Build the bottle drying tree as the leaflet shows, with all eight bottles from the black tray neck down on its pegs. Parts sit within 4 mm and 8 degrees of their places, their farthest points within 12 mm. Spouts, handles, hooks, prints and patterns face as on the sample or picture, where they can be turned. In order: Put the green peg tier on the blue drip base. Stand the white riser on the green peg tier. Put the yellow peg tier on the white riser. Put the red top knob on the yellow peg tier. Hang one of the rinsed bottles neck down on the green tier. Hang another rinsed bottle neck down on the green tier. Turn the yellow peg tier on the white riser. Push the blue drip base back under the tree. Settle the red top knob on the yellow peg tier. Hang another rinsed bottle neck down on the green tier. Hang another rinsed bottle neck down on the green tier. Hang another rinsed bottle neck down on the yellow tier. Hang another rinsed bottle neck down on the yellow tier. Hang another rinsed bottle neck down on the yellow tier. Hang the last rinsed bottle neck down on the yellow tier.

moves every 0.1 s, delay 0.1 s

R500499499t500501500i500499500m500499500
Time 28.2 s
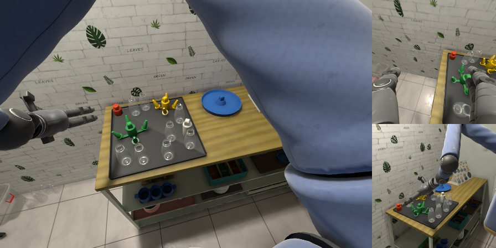C547 R393597348469564571592501540152t500408677i515590678m485590678e487481343

Rt500509500i500491500m500491500e502498500
R501500500500499500500t500512500i500488500m500488500e503494498
R503501502499498500500t500511499i500489499m500489499e507491498
R505502504499497500500t500508499i500490499m500490499e512491501
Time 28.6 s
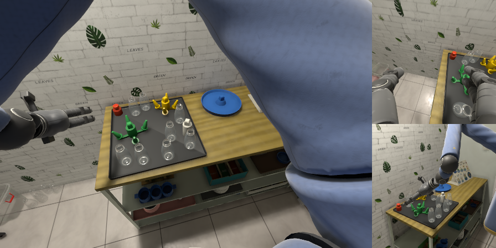C547 R393597349468564570591501541139t500418677i515580679m485580679e487480342

R506503506498496499500t500507500i500489500m500489500e517496508
R507506508497495499500t500506500i500488500m500488500e523504517
R508507510496494499500t500506500i500488500m500488500
R510509511496493498500t500507500i500488500m500488500
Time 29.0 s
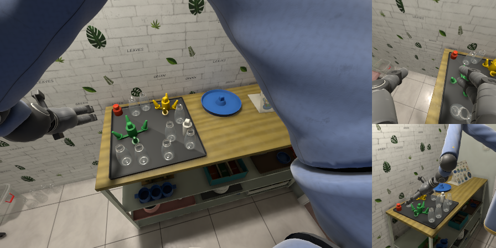C547 R396600352465566566589502546116t500427677i515566678m485566678e493477344

R513509513496492498500t500508500i500488500m500488500
R514511514495491498500t500508500i500488500m500488500
R515512517495490497500t500509500i500488500m500488500
R516513518495489497500t500509500i500488500m500488500
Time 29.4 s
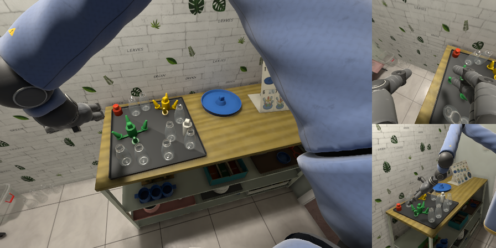C547 R401604357460571557583502556093t500436677i515552678m485552678e508483355

R516514518495489497500t500510500i500495500m500495500
R517514517495489496500t500510500i500495500m500495500
R517514516496489496500t500510500
R517514516496489496500t500500499i500499500m500499500
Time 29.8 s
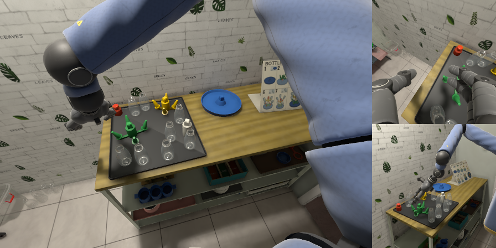C547 R408611365456577546573501568072t500448677i515543678m485543678e528491365

R517513517496489496500t500507499i500493499m500493499
R518514517496489496500t500504500i500499500m500499500
R518513516497488497500e540517509
R518513515497488497500t500504500i500499500m500499500
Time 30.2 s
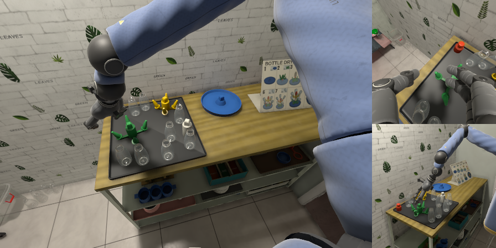C547 R416617372454582535561501579063t500454676i515540678m485540678e546499371

R518512515498488496500t500502500i500502500m500502500
R517512515498488496500
R516512514498488496500i500502500m500502500
R516511513499489497500
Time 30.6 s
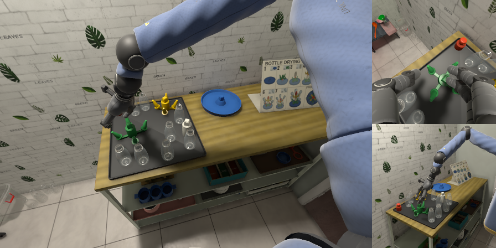C547 R423623378453585524546501589062t500457676i515541678m485541678e559504373

R513509511499491497500
R511507508499492498500
R509505507500494498500
R508504506500495498500
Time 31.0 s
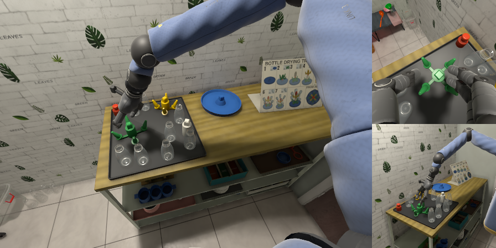C547 R429627383453587516534501594062t500457676i515542678m485542678e567508373

R505503504500496498500
R503503502500497499500
R501501501
hold
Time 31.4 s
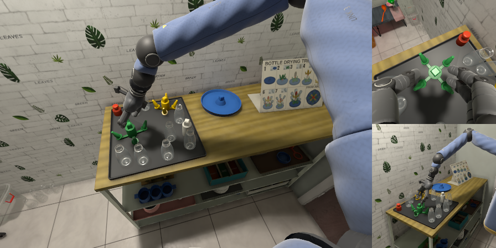C547 R431629385454588514529500596062t500457676i515542678m485542678e569509373

hold
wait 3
R499498498
hold
hold
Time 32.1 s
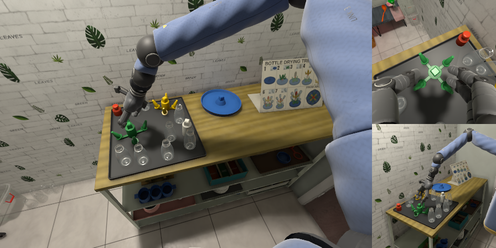C547 R431629385454588514529500596062t500457676i515542678m485542678e569509373

R498500499
R497503500
R496508501
R494516502
R493523503
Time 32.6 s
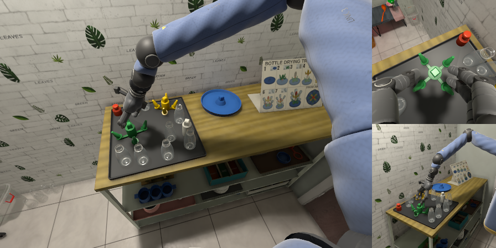C547 R431630385454588514529500596062t500457676i515542678m485542678e568510374

R494527502e489519506
R496528501
R497523500
R499518499
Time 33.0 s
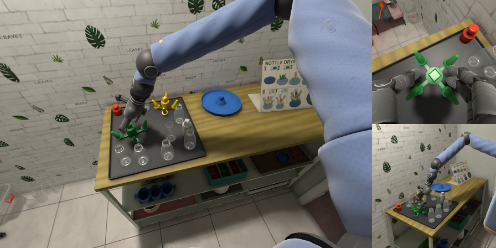C547 R429641386454588514529500596062t500457676i515542678m485542678e564517376

R500511498
R499506499
hold
hold
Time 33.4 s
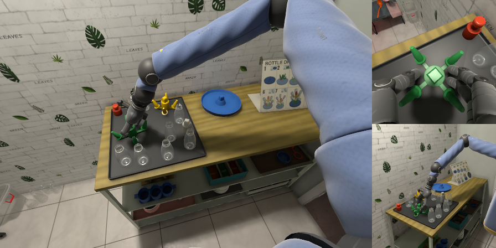C547 R428647387454588514529500596062t500457676i515542678m485542678e563521377

hold
Rt500508500i500492500m500492500
Rt500512500i500488500m500488500
Rt500512500i500488500m500488500
Rt500503500i500498500m500498500
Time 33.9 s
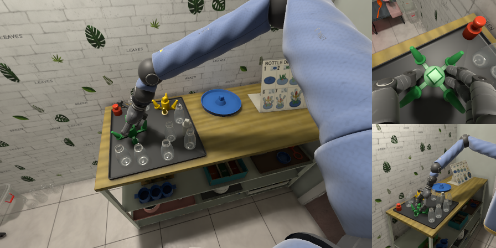C547 R428647387454588514529500596050t500463676i515536678m485536678e563521377

Rt500510497i500493498m500492498
Rt500520493i500486496m500484495
Rt500526490i500481494m500479493
Rt500523492i500484495m500479494
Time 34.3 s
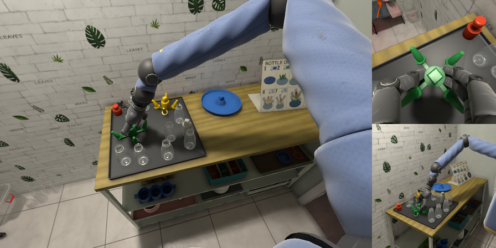C547 R428647387454588514529500596038t500469676i515528677m485532678e563521377

Rt500524492i500483495m500478494
hold
Rt500523492i500484495
Rt500522492m500479494
Rt500522493i500485496m500480495
R500497498t500524491i500483495m500478493
R500494498
R500489499m500477493
R502483501500501500500
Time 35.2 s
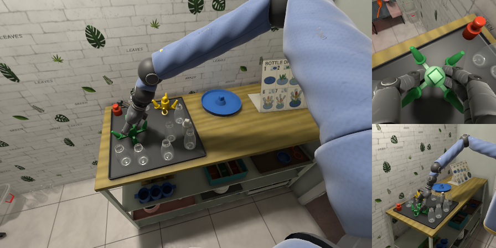C547 R428646386454588514529500596037t500470676i515527677m485531678e563521377

R508477503500503500500
R515471505500505499500
R524470508500508499500e523480492
R532470512500511500500e530480490
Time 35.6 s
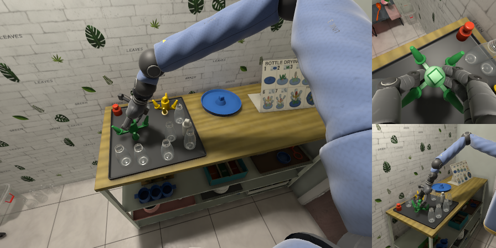C547 R432638388455588516533500594037t500470676i515527677m485531678e568515375

R540471514500513500500e536481488
R544471516500514499500e538481486
R545472517500515499500e537482485
R545472517500515499500e536483484
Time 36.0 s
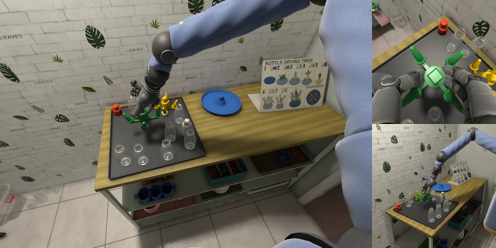C547 R448626394458588524549500587037t500470676i515527677m485531678e582506370

R546473517500516499500e535485484
R547477517500517499500e533487484
R547482519500518499500e530490485
R548487520501520499500e526492486
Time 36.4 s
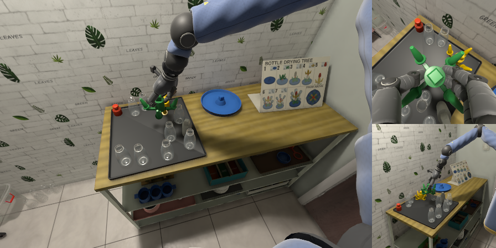C547 R468616401465588532568500573037t500470676i515527677m485531678e597499362

R549493520501522499500e522496488
R550497521501524499500e520498490
R550502521501526499500e516500493
R550505521501526499500e511503496
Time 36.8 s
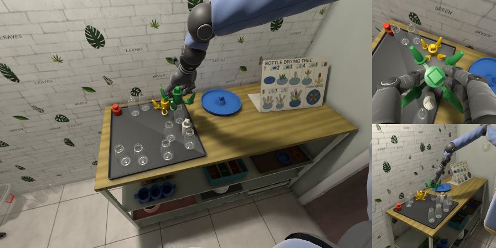C547 R490612410476588542587500549037t500470676i515527677m485531678e608496357

R549509521501526498500e508504498
R548511520501525499500e506505499
R548515519501525499500e504507501
R548517518500525499500
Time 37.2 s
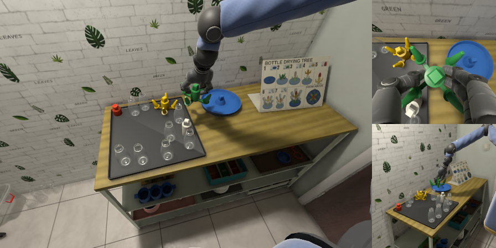C547 R511616419493588548599500514037t500470676i515527677m485531678e612497355

R547519517500525499500
R543518515500523499500
R537516513500520499500
R528512510500515499500e497509505
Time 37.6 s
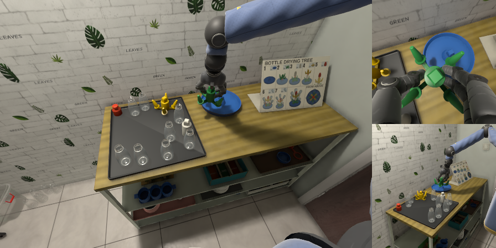C547 R532624426510588547598500479037t500470676i515527677m485531678e615502355

R518507506500510499500e497505504
R509503503500506499500
R503501500
hold
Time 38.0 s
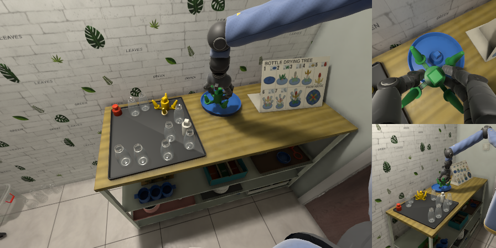C547 R541629429517588544593500463037t500470676i515527677m485531678e614504356

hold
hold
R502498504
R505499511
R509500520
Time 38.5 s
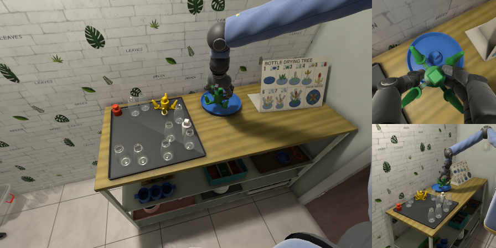C547 R542629430518588544593500463037t500470676i515527677m485531678e614504357

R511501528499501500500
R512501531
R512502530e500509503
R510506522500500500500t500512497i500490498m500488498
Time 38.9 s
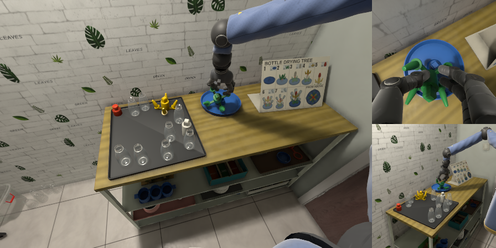C547 R546630441518589542592499462006t500487670i515515673m485516674e615507357

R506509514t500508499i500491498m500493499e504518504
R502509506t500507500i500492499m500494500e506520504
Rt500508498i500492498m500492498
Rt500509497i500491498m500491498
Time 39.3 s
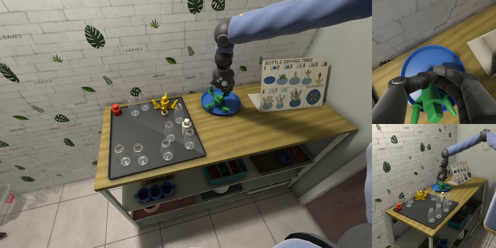C547 R550634448518589542592499462000t500496668i515507672m485507672e616512359

Rt500510496i500490497m500490497
R499498499t500507498i500492498m500493498
Rt500503500i500496499m500496499
Rt500498502i500500501m500500501
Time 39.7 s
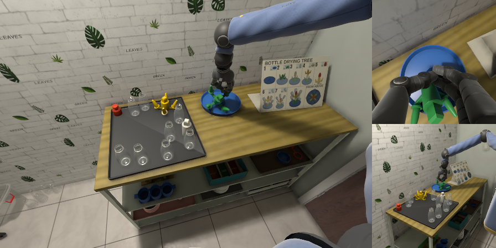C547 R550634448518589542592499462000t500497670i515506674m485506674e616512359

Rt500493503i500504502m500504502
Rt500492504i500505503m500505503
Rt500491504i500506502m500506502
R499496498t500483504i500515503m500516503
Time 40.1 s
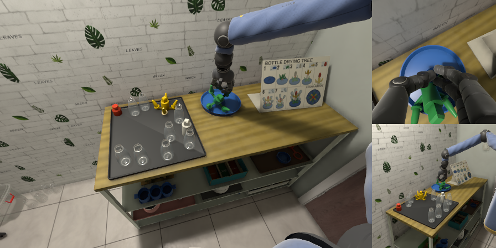C547 R550634448518589542592499462000t500491674i515510676m485509676e616512359

R498494498t500472502i500525501m500523501
R496490498t500471501i500525501m500529501
R495488496t500477499i500521499m500526499
R494485494502498499500t500490499m500520499
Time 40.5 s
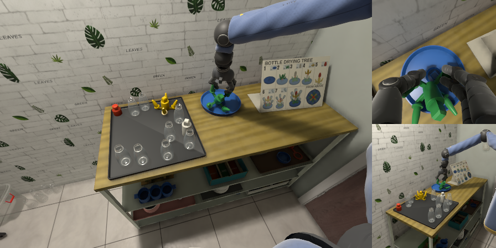C547 R549632448518589542592499462044t500465677i515532679m485530678e616511358

R495486489506495498500t500496499m500515499
R495487484510493497500
R496490478514490496500t500501500m500503500
R495493472518487497500t500503500i500498500m500498501e531513486
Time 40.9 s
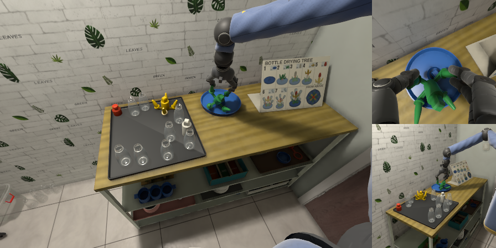C547 R547627444518585550595500467070t500454676i515543678m485550677e618508356

R496495466520486499500t500508499i500494499m500492500e545527481
R498496464520486501500t500513498i500489499m500487500
R497495467518487502500t500498500i500502500m500495500e550533473
R496496472515490502500t500493501e549540472
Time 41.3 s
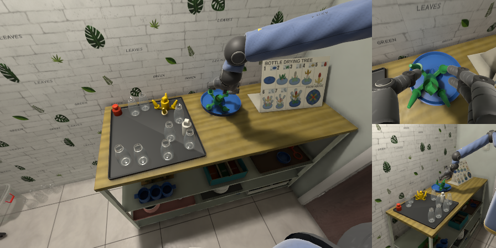C547 R546624432508567573599503486057t500462675i515538677m485544677e633515348

R497497479510493502500e542540475
R499497488506496501500
R499498494503498501500
hold
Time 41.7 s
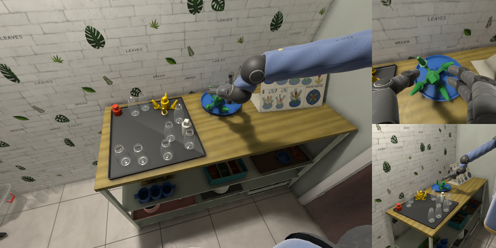C547 R545623424499555583600506497065t500455676i515543678m485543678e647527340

hold
hold
R498501500
R498505502500499500500
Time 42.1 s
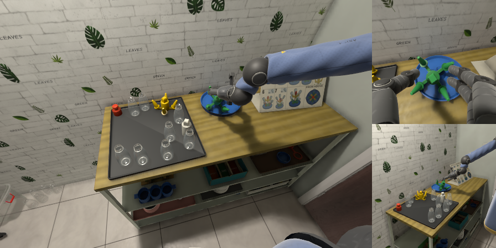C547 R545623424498554584600507498066t500455676i515543678m485543678e648528339

R497511505500499499500
R497516507500499499500
R495519508500499499500
R496521509
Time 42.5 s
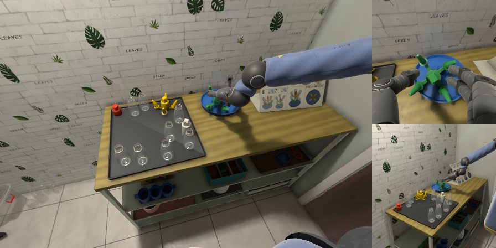C547 R544627426498555584600506499066t500455676i515543678m485543678e648532340

R497519509e499511503
R498518508
R498513506500499500500
R499510504
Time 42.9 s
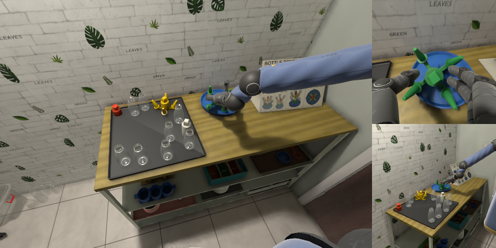C547 R543636431498555584600505499066t500455676i515543678m485543678e646536343

R499505502
R499502500500500500500
hold
R498499499
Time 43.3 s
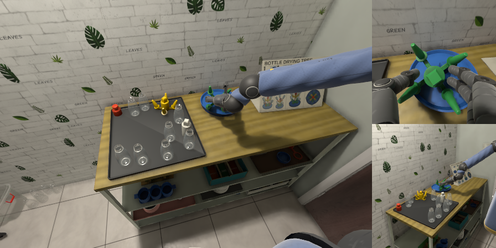C547 R543640432497555584600505500066t500455676i515543678m485543678e646538343

hold
R499498499
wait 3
R499497499
hold
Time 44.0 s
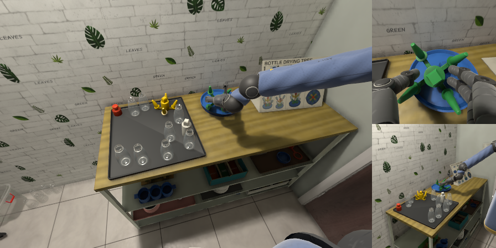C547 R543640432497555584600505500066t500455676i515543678m485543678e646538343

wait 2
Rt500508500i500492500m500492500
Rt500512500i500488500m500488500
Rt500512500i500488500m500488500
Rt500501500i500499500m500499500
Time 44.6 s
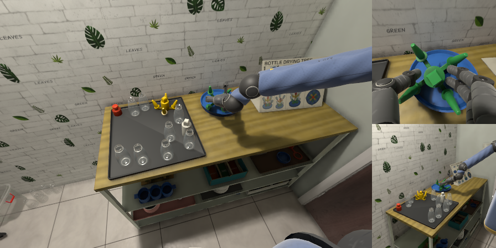C547 R543640432497555584600505500054t500461676i515537678m485537678e646538343

Rt500507498i500495499m500495499
Rt500517495i500488497m500487497
Rt500527491i500479494m500479494
Rt500524492m500479494
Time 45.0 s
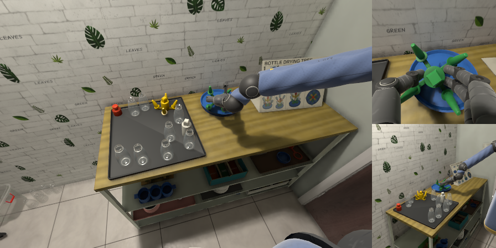C547 R543640432497555584600505500039t500469675i515529677m485532677e646538343

Rt500525491i500483495m500477493
Rt500524491
Rt500523492m500478494
Rt500522492i500484496
hold
R499497498t500524491i500483495
R499494499
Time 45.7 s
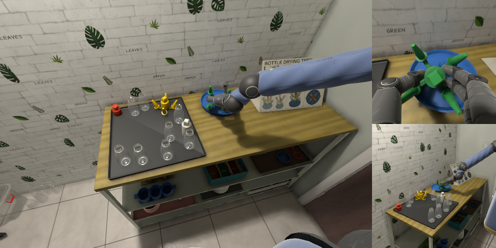C547 R543640432497555584600505500036t500470675i515527677m485531678e646538343

R499489499
R499484499499500500500
R499481498496501499500m500477493
R499478499492501499500
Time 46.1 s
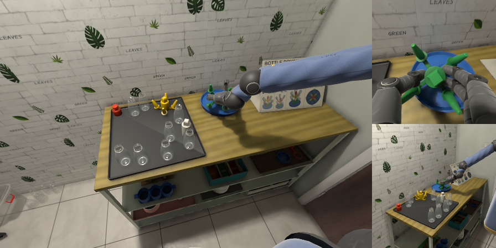C547 R543636432497556583600505500036t500471675i515527677m485531678e647536342

R499480499488502499500
R501484498483505499500e482472509
R501489497480507499500e474471514
R500492498478510499500
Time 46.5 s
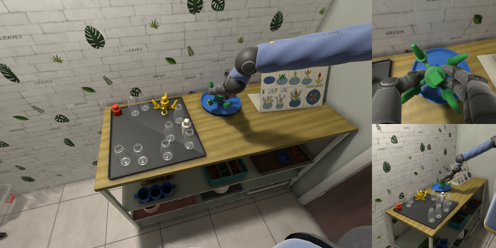C547 R543629431500571571600505495036t500471675i515527677m485531678e642527345

R500494499477512499500
R499497499479513500500
R498497499483512500500
R498497499487510501500
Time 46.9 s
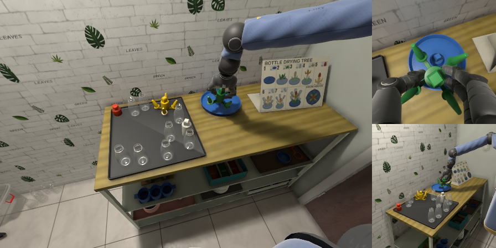C547 R544629430509589545598502478036t500471675i515527677m485531678e631518351

R499497499491507501500
R500498499495504500500
R499498499
hold
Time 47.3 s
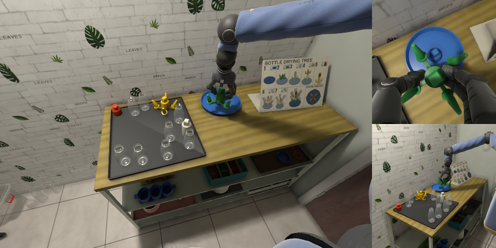C547 R544629430511593534595500470036t500471675i515527677m485531678e625517354

hold
hold
R501498504
R503499511
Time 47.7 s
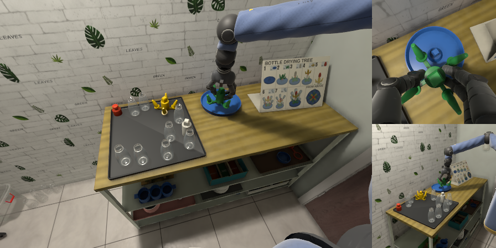C547 R544629430511593534595499470036t500471675i515527677m485531678e625517355

R505499521e497503503
R507500529e495503504
R509500532
R509502529500500500500
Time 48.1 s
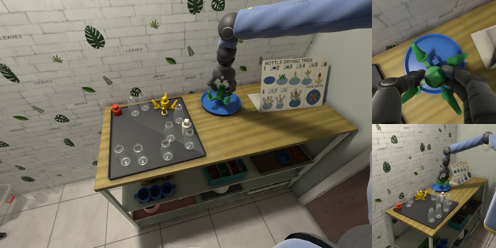C547 R547630440511594534595499470036t500471675i515527677m485531678e623517356

R506505520
R503508511
R501509504
R500510501
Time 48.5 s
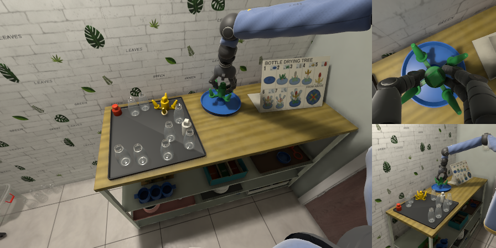C547 R550633448511594533595499470036t500471675i515527677m485531678e621520358

R499513499
R499516498
R498519498
R498521499
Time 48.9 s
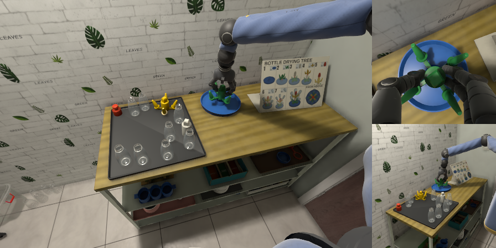C547 R550638449512593534595499470036t500471675i515527677m485531678e621523359

R498518499
R498513499
Rm500478494
R499510499
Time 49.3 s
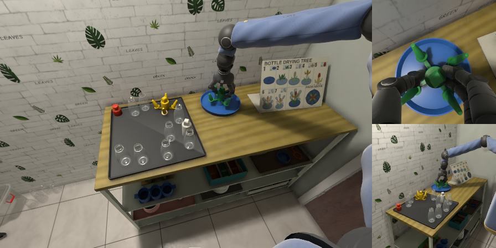C547 R550641450512593534595499470036t500472675i515528677m485532677e621525361

R500504499
R500499498e501498499
R500498498
hold
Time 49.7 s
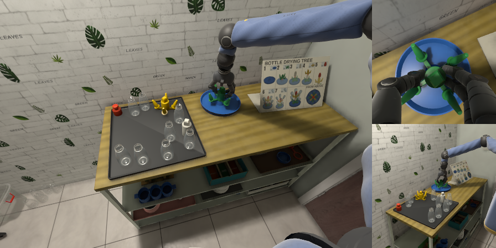C547 R550641449511594534595499470036t500471675i515528677m485532678e621524360

hold
R498498498
R496497497
R492496496
R487495495
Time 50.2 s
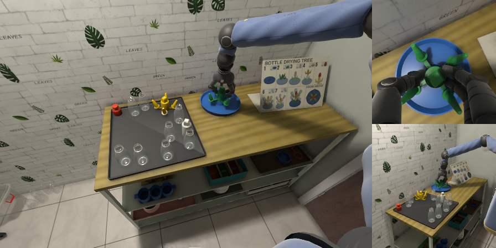C547 R549641449511594534595499470036t500471675i515528677m485532678e620524359

R483495495
R480496494i500480494m500476493
R482497493
R484498493
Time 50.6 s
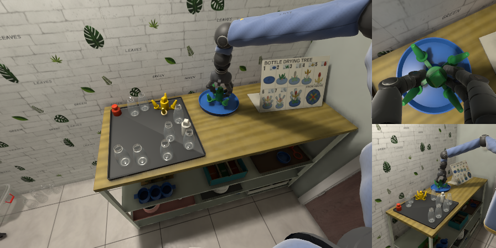C547 R546640448512593534595498470036t500474675i515530678m485534679e617523360

R487499493
hold
hold
hold
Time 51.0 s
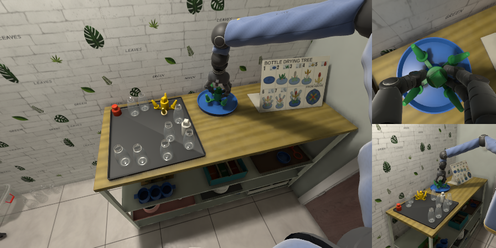C547 R543640448513593534596498471036t500474675i515531678m485535679e615523361

hold
hold
hold
hold
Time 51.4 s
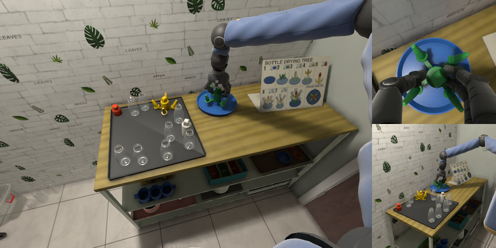C547 R543640447512593534596498471036t500474675i515531678m485535679e615523361

hold
R496497497500501501500
R497497498
hold
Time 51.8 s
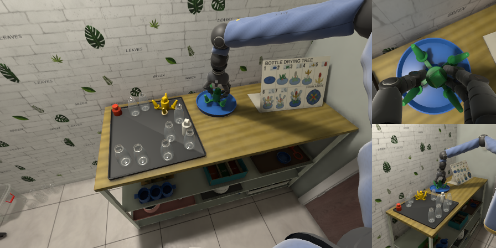C547 R542640447512593534596498471036t500474675i515530678m485534679e615523362

hold
Rt500522491i500481494m500476492
hold
hold
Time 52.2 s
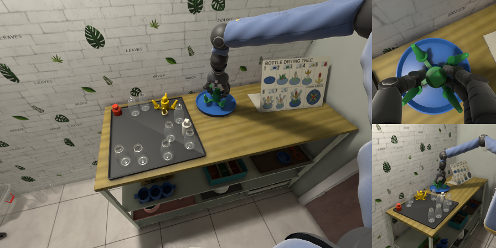C547 R542640447512593534596499471036t500473675i515530678m485533679e616523362

R499498499
R499500500499501500500
R499504500497501500500
R498508501496502500500
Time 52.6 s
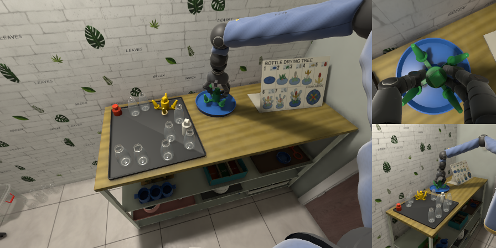C547 R542640447512594533595498470036t500473675i515529677m485533678e615524362

R498510501496502499500
R498511501
hold
hold
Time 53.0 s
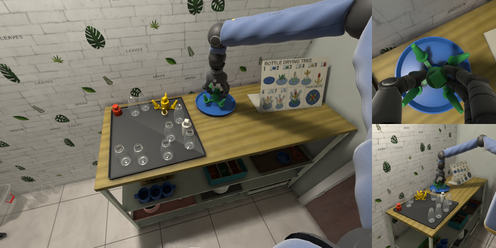C547 R542641448513595529595496468036t500474674i515530677m485534678e612524365

R500505500
R500499500499500501500
R499497500
hold
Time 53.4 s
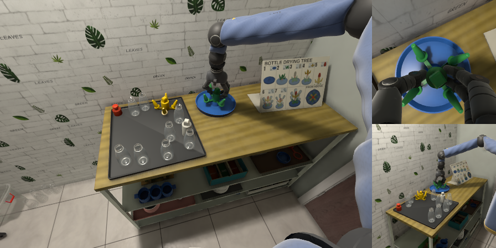C547 R542641448513595528595496468036t500474674i515530677m485534678e612524364

hold
Rt500519493i500482495m500478494
Rt500509497i500492498m500490498
Rt500499500i500501500m500501500
Rt500498500i500502500m500502500
Rt500497500i500502500m500502500
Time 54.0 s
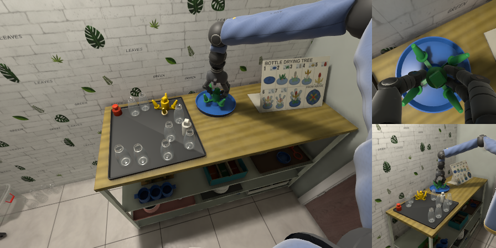C547 R542641448513595528595497468039t500472674i515532677m485536678e612524364

Rt500497500i500503500m500503500
Rt500489501i500508500m500508500
Rt500489502i500509501m500508500
Rt500490502i500506501m500505500
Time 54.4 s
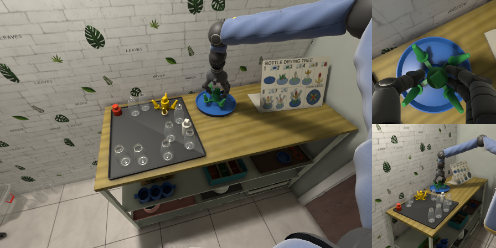C547 R542641448512595528595497468052t500465675i515538677m485542678e612524364

Rm500499500
Rt500497500
hold
Rt500499500
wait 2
R500495499
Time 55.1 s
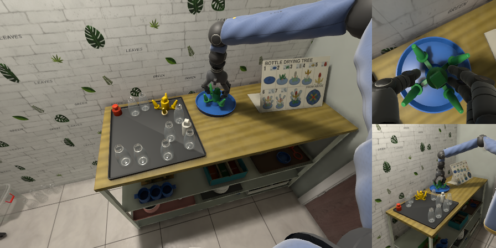C547 R542641448512595528595497468063t500457676i515542678m485542678e612524364

R499491498
R498484496500499499500
R497480491500497499500
R494476482502493500500e510485491
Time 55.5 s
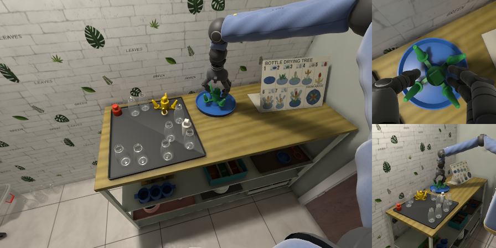C547 R541637447513595528595496469063t500457676i515542678m485542678e613522363

R492475472503488500500e517485487
R487478460503483499500
R483483452504479499500
R477487447504476500500
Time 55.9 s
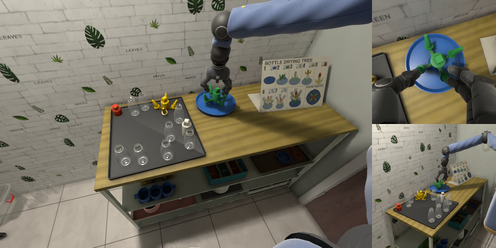C547 R537628434508594535599496488063t500457676i515542678m485542678e619516358

R473488446503475501500
R469491448502474502500e519500487
R466493450502474502500e514500490
R462496452501474503500e511503493
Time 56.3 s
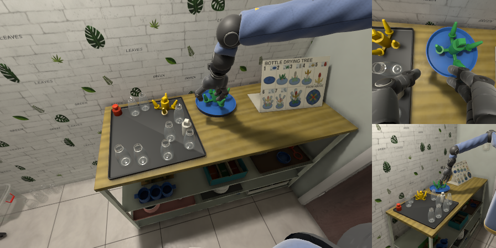C547 R525623413493591540597496524063t500457676i515542678m485542678e628513352

R460499453500475503500
R461502456500477503500
R462503460500479503500
R468503467499482502500
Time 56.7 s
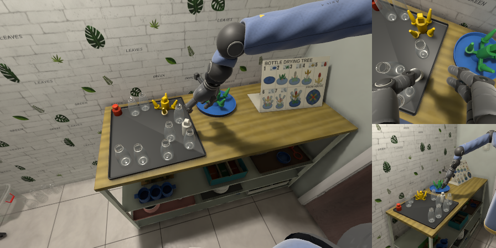C547 R509624394477590537583498556063t500457676i515542678m485542678e630514351

R475502476499486502500
R485501485499492502500
R492500492499496501500
Re503499498
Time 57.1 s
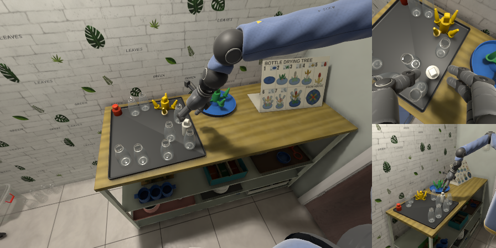C547 R500625386470590532572500569063t500457676i515542678m485542678e628517353

hold
hold
hold
hold
hold
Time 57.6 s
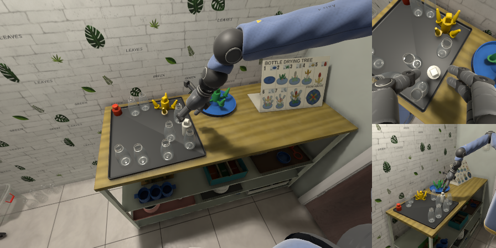C547 R499625385469590531572500570063t500457676i515542678m485542678e628516353

hold
R499500499
hold
R499499499
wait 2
R498503500
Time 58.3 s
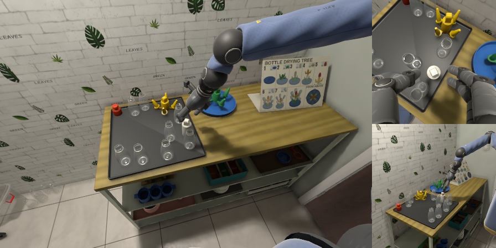C547 R499625385469590531572500570063t500457676i515542678m485542678e628516353

R497508501
R496517502
R496523503500501500500
R497528502
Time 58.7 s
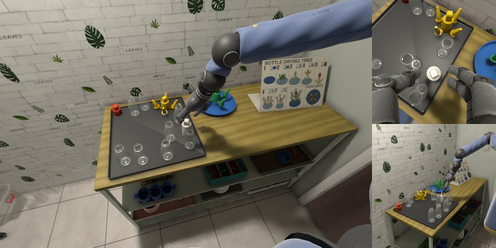C547 R499629386469590531572500569063t500457676i515542678m485542678e626518355

R497527501
R498524500
R499519499e500513503
R499511499
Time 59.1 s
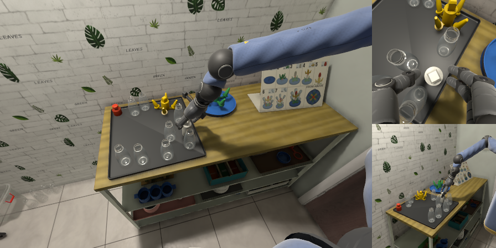C547 R498640387470590531573500569063t500457676i515542678m485542678e625527358

R499504498
hold
hold
R499499499
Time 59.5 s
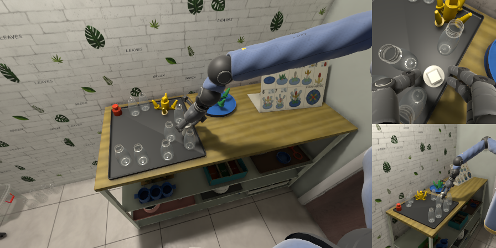C547 R498644387470590531573500569063t500457676i515542678m485542678e624528358

hold
Rt500504500i500496500m500495500
Rt500512500i500488500m500487500
Rt500512500i500488500
Rt500502499i500498499m500497499
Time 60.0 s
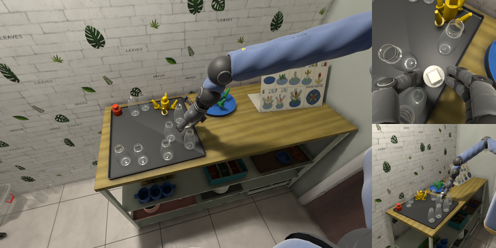C547 R498644387470590531573500569048t500464677i515535678m485535679e624528358

Rt500509497i500493498m500493498
Rt500519494i500487496m500485496
Rt500527491i500479494m500478494
Rm500478493
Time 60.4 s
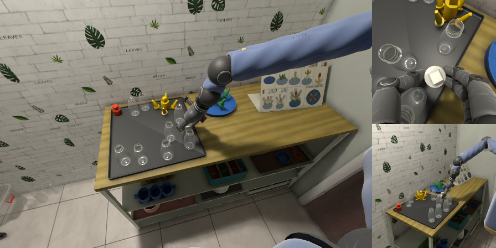C547 R498644387470590532573500569038t500470675i515529677m485532678e624528358

Rt500524491i500482495m500477493
Rt500523492i500483495
Ri500484495m500478493
R499498499
R499495499t500524491i500483495m500477493
R499491499
R501484501501501500500
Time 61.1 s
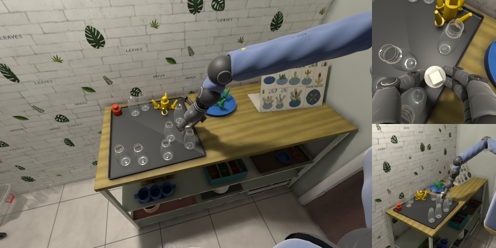C547 R498644387470590531573500569037t500470675i515528677m485531678e624528358

R503478505500502500500
R509472513500505499500
R515469522500507499500
R521470531499510499500e513482487
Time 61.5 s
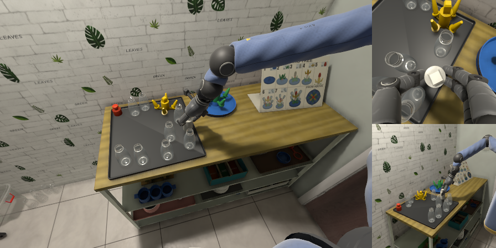C547 R500636390471590533575500566037t500470675i515528677m485531678e626523356

R527471538499512499500
R529473542499514498500
R531474545500517498500
R531475546500519499500
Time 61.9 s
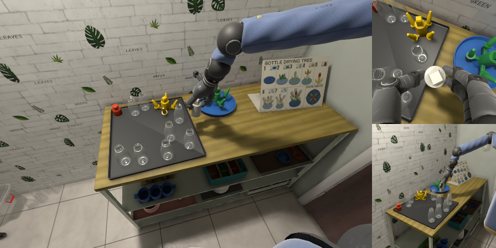C547 R511624405478591535585500553037t500470675i515528677m485531678e630516351

R531477546500520499500e499489497
R531480546500522499500e493489501
R532483546501523499500e490493504
R532488546501524498500e488497507
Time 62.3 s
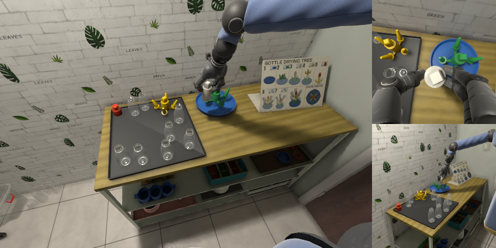C547 R525615425489591539596501527037t500470675i515528677m485531678e630512350

R529492542501522498500e485498509
R524495535502519498500
R518496526502514498500
R510497516501509499500
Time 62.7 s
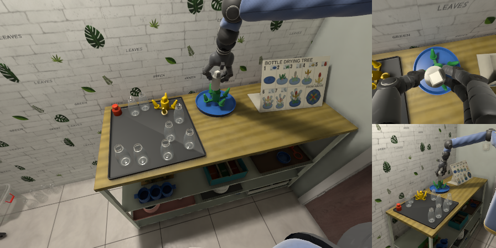C547 R539612443502592540600500496037t500470675i515528677m485531678e625510352

R505498507501504499500
R501499501501502499500
hold
R499498499
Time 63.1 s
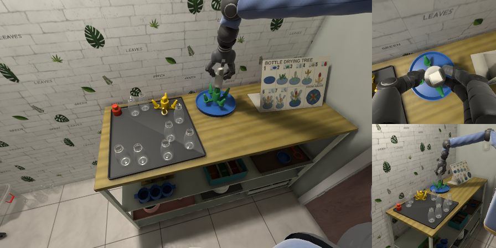C547 R542611447506591541599499487037t500470675i515528677m485531678e623510354

R499498499
R499499499
R499502498
R499506498
R499511498
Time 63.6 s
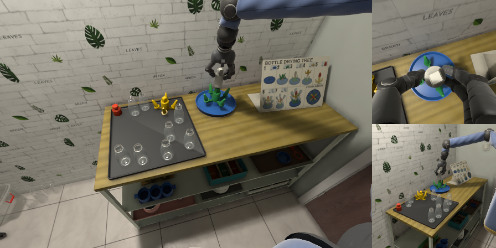C547 R542612447507591541599499487037t500470675i515528677m485531678e623510354

R499514498
R499516498
R499516499
R499518498
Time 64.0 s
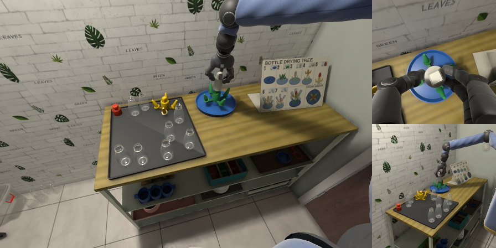C547 R542618447507591541599498487037t500470675i515528677m485531678e623513355

R499520499
R499516499e500509503
R499513499t500524492i500482495m500478494e500506502
hold
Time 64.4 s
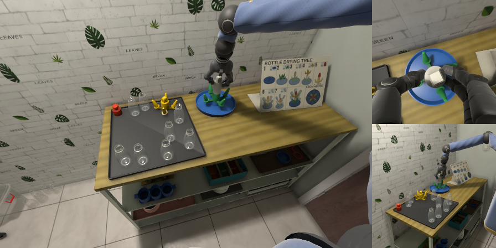C547 R542623448507591541599499487036t500471675i515528677m485531678e622516357

R500512500
R500506500
R500501499
R500500499499500500500
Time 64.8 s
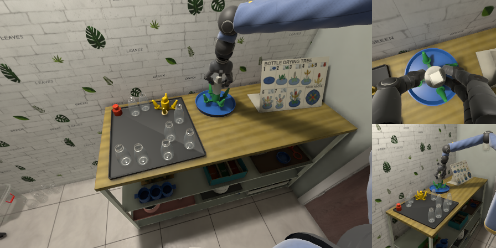C547 R542623448507591541599499487036t500471675i515528677m485531678e622516357

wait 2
Rt500519494i500486497m500483496
Rt500506498i500495499m500494499
Rt500499500i500501500m500501500
Rt500498500i500502500m500502500
Rt500497500i500503500m500503500
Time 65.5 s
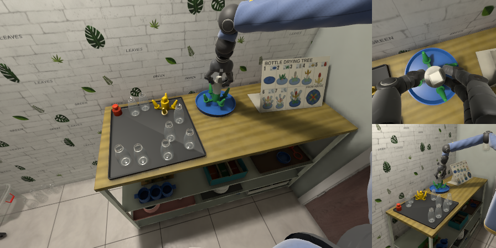C547 R542623447507591540599499487039t500469675i515529677m485532678e622515356

Rt500496500i500504500m500504500
Rt500489501i500512500m500509500
Ri500510501m500507500
hold
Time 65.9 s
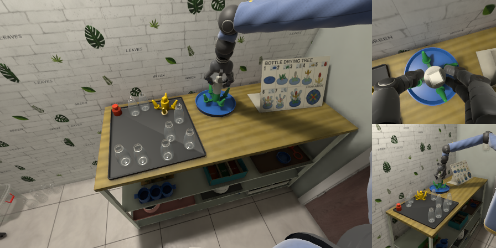C547 R542623447507591540599498487049t500464676i515534677m485537678e622516356

hold
hold
hold
R499495499
R499491499
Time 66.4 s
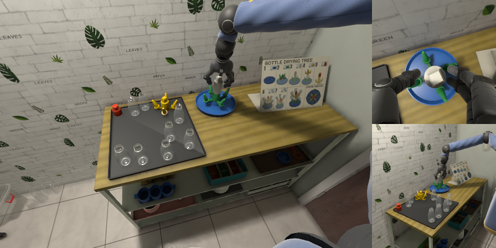C547 R542623447507591540599498487062t500457676i515541678m485541678e622516356

R499483498500499500500
R498476495501498500500
R495467491502496500500
R491464487502494500500
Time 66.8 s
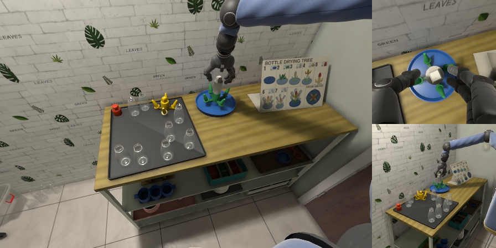C547 R542616446506591541599499489062t500457676i515541678m485541678e623513354

R482468483502490500500e507488491
R471477481503485501500e505491493
R460491483503481501500e501499499
R452502486502479501500e495506506
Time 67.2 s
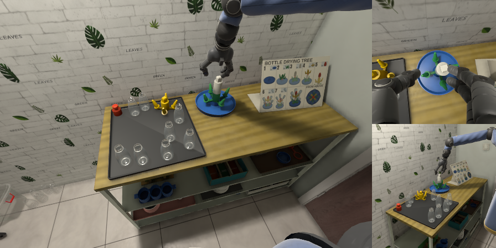C547 R532604440498589546600499506062t500457676i515541678m485541678e626507351

R447511489501478501500e490511511
R443515489501476502500e487514513
R443518490501477502500e486516514
R443519492501478502500e483518516
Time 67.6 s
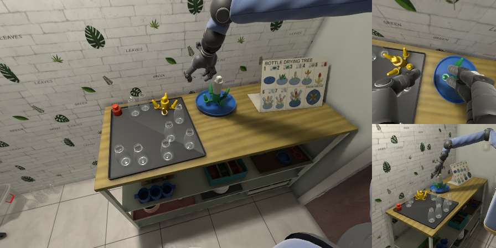C547 R510609436483588544593499538062t500457676i515541678m485541678e621509354

R444522494501479502500e479520518
R446524496501480502500e477521518
R449525497501482502500e475522518
R453524498501484502500e477521516
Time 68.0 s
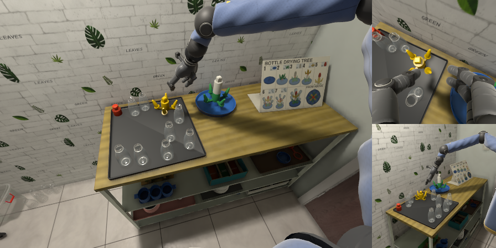C547 R487619434469587538577500564062t500457676i515541678m485541678e611515362

R461520498501487502500
R471515498501490502500
R482509499501494501500
R491504499
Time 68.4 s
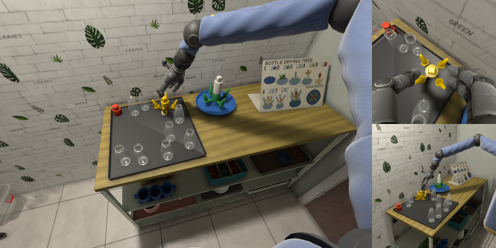C547 R472627434462586533565500576062t500457676i515541678m485541678e602522368

hold
R499499499500500501500
hold
hold
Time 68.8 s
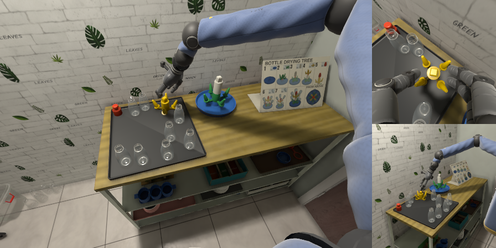C547 R470628434461586532564500577062t500457676i515541678m485541678e600523369

R498502500
R496508502
R495516503
R494523504
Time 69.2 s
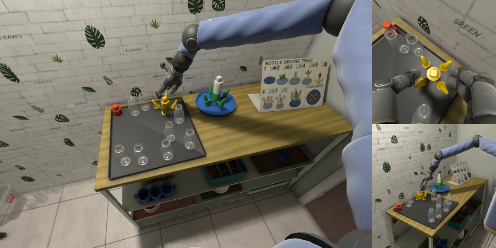C547 R470630435461586532564500577062t500457676i515541678m485541678e600524369

R496527503
R497527501
R498523499
R498517499
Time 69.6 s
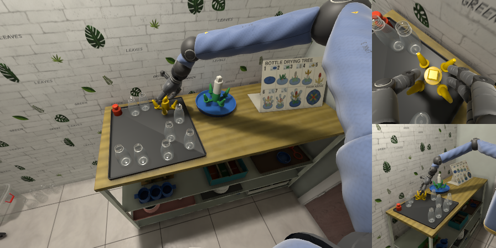C547 R468642436461586532564501577062t500457676i515541678m485541678e597531371

R499511499
R499505499
hold
hold
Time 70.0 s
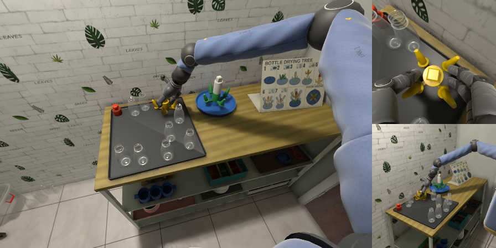C547 R468647436461586532564500577062t500457676i515541678m485541678e597535372

hold
Rt500508500i500491500m500492500
Rt500512500i500488500m500488500
Rt500512500i500488500m500488500
Rt500503500i500497500m500498500
Rt500511497i500492498m500492498
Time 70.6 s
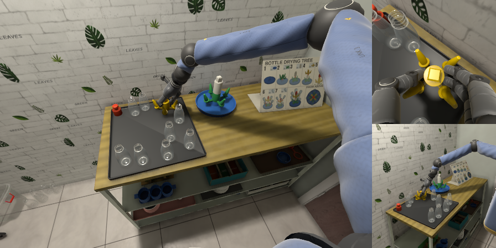C547 R468647436461586532564500577042t500467676i515531678m485532678e597535372

Rt500520493i500485495m500484495
Rt500524491i500481494m500480494
Rt500522492i500483494
Rt500523492i500482494m500480494
Ri500483495
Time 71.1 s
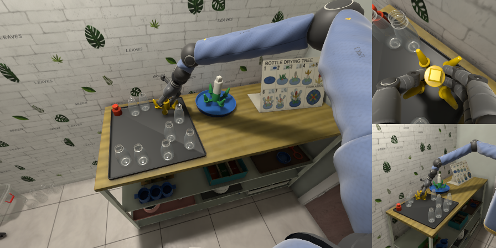C547 R468647436461586532564500577037t500470675i515528677m485531677e597535372

Rt500522493m500481495
R499497499t500524492i500482495m500479494
R499494499
R500488499t500525491i500481494m500478494e500493499
R503480499
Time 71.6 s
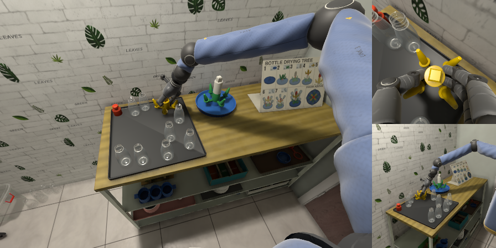C547 R468645436461586532564500577037t500470676i515528677m485531677e597534372

R509472499500502500500
R517467500500504500500t500522492i500483495m500480494
R526462501500505499500t500525491i500481494m500478493
R534460501500506499500
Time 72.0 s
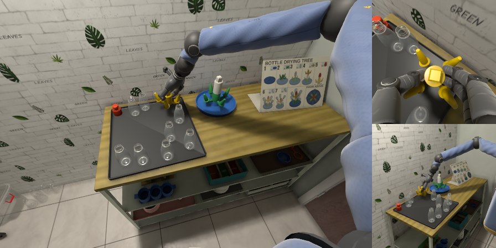C547 R474634436462586534567500574037t500470676i515528677m485531678e601528370

R539460502500507500500
R544460502499508500500e532480480
R546461504499508499500
R546461505499508499500
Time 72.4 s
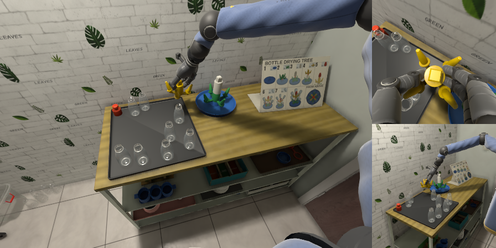C547 R491618437465586538574501567037t500470676i515528677m485531678e614519362

R547464506499509499500
R549466507500509499500
R550471508500508499500e528490478
R551474510499507499500e527492478
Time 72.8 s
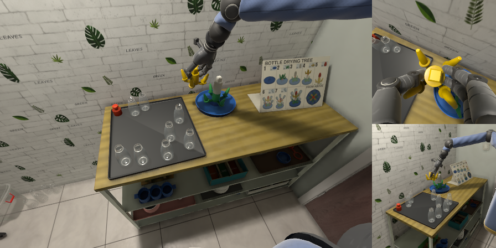C547 R512604440471586541582501557037t500470676i515528677m485531678e627513352

R551480511499506499500e525497480
R550487511499506499500e524502482
R544491511500505499500
R534494508500503499500
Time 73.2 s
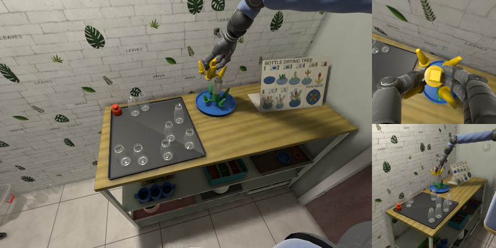C547 R533597445475587542587501550037t500470676i515528677m485531678e638510343

R522497504500502499500
R512498502
R504498500
R500498499500501499500
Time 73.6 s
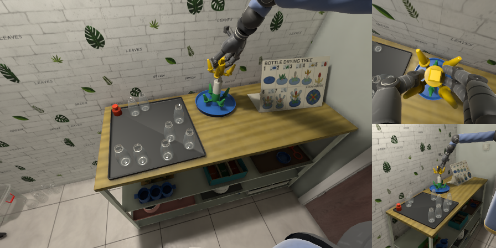C547 R542596447476587543588501548037t500470676i515528677m485531678e643512339

R499498499
hold
hold
R499502498
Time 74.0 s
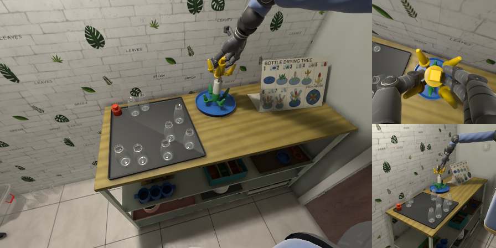C547 R542596447477587543588500547037t500470676i515528677m485531678e643511339

R498506499
R498510499500499499500
R498513499
R499515499
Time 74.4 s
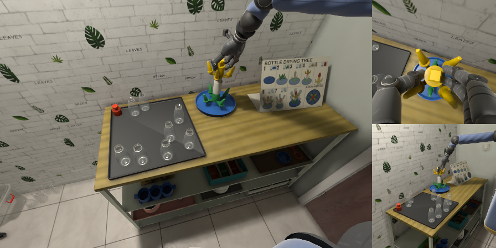C547 R542600447477588543588500548037t500470676i515528677m485531678e642513340

R499516499
R500519498e498507504
R500525499e499510504
R499522499499500500500
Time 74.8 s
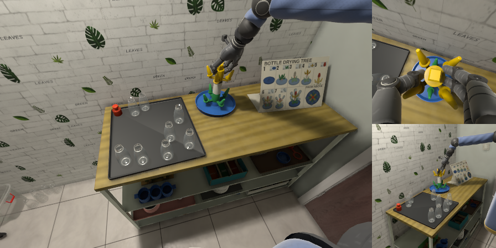C547 R542605448478587543588499548037t500470676i515527677m485530677e642515341

R500517499
R500513499
R500511499
R500506499
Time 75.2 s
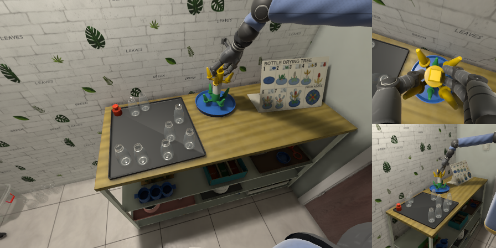C547 R542607448477587543588500548037t500470675i515528677m485531677e642516342

R500500499
R499500499
R499500499
hold
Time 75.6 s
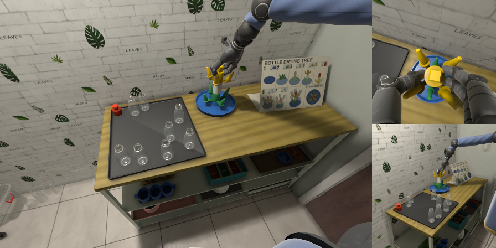C547 R542607447477588542588500548037t500470675i515527677m485531677e642516341

hold
Rt500513496i500490497m500489497
Rt500499500i500499500m500499500
Rt500499500i500501500m500501500
Rt500498500i500502500m500503500
Rt500497500i500504500m500504500
Rt500492500i500510500m500508500
Rt500490500i500513500m500508500
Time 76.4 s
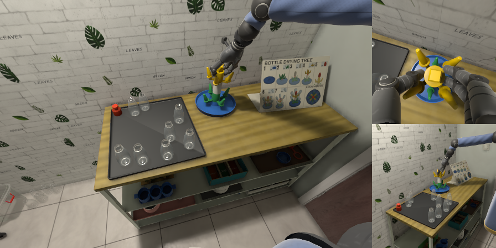C547 R542607447477588542588500548043t500466676i515530677m485534678e642516341

Rt500493501i500509501
hold
hold
hold
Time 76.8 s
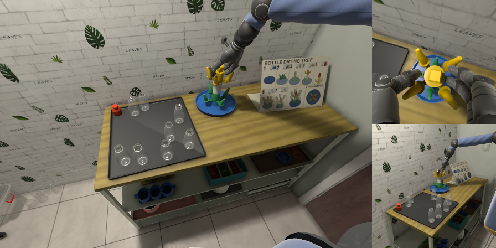C547 R542607447477588542588500548062t500457677i515542678m485541677e642516341

hold
R499495499m500500501
R499491499
R498485499
R496478500501499499500
R493469501502496499500
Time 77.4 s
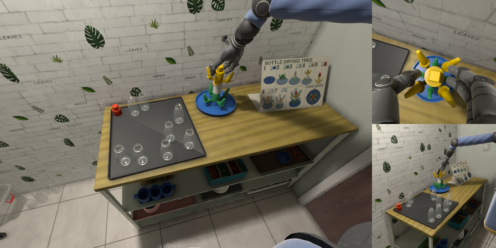C547 R542604447477588542588500548062t500457677i515542678m485542678e642514340

R488462503502493498500
R482457505504491498500e489480501
R475458506504489497500
R468463504504489497500
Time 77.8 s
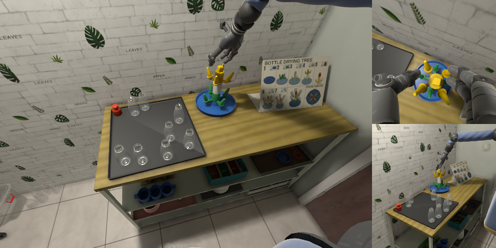C547 R538590449475587543583496555062t500457677i515542678m485541678e639508340

R461473502503491498500
R455486499501494499500
R449495496499496500500
R445501494e465495521
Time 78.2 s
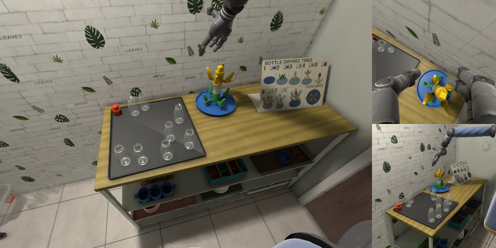C547 R522579450473586543575491565062t500457677i515542678m485541678e629501345

R443504493498500501500e462495521
R443506492497500501500
R443507492497500501500
R442507492497500500500
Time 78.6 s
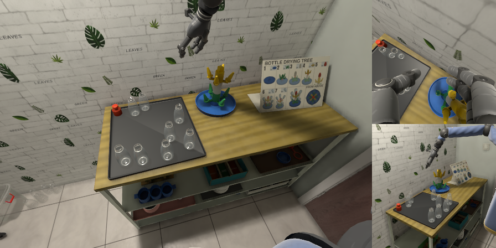C547 R499581448471587540574494567062t500457677i515542678m485541678e613498354

R443506492498500500500
R442506491498500501500
R443507491497500501500e453502516
R443506492497500500500
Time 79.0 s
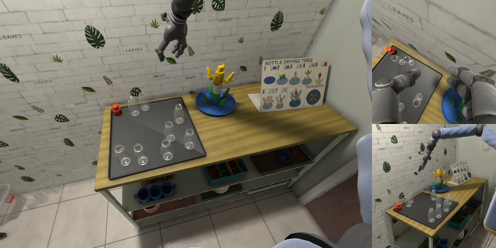C547 R475584446471589536574497567062t500457677i515542678m485541678e594498363

R443506492498500500500
R443507492498500500500
R444508492498500500500
R446512491498500500500
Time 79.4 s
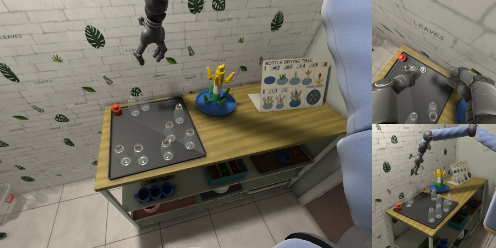C547 R452588443471590532574500567062t500457677i515542678m485541678e573498368

R450517489498499500500
R454525486498498499500
R459531484499498499500
R463538482499497499500
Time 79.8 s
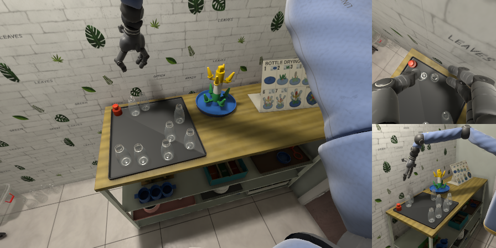C547 R431595440472592528573502568062t500457677i515542678m485541678e553503372

R467542482499497498500
R469543482499497498500
R468542481500496498500
R469540481500496498500
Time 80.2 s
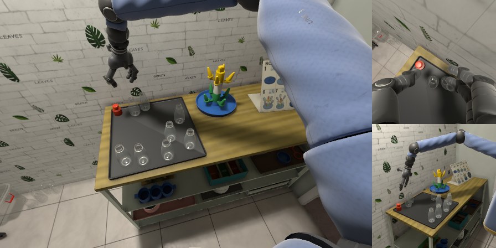C547 R416613433473593525571501571062t500457677i515542678m485541678e539512374

R472536483499497498500
R479529487499498499500
R485521491500498499500
R491512493
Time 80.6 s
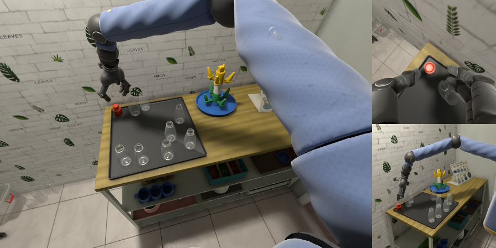C547 R405629427475594522567500574062t500457677i515542678m485541678e527521375

R495505496
hold
hold
R499499499
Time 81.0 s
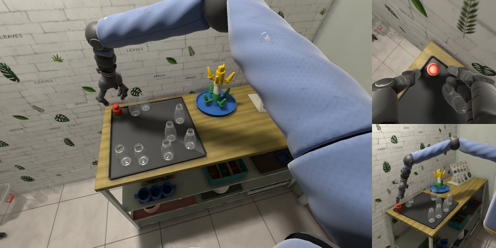C547 R402632425475594522567500575062t500457677i515542678m485541678e523523375

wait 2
R499503500
R497508501
R495517502
R494524503
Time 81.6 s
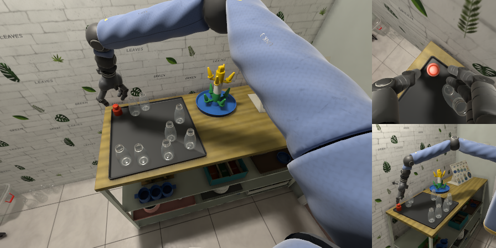C547 R402634426475594522567500575062t500457677i515542678m485541678e523524375

R495528503
R496527503
R498524500
R499518499
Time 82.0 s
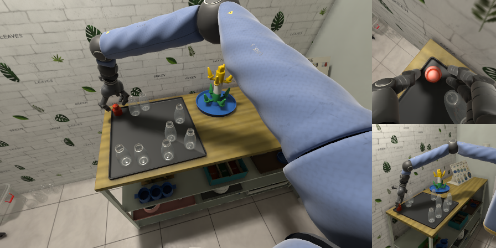C547 R400646428475594522567500575062t500457677i515542678m485541678e519532375

R500511498
R500505498
R500501499
hold
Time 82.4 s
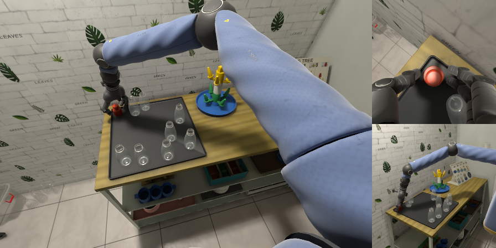C547 R400652427475594522567500575062t500457677i515542678m485541678e519535376

hold
hold
Rt500508500i500491500m500491500
Rt500512500i500488500m500488500
Rt500512500i500487500m500488500
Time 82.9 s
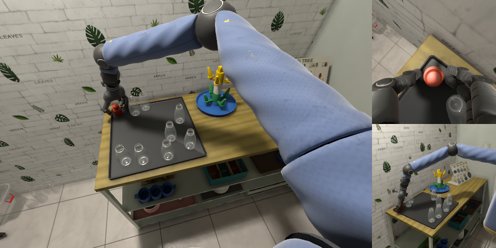C547 R400652428475594522567500575054t500461677i515538679m485537678e519535376

Rt500507499i500494499m500494499
Rt500515495i500489496m500488496
Rt500523491i500484494m500481493
Rt500520493i500487496m500483495
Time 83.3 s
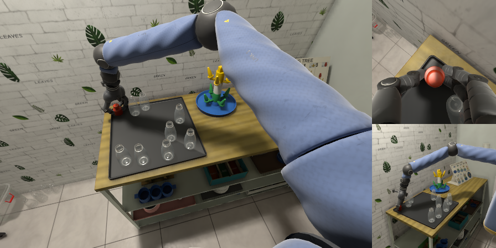C547 R400652428475594522567500575038t500469676i515528677m485531678e519535376

Ri500487497m500482495
hold
hold
R499496499t500524492i500483495m500478494
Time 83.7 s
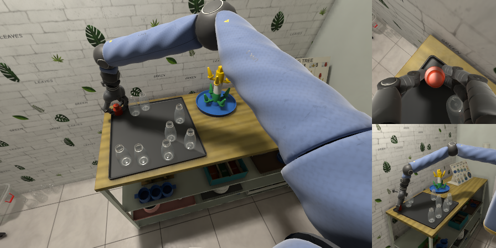C547 R400652428475594522567500575037t500470676i515527677m485531678e519535376

R500491499t500525491i500482494m500477493
R501484500m500476493
R504478501501499500500t500525491
R510470503501498501500
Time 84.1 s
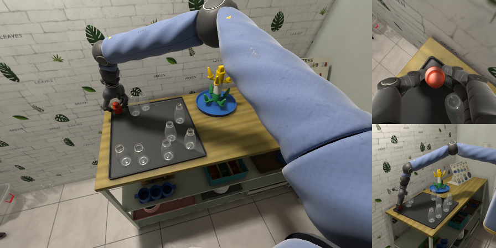C547 R400647428475594523566500575036t500470676i515527677m485531678e519533376

R516464506502498501500
R525459510504497502500
R530458512505496502500
R537458514504497502500
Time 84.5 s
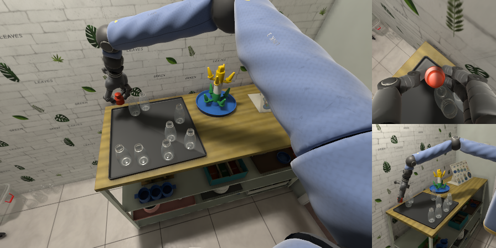C547 R408633431472592526563497577036t500470676i515527677m485531678e529524376

R540461513504498501500
R544466511503499500500
R546470509502500500500
R550473507500502500500
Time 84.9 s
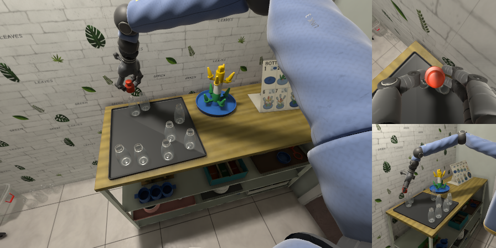C547 R426617436470590530562494579036t500470676i515527677m485531678e548513375

R553477506499504499500
R553479505499504498500e540485492
R553479505499504498500e540484490
R553478505499505499500
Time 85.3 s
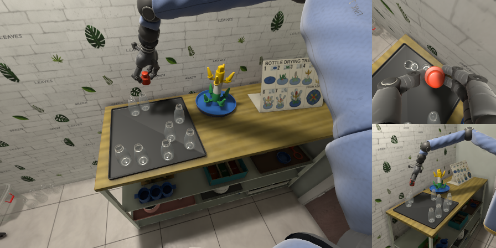C547 R449608439472591532565494576036t500470676i515527677m485531678e567506372

R553479505499505499500
R553479506499504498500
R554479506499504498500
R553478505499505498500
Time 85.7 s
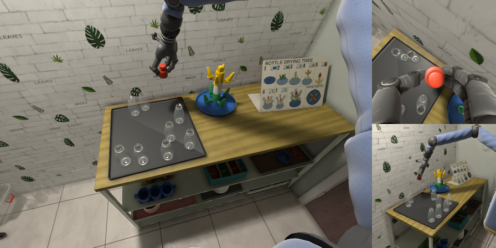C547 R471599441475591532570494571036t500470676i515527677m485531678e586501367

R554479505499505498500
R553480505498506499500
R554482505498508499500e533494484
R554485505498511499500e530495484
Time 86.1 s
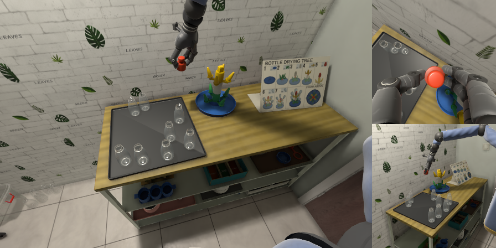C547 R495591443478592533576495565036t500470676i515527677m485531678e602497359

R555487505498514499500e529498485
R555492505497518500500e527502487
R555494505497520500500
R553496504497520500500
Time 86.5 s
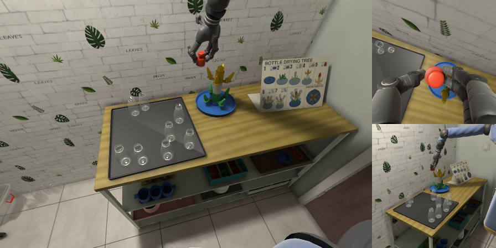C547 R519587445485593533588497547036t500470676i515527677m485531678e615496352

R548496504498519501500
R539496503498516501500
R529497501499512500500
R516497501499507499500
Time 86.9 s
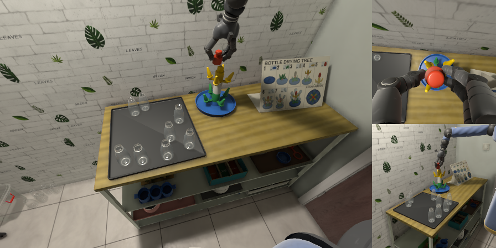C547 R538586447491594533597501524036t500470676i515527677m485531678e624498347

R507498500500504499500
hold
hold
hold
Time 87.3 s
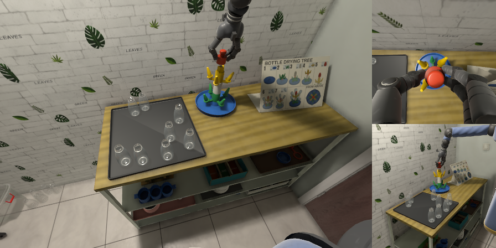C547 R542586447494594533598500518036t500470676i515527677m485531678e626498346

hold
Rm500475491
hold
R498497498
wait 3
R499500499499500499500
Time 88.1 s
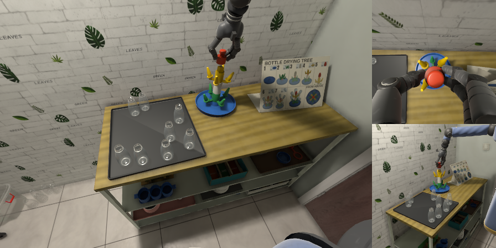C547 R541586447494594533598500518036t500470676i515527677m485531678e626498346

R499503499e495499503
R499506498499500498500e494500504
R499508497498500498500
R500509497
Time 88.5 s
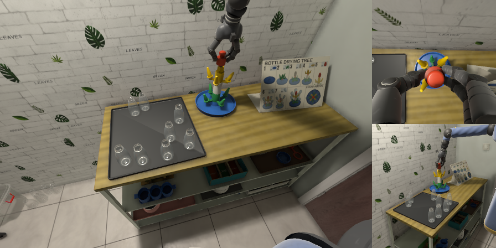C547 R541588447496595532598498519036t500470676i515527677m485531678e624497347

R500508498
R499505499
R499503499
hold
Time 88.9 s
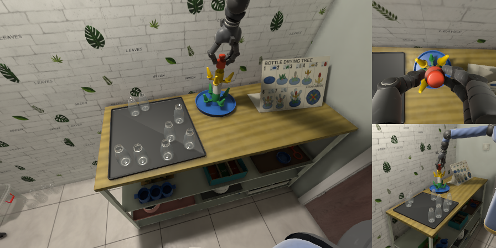C547 R542592447496595531598498518036t500470676i515527677m485531678e623498348

hold
hold
R498500499500507499500
R498500499500512499500
R498499499500509500500
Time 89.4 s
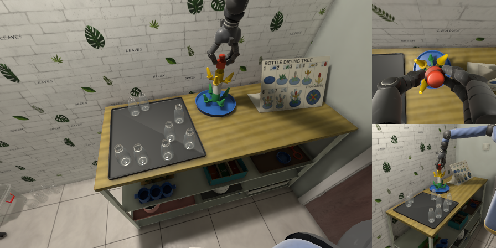C547 R542592447499595531599497512036t500470676i515527677m485531678e622498349

R499499499
hold
hold
R499500499
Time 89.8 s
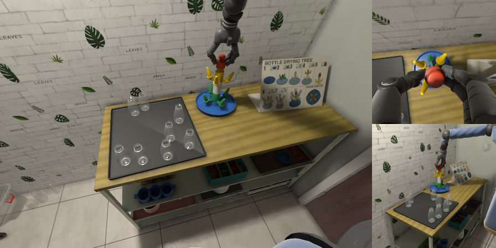C547 R542592447500595531600498507036t500470676i515527677m485531678e621498350

R499503499
R499508499
R499514500
R499520500m500478494
R499526500
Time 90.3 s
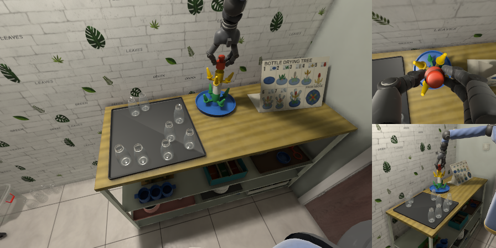C547 R542593448500595531600498506036t500470676i515527676m485531677e621499351

R499527500
R500520499
R500516499
R500511499
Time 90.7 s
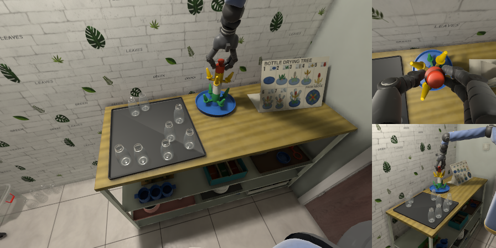C547 R542598448500595531600498506036t500471675i515527676m485531677e621502352

R499504499
R499499499e500498499
R499498499
hold
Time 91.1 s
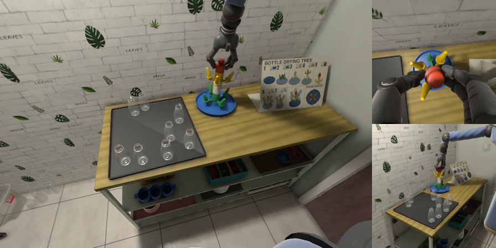C547 R542598448500595530600498506036t500471675i515527677m485531677e621501351

hold
Rt500513496i500491497m500488497
Rt500501500i500499500m500499500
Rt500499500i500501500m500501500
Rt500498500i500502500m500503500
Rt500497500i500503500m500503500
Rt500492500i500509500m500508500
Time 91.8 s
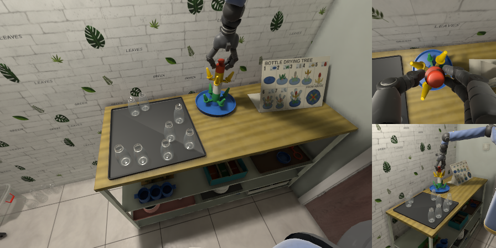C547 R542598447500595530600498507041t500468676i515529677m485533678e621500351

Rt500489500i500513500m500509500
Ri500510500m500506500
Rt500496501i500505501
hold
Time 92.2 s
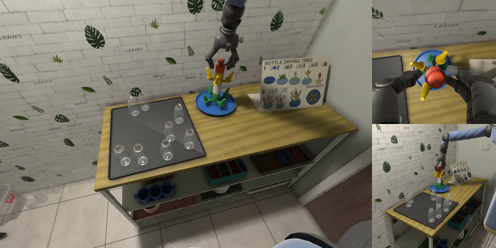C547 R542598447500595531600498507060t500458676i515540677m485542678e621501351

hold
hold
R499495499t500499500
R499490499
R499482499
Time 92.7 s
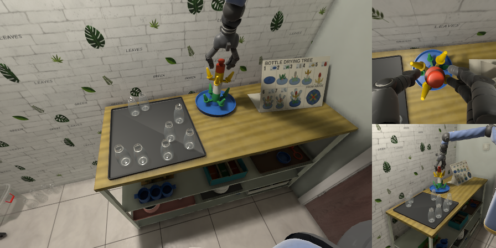C547 R542597447500595531600498507062t500457677i515542678m485542678e621500351

R499475498e495483495
R499468498e491473491
R499464499e492475491
R499469499
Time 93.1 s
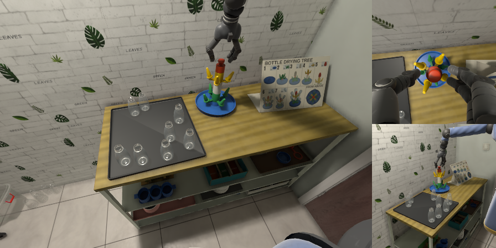C547 R541586447500595531600498507063t500457677i515542678m485542678e619493348

R499475500
R500485500
R499492499
hold
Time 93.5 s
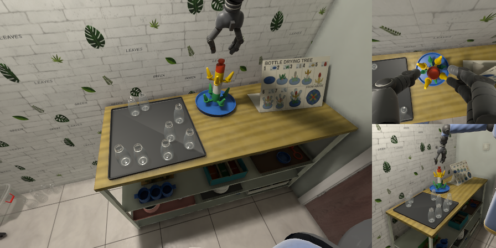C547 R542578448500595531600498507063t500457677i515542678m485542678e618487346

hold
R499498498
hold
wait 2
B499503500
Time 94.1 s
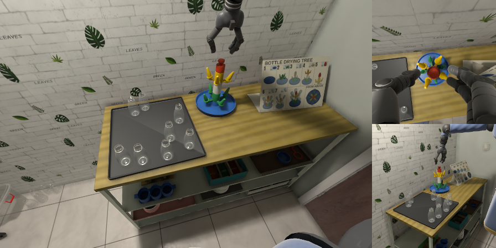C547 R542577447500595531600498507063t500457677i515542678m485542678e618487346

B497510500
B494521500
B491532500
B488542499
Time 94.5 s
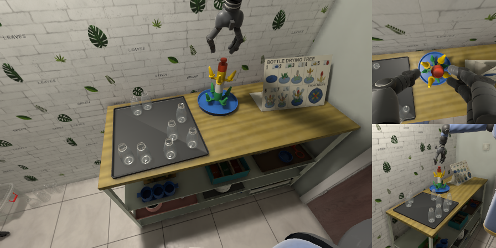C547 R541578447500595530600498507063t500457677i515542678m485542678e618487346

B485551499
B483557499
B482563500
B482565500
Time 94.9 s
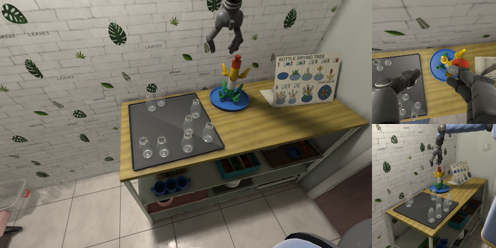C547 R541577447500595531600498507063t500457677i515542678m485542678e620487347

B482565499
B482563499
B483560500
B484553500
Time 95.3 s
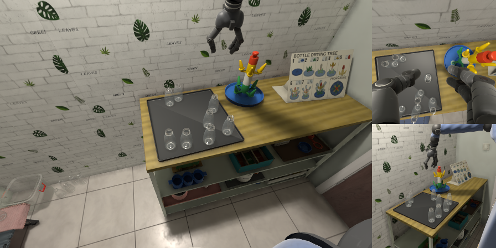C547 R542577447500595531600498507063t500457677i515542678m485542678e621487347

B487545500
B489536500
B493525500
B496514500
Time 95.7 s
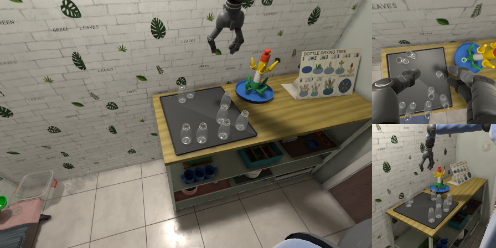C547 R542578448500595531600498507063t500457677i515542678m485542678e621487346

hold
hold
hold
hold
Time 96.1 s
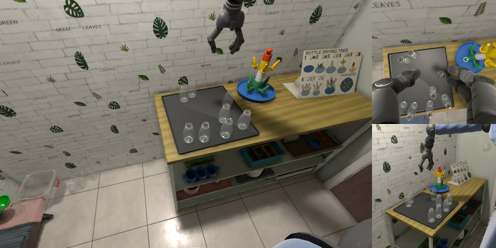C547 R542578448500595530600498507063t500457677i515542678m485542678e618487345

hold
R498498498501503501500t500496500i500504500m500504500
R500500498501507503500
R501502497502514507500
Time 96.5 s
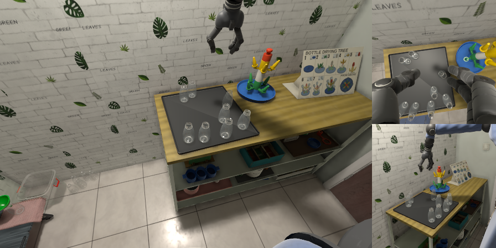C547 R542577447500595531600499504066t500455677i515543678m485543678e618487346

R501502496503521510500
R501502495504528514500
R500503494504533517500
R500504493503536520500e528522492
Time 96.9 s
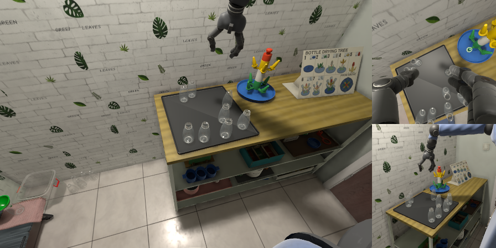C547 R542579446495593536594516471070t500453677i515545678m485545678e625492344

R500504494502536523500e529523490
R501504494501537525500
R501504494499536526500
R501504494497536527500
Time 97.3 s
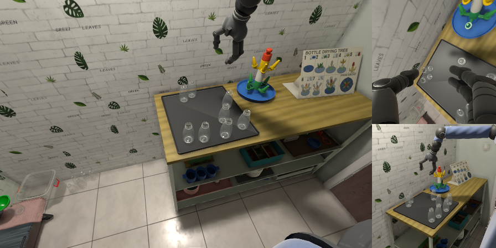C547 R542581444486589544556544430070t500453677i515545678m485545678e636501340

R500504494495534528500
R500505494493534529500e528530486
R501505493492533529500e527528484
R502505491491533530500e527529482
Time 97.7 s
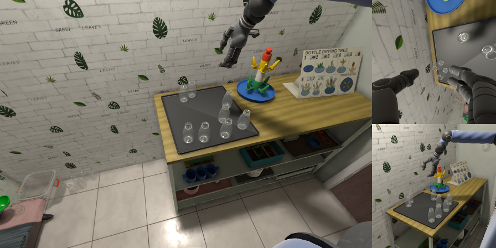C547 R543584442473584548495548413070t500453677i515545678m485545678e648513335

R502506489490532530500
R503508486489531529500
R503508484489531529500
R503509482488531530500
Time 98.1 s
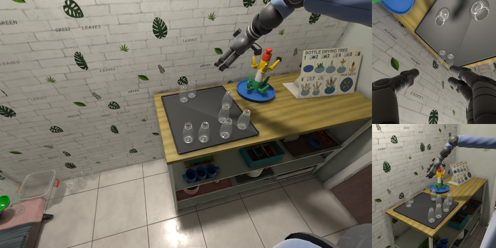C547 R544586438461576552439521423070t500453677i515545678m485545678e658525327

R504510481488530531500e527528470
R504510480487529531500
R504509480486528531500
R504511480485527532500
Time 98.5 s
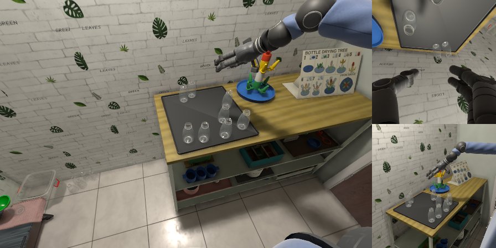C547 R545591431453567558413476458070t500453677i515545678m485545678e668536316

R504511481485526533500
R506512480484525533500e520521465
R507513479483523533500e520518462
R510517478483523534500e520518458
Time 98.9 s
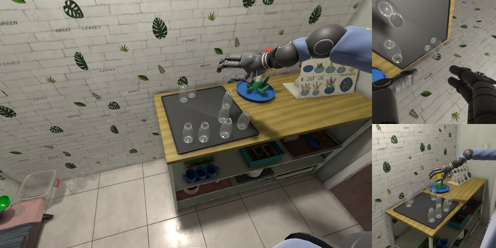C547 R547596423447556563428431500070t500453677i515546678m485545678e676546303

R514521477483522535500
R519526475482521535500
R523530473482520535500
R525532473483519535500
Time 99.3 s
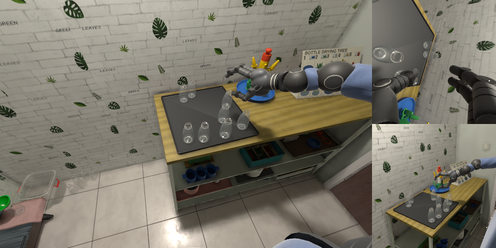C547 R554606414442544569476410538070t500453677i515546678m485545678e684553286

R526534472483518536500
R528535472482517537500
R527535471482515537500
R527536471482514538500
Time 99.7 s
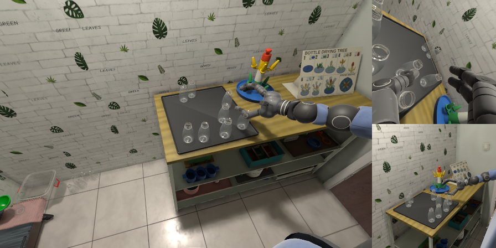C547 R565620403441531574535426558070t500453677i515546678m485545678e688557268

R526535472482512538500
R526534474483510536500
R522530477485508532500
R517524481488506527500
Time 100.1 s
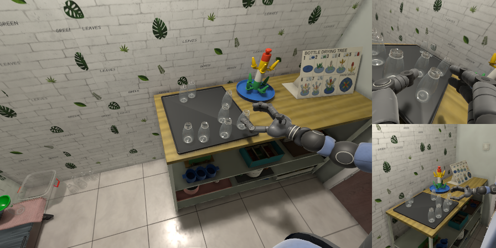C547 R577634392440518578573472562070t500453677i515546678m485545678e690557260

R512517486492504520500
R506510491495503512500
R503505495497502506500
hold
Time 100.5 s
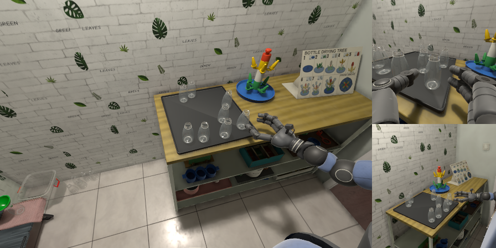C547 R581641387441511580580499559070t500453677i515546678m485545678e689559260

hold
R499498499
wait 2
R497500501501500500500
R495503504502500501500
R491506509502500502500
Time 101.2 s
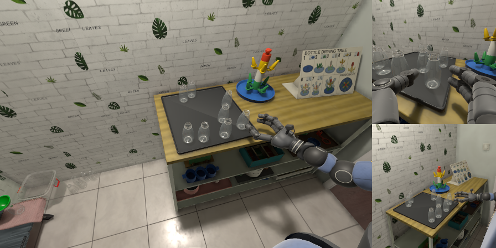C547 R581641387441510580581500559070t500453677i515546678m485545678e689559261

R487509512502500502500
R484510515503500502500e492514535
R484509516503500502500
R485506516
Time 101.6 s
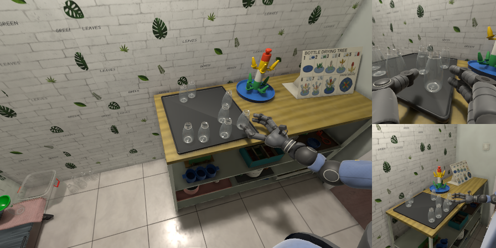C547 R577645392441506580580500559070t500453677i515546678m485545678e687564271

R488505512
R494502505501500500500
R497499502
hold
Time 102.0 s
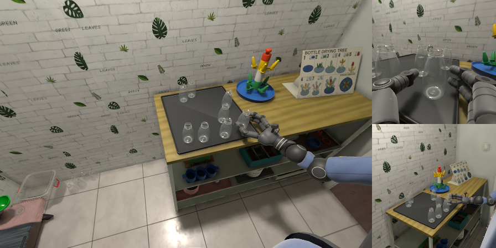C547 R573648397440504580580500560070t500453677i515546678m485545678e684568280

hold
hold
Rt500509500i500492500m500492500
Rt500512500i500488500m500488500
Rt500501500i500499500m500499500
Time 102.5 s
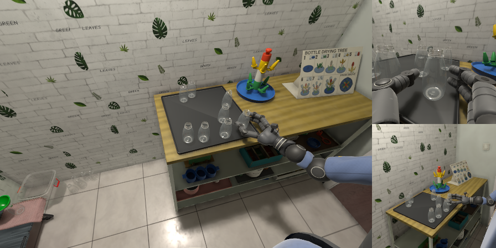C547 R573648397440503580580500560063t500457677i515542678m485542678e684568281

Rt500504499i500496499m500497500
Rt500507498i500494499m500495499
Ri500493499
hold
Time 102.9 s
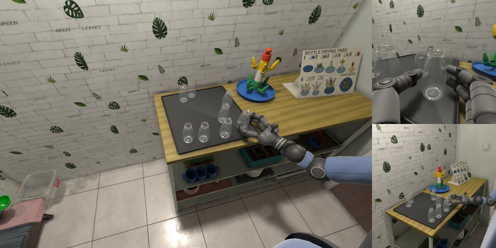C547 R573648397440503580580500560050t500464676i515535677m485537678e684568281

Rm500494500
Ri500497500
Rt500504500
Rt500505500
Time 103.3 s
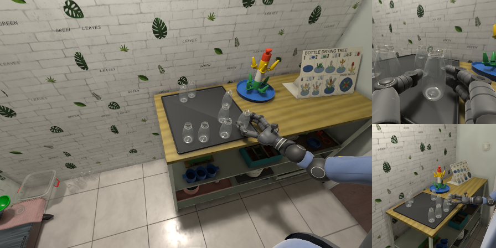C547 R573648397440503580580500560048t500464676i515534678m485536678e684568281

hold
Rt500506499i500497500m500494499
R499497499
R500494499
R500489499501500499500
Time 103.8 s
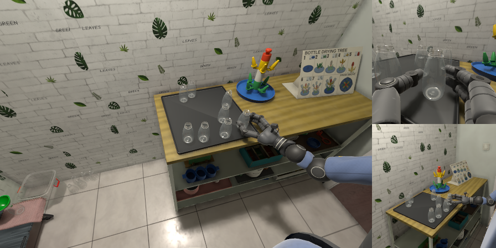C547 R573647397440503580580500560047t500465676i515533678m485536678e684568281

R501483499502500497500
R502478500506500493500
R503476503511500486500
R504477507516500478500
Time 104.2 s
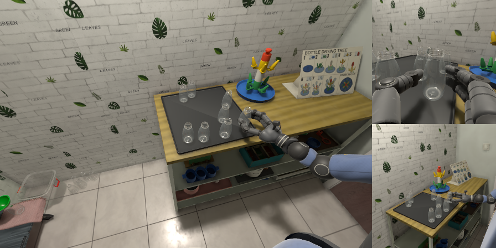C547 R573642398441503581580493559047t500465676i515533678m485536678e686565277

R506480510522500471500
R507483512525500466500
R508485513527500463500
R507486513528499462500
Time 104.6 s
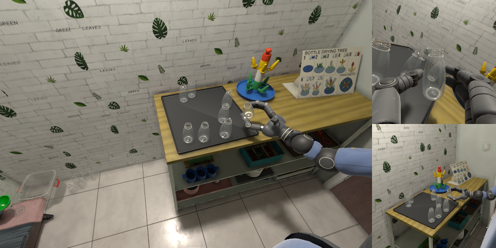C547 R576634402443504582568446550047t500465676i515533678m485536678e687563273

R507486514528499461500
R506486516527500461500
R506487518528501460500
R504489521527501461500
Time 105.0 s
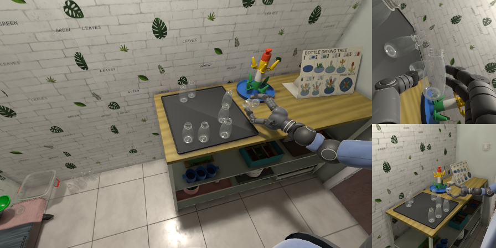C547 R580628408445503583523405519047t500465676i515533678m485536678e687562272

R504490524527502460500e497500514
R503490526526502460500e495500517
R503490528526502459500e495498519
R502491529526503458500e494501520
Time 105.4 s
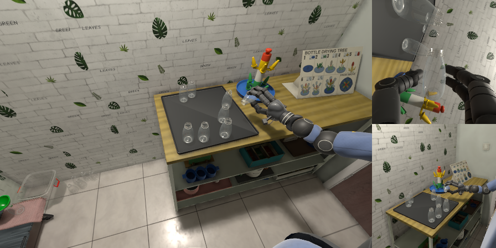C547 R582624418449503586466408483047t500465676i515533678m485536678e686562277

R502492531525503459500e493502522
R500495534525504459500
R500497537524504460500
R498499541524505460500
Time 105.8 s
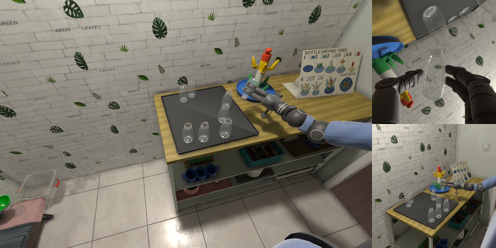C547 R584622432454501589421455459047t500465676i515533678m485536678e683562287

R497500544524506459500
R496501545523507460500e479507543
R497501543521507462500e478504542
R498500536518506467500
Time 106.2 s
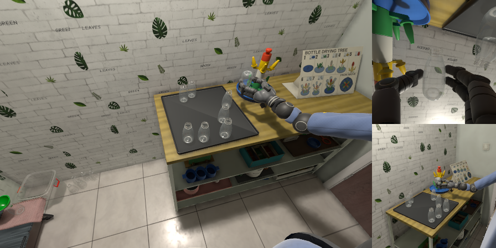C547 R584622451460497592410521462047t500465676i515533678m485536678e676565302

R498500527513506474500
R498500517509505483500
R498499509505503490500
R499499503
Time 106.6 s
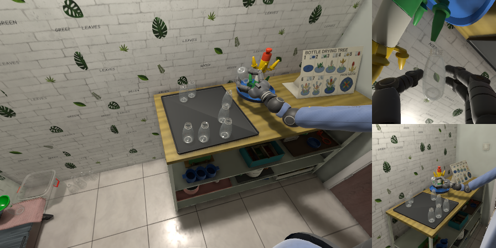C547 R584623463466493594424561477047t500465676i515533678m485536678e670566314

hold
R500498499500500500500
hold
hold
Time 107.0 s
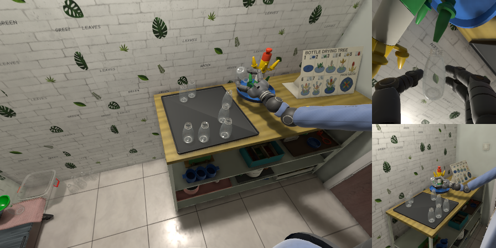C547 R584623465466493594426564479047t500465676i515533678m485536678e669567315

R501501500501500501500
R503504500502500502500
R507509502502499504500
R510512504502499506500i500496499m500493499
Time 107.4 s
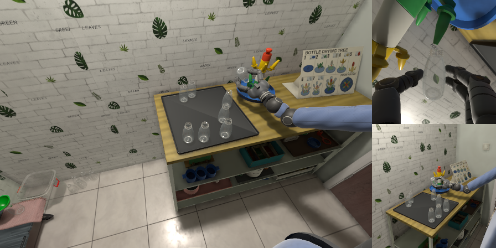C547 R585624465466491594425563479047t500465676i515533678m485536678e669568315

R511514504500500507500e492512509
R509512504499500507500
R508511503498500506500
R507510502498500505500
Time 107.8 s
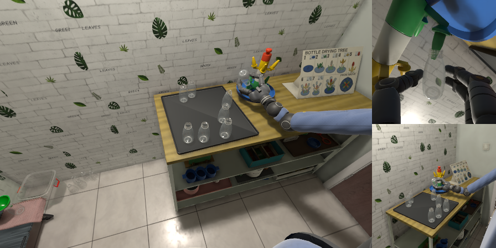C547 R589630467466487593420556479046t500465676i515532678m485535678e666572318

R505507502499501504500
R503504501
R500500501500500501500
R500498500
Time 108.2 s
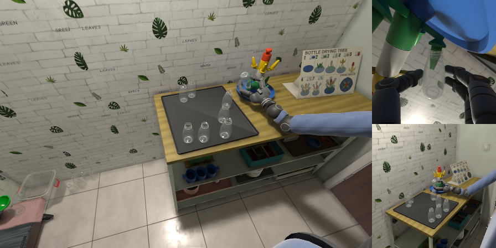C547 R592634468468487594417551478046t500465676i515532677m485535679e666575318

hold
R499498499
R499498499500500500500
R500498498498500499500
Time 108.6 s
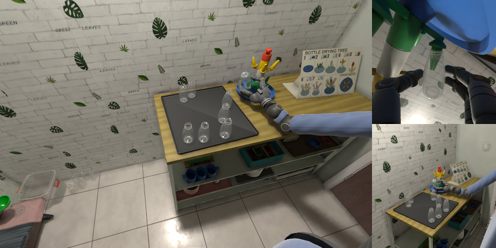C547 R592634468468487594416550478046t500465676i515532677m485535679e666575318

R501498497497500499500
R501498496497500499500
R501499496497500499500
R501499497
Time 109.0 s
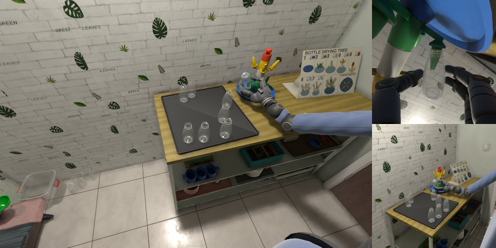C547 R592634467468491594417550476046t500465676i515532678m485535678e667573316

hold
hold
R498498498t500504500i500498500m500496499
Rt500501500i500499500m500498500
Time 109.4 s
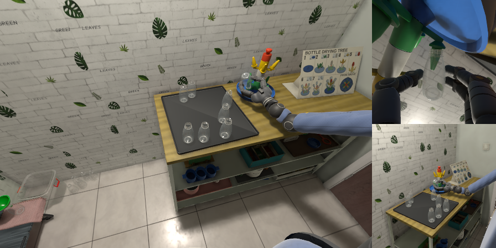C547 R593635467467493594417550475047t500465676i515533678m485535678e668572316

R497499498t500499500i500501500m500501500
R496499498t500498500i500502500m500502500
R496500498t500497500i500504500m500504500
R497500498t500497500i500505500m500505500
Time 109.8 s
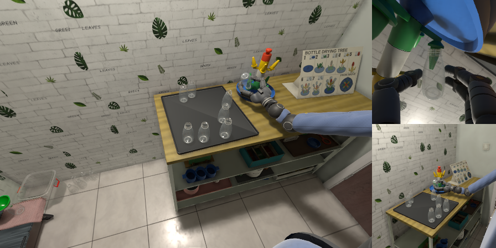C547 R592635467468493594417550475051t500462677i515534678m485537679e668572316

Rt500490500i500511500m500509500
Rt500490500
R499498499t500493500
Rt500499500i500503500
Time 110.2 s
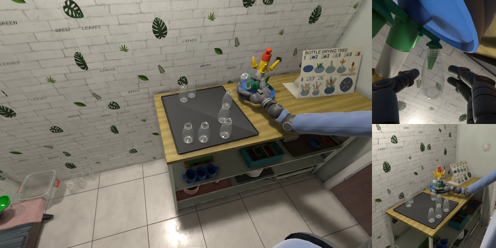C547 R591635467467493594417550475070t500452677i515544678m485545679e668573316

hold
R500497496
R500497493
R501496488499500502500
R500496482497499505500e507497490
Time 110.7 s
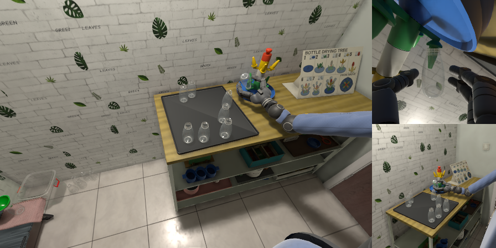C547 R592635465468493594417550475071t500452677i515545678m485546679e668572315

R500495475494497511500e511493484
R498493470491495518500e514494478
R495493467487493526500e515494475
R493493466483491533500e515495473
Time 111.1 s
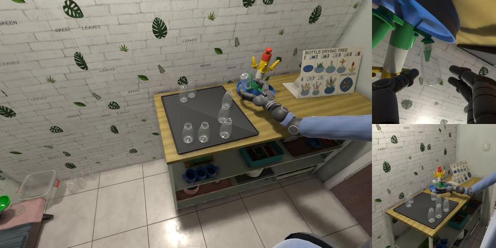C547 R591634456465495594411534469071t500452677i515545678m485546679e673570308

R491493466480491537500e515493472
R491493465477491538500e514492472
R490493464475491538500e513492472
R490494465474491537500e512492473
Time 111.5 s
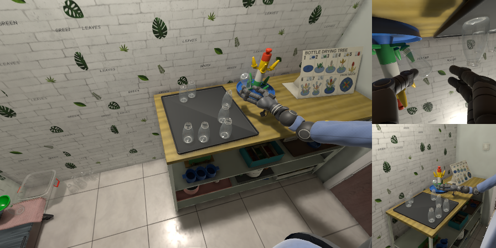C547 R588632442455499589413476456071t500452677i515545678m485546679e679567296

R489495466473491536500
R489496466472492536500
R489496465471493535500
R488498464470493534500
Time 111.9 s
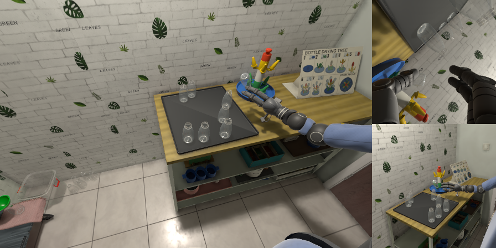C547 R583630427444504583447421468071t500452677i515545678m485546679e684564284

R488498465469493532500
R487500464468493532500
R487502464467494531500
R486505464466494531500
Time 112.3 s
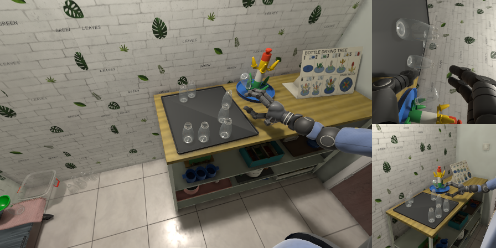C547 R577630412433508574495400506071t500452677i515545678m485546679e687561275

R485508463465494530500
R485510463465495528500
R485511463464495527500
R484511463464495526500
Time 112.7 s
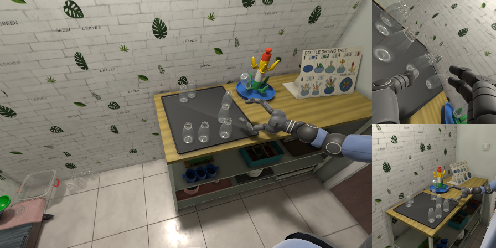C547 R571634397424510564534423553071t500452677i515545678m485546679e688560269

R485511464464495524500
R486510467466495521500
R489508473472496517500
R491505480479497512500
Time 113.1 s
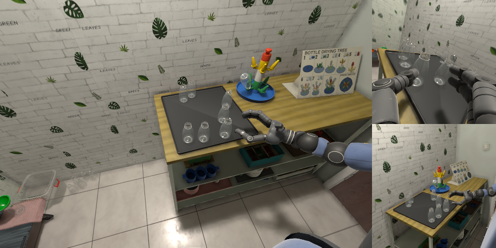C547 R564639382416511553549474583071t500452677i515545678m485546679e688560267

R494502488488498507500
R497501494494499503500
R499500497
hold
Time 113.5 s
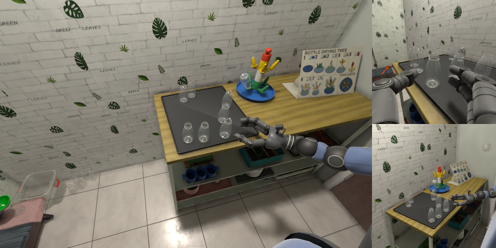C547 R562641377413510548548499588071t500452677i515545678m485546679e688561266

R499498499500500500500
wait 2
R496500500
R493503502501500501500
R487506506501500502500e495507523
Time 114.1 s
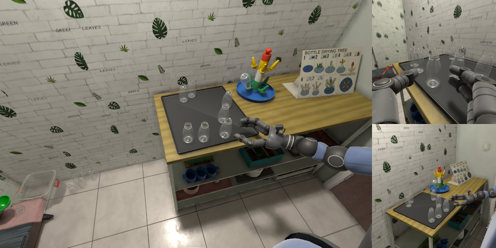C547 R561641377413510548548500588071t500452677i515545678m485546679e688561267

R482509509502500503500e492510531
R476509512502500503500
R474511511501500503500
R480507509501500502500
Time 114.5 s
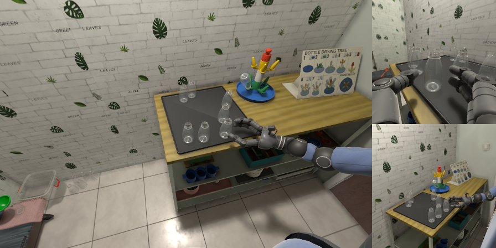C547 R555645381412506548548500588071t500452677i515545678m485546679e685565278

R486504505
R491501502
R495500501
hold
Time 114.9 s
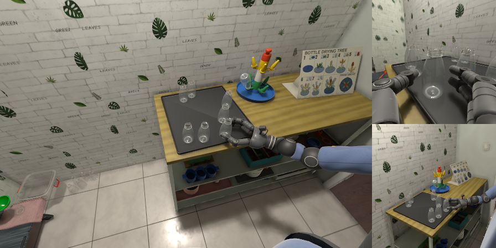C547 R549648383412504548548500588071t500452677i515545678m485546679e683569286

hold
hold
Rt500504500i500496500m500495500
Rt500512500i500488500m500488500
Rt500512500
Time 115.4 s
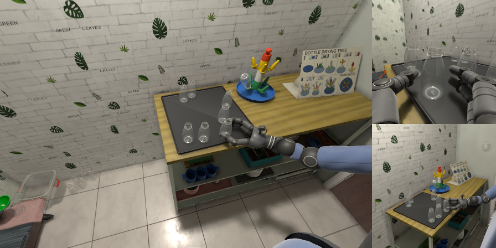C547 R548648384412504548548500588070t500453677i515545678m485545679e683569286

Rt500504499i500497499m500497499
Rt500506498i500496499m500495498
hold
Ri500496500m500494499
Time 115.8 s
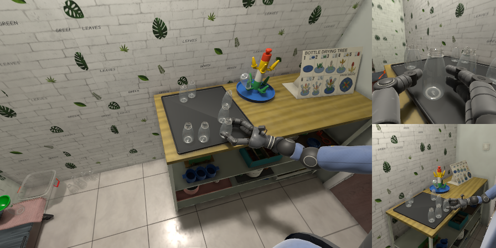C547 R548648384412504548548500588053t500462676i515536678m485538678e683569286

hold
Rt500505500m500494500
hold
Ri500497499m500494499
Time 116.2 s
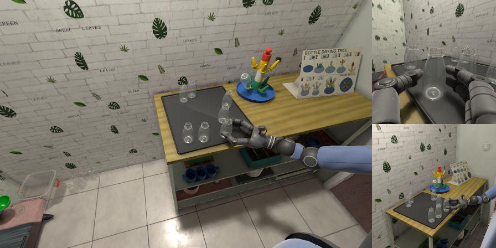C547 R548648384412504548548500588050t500463676i515534678m485537678e683569286

R499498499t500506499m500493499
R500495499
R500492499
R502486500502500500500
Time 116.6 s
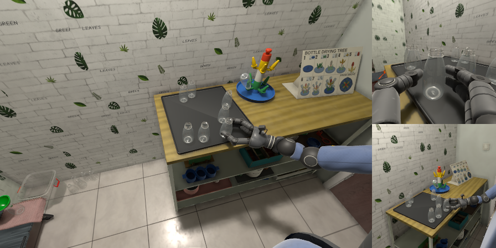C547 R548647384412504548548500588049t500463677i515533677m485536678e683569286

R505482502503500498500
R512478507507499495500
R519477512512498491500
R529480520519497487500
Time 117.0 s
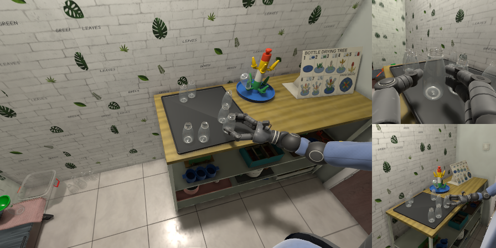C547 R552640386412505547547491588048t500463677i515533677m485536678e684566281

R535483526523496484500
R541486531527496482500
R543486533529495480500
R544487534530494479500
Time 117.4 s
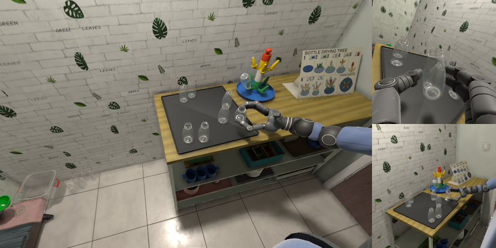C547 R568634397412510545535451580048t500463677i515533677m485536678e686561275

R545487534530493479500
R544487534530492480500
R544488533529492480500
R543488534529491480500e497495514
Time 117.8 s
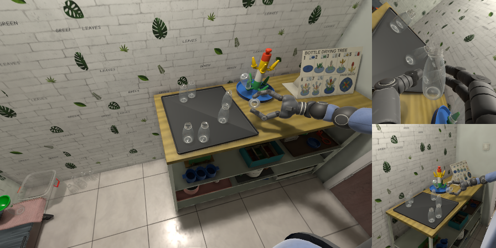C547 R587629411411518542507415552048t500463677i515533677m485536678e687559274

R543487534530491481500e496494517
R542487534529491482500e495494519
R543488534528492483500
R541488535525495487500
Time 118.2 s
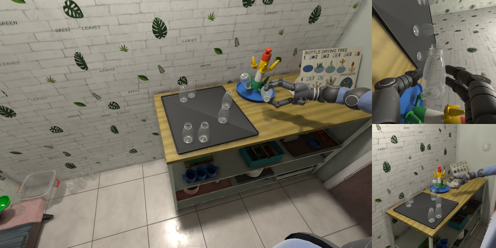C547 R606625425412526540477403512048t500463677i515533677m485536678e685556280

R540489536523499491500
R538490537521504496500
R537490538519507500500
R536491538518510502500
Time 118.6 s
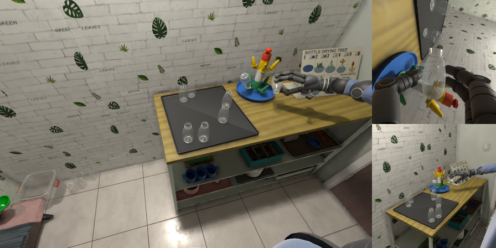C547 R624621441415521548466408481048t500463677i515533677m485536678e683557288

R535492539518512503500
R530494539518513502500e487523527
R525497540518515500500
R517500543518518498500
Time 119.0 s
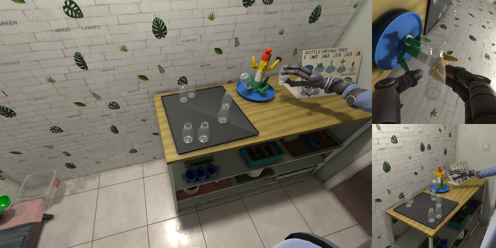C547 R639618458423506564463415463048t500463677i515533677m485536678e679564296

R509506544517520496500
R500509543515520494500
R495511540513520493500
R493510532510518494500
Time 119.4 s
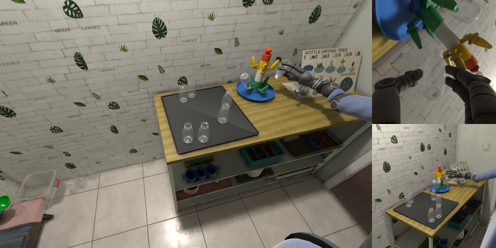C547 R644621478442495581446428457048t500463677i515533677m485536678e673572307

R494508524507514495500e485513520
R496504514504509497500
R497501506502505498500
hold
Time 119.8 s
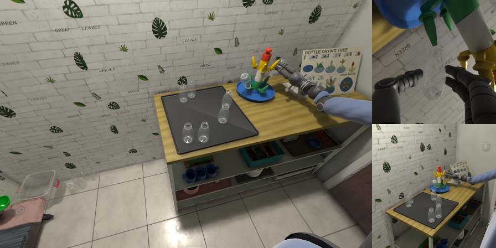C547 R644624487456491589434436461048t500463677i515533677m485536678e668576313

R498498499
hold
hold
R497500498501501499500
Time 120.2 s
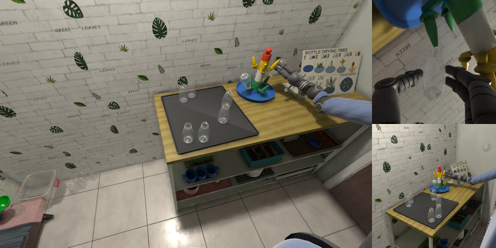C547 R643624488457491590433436462048t500463677i515533677m485536678e668577314

R496503497501500498500
R493508495502500496500
R491511494503500495500
R489512494503500494500
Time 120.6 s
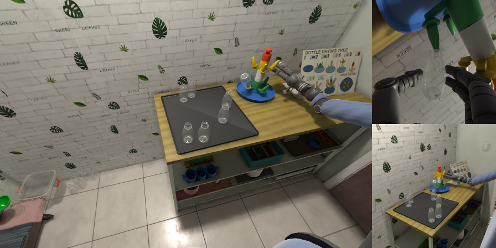C547 R642627487457491590431440461048t500463677i515533677m485536678e668577314

R489512494503500494500
R490510494502500494500
R491509494502500495500
R494505495
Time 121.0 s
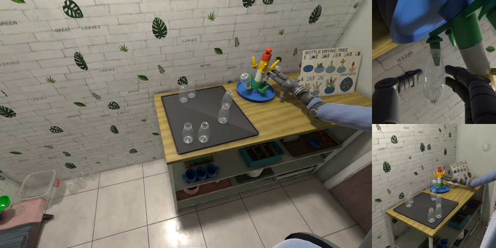C547 R638633485456492590426447459048t500463677i515533677m485535678e667579314

R495503496501499498500
R497500498
hold
hold
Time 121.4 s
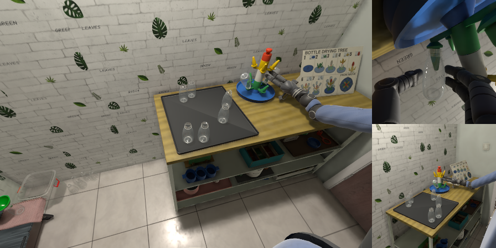C547 R636635484455491589424450457048t500463677i515533677m485535678e666580315

R499498499t500505499m500496500
R500499499t500502500i500499500m500499500
R500499499t500499500i500501500m500501500
R501499500t500498500i500502500m500502500
R501500500t500496500i500503500m500503500
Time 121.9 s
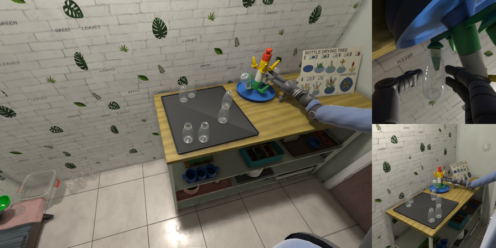C547 R637635484455492589425450457051t500462677i515534678m485537678e666581315

R501499500t500495500i500504500m500504500
Rt500492500i500511500m500509500
R500498499m500509499
Rm500505500
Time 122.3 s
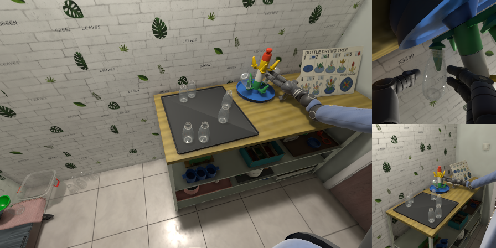C547 R637635485455492589425450458064t500456677i515541678m485544678e666581315

Rm500501500
Rm500499500
hold
R500497498
R502497495
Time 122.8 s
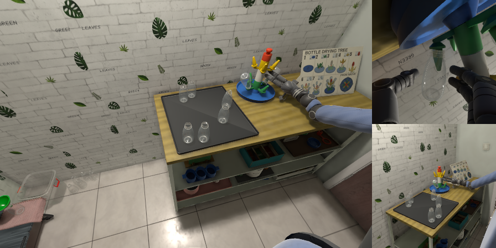C547 R638636485455492589425450458070t500453677i515546678m485546678e666581315

R505496489
R509495482e506496492
R511492474
R509489467
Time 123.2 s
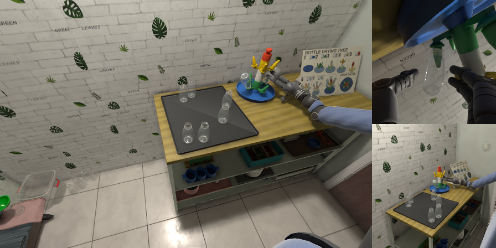C547 R640635481456492589425450458070t500453677i515546678m485546678e668579312

R507489464
R504490468
R501492476
R500495486
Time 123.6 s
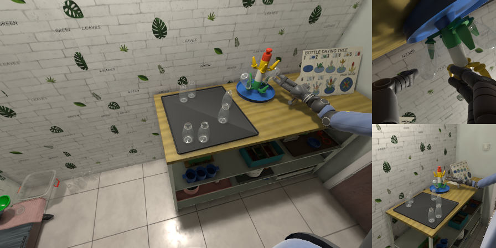C547 R643632467456492589424450458070t500453677i515546678m485546678e676574300

R499497494
R499497498
hold
hold
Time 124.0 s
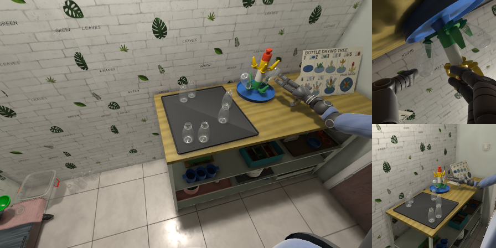C547 R643631464455492589425450458070t500453677i515546678m485546678e677572297

hold
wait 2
R499494499e497498505
R499487499e497491505
R499478499e497483505
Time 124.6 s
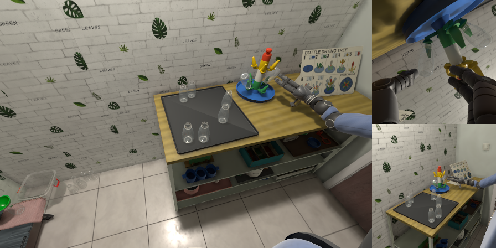C547 R643631464455492589425450458070t500453677i515546678m485546678e677572297

R499474498e498479504
R499470498e499478501
R499472499e499480501
R500473499e498480503
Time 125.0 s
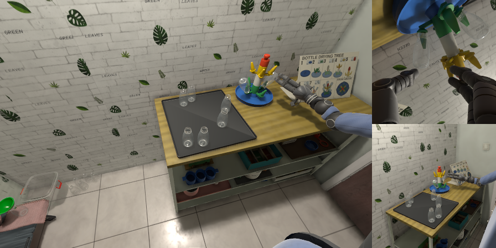C547 R643630464455492589425450458070t500453677i515546678m485546678e678571297

R499475499e497481505
R499475499e497481504
R499474499e498480504
R499478499e498483504
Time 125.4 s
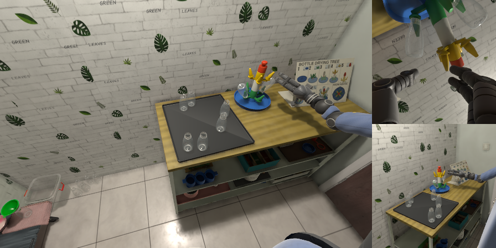C547 R643629464455492589425450458070t500453677i515546678m485546678e678571297

R499482499e497488504
R499489498e496491506
hold
hold
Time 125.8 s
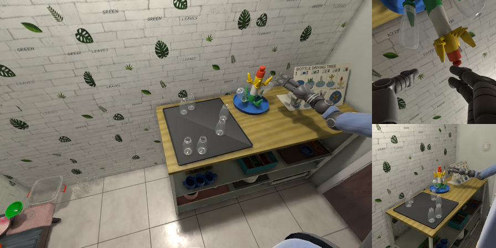C547 R643630464455492589425450458070t500453677i515546678m485546678e677571297

hold
hold
R499497499
R498496500500500499500
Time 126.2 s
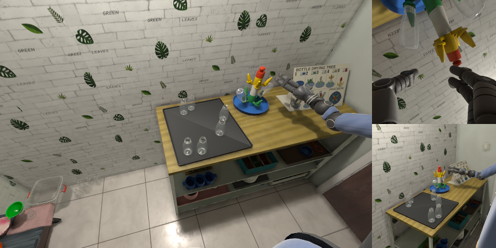C547 R643630464455492589425450458070t500453677i515546678m485546678e677571297

R497495500499499497500
R495491502498497493500
R492486505497494488500
R489481508496491483500
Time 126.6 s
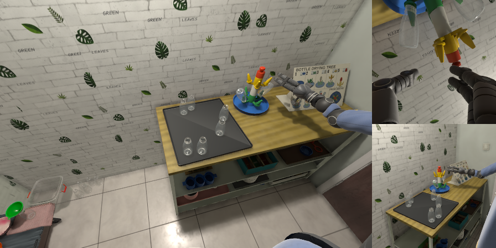C547 R642629465452497588422454456070t500453677i515546678m485546678e678570297

R487479509495488479500e501484501
R485477509494486478500e500489502
R486479507494487480500e498490506
R487480507495489481500e495488513
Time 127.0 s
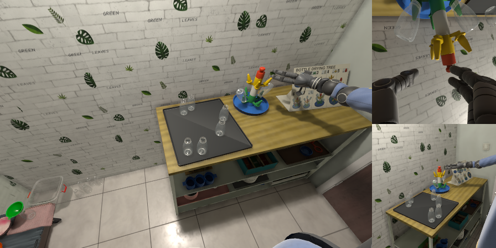C547 R636622469440518578421474445070t500453677i515546678m485546678e679563296

R486482505494491481500e494485516
R484484504492493482500e492480519
R482486501489496483500
R479487499486501483500
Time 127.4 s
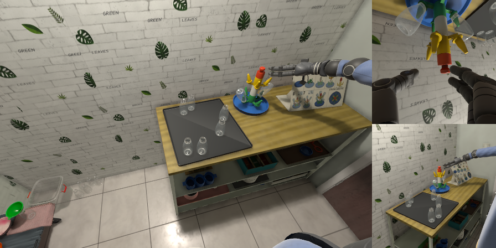C547 R630617471439540568423489438070t500453677i515546678m485546678e677557300

R476490496482506482500
R475491495480508482500
R476492495479509483500
R478494498478510484500
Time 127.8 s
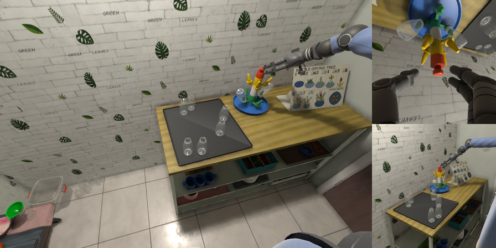C547 R622614470457568559416493446070t500453677i515546678m485546678e673546308

R482497501479510485500
R485499505479510485500
R489500507479509486500e443469560
R491501508481508488500
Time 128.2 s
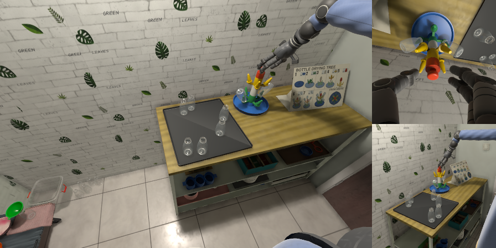C547 R616614470479589540409496459070t500453677i515546678m485546678e660534327

R493501509482508489500
R494503507484507491500
R495502507486505493500e435487546
R497502504490504495500e446489535
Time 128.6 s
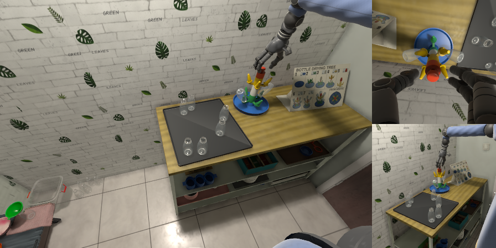C547 R614616473493598518405499469070t500453677i515546678m485546678e637525347

R497498503494503496500e462497523
hold
hold
hold
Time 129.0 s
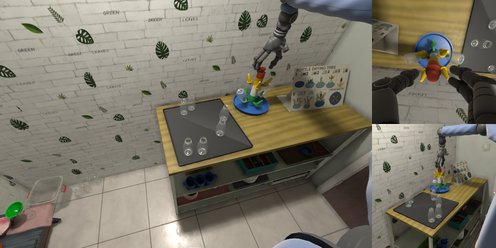C547 R614616474497599511404500472070t500453677i515546678m485546678e624521356

hold
hold
hold
R500503499t500495500i500504501m500504500
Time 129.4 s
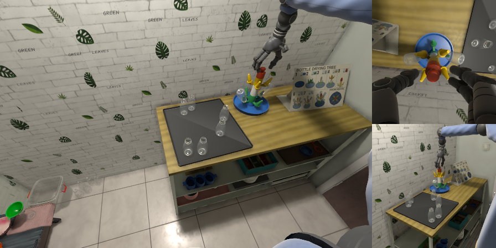C547 R614616474497599510404500472070t500453677i515546678m485546678e624521356

R501510500t500488500i500511501m500511500
R500518500
R499524499
R499526498
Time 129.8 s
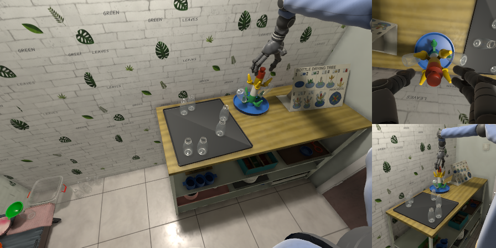C547 R614622475497599510404500472090t500443677i515555679m485556678e623524357

R499524498
R499521498
R499517498
R498512498
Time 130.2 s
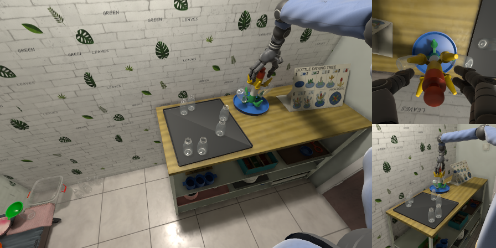C547 R614633475497599510404500472093t500442677i515557679m485557678e624529358

R498507499
R498502499500502500500
R499499498500504500500
R498498497500508500500
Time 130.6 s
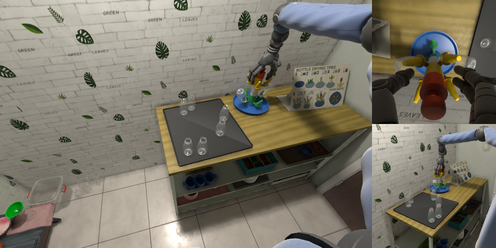C547 R614636475497599510404500474093t500442677i515557679m485557678e624532358

R498498497500511500500
R498499498500513500500
R497498499500513500500e492504505
R497498498500512500500
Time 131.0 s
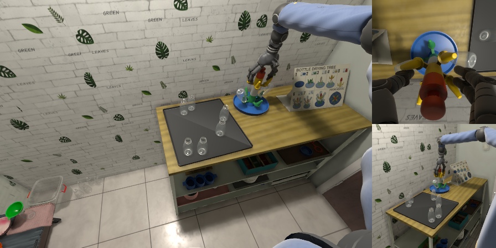C547 R614636475499599510401500490093t500441677i515557679m485557678e625533358

R497498498500511500500
R498499498500510500500
R498498499500510499500
R498498499500512499500
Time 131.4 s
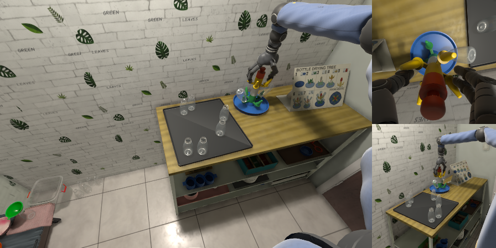C547 R613636475500599510400500505093t500441677i515557679m485557678e624533358

R497498499500514500500
R497498499501517500500t500502499
R497498499501522500500e491502506
R498498499500527500500t500503499e486499508
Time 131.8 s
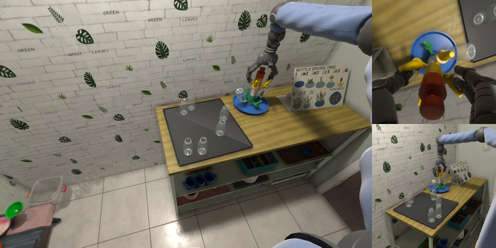C547 R613636475502599511402500521095t500440676i515557679m485558678e624534359

R497498500500528500500t500503500
R498499500500529499500m500497501
R498499500500529499500t500504501e482506511
R499499500500530499500m500498501e480502511
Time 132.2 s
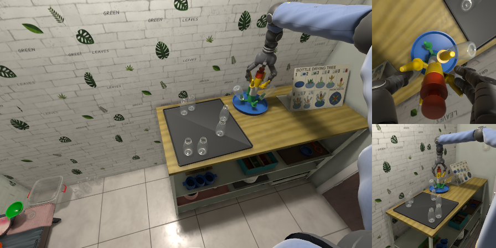C547 R612636475505599509413500549096t500440676i515557679m485561678e622533360

R499499500500531499500t500506501i500498500m500495501
R499500500500531500500t500508500i500496499m500492500
R499500500500531500500t500507500i500496500e478506512
R499500500500532500500
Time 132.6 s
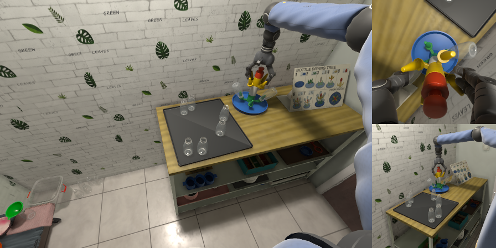C547 R611636476508599507432500574095t500442677i515554678m485564678e618533362

R499500501500533499500e474509514
R500500501500532499500
R500500501500532500500e474510513
R500500500500530500500
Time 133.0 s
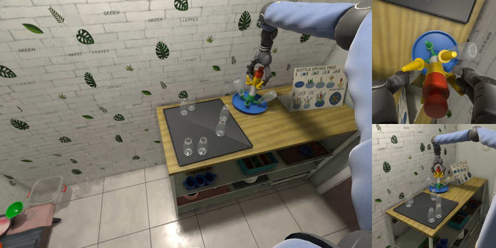C547 R611636477510599504461500592095t500441677i515553678m485565677e612532365

R500500500500531499500e472512513
R500500500500529499500t500506500
R500500500500529500500
R501500499500526500500e472514513
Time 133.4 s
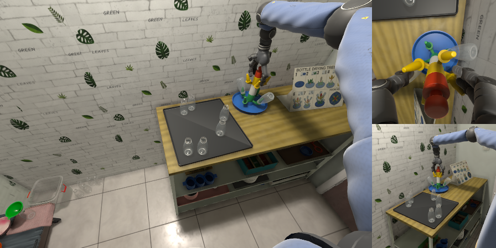C547 R611635478511599501488500599095t500442677i515553678m485565677e606533368

R501500498500521500500
R501500498500519500500
hold
R501500497500511499500
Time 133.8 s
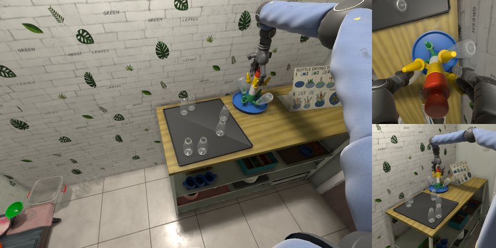C547 R611636478510599500501500600096t500441677i515553678m485565677e603533369

R501500496500507499500
R501500496500506500500e486507507
hold
Rt500505500
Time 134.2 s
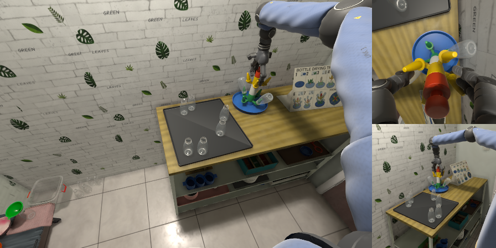C547 R611636478511599500500500600095t500442677i515553678m485566677e603532369

R500500497m500490502
hold
Rm500490501
R501500498499506500500t500506500m500489501
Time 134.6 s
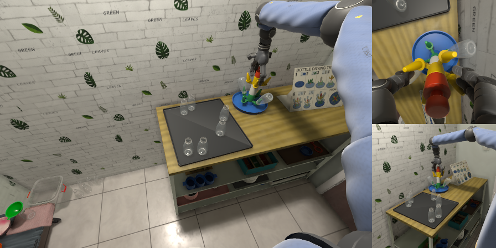C547 R611636478511599501500499600095t500442677i515553678m485566677e603532369

R500500502499504500500i500499500
R498500506500501500500m500489501
R498500505500503500500
R499500502500506500500
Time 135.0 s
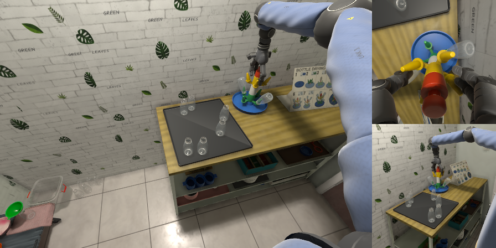C547 R611636480511599500498500600096t500438676i515552678m485561678e600533371

R499500500500508500500t500510500i500501499m500495500
R500500499500510500500t500509500m500496500
R500500499500512500500t500508500i500502500
R500500499500512500500t500508500i500502500m500497500
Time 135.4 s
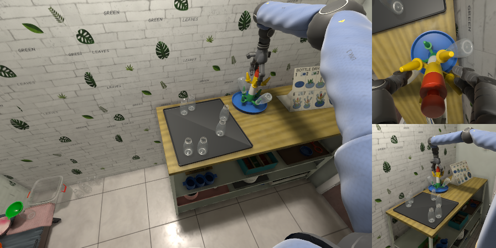C547 R610636481510599499506500600098t500437676i515553678m485561677e597535372

R501500498500511500500t500507501m500497501
Ri500502500
R502500496500504499500i500501500
R502500495500500499500t500509500i500499500m500495501
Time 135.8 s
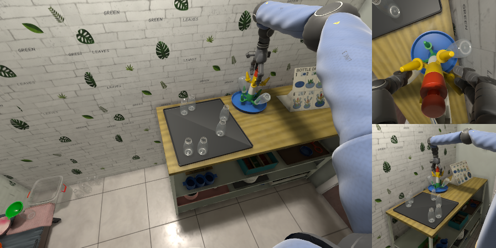C547 R610636481510599499511500599099t500437677i515555678m485561678e595536373

Rt500510500i500497500m500493501
Rt500510500
hold
hold
R502500497499504500500t500508500
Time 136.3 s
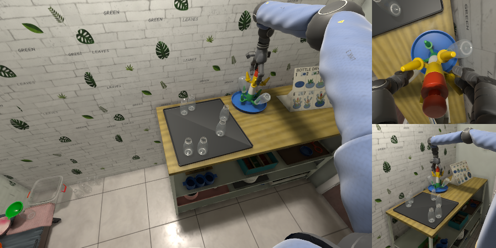C547 R610635481511599499509500600095t500440677i515552678m485562678e597535372

R503500496499506500500
R505500495500508500500
R507500493500510500500t500507500i500501500m500493500
R508500492499510500500t500505500
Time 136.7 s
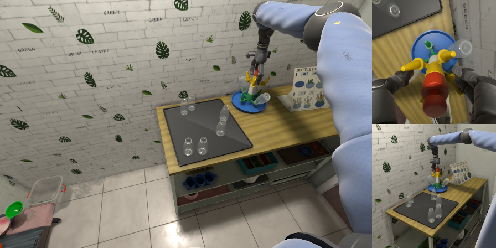C547 R611635481511599499512500599094t500441677i515552678m485563678e596536372

R507500491499509500500t500502500i500502500
R506500490499509500500t500499500i500502500
R507500489499509500500i500502500m500488501
R506501490499508500500t500498500i500502500m500488501
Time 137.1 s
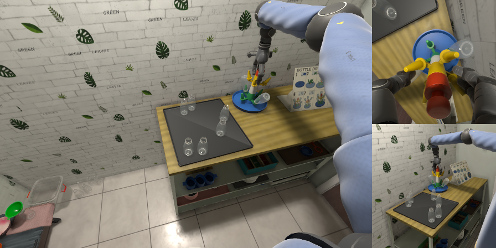C547 R612635480510599499520499598093t500445677i515553678m485568677e597536371

R506501490e488510505
R504501491499503500500i500502500m500488502e487505505
R503501492499500500500t500497500e490505504
R502502493499500500500t500498500i500499500m500488502e486509506
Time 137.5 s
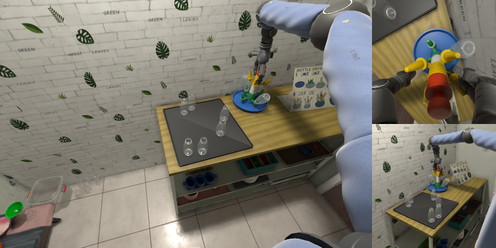C547 R613635479510599499521499598095t500445677i515555678m485569676e599534371

Rt500501500m500486502e485512507
R501501494t500505500i500497500m500483502
Ri500497500
hold
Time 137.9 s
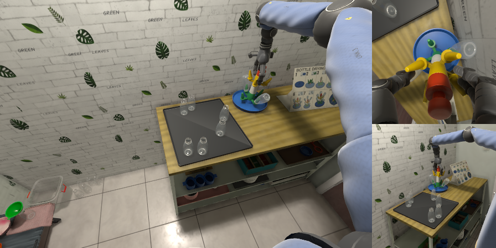C547 R613635479511599499519499598095t500445677i515554678m485570677e600533370

Rt500504500i500497500
R502501494498501500500t500502500i500499500
R501501494498499500500t500501500i500501500m500485501
R500502495498497500500t500498500i500503500
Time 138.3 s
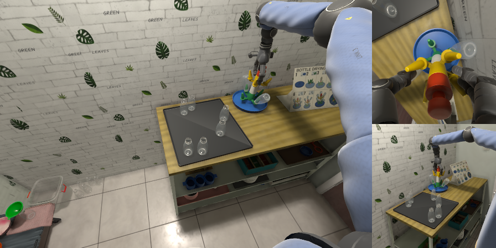C547 R613635479511599499519499598091t500447677i515552678m485569677e600533370

R500502495499493501500m500486501
R498502495499489501500t500495500i500504500m500489501
R498501496499487500500m500490501
R497500497499490500500m500491501
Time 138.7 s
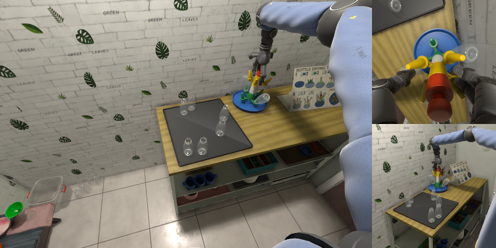C547 R613636479511599500506499600091t500444677i515555678m485559677e601532370

Rm500498501
Ri500501500m500501500
R499497498t500502500i500496500m500497500
R499495498t500511500i500488500m500488500
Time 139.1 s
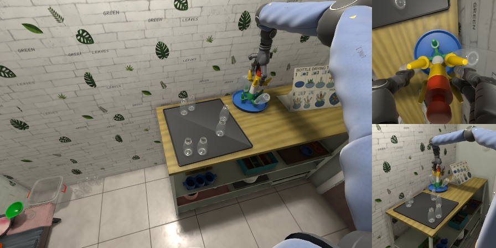C547 R612637479511599500500500600091t500442677i515556678m485556678e601532370

R499491498i500488500
R500485497t500511500i500489500m500490500
R499479498t500504500i500495500
R497473500500498500500t500500499i500499500m500499500
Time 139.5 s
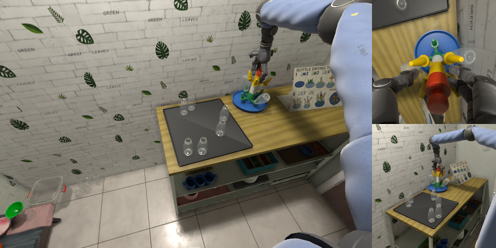C547 R613632479510599500500500600067t500454677i515544678m485543678e601530369

R494471502500496500500t500503500i500497500m500497500
R487477501500492499500t500503500i500499500m500499500
R479487499500487499500t500503500i500498500m500498500
R469499495500481499500i500499500m500501500
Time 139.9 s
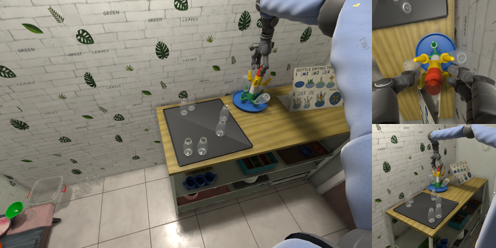C547 R609623480511599501491500600063t500457677i515542678m485541678e598525370

R463510489501477499500i500499500e510492495
R462521482502475499500i500501500e520495492
R465527477503474499500i500501500e526497489
R473535477504476498500e528507489
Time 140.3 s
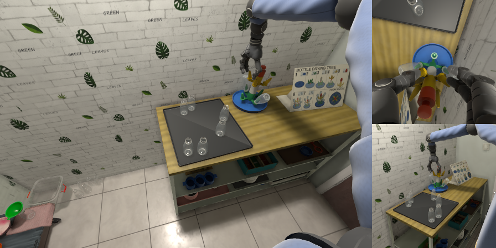C547 R594629476512599507458499591062t500457676i515542678m485542678e604520366

R483542479505478498500e533521489
R494549483508480498500e539532488
R503554486510481499500e544541485
R508553488510483500500e544544482
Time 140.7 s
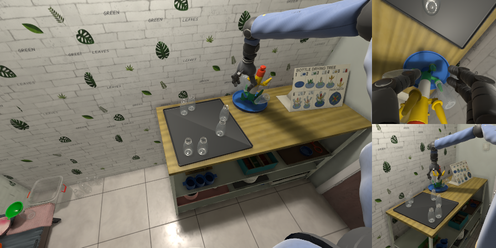C547 R588648470513597520432494573062t500457676i515542678m485542678e618525360

R509551489510484501500e543546479
R507541491509487502500e536540480
R506530493507490503500e526528484
R504518496505494502500
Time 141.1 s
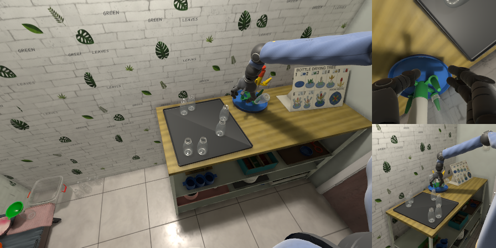C547 R591667466506594534418485556063t500457676i515542678m485542678e634541352

R502508498503497501500
R500502498
hold
R500499499
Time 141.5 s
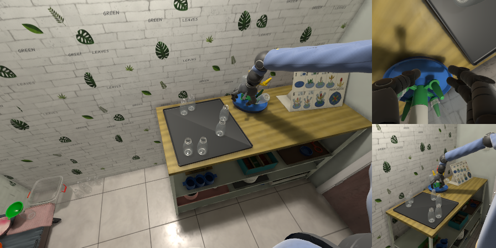C547 R592671466504593537416483552063t500457676i515542678m485542678e639545349

hold
hold
hold
R498502499
R497508498
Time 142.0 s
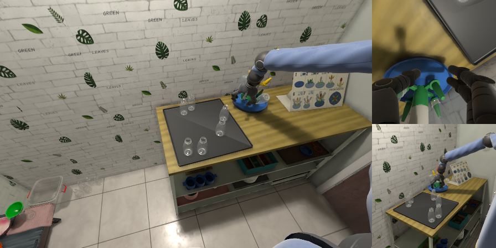C547 R592671466504593537416482552063t500457676i515542678m485542678e639545349

R496515498
R496517498
R497513496
R499507494
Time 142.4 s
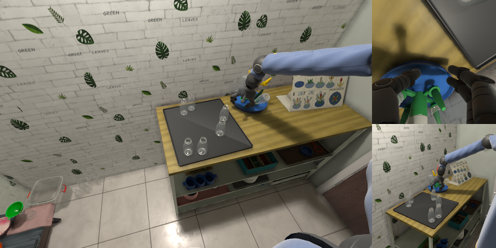C547 R591677466504593537416483552063t500457676i515542678m485542678e638548351

R499501491
R498500488
R497500485t500498501
R497500482e505501496
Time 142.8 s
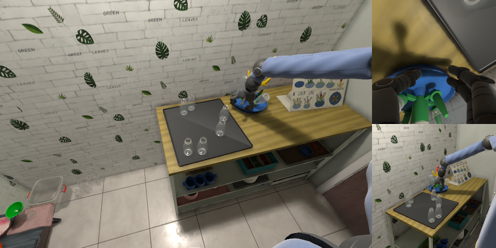C547 R591679464504592538416482551060t500459676i515542678m485542678e639549349

R496500479t500495501e505500496
R496500478t500493500
R496500479t500492500
R496500482t500491500
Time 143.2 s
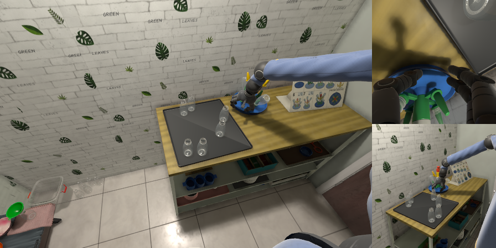C547 R590680459504592540415482549058t500462677i515542678m485542678e642549346

Rt500491500
R497501489t500491500
Rt500491500
hold
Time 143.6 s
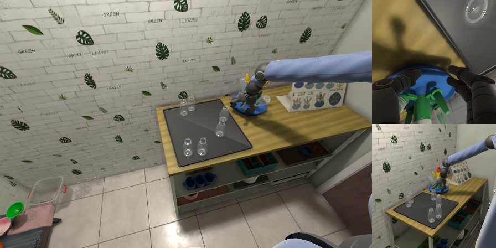C547 R590680457503592539415482549061t500459676i515542678m485542678e643549345

Rt500492500
Rt500492500
hold
Rt500493501
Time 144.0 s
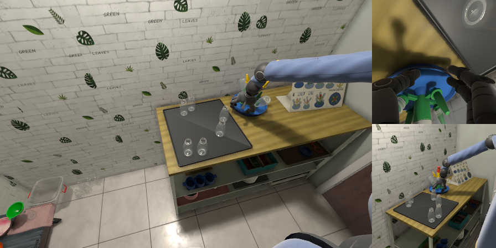C547 R590680457503592538415482550063t500457676i515542678m485542678e643549346

hold
R500499495
R500498496
R500494497
R500489498
R500480499500503501500
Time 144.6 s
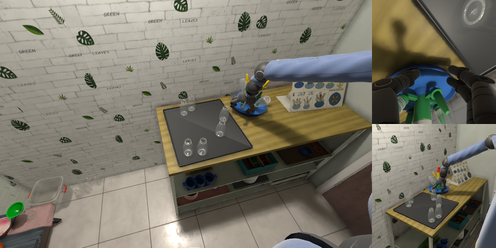C547 R590680457503593538416482551064t500455677i515542678m485542678e643549346

R500471500501504503500t500498500
R501462501502507506500t500505500e511491490
R501455501503511509500t500506500e514488487
R501448503503514512500e518489482
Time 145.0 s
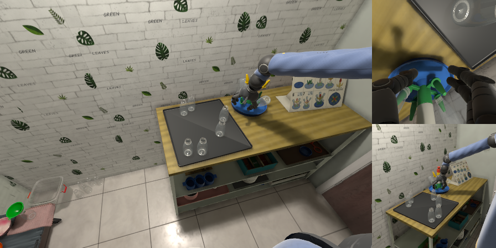C547 R590669457501592539420478555068t500451677i515542678m485542678e647546342

R502444504503516516500e522492477
R504443505502518518500e521494477
R505443507501519519500e517496481
R507443511498521521500e512496486
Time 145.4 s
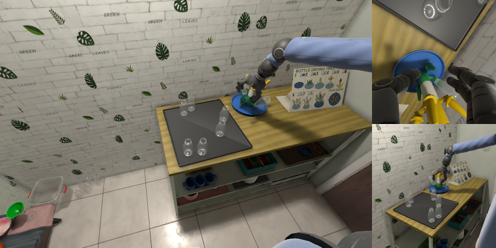C547 R591647459491589544441460570064t500456677i515542678m485542678e656541333

R511447514494524522500e507496491
R516449518491527523500e500495499
R520451521487530523500e492492508
R523460521484531522500
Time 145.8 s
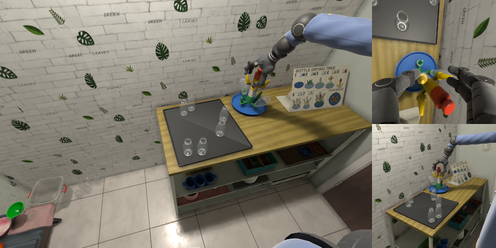C547 R596624465478587544484452586064t500456677i515542678m485542678e659538329

R524469520482532520500
R525480516480532517500
R524489512481529514500
R519497507485523509500
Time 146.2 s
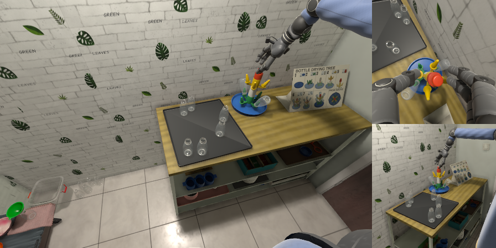C547 R607611473468589533537479590064t500456677i515542678m485542678e652536336

R515502503488517505500
R509501500492510502500
R504500499496505501500
hold
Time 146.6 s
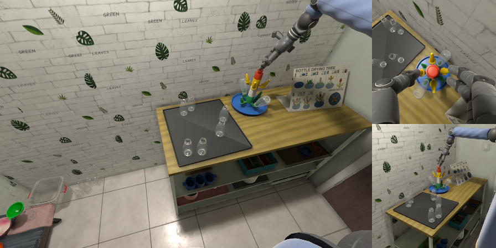C547 R614612475466591525561501579064t500456677i515542678m485542678e645536343

hold
hold
R498501499
R497505499e496501503
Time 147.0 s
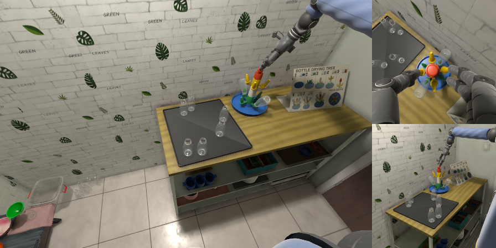C547 R614612475466591525562502578064t500456677i515542678m485542678e644536344

R496510500501499499500e496504504
R495513499
R494516500501499500500
R495518500501498500500
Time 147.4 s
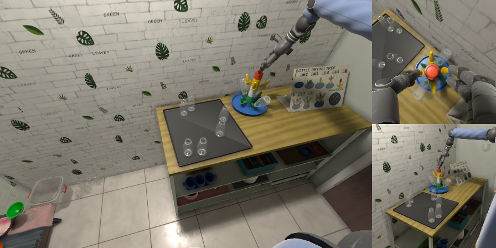C547 R613616476466591525561501579064t500456677i515542678m485542678e644537344

R495516500502498499500
R495515499
R496512498
R497506499
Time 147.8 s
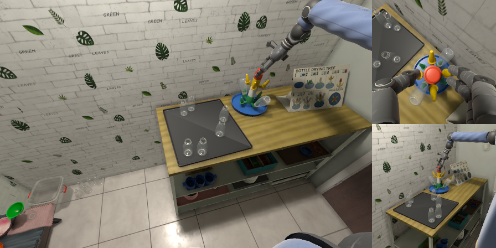C547 R612624476467591526560499580064t500456677i515542678m485542678e645541344

R497501499501499500500
R498499499
hold
hold
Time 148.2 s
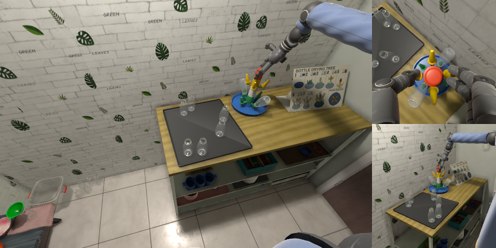C547 R611626476466591526559498581064t500456677i515542678m485542678e645542344

hold
hold
R499498498
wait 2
R499498498
hold
Rt500505500i500496500m500496500
Rt500513500i500488500m500488500
Ri500488500m500488500
Rt500502500i500498500m500498500
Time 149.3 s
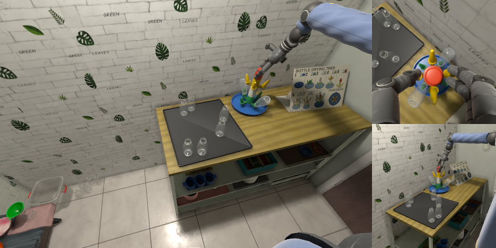C547 R611626476466590526559498581055t500461677i515538678m485538678e645542344

Rt500506498i500497499m500496499
Rt500515495i500491497m500491497
Rt500527490i500480494m500480494
Rt500526491i500481495m500478494
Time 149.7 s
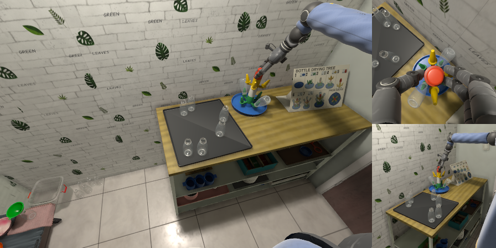C547 R611627476466590526559498581040t500469676i515530677m485532678e645542344

Rt500525491
Rt500524491m500479494
Rt500523492i500484495m500480494
Rt500522493i500485496m500481495
Rt500521493
Ri500486496m500482495
R499498499500498499500t500518494i500488497m500484496
R498498499500495498500t500513496i500492498m500488497
R497499500500489498500t500514496i500491498m500487497
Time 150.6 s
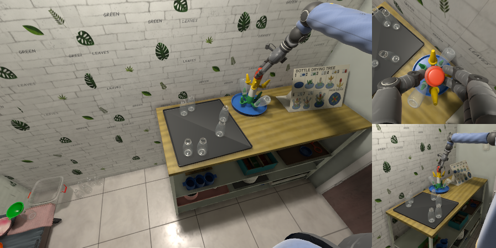C547 R611627476467591526558498581037t500470676i515529677m485531678e645542344

R498502500500483498500t500516495i500490497m500486496
R499506500500485499500t500518495i500488497m500484496
R499510499500489499500t500519494i500487497
R500512498m500484496
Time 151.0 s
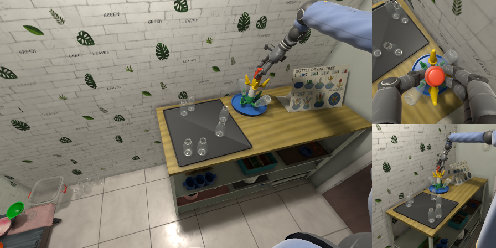C547 R611627477464591520542497591037t500470676i515529677m485531677e638540350

R500514499m500485497e489504508
hold
R500512499
R500506499
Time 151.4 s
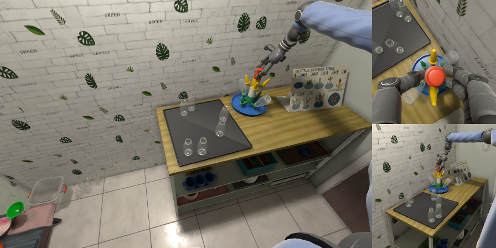C547 R611627478464591518538497592037t500470676i515528677m485530677e636539353

R500501499
R499500499500499500500
hold
hold
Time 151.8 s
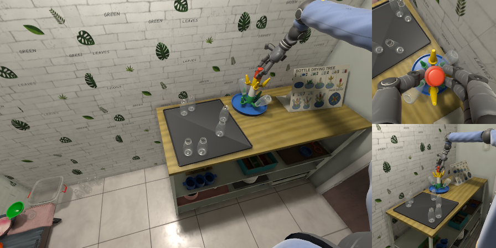C547 R611627477464591518538497593037t500470676i515528677m485530678e636538352

Rt500515496i500491498m500489497
Rt500505499i500497499m500496499
Rt500499500i500501500m500501500
Rt500498500i500502500m500502500
Rt500497500i500503500m500503500
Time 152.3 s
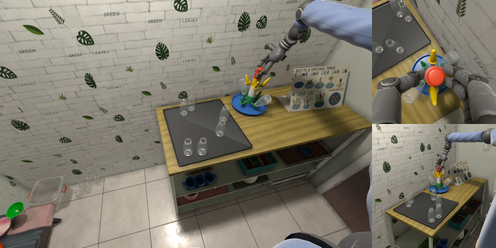C547 R611627477464591518537497593039t500469676i515529677m485531678e636538351

Rt500496500i500504500m500504500
Rt500489500i500510500m500509500
hold
Rt500494500i500507500
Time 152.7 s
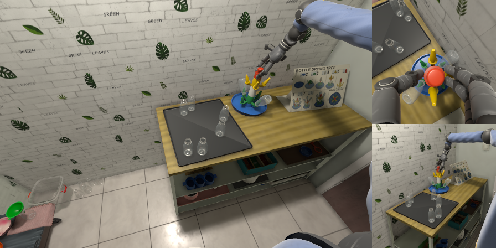C547 R611627477464591518537497593050t500463676i515534678m485536678e636539351

hold
hold
hold
R499496498t500495500i500505500m500504500
R499491498
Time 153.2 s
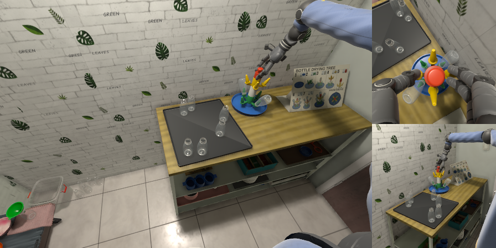C547 R611627477464591518537497593062t500457676i515541678m485541678e636539351

R498485498500499500500
R497480498501497501500m500502500
R495477498503493503500
R492476498505489506500
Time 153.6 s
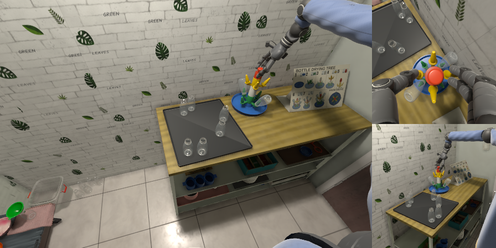C547 R610622477463591518535496593070t500453676i515545678m485545678e636536350

R488478499508484509500
R485481500511479512500
R482485500513475514500
R480488499514473515500e475502518
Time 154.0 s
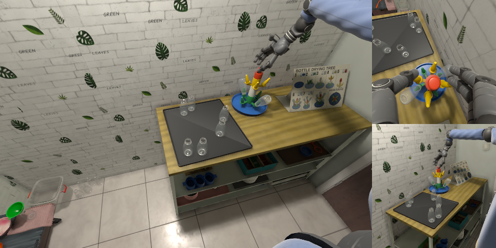C547 R606613477449584518514488598071t500453676i515546677m485545678e636535350

R479492495513476516500
R478496490511480517500
R479506482508485517500
R477515474506489518500
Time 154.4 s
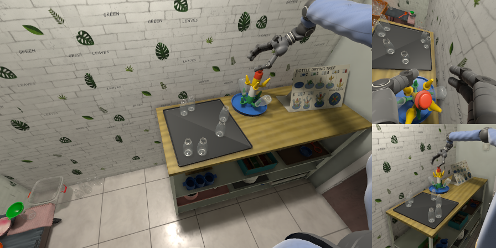C547 R598610476427568510485469594071t500453676i515546677m485546678e632536354

R478524466502495517500e533544479
R478529461500498517500e543549467
R479530459499500516500e543549462
R478530459498500515500e535547464
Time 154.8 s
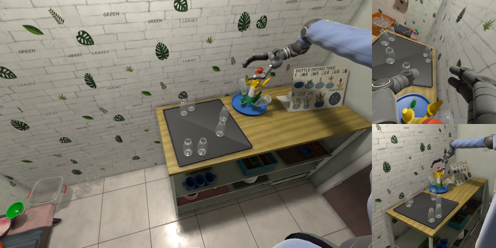C547 R588618464413548505483460590071t500453676i515546678m485546678e645552344

R479528462497501515500e529543466
R479529463497501515500e525541468
R482528466497502513500e519539471
R486529471495503511500e512537475
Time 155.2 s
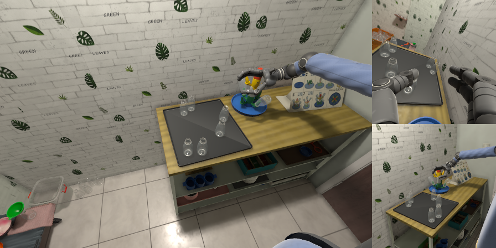C547 R579630449405530504491459591071t500452676i515546678m485546678e659568328

R490528476494504510500e508536479
R492531480493505508500e505535482
R495536484490506507500
R498537488488508506500
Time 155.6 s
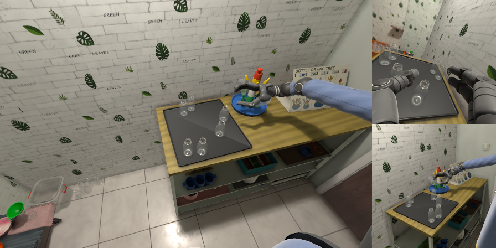C547 R574643439402517506500466594071t500452676i515546678m485546678e664581319

R502542490485510505500
R504544493483511504500
R505539496485510504500
R504532497488508503500
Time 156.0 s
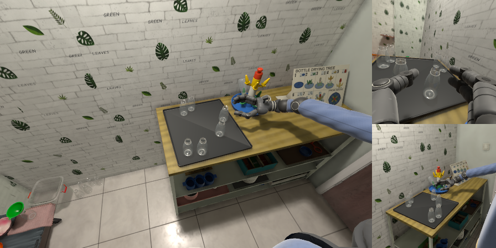C547 R575660436402512516515486598071t500452676i515546678m485546678e664596311

R503520498492506502500
R501509499496503501500
R499502499
hold
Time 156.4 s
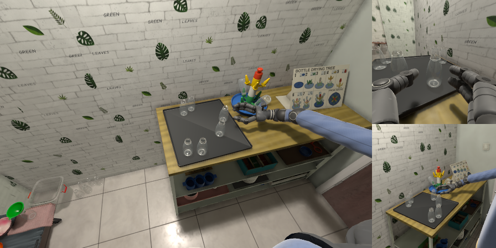C547 R576670436403510523523500597071t500452676i515546678m485546678e663604307

hold
hold
R496500500
R492502501500500501500
R485506503500500502500
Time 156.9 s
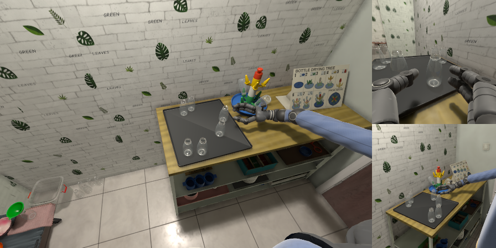C547 R576671436403510523523500597071t500452676i515546678m485546678e662604308

R480508504501501503500
R476509506501501503500
R475509506501500503500e482517512
R477507504501500503500e485513511
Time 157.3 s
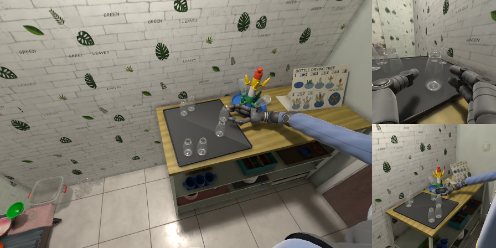C547 R569674439403507523523500597071t500452676i515546678m485546678e658611310

R482504502e489510508
R491500501e493507504
R495499500
hold
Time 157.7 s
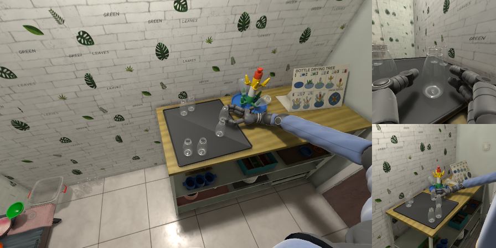C547 R561677440403504523523500597071t500452676i515546678m485546678e654614313

hold
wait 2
Rt500504500i500496500m500496500
Rt500512500i500488500m500488500
hold
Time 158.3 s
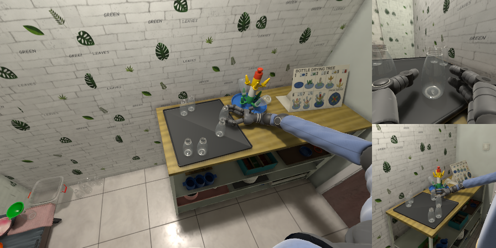C547 R561677441403504523523500597070t500453676i515545678m485545678e654614313

Rt500502500i500499500m500499500
Rt500503500i500499500m500498500
Rt500504499i500499500m500496499
Rt500506499i500496500m500495499
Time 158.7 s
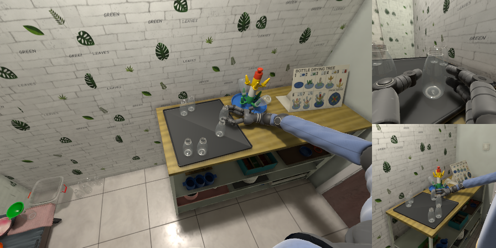C547 R561677441403504523523500597055t500460676i515538678m485539678e654614313

Rt500505499i500496499m500494499
hold
Rt500505499m500494499
Ri500498500
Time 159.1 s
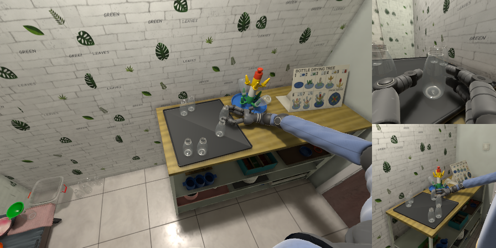C547 R561677441403504523523500597051t500463676i515535677m485537678e654614313

hold
R499495499
R500491499
R503484498501500500500
R506478498502501500500
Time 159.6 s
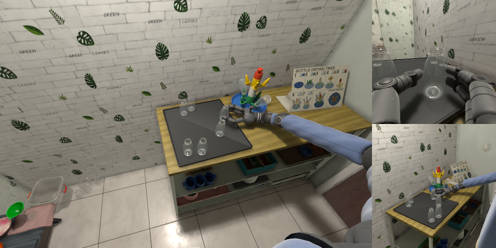C547 R561675441403504523523500597050t500463676i515535677m485537678e654614313

R514472498506503499500
R523468498509505498500
R533465498513508497500
R540464498517509496500e525480472
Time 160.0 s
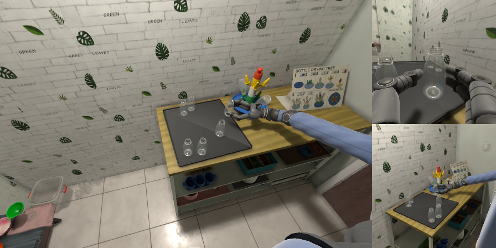C547 R569663440404503529529490595050t500463676i515535677m485537678e661609307

R544466498519510494500
R546465498520511493500
R547466498520512493500
R547465498520512492500
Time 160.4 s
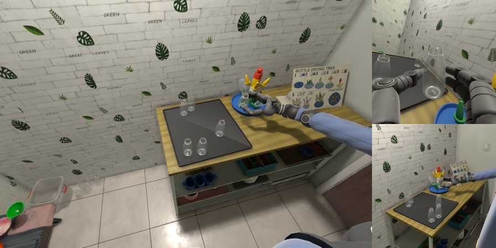C547 R588649440410503544540461583050t500463676i515535677m485537678e672599294

R547467499519512491500
R548468501520512489500
R546475505521511487500e510481487
R546482512523511485500e505487495
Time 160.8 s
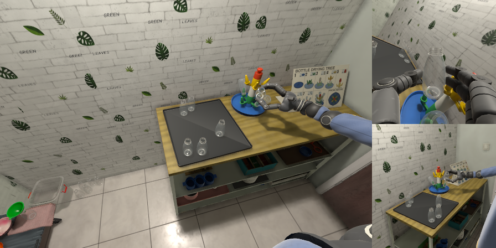C547 R609636440420501560544434560050t500463676i515535677m485537678e679588283

R544492520524510482500e499500503
R543499526525510478500
R543504531525511476500
R541507533526511474500
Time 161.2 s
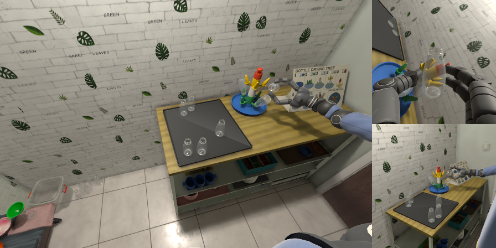C547 R628633450429500571527407527050t500463676i515535677m485537678e680584282

R535511536526510472500
R527515538526510471500
R515519541526510471500
R504522543527510471500
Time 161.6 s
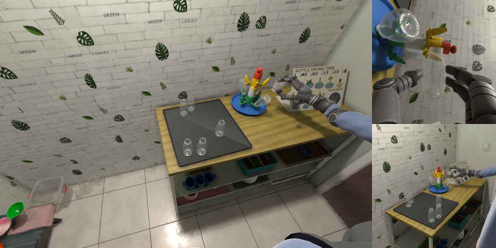C547 R643639466440498580487402488050t500463676i515535677m485537678e676591291

R494523543525509472500e464533545
R488524541523509473500e460532546
R487518533519508478500
R488514524514506484500
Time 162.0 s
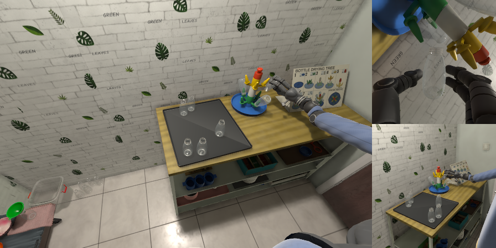C547 R643649483448492585448424461050t500463676i515535677m485537678e663603307

R493508514508505490500
R496503506504503495500
hold
hold
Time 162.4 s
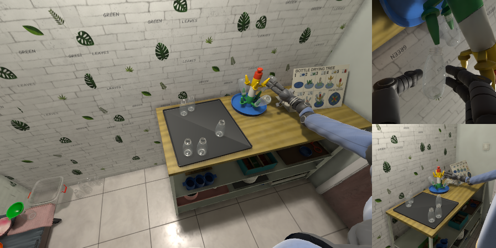C547 R641653489451489587436436456050t500463676i515535677m485537678e655609315

hold
R497500498500500499500
R495503496501500497500
R492507494503500495500
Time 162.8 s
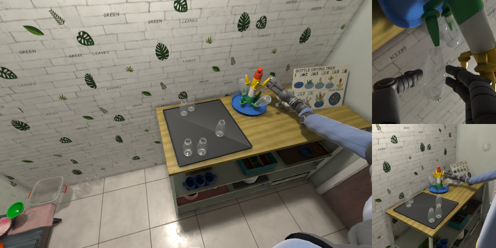C547 R640654489451490587436437456050t500463676i515535677m485537678e655609315

R490510492504500493500
R489511492504500493500
R490511492503500494500
R490511493503500495500
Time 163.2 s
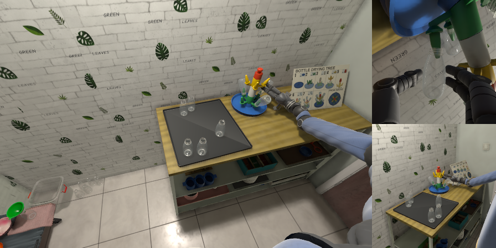C547 R637659486450490586430445454050t500463676i515535677m485537678e655610314

R492508494503500495500
R493505495
R496502497501500498500
R497500498
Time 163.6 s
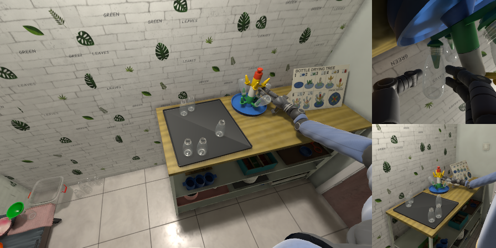C547 R634663484450490586427451452050t500463676i515534678m485537678e654612314

hold
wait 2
R499498499t500503500m500497500
R500499499t500499500i500499500m500499500
R500499500t500498500i500502500m500502500
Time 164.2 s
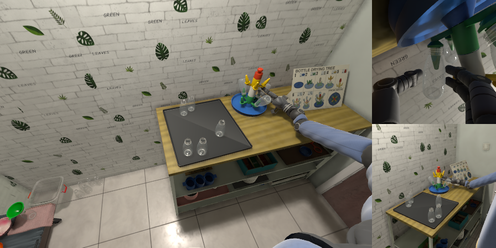C547 R634663485450490586427452452050t500463676i515534678m485537678e654612314

R501499500t500497500i500503500m500503500
R501499500t500496500i500504500m500504500
R501499500t500493500i500509500m500508500
Rt500493500i500508500m500508500
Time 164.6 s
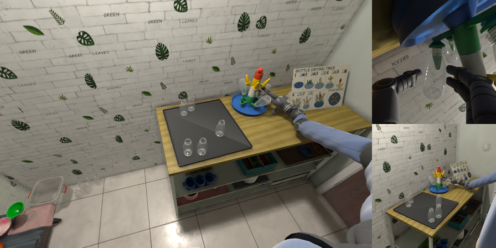C547 R635664485450490586427451452057t500460676i515537678m485540678e653613315

Rm500505500
Rm500501500
hold
hold
hold
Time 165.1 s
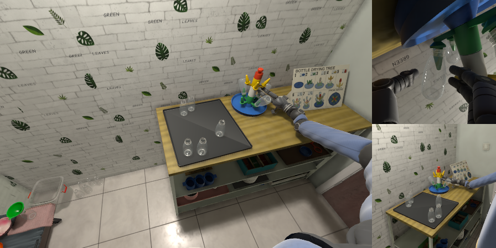C547 R635664485450491586427451452070t500453676i515545678m485546678e653613315

R500497499
hold
R499497499
hold
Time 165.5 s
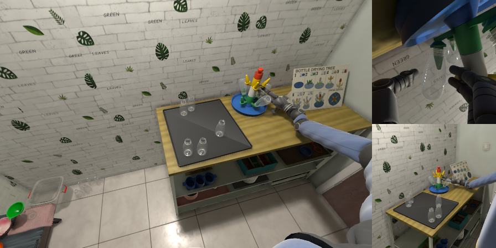C547 R635664485450490586427451452070t500453676i515545678m485546678e653613315

R499497499
R499497499
R500497498
R501497496
R504495492499500501500
R508492488498500503500
R512486484496499507500
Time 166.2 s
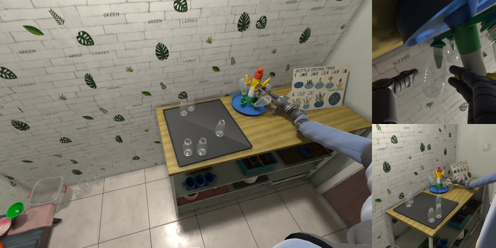C547 R636663484450491586427451452070t500453676i515545678m485546678e654612313

R515478480491498513500
R515467478486497521500e524479478
R516456477482497529500
R513452477478497532500
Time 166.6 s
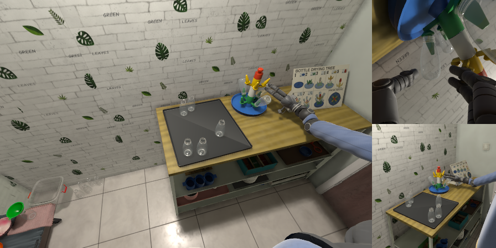C547 R642655476450492586440432458070t500453676i515545678m485546678e664605304

R507452478476496532500
R496456479475496529500
R482464481475495524500
R468473483475495517500
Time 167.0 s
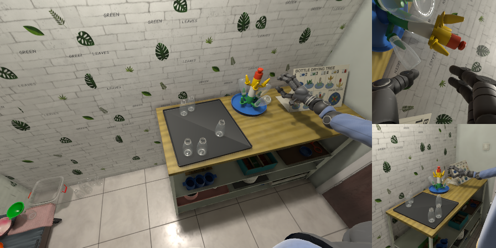C547 R644637468449497586481403485070t500453676i515545678m485546678e676591291

R456480484475494511500
R448484483476494507500
R444487483476495505500e503480503
R443489484476496503500e500485508
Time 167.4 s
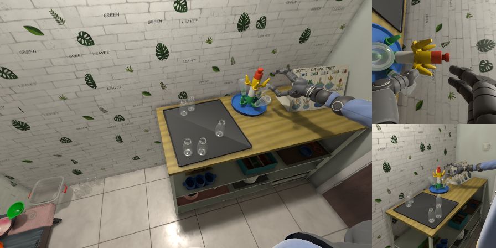C547 R627629461442515580501402520070t500453676i515545678m485546678e681578285

R442490486476496503500e496492514
R444496488477497504500e492502521
R446502492480497506500e489508524
R446512497483497509500e485516529
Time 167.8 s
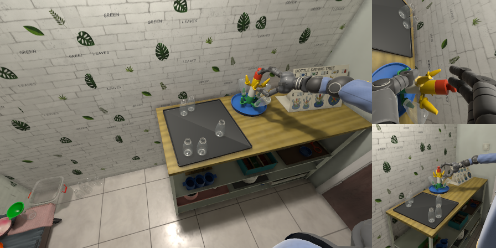C547 R604627455437536569506414551070t500453676i515545678m485546678e680574289

R448520501485497512500
R449527503486496514500
R451529505487496515500
R451531505486496516500
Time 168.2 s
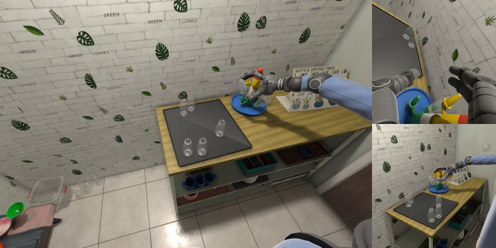C547 R582635456428539557517430570070t500453676i515545678m485546678e674582301

R450532506485496515500
R451531506485496514500e467534533
R450530506485495514500e464532533
R450531506484495513500e460532534
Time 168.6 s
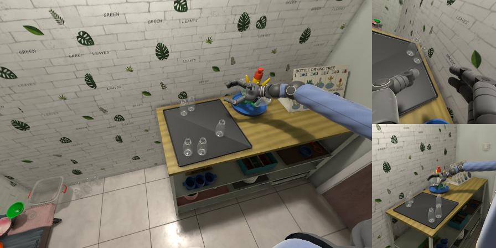C547 R561649459416532544525452584070t500453676i515545678m485546678e662597313

R451531506483495512500e456531536
R452531506482494511500e453527535
R454528506483494510500e451523535
R461523505485495508500e455518530
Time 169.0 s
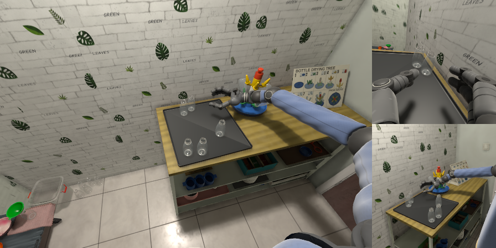C547 R541663462408524529525479595070t500453676i515545678m485546678e645609328

R468518503488496506500e462512525
R479511501492498503500
R488505500496499501500
R496501499
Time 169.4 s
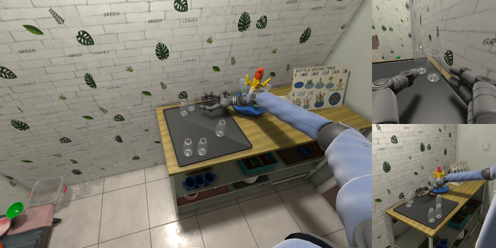C547 R527671463404519520520499598070t500453676i515545678m485546678e631615337

R498499499500500500500
hold
hold
hold
hold
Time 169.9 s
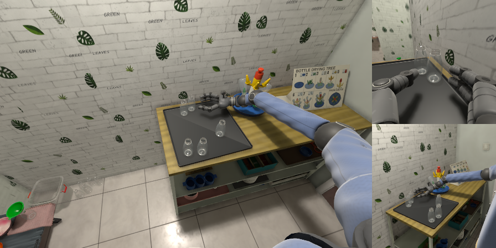C547 R526672464404519519519500598070t500453676i515545678m485546678e629615338

hold
R500499499
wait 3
R496500499
R492502500500500501500
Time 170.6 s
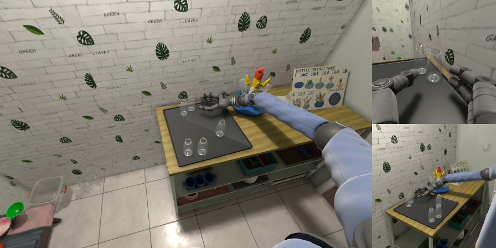C547 R526672464404519519519500598070t500453676i515545678m485546678e629615338

R484505502500500502500
R479508504501500503500
R474509505501500504500
R473509505501500503500
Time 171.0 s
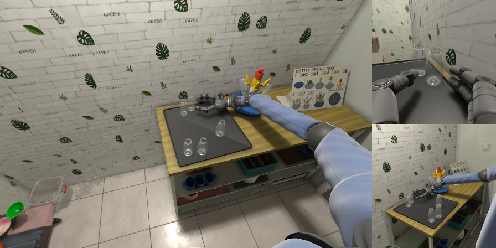C547 R520675466403516519519500598070t500453676i515545678m485546678e624618341

R477506503500500502500
R483503502500500501500
R490501500
R494499499
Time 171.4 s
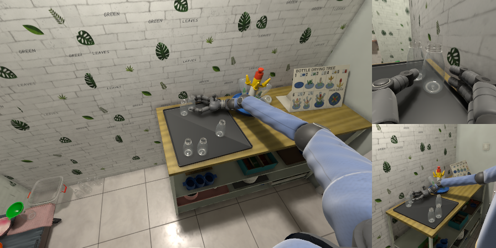C547 R511678468403513518519500598070t500453676i515545678m485546678e616622344

hold
hold
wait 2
Rt500504500i500496500m500496500
Rt500512500i500488500m500488500
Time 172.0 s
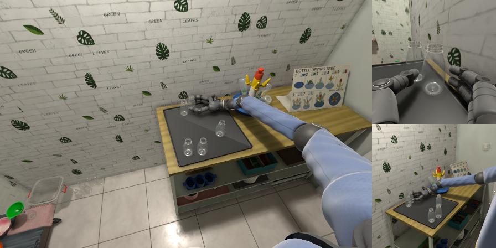C547 R511678468403513519519500598070t500453676i515545678m485546678e615622344

Rm500488500
Rt500502500i500498500m500498500
Rt500504499i500497499m500497499
Rt500505499
Rt500506499i500496499m500496499
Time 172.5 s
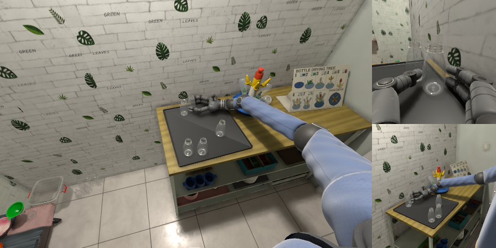C547 R511678468403513519519500598053t500462676i515537677m485537678e615622344

Ri500496500m500496500
Ri500495500
Rm500495500
Rt500505499
R499498499
R499495499
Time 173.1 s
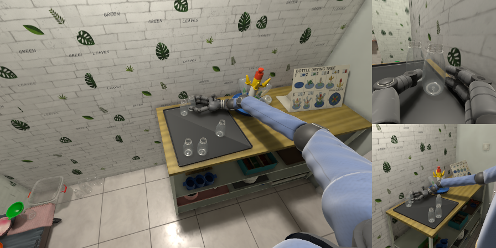C547 R511678468403513519519500598050t500463676i515536678m485536678e615622344

R500491499501500500500
R503485498502501500500
R506480496505502500500
R514476492511503500500
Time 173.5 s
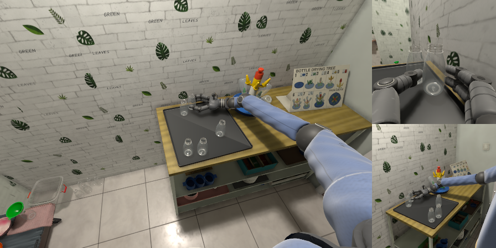C547 R511674467403512520520498598050t500463676i515535678m485536678e617622343

R521474488518505500500e534502474
R530476484526508499500
R535478481533510497500
R538480479536513495500
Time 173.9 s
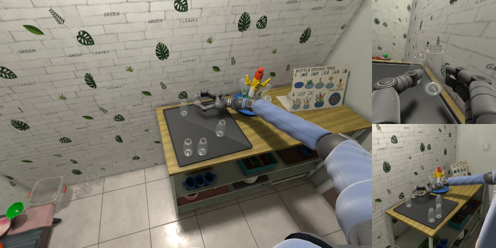C547 R521664463405507531528469591050t500463676i515535678m485536678e632623331

R540481478538514493500
R540483479539515490500e536498457
R539484482539515487500
R536487486538514484500
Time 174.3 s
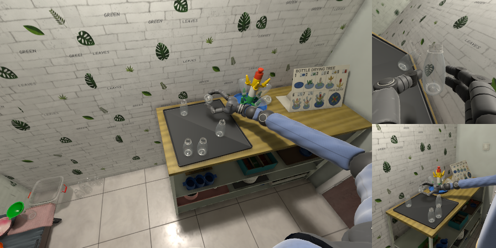C547 R538657455414498551534423554050t500463676i515535678m485536678e650623311

R534490489538514481500
R533492492537514477500
R531494495536514475500
R529495497535514473500
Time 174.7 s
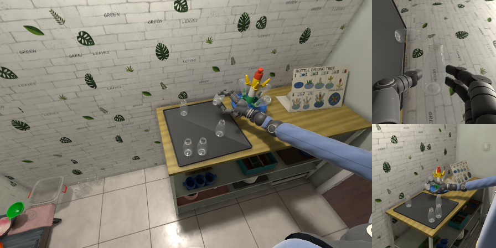C547 R553653451424492565511401500050t500463676i515535678m485536678e660618300

R527496498534513471500e511488493
R526495500533513469500e509488497
R523495503532513469500e505491499
R519497505532512467500
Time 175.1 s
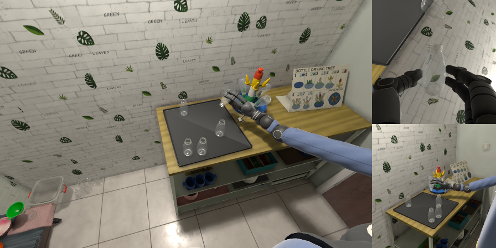C547 R565651451434490574465417457050t500463676i515535678m485536678e665612297

R517498507531511465500
R515499508530512464500
R515499508529512463500
R514499509528511463500
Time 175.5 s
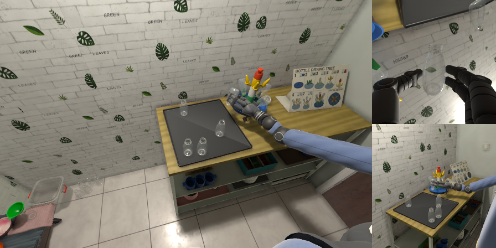C547 R573651455442488580425470441050t500463676i515535678m485536678e666609298

R515497510528511463500e498495509
R514498508526511463500
R512497507523511466500
R510498506518509472500
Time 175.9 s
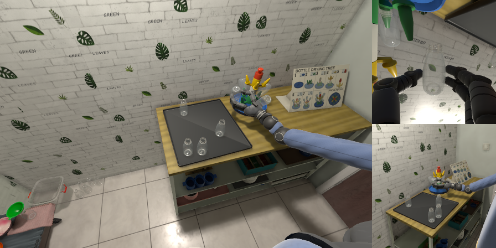C547 R579651458448487585418535455050t500463676i515535678m485536678e666606300

R507499505513507479500
R505499502508505487500
R501498500504502493500
hold
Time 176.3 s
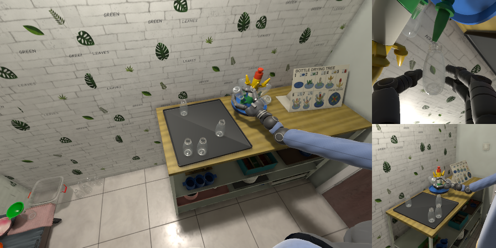C547 R583651461452487587428563470050t500463676i515535678m485536678e665606302

hold
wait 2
R501501500500500501500
R503504501499500502500
R506508503498500504500
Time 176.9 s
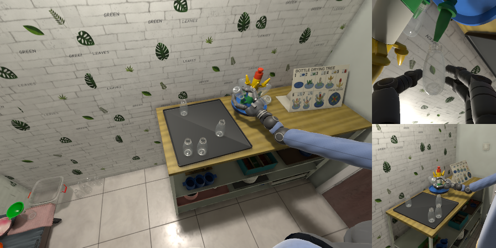C547 R583651461452487587428563471050t500463676i515535678m485536678e665606302

R508511504498501505500
R509513505497501506500
R508512505497500506500
R508511505497500505500
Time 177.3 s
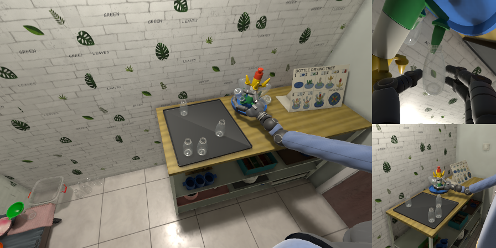C547 R586657463454486588424557469050t500463676i515535678m485536678e663609302

R506510504498501504500t500505500i500495499m500495499
R504506502498501503500
R503503501
hold
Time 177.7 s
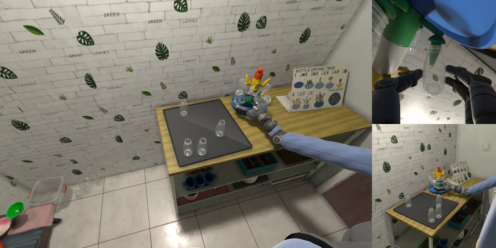C547 R589661465455486588420551467050t500463676i515535678m485536678e661613303

R500499500500500500500
hold
hold
hold
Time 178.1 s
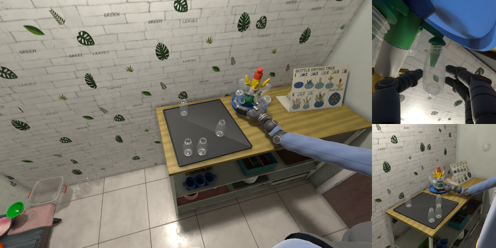C547 R590662465455486588420550467049t500464676i515535678m485536678e661613303

R499498499
R499498500
R498497500
R498497500
hold
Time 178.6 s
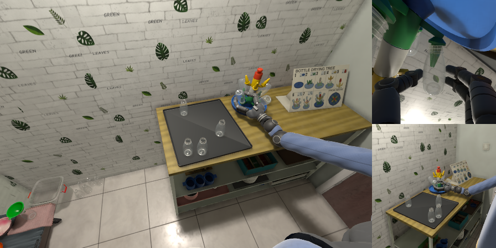C547 R589662466455486588420550467049t500464676i515535678m485536678e661613303

hold
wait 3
R498497500
hold
hold
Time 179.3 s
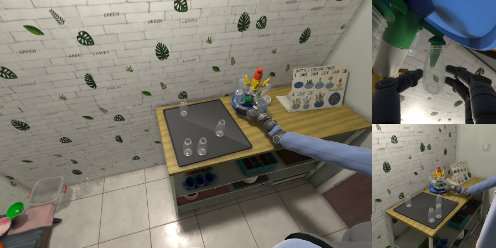C547 R589661466455486588420550467049t500464676i515535678m485536678e661613303

hold
Rt500502500i500498500m500498500
R498498498t500501500i500499500m500501500
R497499498t500499500i500502500m500502500
R496500498t500497500i500503500m500503500
R496500498t500496500i500504500m500504500
R497499498t500492500i500508500m500507500
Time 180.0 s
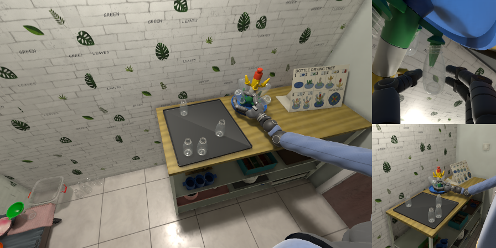C547 R588662466455486588420550467053t500462677i515537678m485538678e661613303

R498499498t500490500i500508500m500507500
Rt500493500e498500504
Rt500497500
hold
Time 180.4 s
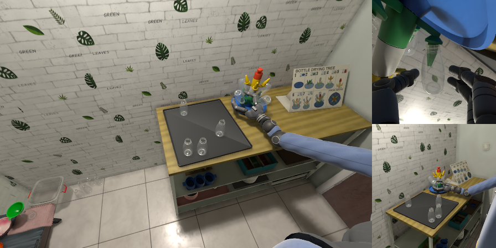C547 R588662465455486588420550467070t500452677i515545678m485545678e660613304

Rt500501500
R500497496
R501497493
R501497488499499502500
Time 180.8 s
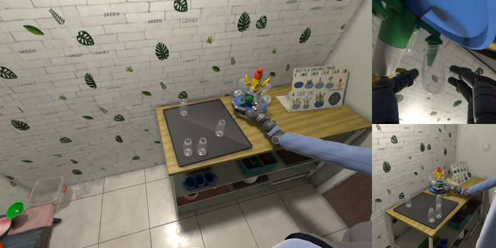C547 R588662465455486588420550467070t500453677i515546678m485545678e661612304

R501496482497499505500
R497494472494497511500
R492491465490496517500
R486490459484494525500
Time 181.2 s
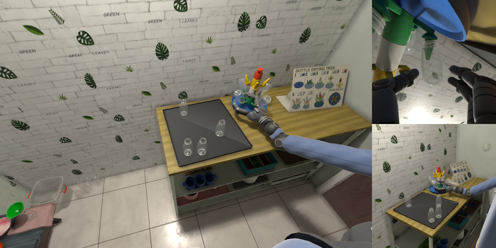C547 R588661458454487588417542463070t500453677i515546678m485545678e664610299

R481487456480492531500
R477488454477492535500e515487479
R476489454476492537500e513487481
R475493453475491538500
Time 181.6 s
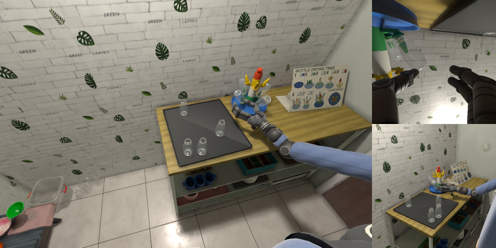C547 R580657440451490587414493450070t500453677i515546678m485545678e672605289

R477495454474492538500
R478497455473492537500
R479498456473492537500
R479500456472493537500
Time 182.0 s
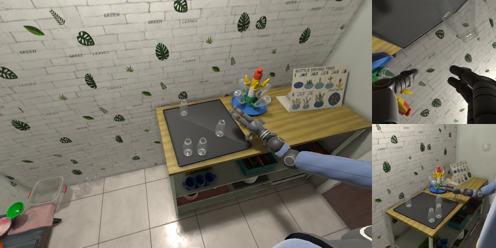C547 R570655421446493584441432456070t500453677i515546678m485545678e676601281

R479501457472494536500e506493489
R479501457471494536500
R479502458471494536500
R478505460470494535500
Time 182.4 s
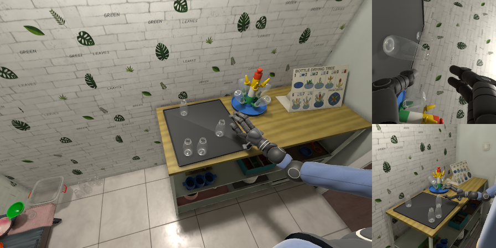C547 R561656403442496581491401489070t500453677i515546678m485545678e679597275

R475507462470494534500
R474509465469493533500
R472512467469493532500
R472513470468494531500e498507499
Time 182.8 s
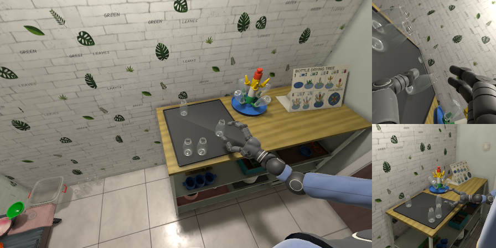C547 R551660388436499577540414533070t500453677i515546678m485545678e680598271

R471514470467494530500
R473513473468494528500
R475512474470495525500
R480509479476496519500
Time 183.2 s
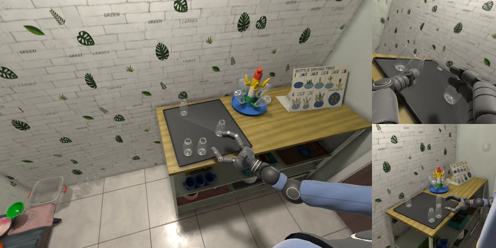C547 R539666375429503570564463567070t500453677i515546678m485545678e679602271

R484507484482497514500
R490503491489498508500
R495501495494499504500
hold
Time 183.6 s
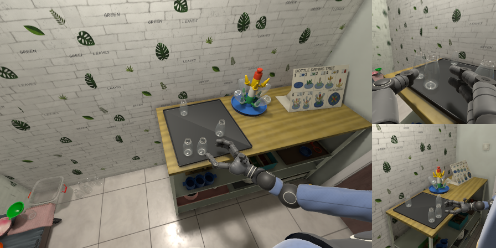C547 R532670369425505566566498575070t500453677i515546678m485545678e677606270

R499499499
R499499499
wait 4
R499499499
hold
hold
R497501501501500501500
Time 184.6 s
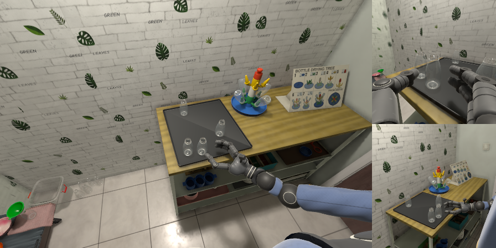C547 R532670369425506566566500575070t500453677i515546678m485545678e677606270

R494503504
R488506508501500502500
R484508511502500502500
R481510513502500502500
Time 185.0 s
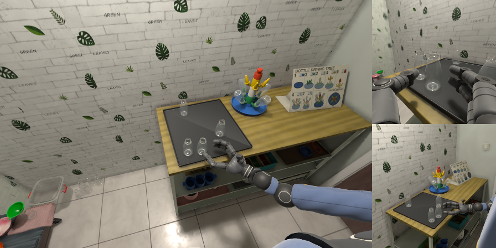C547 R529673371425503566566500575070t500453677i515546678m485545678e675610271

R480509514502500502500
R483507512502500502500e487519510
R487504508
R493501505
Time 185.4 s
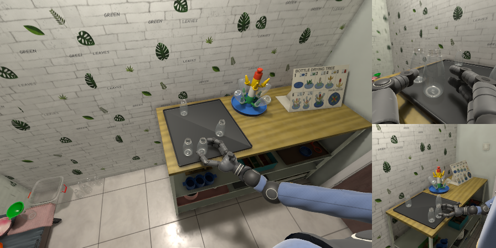C547 R522677377424498565565500576070t500453677i515546678m485545678e669621275

R496500502
R498499500
hold
hold
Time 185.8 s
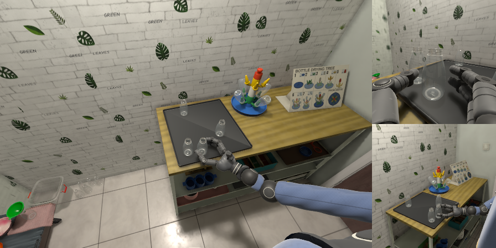C547 R520677378424499566566500576070t500453677i515546678m485545678e667623276

hold
Rt500509500i500492500m500491500
Rt500512500i500488500m500488500
Rt500503500i500498500m500499500
Rt500504499i500496499m500497499
Rt500506498i500496499m500495498
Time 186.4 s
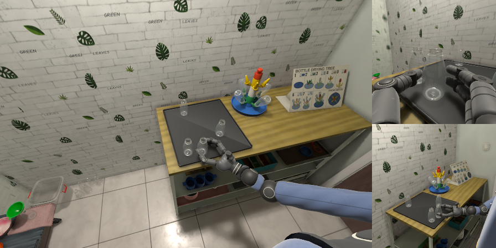C547 R520677378425499566566500576054t500461677i515538678m485538678e667622276

Rt500507499i500494499m500493499
hold
Rm500494500
Rt500505499i500497500m500494499
Rm500494499
Rt500506499m500494499
hold
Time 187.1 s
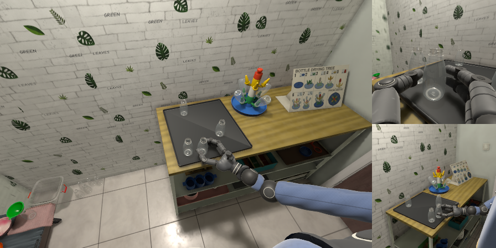C547 R520677378425499566566500576049t500464676i515534678m485537678e667622276

hold
R500496499
R500491499
R501484500502500499500
R503478503504501497500
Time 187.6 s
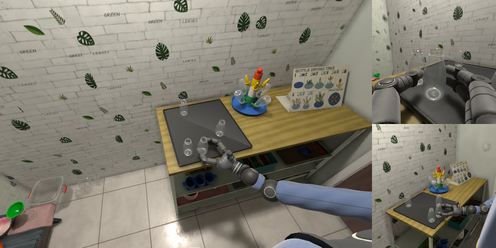C547 R521675378425499566566500575049t500464676i515534678m485537678e668622276

R508472509508502492500
R513467516514502487500
R518464525520503482500
R522464532524504477500
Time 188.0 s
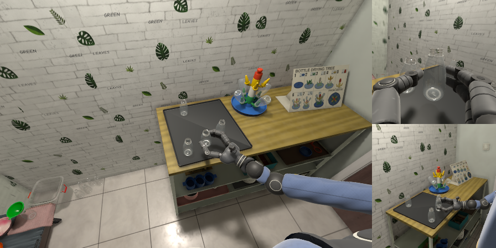C547 R525663384426499567566479572049t500464676i515534678m485537678e672615277

R524464537527505473500
R526465538528505472500e509471509
R526464539528505470500
R527464540527505469500
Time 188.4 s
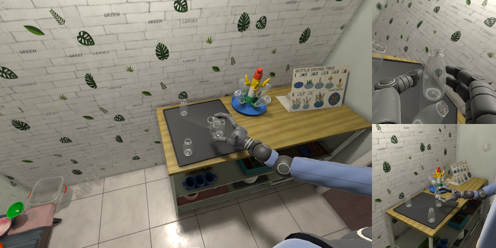C547 R536648399431500573552431550049t500464676i515534678m485537678e676603280

R526464539527505469500
R526464539526505469500
R526465539525505468500
R526466540524505467500
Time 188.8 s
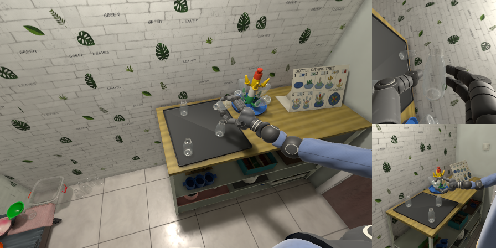C547 R548634416438503578514402515049t500464676i515534678m485537678e678593282

R526470541522505467500
R526473543520506468500
R527477545518508468500e498490513
R527481546515509468500
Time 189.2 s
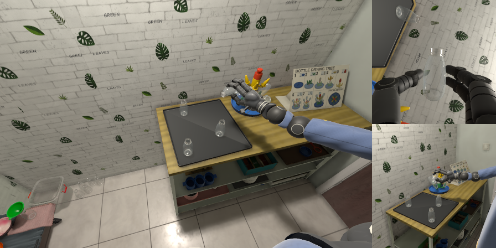C547 R560622434446506584467407485049t500464676i515534678m485537678e679587285

R528482548513509467500
R526484547512508467500
R526484547511508467500
R527484548509508467500
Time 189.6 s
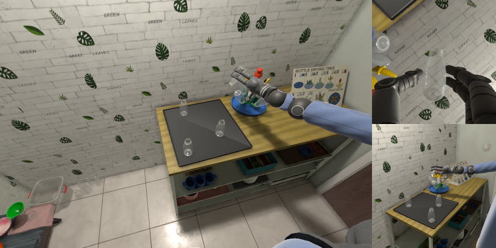C547 R573616454461511591426437476049t500464676i515534678m485537678e677586293

R528485547506508468500
R529488545503509470500
R532492543499510475500e487496527
R535497540495512480500
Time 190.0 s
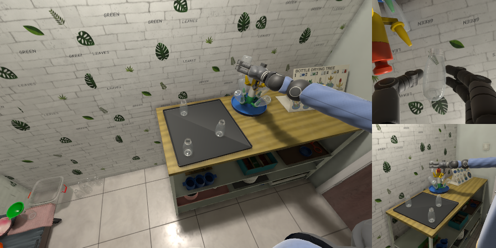C547 R586611474479518596404478483049t500464676i515534678m485537678e672586302

R538502537491514486500
R540507534489516492500
R540509531488517496500
R538509527488517498500
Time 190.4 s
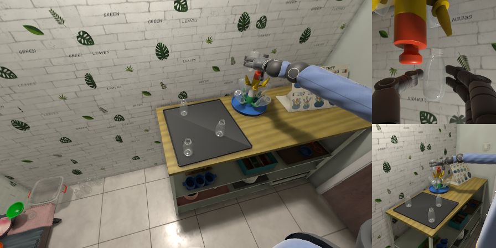C547 R605613490502532595400494505049t500464676i515534678m485537678e666584313

R530507521490514499500
R521506515492510499500
R512502508495507500500
R506500503e492499510
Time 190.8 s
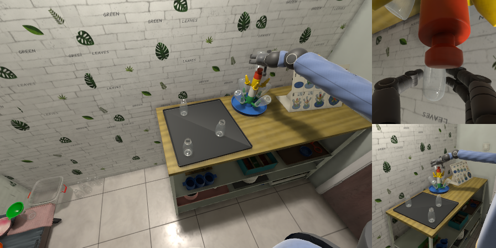C547 R618616498518544588402497522049t500464676i515534678m485537678e659585323

R501500501
R500499500500501500500
R498499499
hold
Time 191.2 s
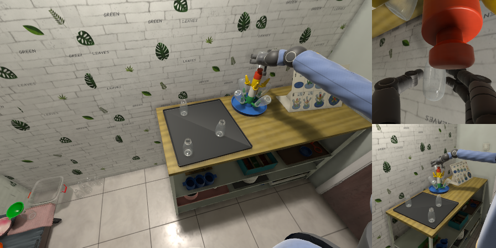C547 R619617499520545587403497524049t500464676i515534678m485537678e658584325

hold
hold
R499497498
hold
R499497498
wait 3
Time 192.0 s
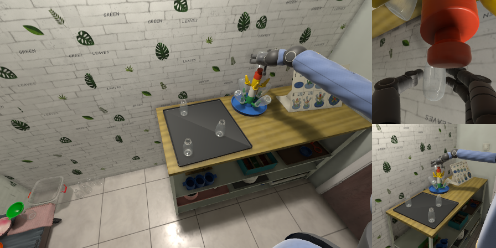C547 R619617499521545587403497525049t500464676i515534678m485537678e658584325

R499501497
R498504495
R498509492
R497512491500500499500
R497514490
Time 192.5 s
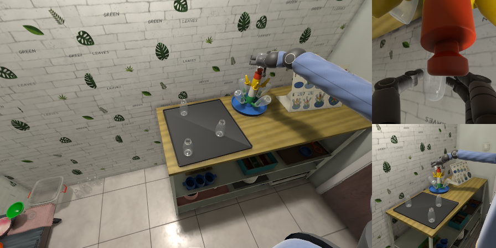C547 R618619498521545587403497525049t500464676i515534678m485537678e658585324

R497514491
R498513492
R498510492i500497499
R498507494
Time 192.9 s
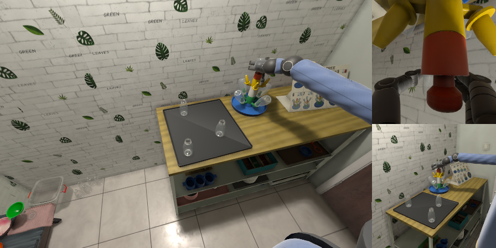C547 R617626494521545587403498525049t500464676i515534678m485537678e659587322

R499504496
R499501497
hold
hold
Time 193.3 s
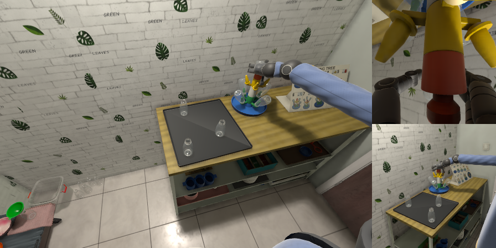C547 R617629493521545587403498525048t500464676i515534677m485536678e660588321

hold
Rt500502500i500498500m500497500
Rt500501500i500501500m500499500
Rt500499500i500502500m500502500
Rt500497500i500503500m500503500
Rt500496500i500504500m500504500
Rt500492500i500508500m500507500
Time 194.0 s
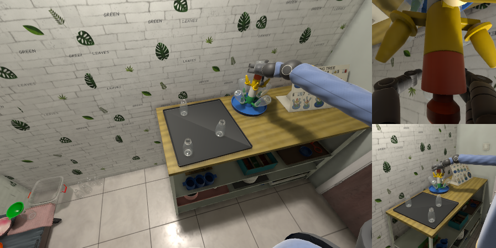C547 R617629493521545587403498525053t500462677i515536678m485539678e660588321

Rt500492500i500508500
hold
Ri500504500
hold
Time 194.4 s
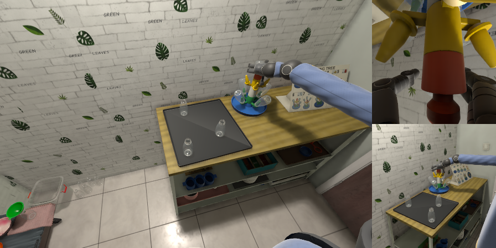C547 R617629493521545587403498525069t500454677i515545678m485545678e660588321

Rt500499500
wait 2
R498496497
R498494494
R497490489501500501500
R496487483501501503500
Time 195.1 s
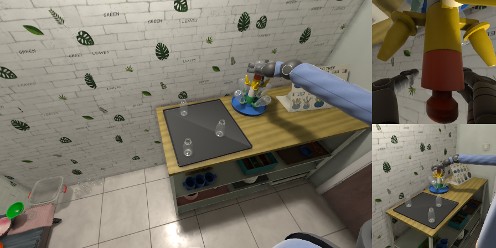C547 R617628492521545587403498525070t500453677i515546678m485545678e660588320

R493483475503504507500
R490479467505507511500e514496482
R487477458508509517500e517496476
R484476453511511521500e518497472
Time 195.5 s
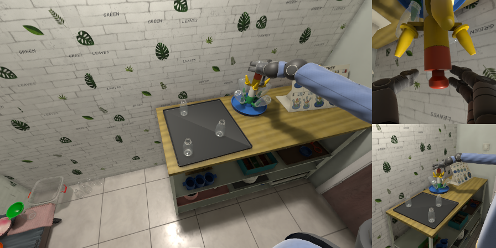C547 R614622482521543588405487529070t500453677i515546678m485545678e665586314

R483477450512512524500
R482477448512512526500
R482482449512511528500
R480489450512510529500
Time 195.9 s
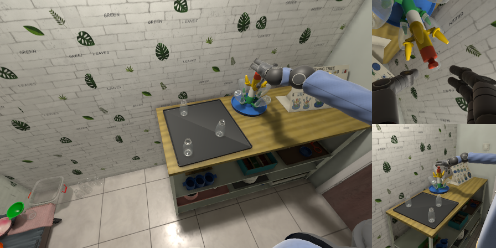C547 R607613462523535591421452538070t500453677i515546678m485545678e672585302

R479499452510508529500
R477509453509506530500e513495474
R476519455507505531500
R475526456505503532500
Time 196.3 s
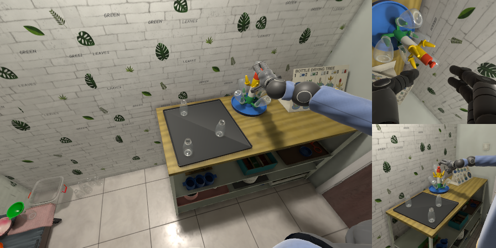C547 R598612443519530593454419536070t500453677i515546678m485545678e678584291

R474530457504502533500
R474531457503502533500
R474531457502502533500
R473531457501503533500
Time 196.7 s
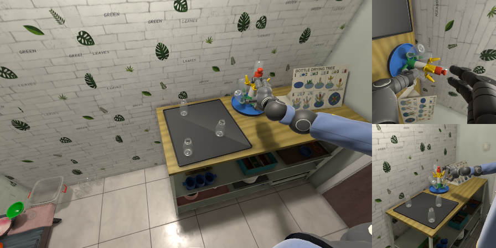C547 R587624425509531595498405531070t500453677i515546678m485545678e681585283

R472533459501504533500
R471534463501506534500e492531494
R468536467502508536500
R466537472503511536500
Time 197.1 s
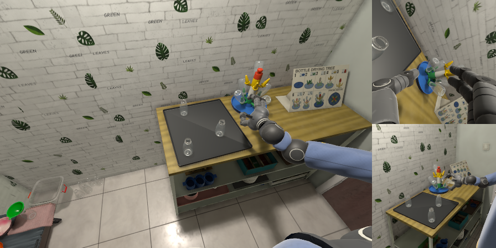C547 R576639409499531595546416528070t500453677i515546678m485545678e679594278

R466537477504512535500e465575501
R468534483505513533500e461573500
R467534485505513533500e456573495
R465535484506513534500e451574488
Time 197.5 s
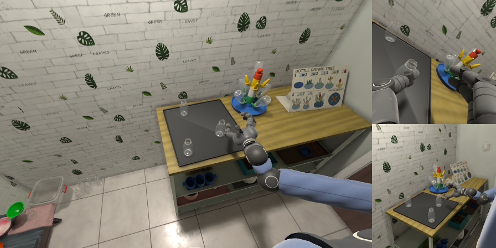C547 R563654400499525597585449514070t500453677i515546678m485545678e666623278

R469531486506511531500
R474526488505509525500e460552477
R483516492504506516500e470539473
R490509495502503509500e482524478
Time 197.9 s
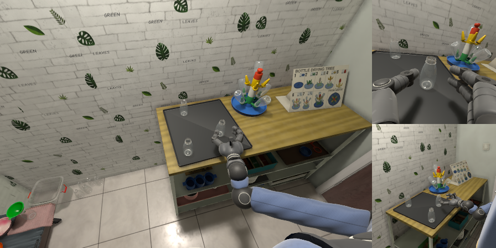C547 R551667394504517598600491497070t500453677i515546678m485545678e648649272

R495503498501501504500e493510488
hold
hold
hold
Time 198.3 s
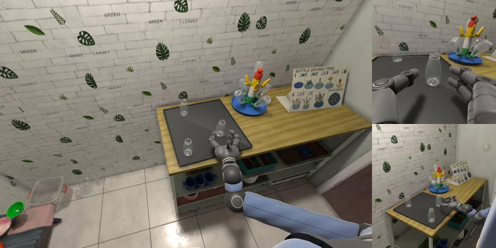C547 R548670394506516599600500494070t500453677i515546678m485545678e642657266

hold
hold
R499499499
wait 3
R499500502501500500500
R499502506501499500500
R500505513502498500500
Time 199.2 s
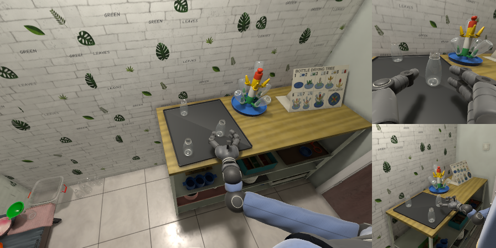C547 R548670394506515599600500494070t500453677i515546678m485545678e642657266

R500508518503498500500
R500510522504498500500
R500509523503498500500
R500506520502498500500e503493512
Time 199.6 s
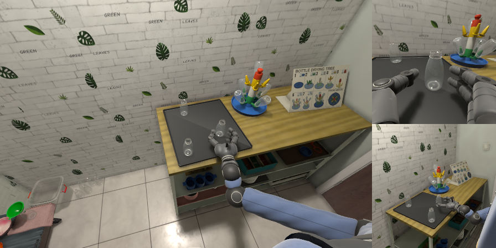C547 R548674401503511599600500497070t500453677i515546678m485545678e643655269

R499503514e502494510
R499501507501499500500e501497506
R499500503
hold
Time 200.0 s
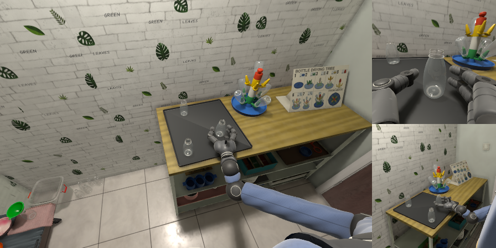C547 R549676408502509600600500498070t500453677i515546678m485545678e642655273

hold
hold
Rt500508500i500492500m500492500
Rt500512500i500488500m500488500
Rt500507500i500493500m500494500
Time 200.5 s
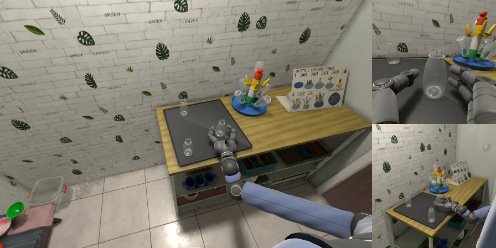C547 R549676409501509600600500499068t500454677i515545678m485544678e643654273

Rt500503500m500497500
Rt500506499i500496500m500496499
hold
Rt500506499i500496499m500494499
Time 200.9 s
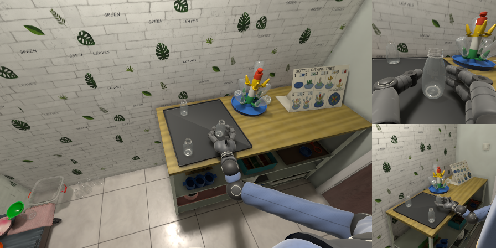C547 R549676409501509600600500499052t500462677i515537678m485537678e643654273

Rt500505499i500497499m500493499
Rt500505499
hold
Rt500506499
R499497499
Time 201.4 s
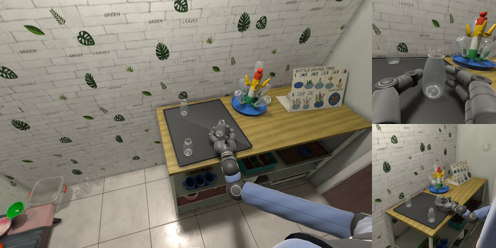C547 R549676409501509600600500499048t500464676i515533677m485536678e643654273

R499494499
R500488499500500499500
R501482499501500497500
R504476500502499491500
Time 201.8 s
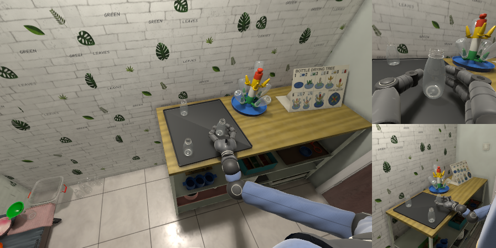C547 R549673409501509600600499499047t500465676i515533677m485536678e643654273

R508472502503498483500e515482507
R513471506505497474500e520476510
R517471509507496466500e524471510
R521473511508496460500e525469509
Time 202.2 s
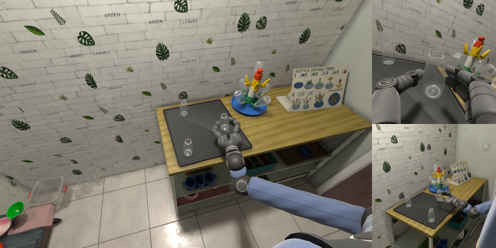C547 R553662410500504600595470501047t500465676i515533677m485536678e648648276

R523474513509497457500e525467509
R524474515510498455500e523468509
R524475516511499455500e521468508
R524475517511501456500e519469508
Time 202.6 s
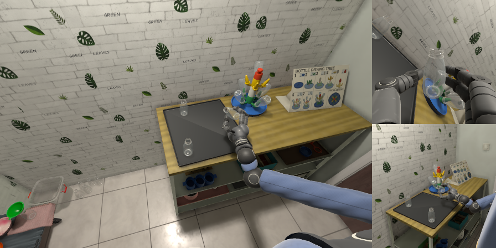C547 R563651416496493600558419497047t500465676i515533677m485536678e658635279

R525475519511502455500
R525476519512503455500
R525476520513504455500
R525477520513506456500e512476507
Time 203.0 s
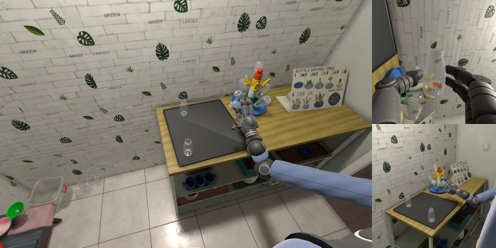C547 R574642424491481598496402481047t500465676i515533677m485536678e665623282

R525476522513507457500e510476509
R525477523513508457500e509478508
R525478523514508457500
R526478525516510457500
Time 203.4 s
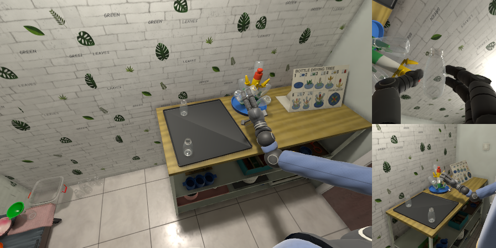C547 R585632434487471595437429469047t500465676i515533677m485536678e669614286

R526479526516511458500
R525481525516511460500
R524480524516512463500e499491513
R520483521514511469500
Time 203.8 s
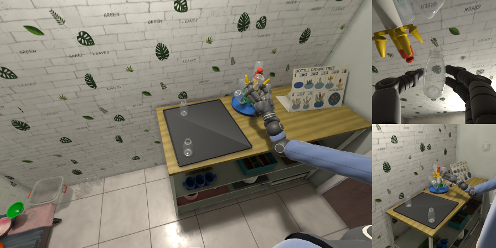C547 R596624444480460590405486473047t500465676i515533677m485536678e670609289

R515486516511509476500
R510491510507507484500
R505494504504504491500
R501496501502502496500
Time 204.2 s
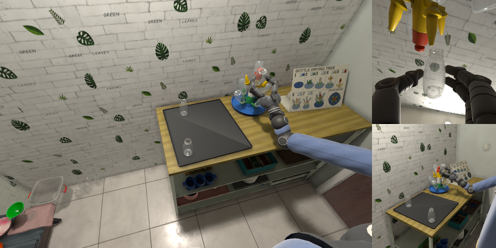C547 R602619451478455586403520485047t500465676i515533677m485536678e669607293

hold
hold
hold
R500501500
R501504502
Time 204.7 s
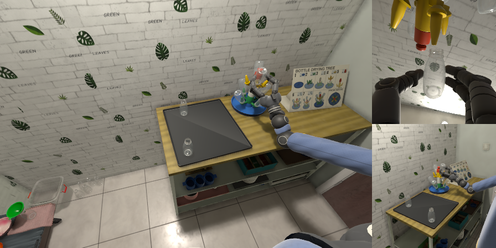C547 R602618451478454586403522486047t500465676i515533677m485536678e669607294

R501509505
R502513506
R502515507
R502514506
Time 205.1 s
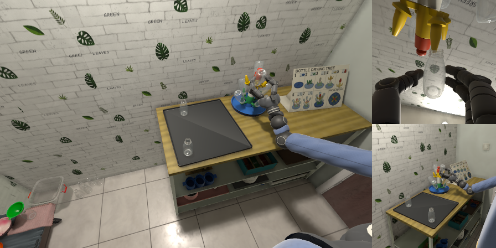C547 R603623453477454586403522486047t500465676i515533677m485536678e667610295

R500513505
R500511504
R500507503
R500504502
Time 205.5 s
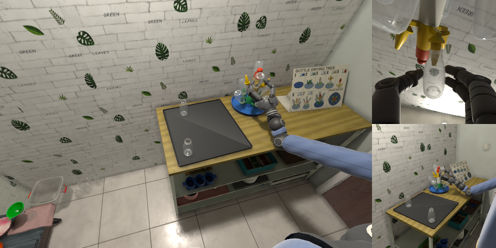C547 R604629456477454586403522486047t500465676i515533677m485536678e664614297

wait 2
R499498499
hold
Rt500504499i500499500m500495499
R498498499t500501500m500498500
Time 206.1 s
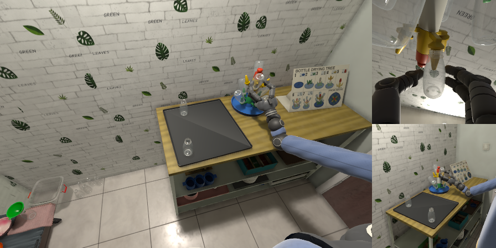C547 R605631457478454586403522486047t500465676i515533677m485536678e663615297

Rt500499500i500501500m500501500
Rt500498500i500503500m500502500
Rt500497500i500504500m500504500
Rt500496500i500505500m500505500
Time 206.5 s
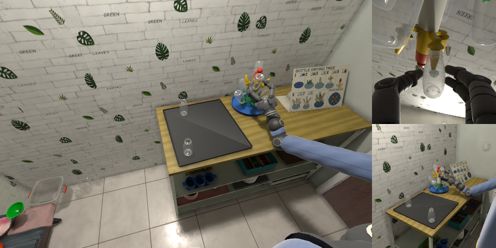C547 R605631457478454586403522486050t500463677i515534677m485537678e663615297

Rt500490500i500509501m500509500
Rt500492500i500509501m500506500
Rm500504500
hold
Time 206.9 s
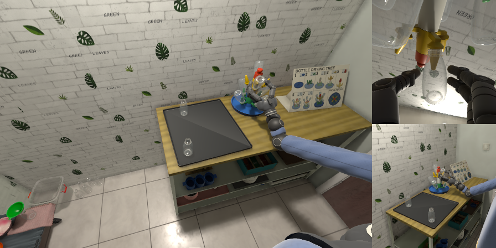C547 R605631457478454586403522486066t500455677i515542678m485544678e663615297

hold
R498498498
hold
R497498499
hold
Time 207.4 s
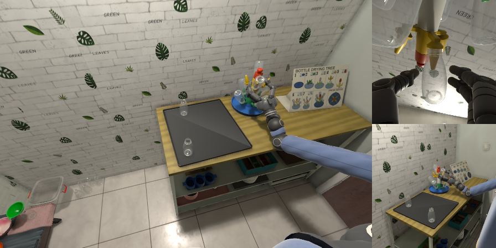C547 R604631457478454586403522486069t500453677i515545678m485545678e663615297

R498498499
hold
hold
R500499496
R500500493
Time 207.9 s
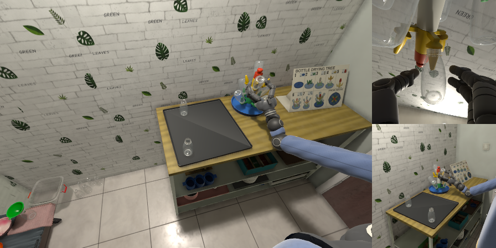C547 R604631457478454586403522486069t500453677i515545678m485545678e663615297

R500502488499500501500
R499504484497499502500e507493493
R497508480492498505500
R494511478488498509500
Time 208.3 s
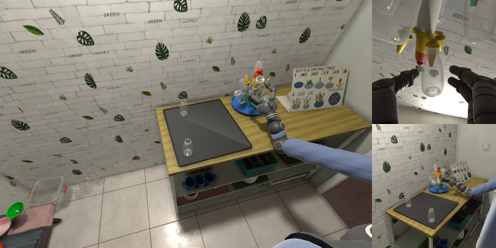C547 R604633452478457587403519485069t500453677i515545678m485545678e665614295

R488516479482498514500
R483518482478498518500
R476519488476498522500
R470519493474499525500
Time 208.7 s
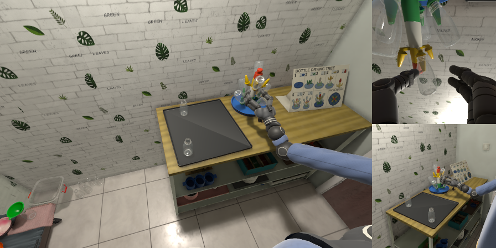C547 R599641445483477596402491481070t500453677i515545678m485545678e670608288

R462518498474499527500
R456517503475500529500e496499510
R451516507476500531500e491504516
R451513510477500532500e489507518
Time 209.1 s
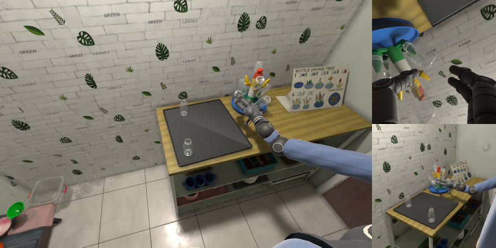C547 R582651446486505599416446491070t500453677i515545678m485545678e670607289

R450511511478500534500e487509519
R450509512479500536500
R452506513479500537500
R451506514479500538500
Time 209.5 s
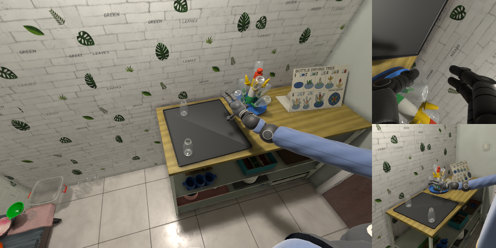C547 R562657451478525594454412513070t500453677i515545678m485545678e664612297

R452506512479500538500e480515520
R453507509479500538500e479517518
R457508503480500537500e480519512
R461510498481500536500e482522505
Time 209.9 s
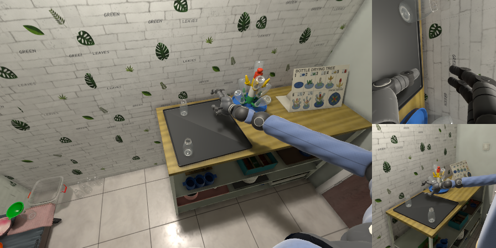C547 R542660456462534586506408539070t500453677i515545678m485545678e656620305

R463511491482499536500e484523499
R465512487483497536500e485525494
R467513485482496536500e485525492
R468513485480495535500
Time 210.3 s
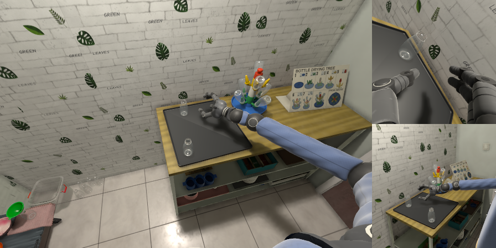C547 R526666453442529576548436560070t500453677i515545678m485545678e649630306

R469512485479494532500
R471511486479494529500
R476508488482495523500
R482506491486496517500
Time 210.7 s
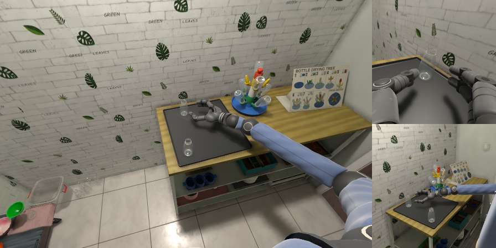C547 R513671447425519564561483577070t500453677i515545678m485545678e641640303

R490502495492497510500
R494502497496498505500
hold
hold
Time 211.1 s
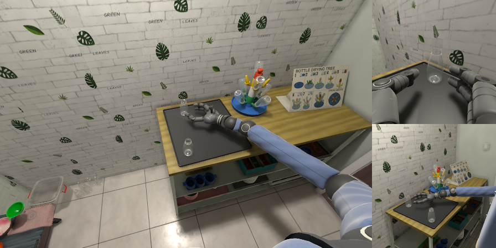C547 R509673445421515559559500580070t500453677i515545678m485545678e637645303

hold
R499498499500500500500
hold
R497500501
R494502504501500501500e494501506
R489505509502500502500
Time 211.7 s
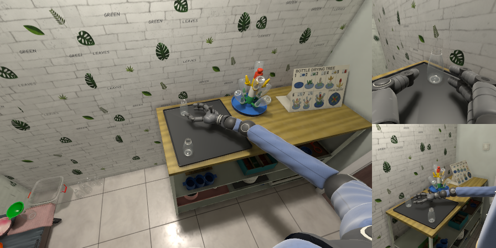C547 R508673446420515559559500580070t500453677i515545678m485545678e636645303

R485508514502500502500
R480509516502500502500
R480508516502500502500
R483506512501500502500
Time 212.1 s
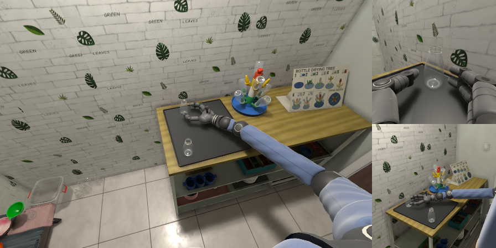C547 R502677452420510559559500581070t500453677i515545678m485545678e629649308

R487504509501501501500
R491501505
R495500501
R499499500500500500500
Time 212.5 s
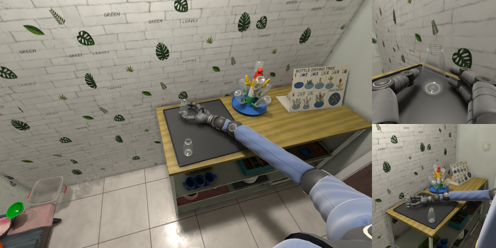C547 R497679456420509559559500580070t500453677i515545678m485545678e622652311

R499499499
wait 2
Rt500504500i500496500m500496500
Rt500512500i500488500m500488500
Rt500503500i500498500m500498500
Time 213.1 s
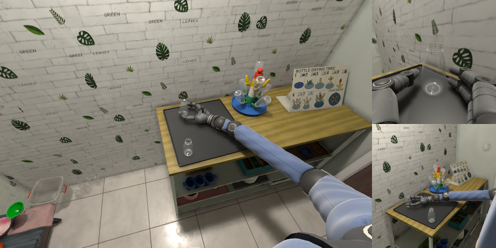C547 R497679456420508559559500580069t500454677i515545678m485545678e622652311

Rt500502500i500498500m500498500
Rt500501500i500499500m500499500
Rt500505499i500495499m500496499
Rt500503500i500497500m500497500
Rt500504500i500495500m500495500
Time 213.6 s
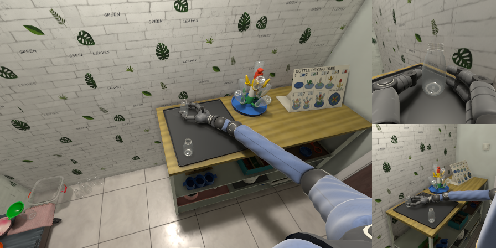C547 R497679456420509559559500580054t500462676i515538678m485538678e622652311

Rt500503500i500498500m500499500
Rt500506499i500496499m500497499
hold
Rt500507498i500495499m500495499
Rt500506499
Ri500495499
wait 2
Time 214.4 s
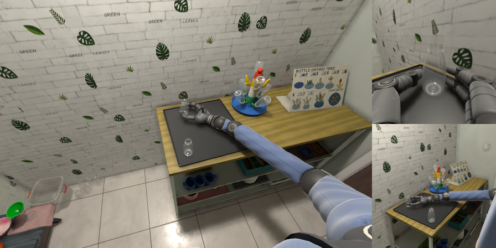C547 R497679456420508559559500580050t500464676i515536678m485536678e622652311

R500495499
R500491498
R502485497502501500500
R504478495504501499500
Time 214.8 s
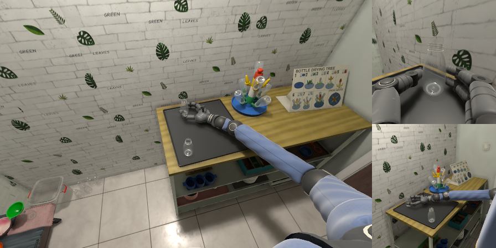C547 R498677456420508559560500580049t500464676i515536678m485536678e622651311

R509470491509503497500e516494492
R514464487514506495500e522494485
R520463481520509493500e524497476
R524461478525512490500e524500471
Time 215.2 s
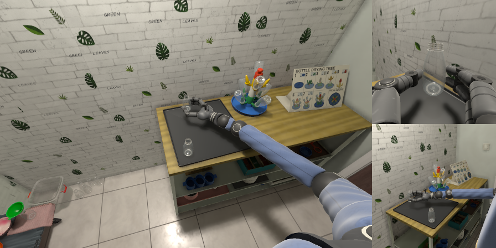C547 R503664452424504565564484575049t500464676i515536678m485536678e629649307

R528461475529514487500e523501468
R529461473531516486500e519502468
R529461474530518484500e515503470
R529461474529520482500e511504473
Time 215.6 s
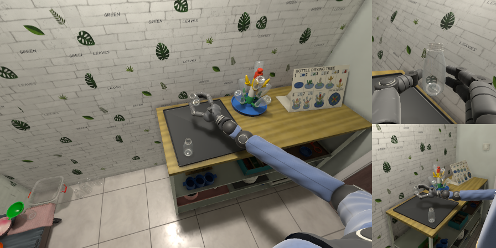C547 R515648442439488578570445547049t500464676i515536678m485536678e639648294

R528463476528521480500e507505477
R527466480526522479500e503506482
R526472485523523476500e499507488
R524477490521524474500e495508492
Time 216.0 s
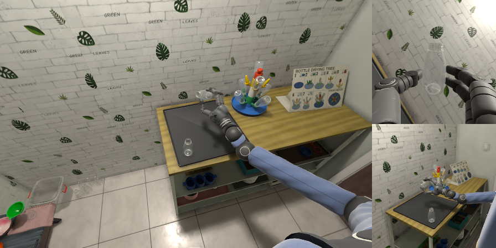C547 R527633433458474587554416501049t500464676i515536678m485536678e643649285

R523483496519525471500e492509496
R522487500516526469500e489510500
R522488503514527468500e488510503
R521488503512527467500e486510505
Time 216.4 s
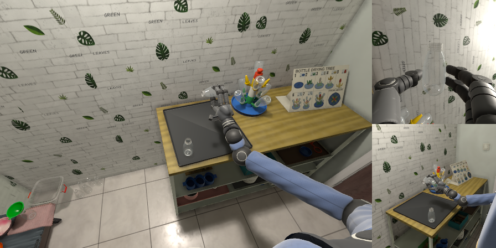C547 R538627432477466591508406467049t500464676i515536678m485536678e642651283

R520490503509528467500e485510506
R520490503508528467500
R521490504506528467500
R521490506504529466500
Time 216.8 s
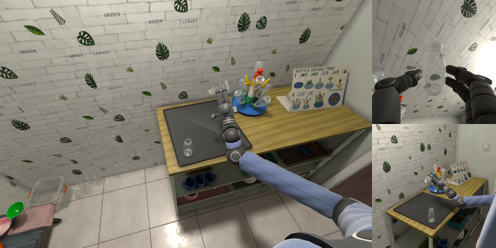C547 R548623433495462592451420465049t500464676i515536678m485536678e637655285

R521490511502529466500e482507515
R521492518499529467500e481505520
R521493527496529467500
R521495536494529467500
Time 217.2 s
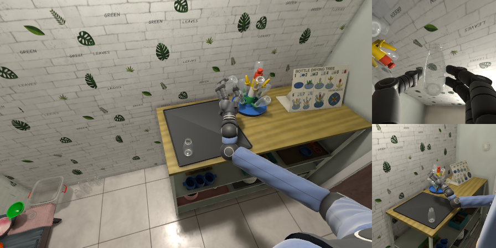C547 R558619439514460590411456494049t500464676i515536678m485536678e630657291

R521496544491528467500
R521497550488527468500e472496540
R522497553486528468500e470492544
R520498552485527469500e467490544
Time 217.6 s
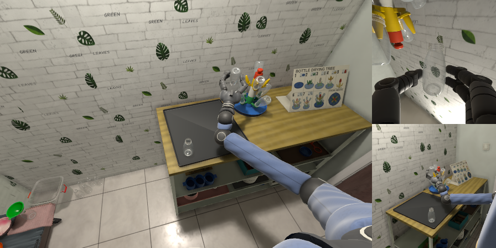C547 R569618458532462587407503535049t500464676i515536678m485536678e620657305

R519497549484525472500e467488542
R518497546484523475500e468487539
R514497537486518480500
R511497527489514485500e474495522
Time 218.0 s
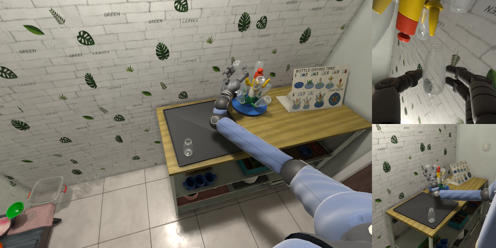C547 R578618478547465581434546559049t500464676i515536678m485536678e607652322

R507497516493509492500e478502510
R501498507496504496500e484505503
R500498502e492503500
hold
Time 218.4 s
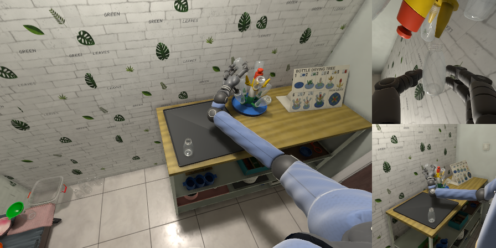C547 R582618484552467578446559561049t500464676i515536678m485536678e599652328

hold
hold
R500501498500500501500
R503504498501500503500
R506508497502500505500
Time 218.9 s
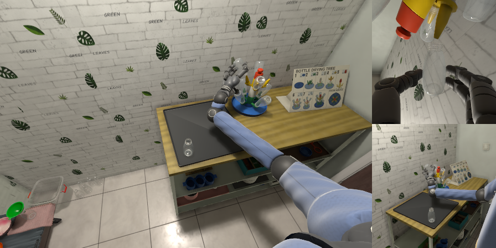C547 R582619484553467579445558561049t500464676i515536678m485536678e598652327

R509510496502500506500
R510512496502500506500
R511512496502500506500
R510511496502500506500
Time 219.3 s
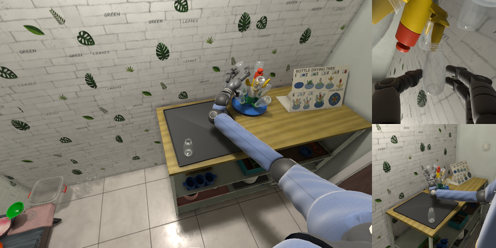C547 R586624483555469578441551562049t500464676i515536678m485536678e598654325

R508509496501500505500
R505506497501501504500
R502502498
R500500498500500501500
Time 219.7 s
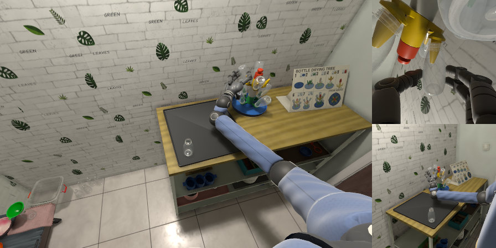C547 R589629482557472577438546563049t500464677i515536678m485536678e597656324

hold
hold
R499498499
Rt500504499i500497500m500497500
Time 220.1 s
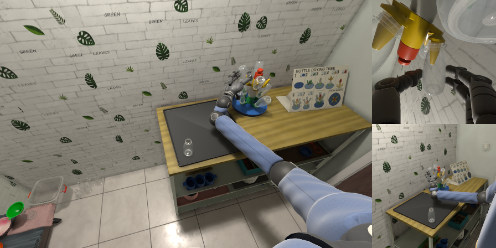C547 R590629482557472577437546563049t500464677i515536678m485536678e597657323

R498498499t500501500i500499500m500499500
R498498500t500499500i500501500m500501500
R497499500t500498500i500502500m500502500
R497499500t500497500i500504500m500504500
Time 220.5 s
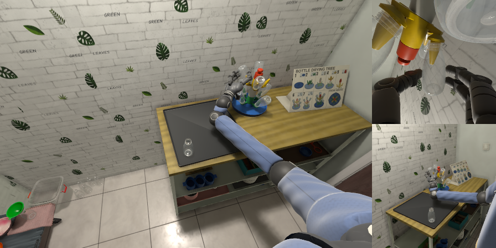C547 R590629482557472577437546563052t500462677i515537678m485537678e597657323

R497499500t500496500i500505500m500505500
R497499501t500490500i500508500m500508500
Rm500506500
R499498499t500495500
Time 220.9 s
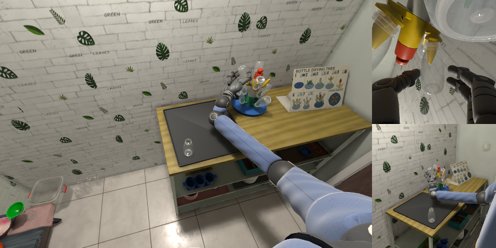C547 R589630483557472577437546563066t500455677i515543678m485543678e596657324

hold
Rt500501500
hold
R497498497
R495498495
R491499490501499502500
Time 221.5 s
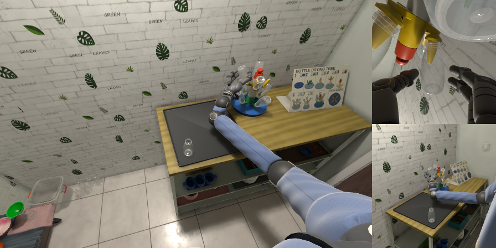C547 R589629482557472577437546563070t500453677i515546678m485545678e596657324

R488500486501497504500
R485502481502494509500e507508487
R483504477504491514500e512510481
R482507475504487521500
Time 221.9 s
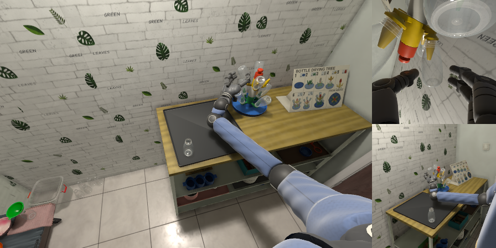C547 R584631477556475579431540561070t500453677i515546678m485545678e597659320

R483510473504484528500
R484510472504483532500
R484511472503483533500
R484512471502484534500e529507461
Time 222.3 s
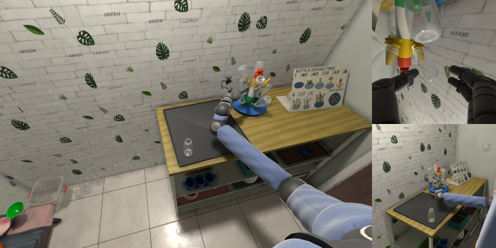C547 R576635467544488589411506545070t500453677i515546678m485545678e604665306

R483513468501485535500
R482512464501486536500
R480513459502486537500
R478514453502487539500
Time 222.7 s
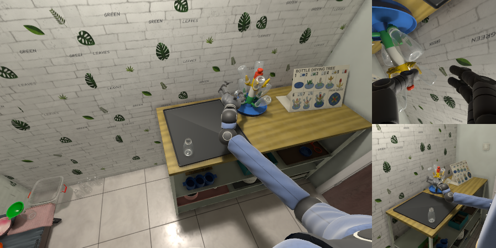C547 R569641455526503597413458525070t500453677i515546678m485545678e614669289

R477514451501488539500e527501446
R475514449500488540500e529497446
R476514449499488540500
R476516448496488541500
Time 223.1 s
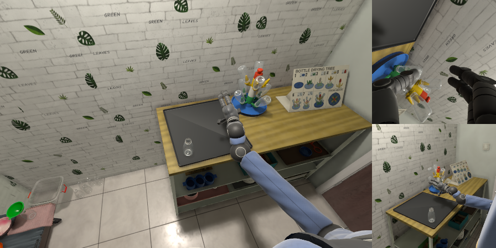C547 R558648436505509599446416510070t500453677i515546678m485545678e623671267

R475516448494489541500
R476515449492489539500e528484458
R475515448489489539500e531480461
R475515449487490538500e529478466
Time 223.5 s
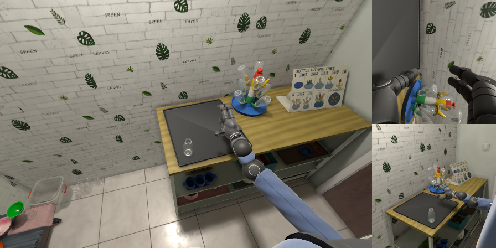C547 R547654414483512598501401513070t500453677i515546678m485545678e632668246

R475515450485490537500
R472515451483490537500
R470515452481491536500
R467514454479491535500
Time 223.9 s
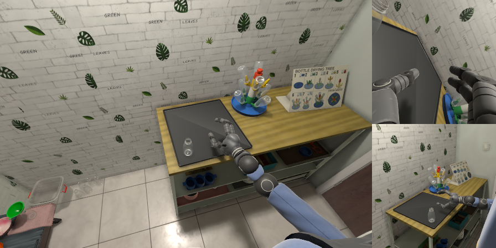C547 R535661394461516591549420535070t500453677i515546678m485545678e641660232

R466515456478491534500
R467513459478491531500
R469512463478492527500e510490496
R474510470481494522500e509492499
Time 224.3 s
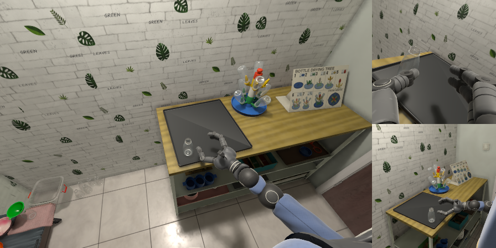C547 R521667375443518580572465560070t500453677i515546678m485545678e644657225

R480508477485495516500e506494500
R488504486491496509500
R494502493496498504500
hold
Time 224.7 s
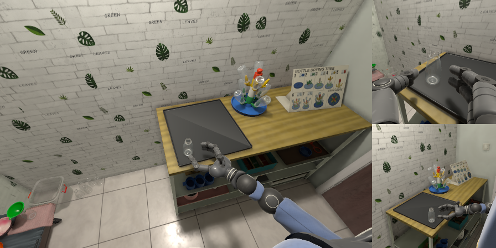C547 R512671365433519571573498569070t500453677i515546678m485545678e645655224

hold
R499498499500499500500
hold
hold
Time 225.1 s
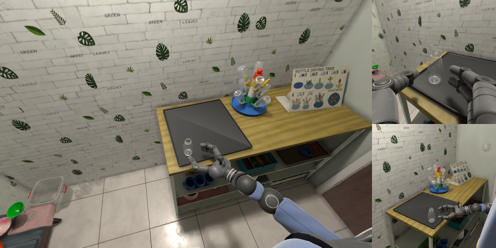C547 R512671365432519571572500569070t500453677i515546678m485545678e645655224

hold
hold
R497501502
R494502506501500501500
R490505511503500503500
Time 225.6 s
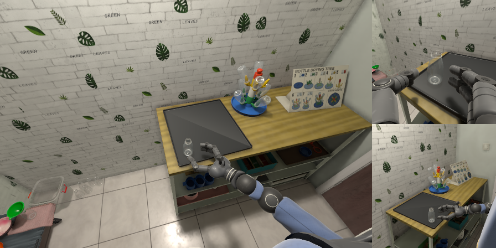C547 R511672366432519570572500570070t500453677i515546678m485545678e645655225

R486507515504500504500
R483508517504500504500
R482508518503500503500
R484507515502500502500
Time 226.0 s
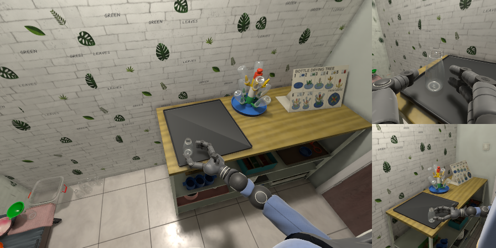C547 R505675373431511571572500570070t500453677i515546678m485545678e637663227

R487504511
R493502506501501500500
R496500502
R498500500500500500500
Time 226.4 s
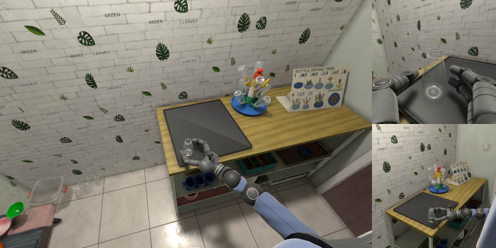C547 R501677377431509572572500569070t500453677i515546678m485545678e631668231

hold
R500499499
hold
hold
hold
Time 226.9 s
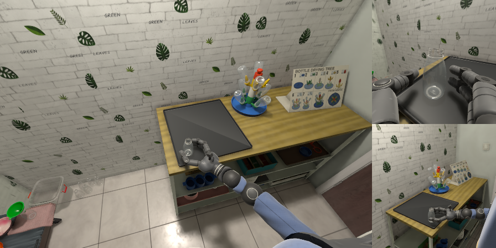C547 R501677377431509572572500570070t500453677i515546678m485545678e630668231

Rt500509500i500492500m500492500
Rt500512500i500488500m500488500
Rt500501500i500499500m500499501
Rt500504499i500496499m500496500
Rt500507498i500495499m500494499
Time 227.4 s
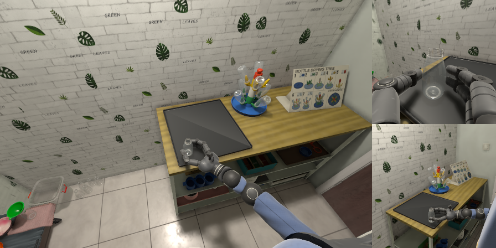C547 R501677377431509572572500570057t500460677i515539678m485539678e630668231

Ri500493499m500493499
hold
Ri500497500m500494499
hold
Rt500505500m500494499
hold
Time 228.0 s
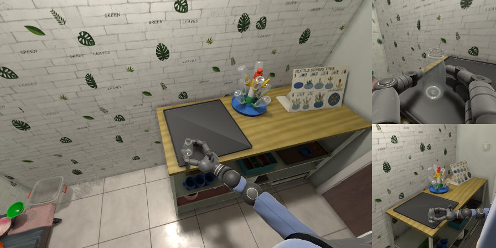C547 R501677377431509572572500570049t500464676i515533677m485536678e630668231

hold
hold
R499496499t500506499i500497500m500493499
R500491499
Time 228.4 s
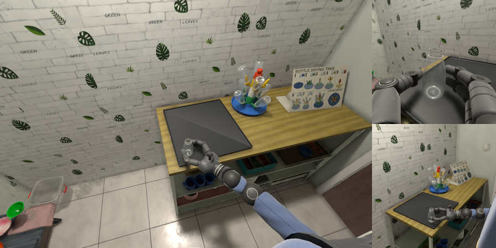C547 R501677377431509572572500570048t500464677i515533678m485536678e630668231

R503485500501500499500
R507480501503500498500
R514476504507499496500
R523474509510499494500
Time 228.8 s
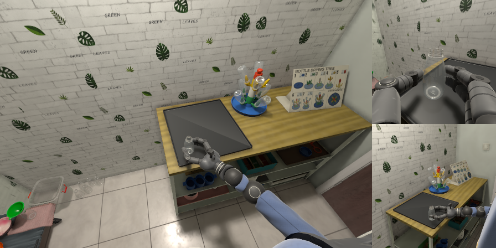C547 R503672378431509572572498569047t500464677i515533678m485536678e633667232

R534474515515499490500
R541477519518499488500e535471511
R546479521520500486500e536468511
R549479523522500486500
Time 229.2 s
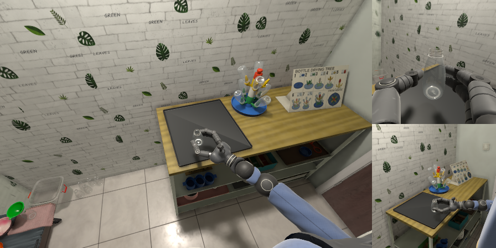C547 R516662383431505572569475568047t500464677i515533678m485535678e644658236

R550480523522500485500
R550481523522501485500
R550480523523502485500
R550480524523503485500
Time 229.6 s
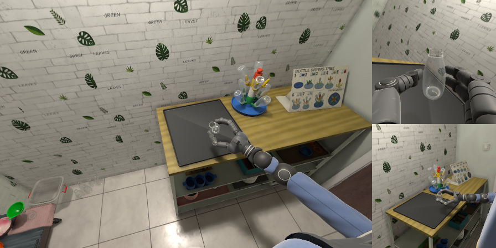C547 R537653393431498572559441555047t500464677i515533678m485535678e657644239

R548481524522504484500e520474507
R549481525523505483500
R548482526524507481500
R549482527524509480500
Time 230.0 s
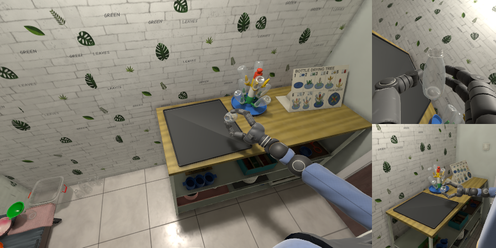C547 R559645403433490573543414528047t500464677i515533678m485535678e666633242

R548482526524511479500
R548482527524512478500e509486508
R547483527523512478500
R548483528523512477500
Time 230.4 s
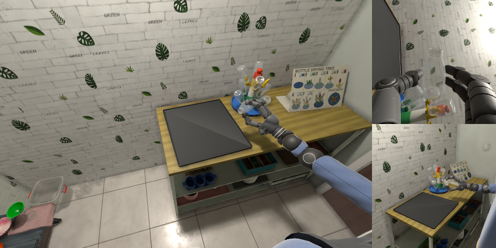C547 R580638414439484578515401491047t500464677i515533678m485535678e670626245

R547483527522513477500
R547482527521514476500
R546483527520514476500
R546484529520514476500e501494517
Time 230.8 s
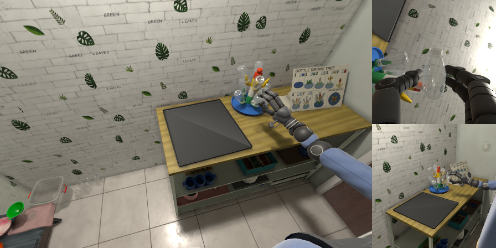C547 R601631426447478582477411461047t500464677i515533678m485535678e673620250

R542485533519513479500e496501522
R538485538518512480500e490510527
R532487543516511483500e479529529
R528488546515509485500e469540533
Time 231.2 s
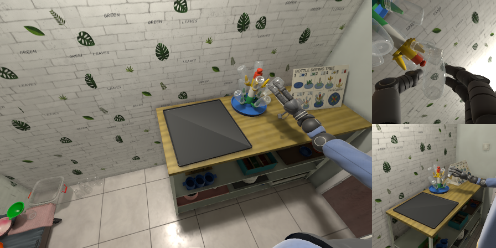C547 R620625440454471584443437447047t500464677i515532678m485535678e672620259

R523490545514508488500e469533539
R520490542512507490500e475518543
R515492535510506492500e481509539
R511493527507505494500e485505532
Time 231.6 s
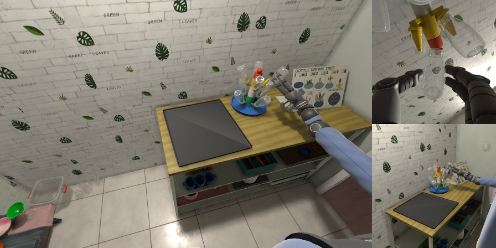C547 R632621459457462582426462444047t500464677i515532678m485535678e661631275

R507495516504504496500
R503496507502502498500
R500497501
R499498500500501500500
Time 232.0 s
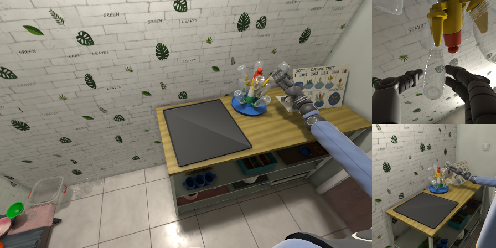C547 R636619467459459581421471445047t500464677i515532678m485535678e658632283

R499498499
hold
hold
hold
hold
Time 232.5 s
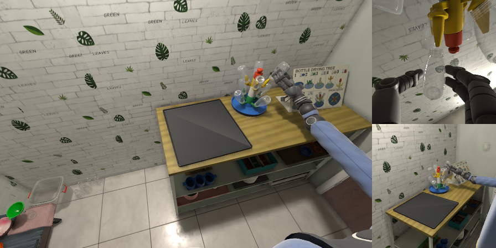C547 R636619467459459582421471446047t500464677i515532678m485535678e658632284

R500497498
hold
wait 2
R497501499
R495504500
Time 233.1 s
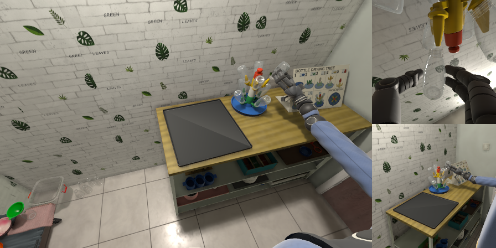C547 R636619467459459582421471446047t500464677i515532678m485535678e658632284

R493509501
R491513502501500499500
R491515501
R491514501
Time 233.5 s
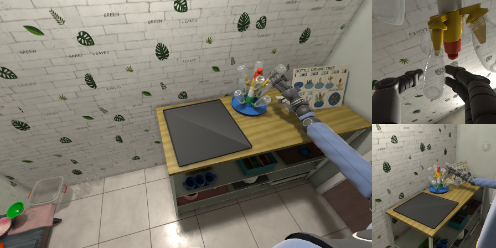C547 R633624468459458581421472446047t500464677i515533678m485535678e656635285

R492512500
R493510500
R495507499i500497499m500495500
R496504499
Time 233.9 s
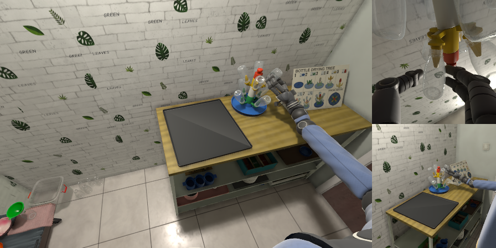C547 R631630469459458581421472446047t500465677i515533678m485535678e653638286

R497501499
hold
hold
hold
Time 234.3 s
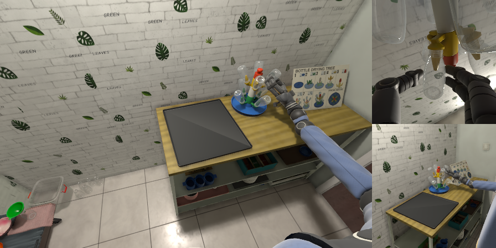C547 R630631469459458581421472446047t500465677i515533678m485536679e652638287

Rt500503499i500498499m500497499
R500498499t500501500i500500501m500499500
R501499500t500498500i500502500m500502500
Rt500497500i500503500m500503500
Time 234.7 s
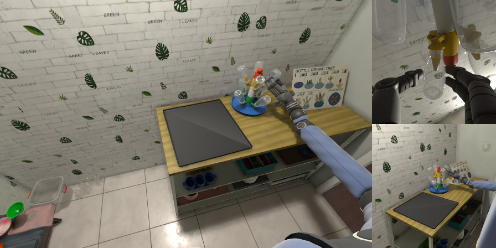C547 R630631469459458581421472446049t500464677i515533678m485536679e652638287

R500499500t500496500i500504500m500504500
Rt500493500i500508500m500507500
R500498499t500491500i500510500m500507500
hold
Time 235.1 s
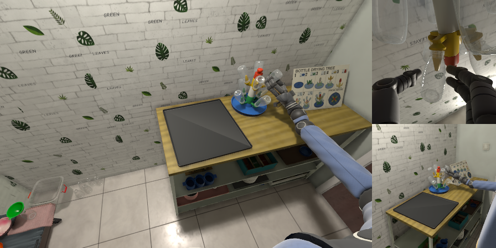C547 R631631470459458581421472446060t500458677i515539678m485542679e651638287

hold
hold
R501498497
R502499494
R505500489
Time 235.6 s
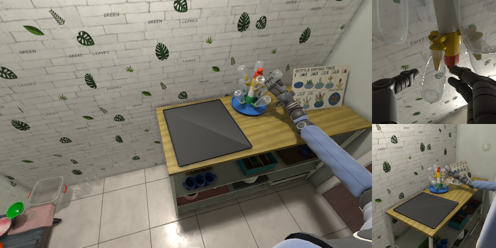C547 R631631469459458581421472446070t500453677i515545678m485545679e652638287

R507500484
R510499477500500500500
R511500470
R511499464
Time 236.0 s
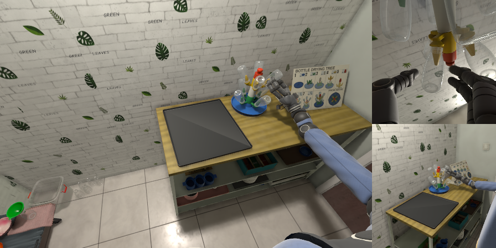C547 R634632463459459581421472446070t500453677i515545678m485545679e655638281

R510499461
R510498461
R508498463
R506498470
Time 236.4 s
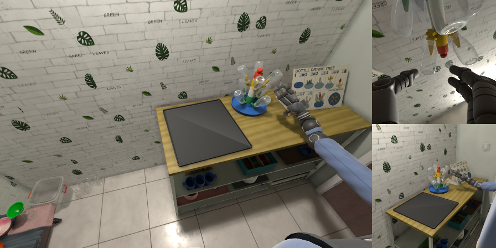C547 R638633448459459582421472446070t500453677i515545678m485545679e661635266

R504498478
R502498487
R501498493
R500499497
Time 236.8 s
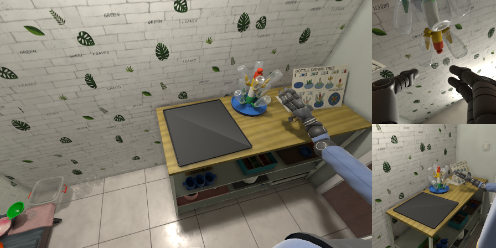C547 R640633439459459582421472446070t500453677i515545678m485545679e664633258

hold
hold
hold
hold
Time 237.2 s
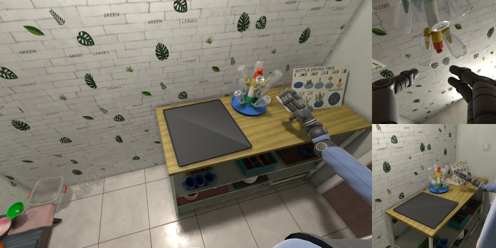C547 R641633438459459581421472446070t500453677i515545678m485545679e664633257

hold
hold
hold
hold
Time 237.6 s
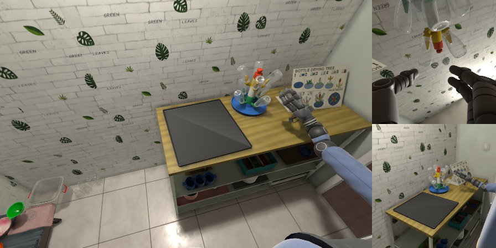C547 R641633438459459581421472446070t500453677i515545678m485545679e664633257

hold
hold
hold
hold
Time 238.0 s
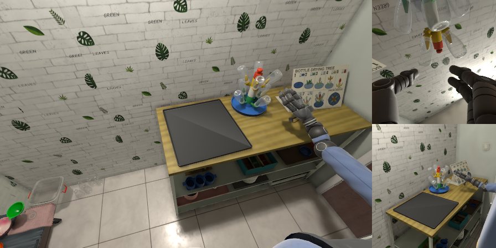C547 R641633438459459581421472446070t500453677i515545678m485545679e664633258

done
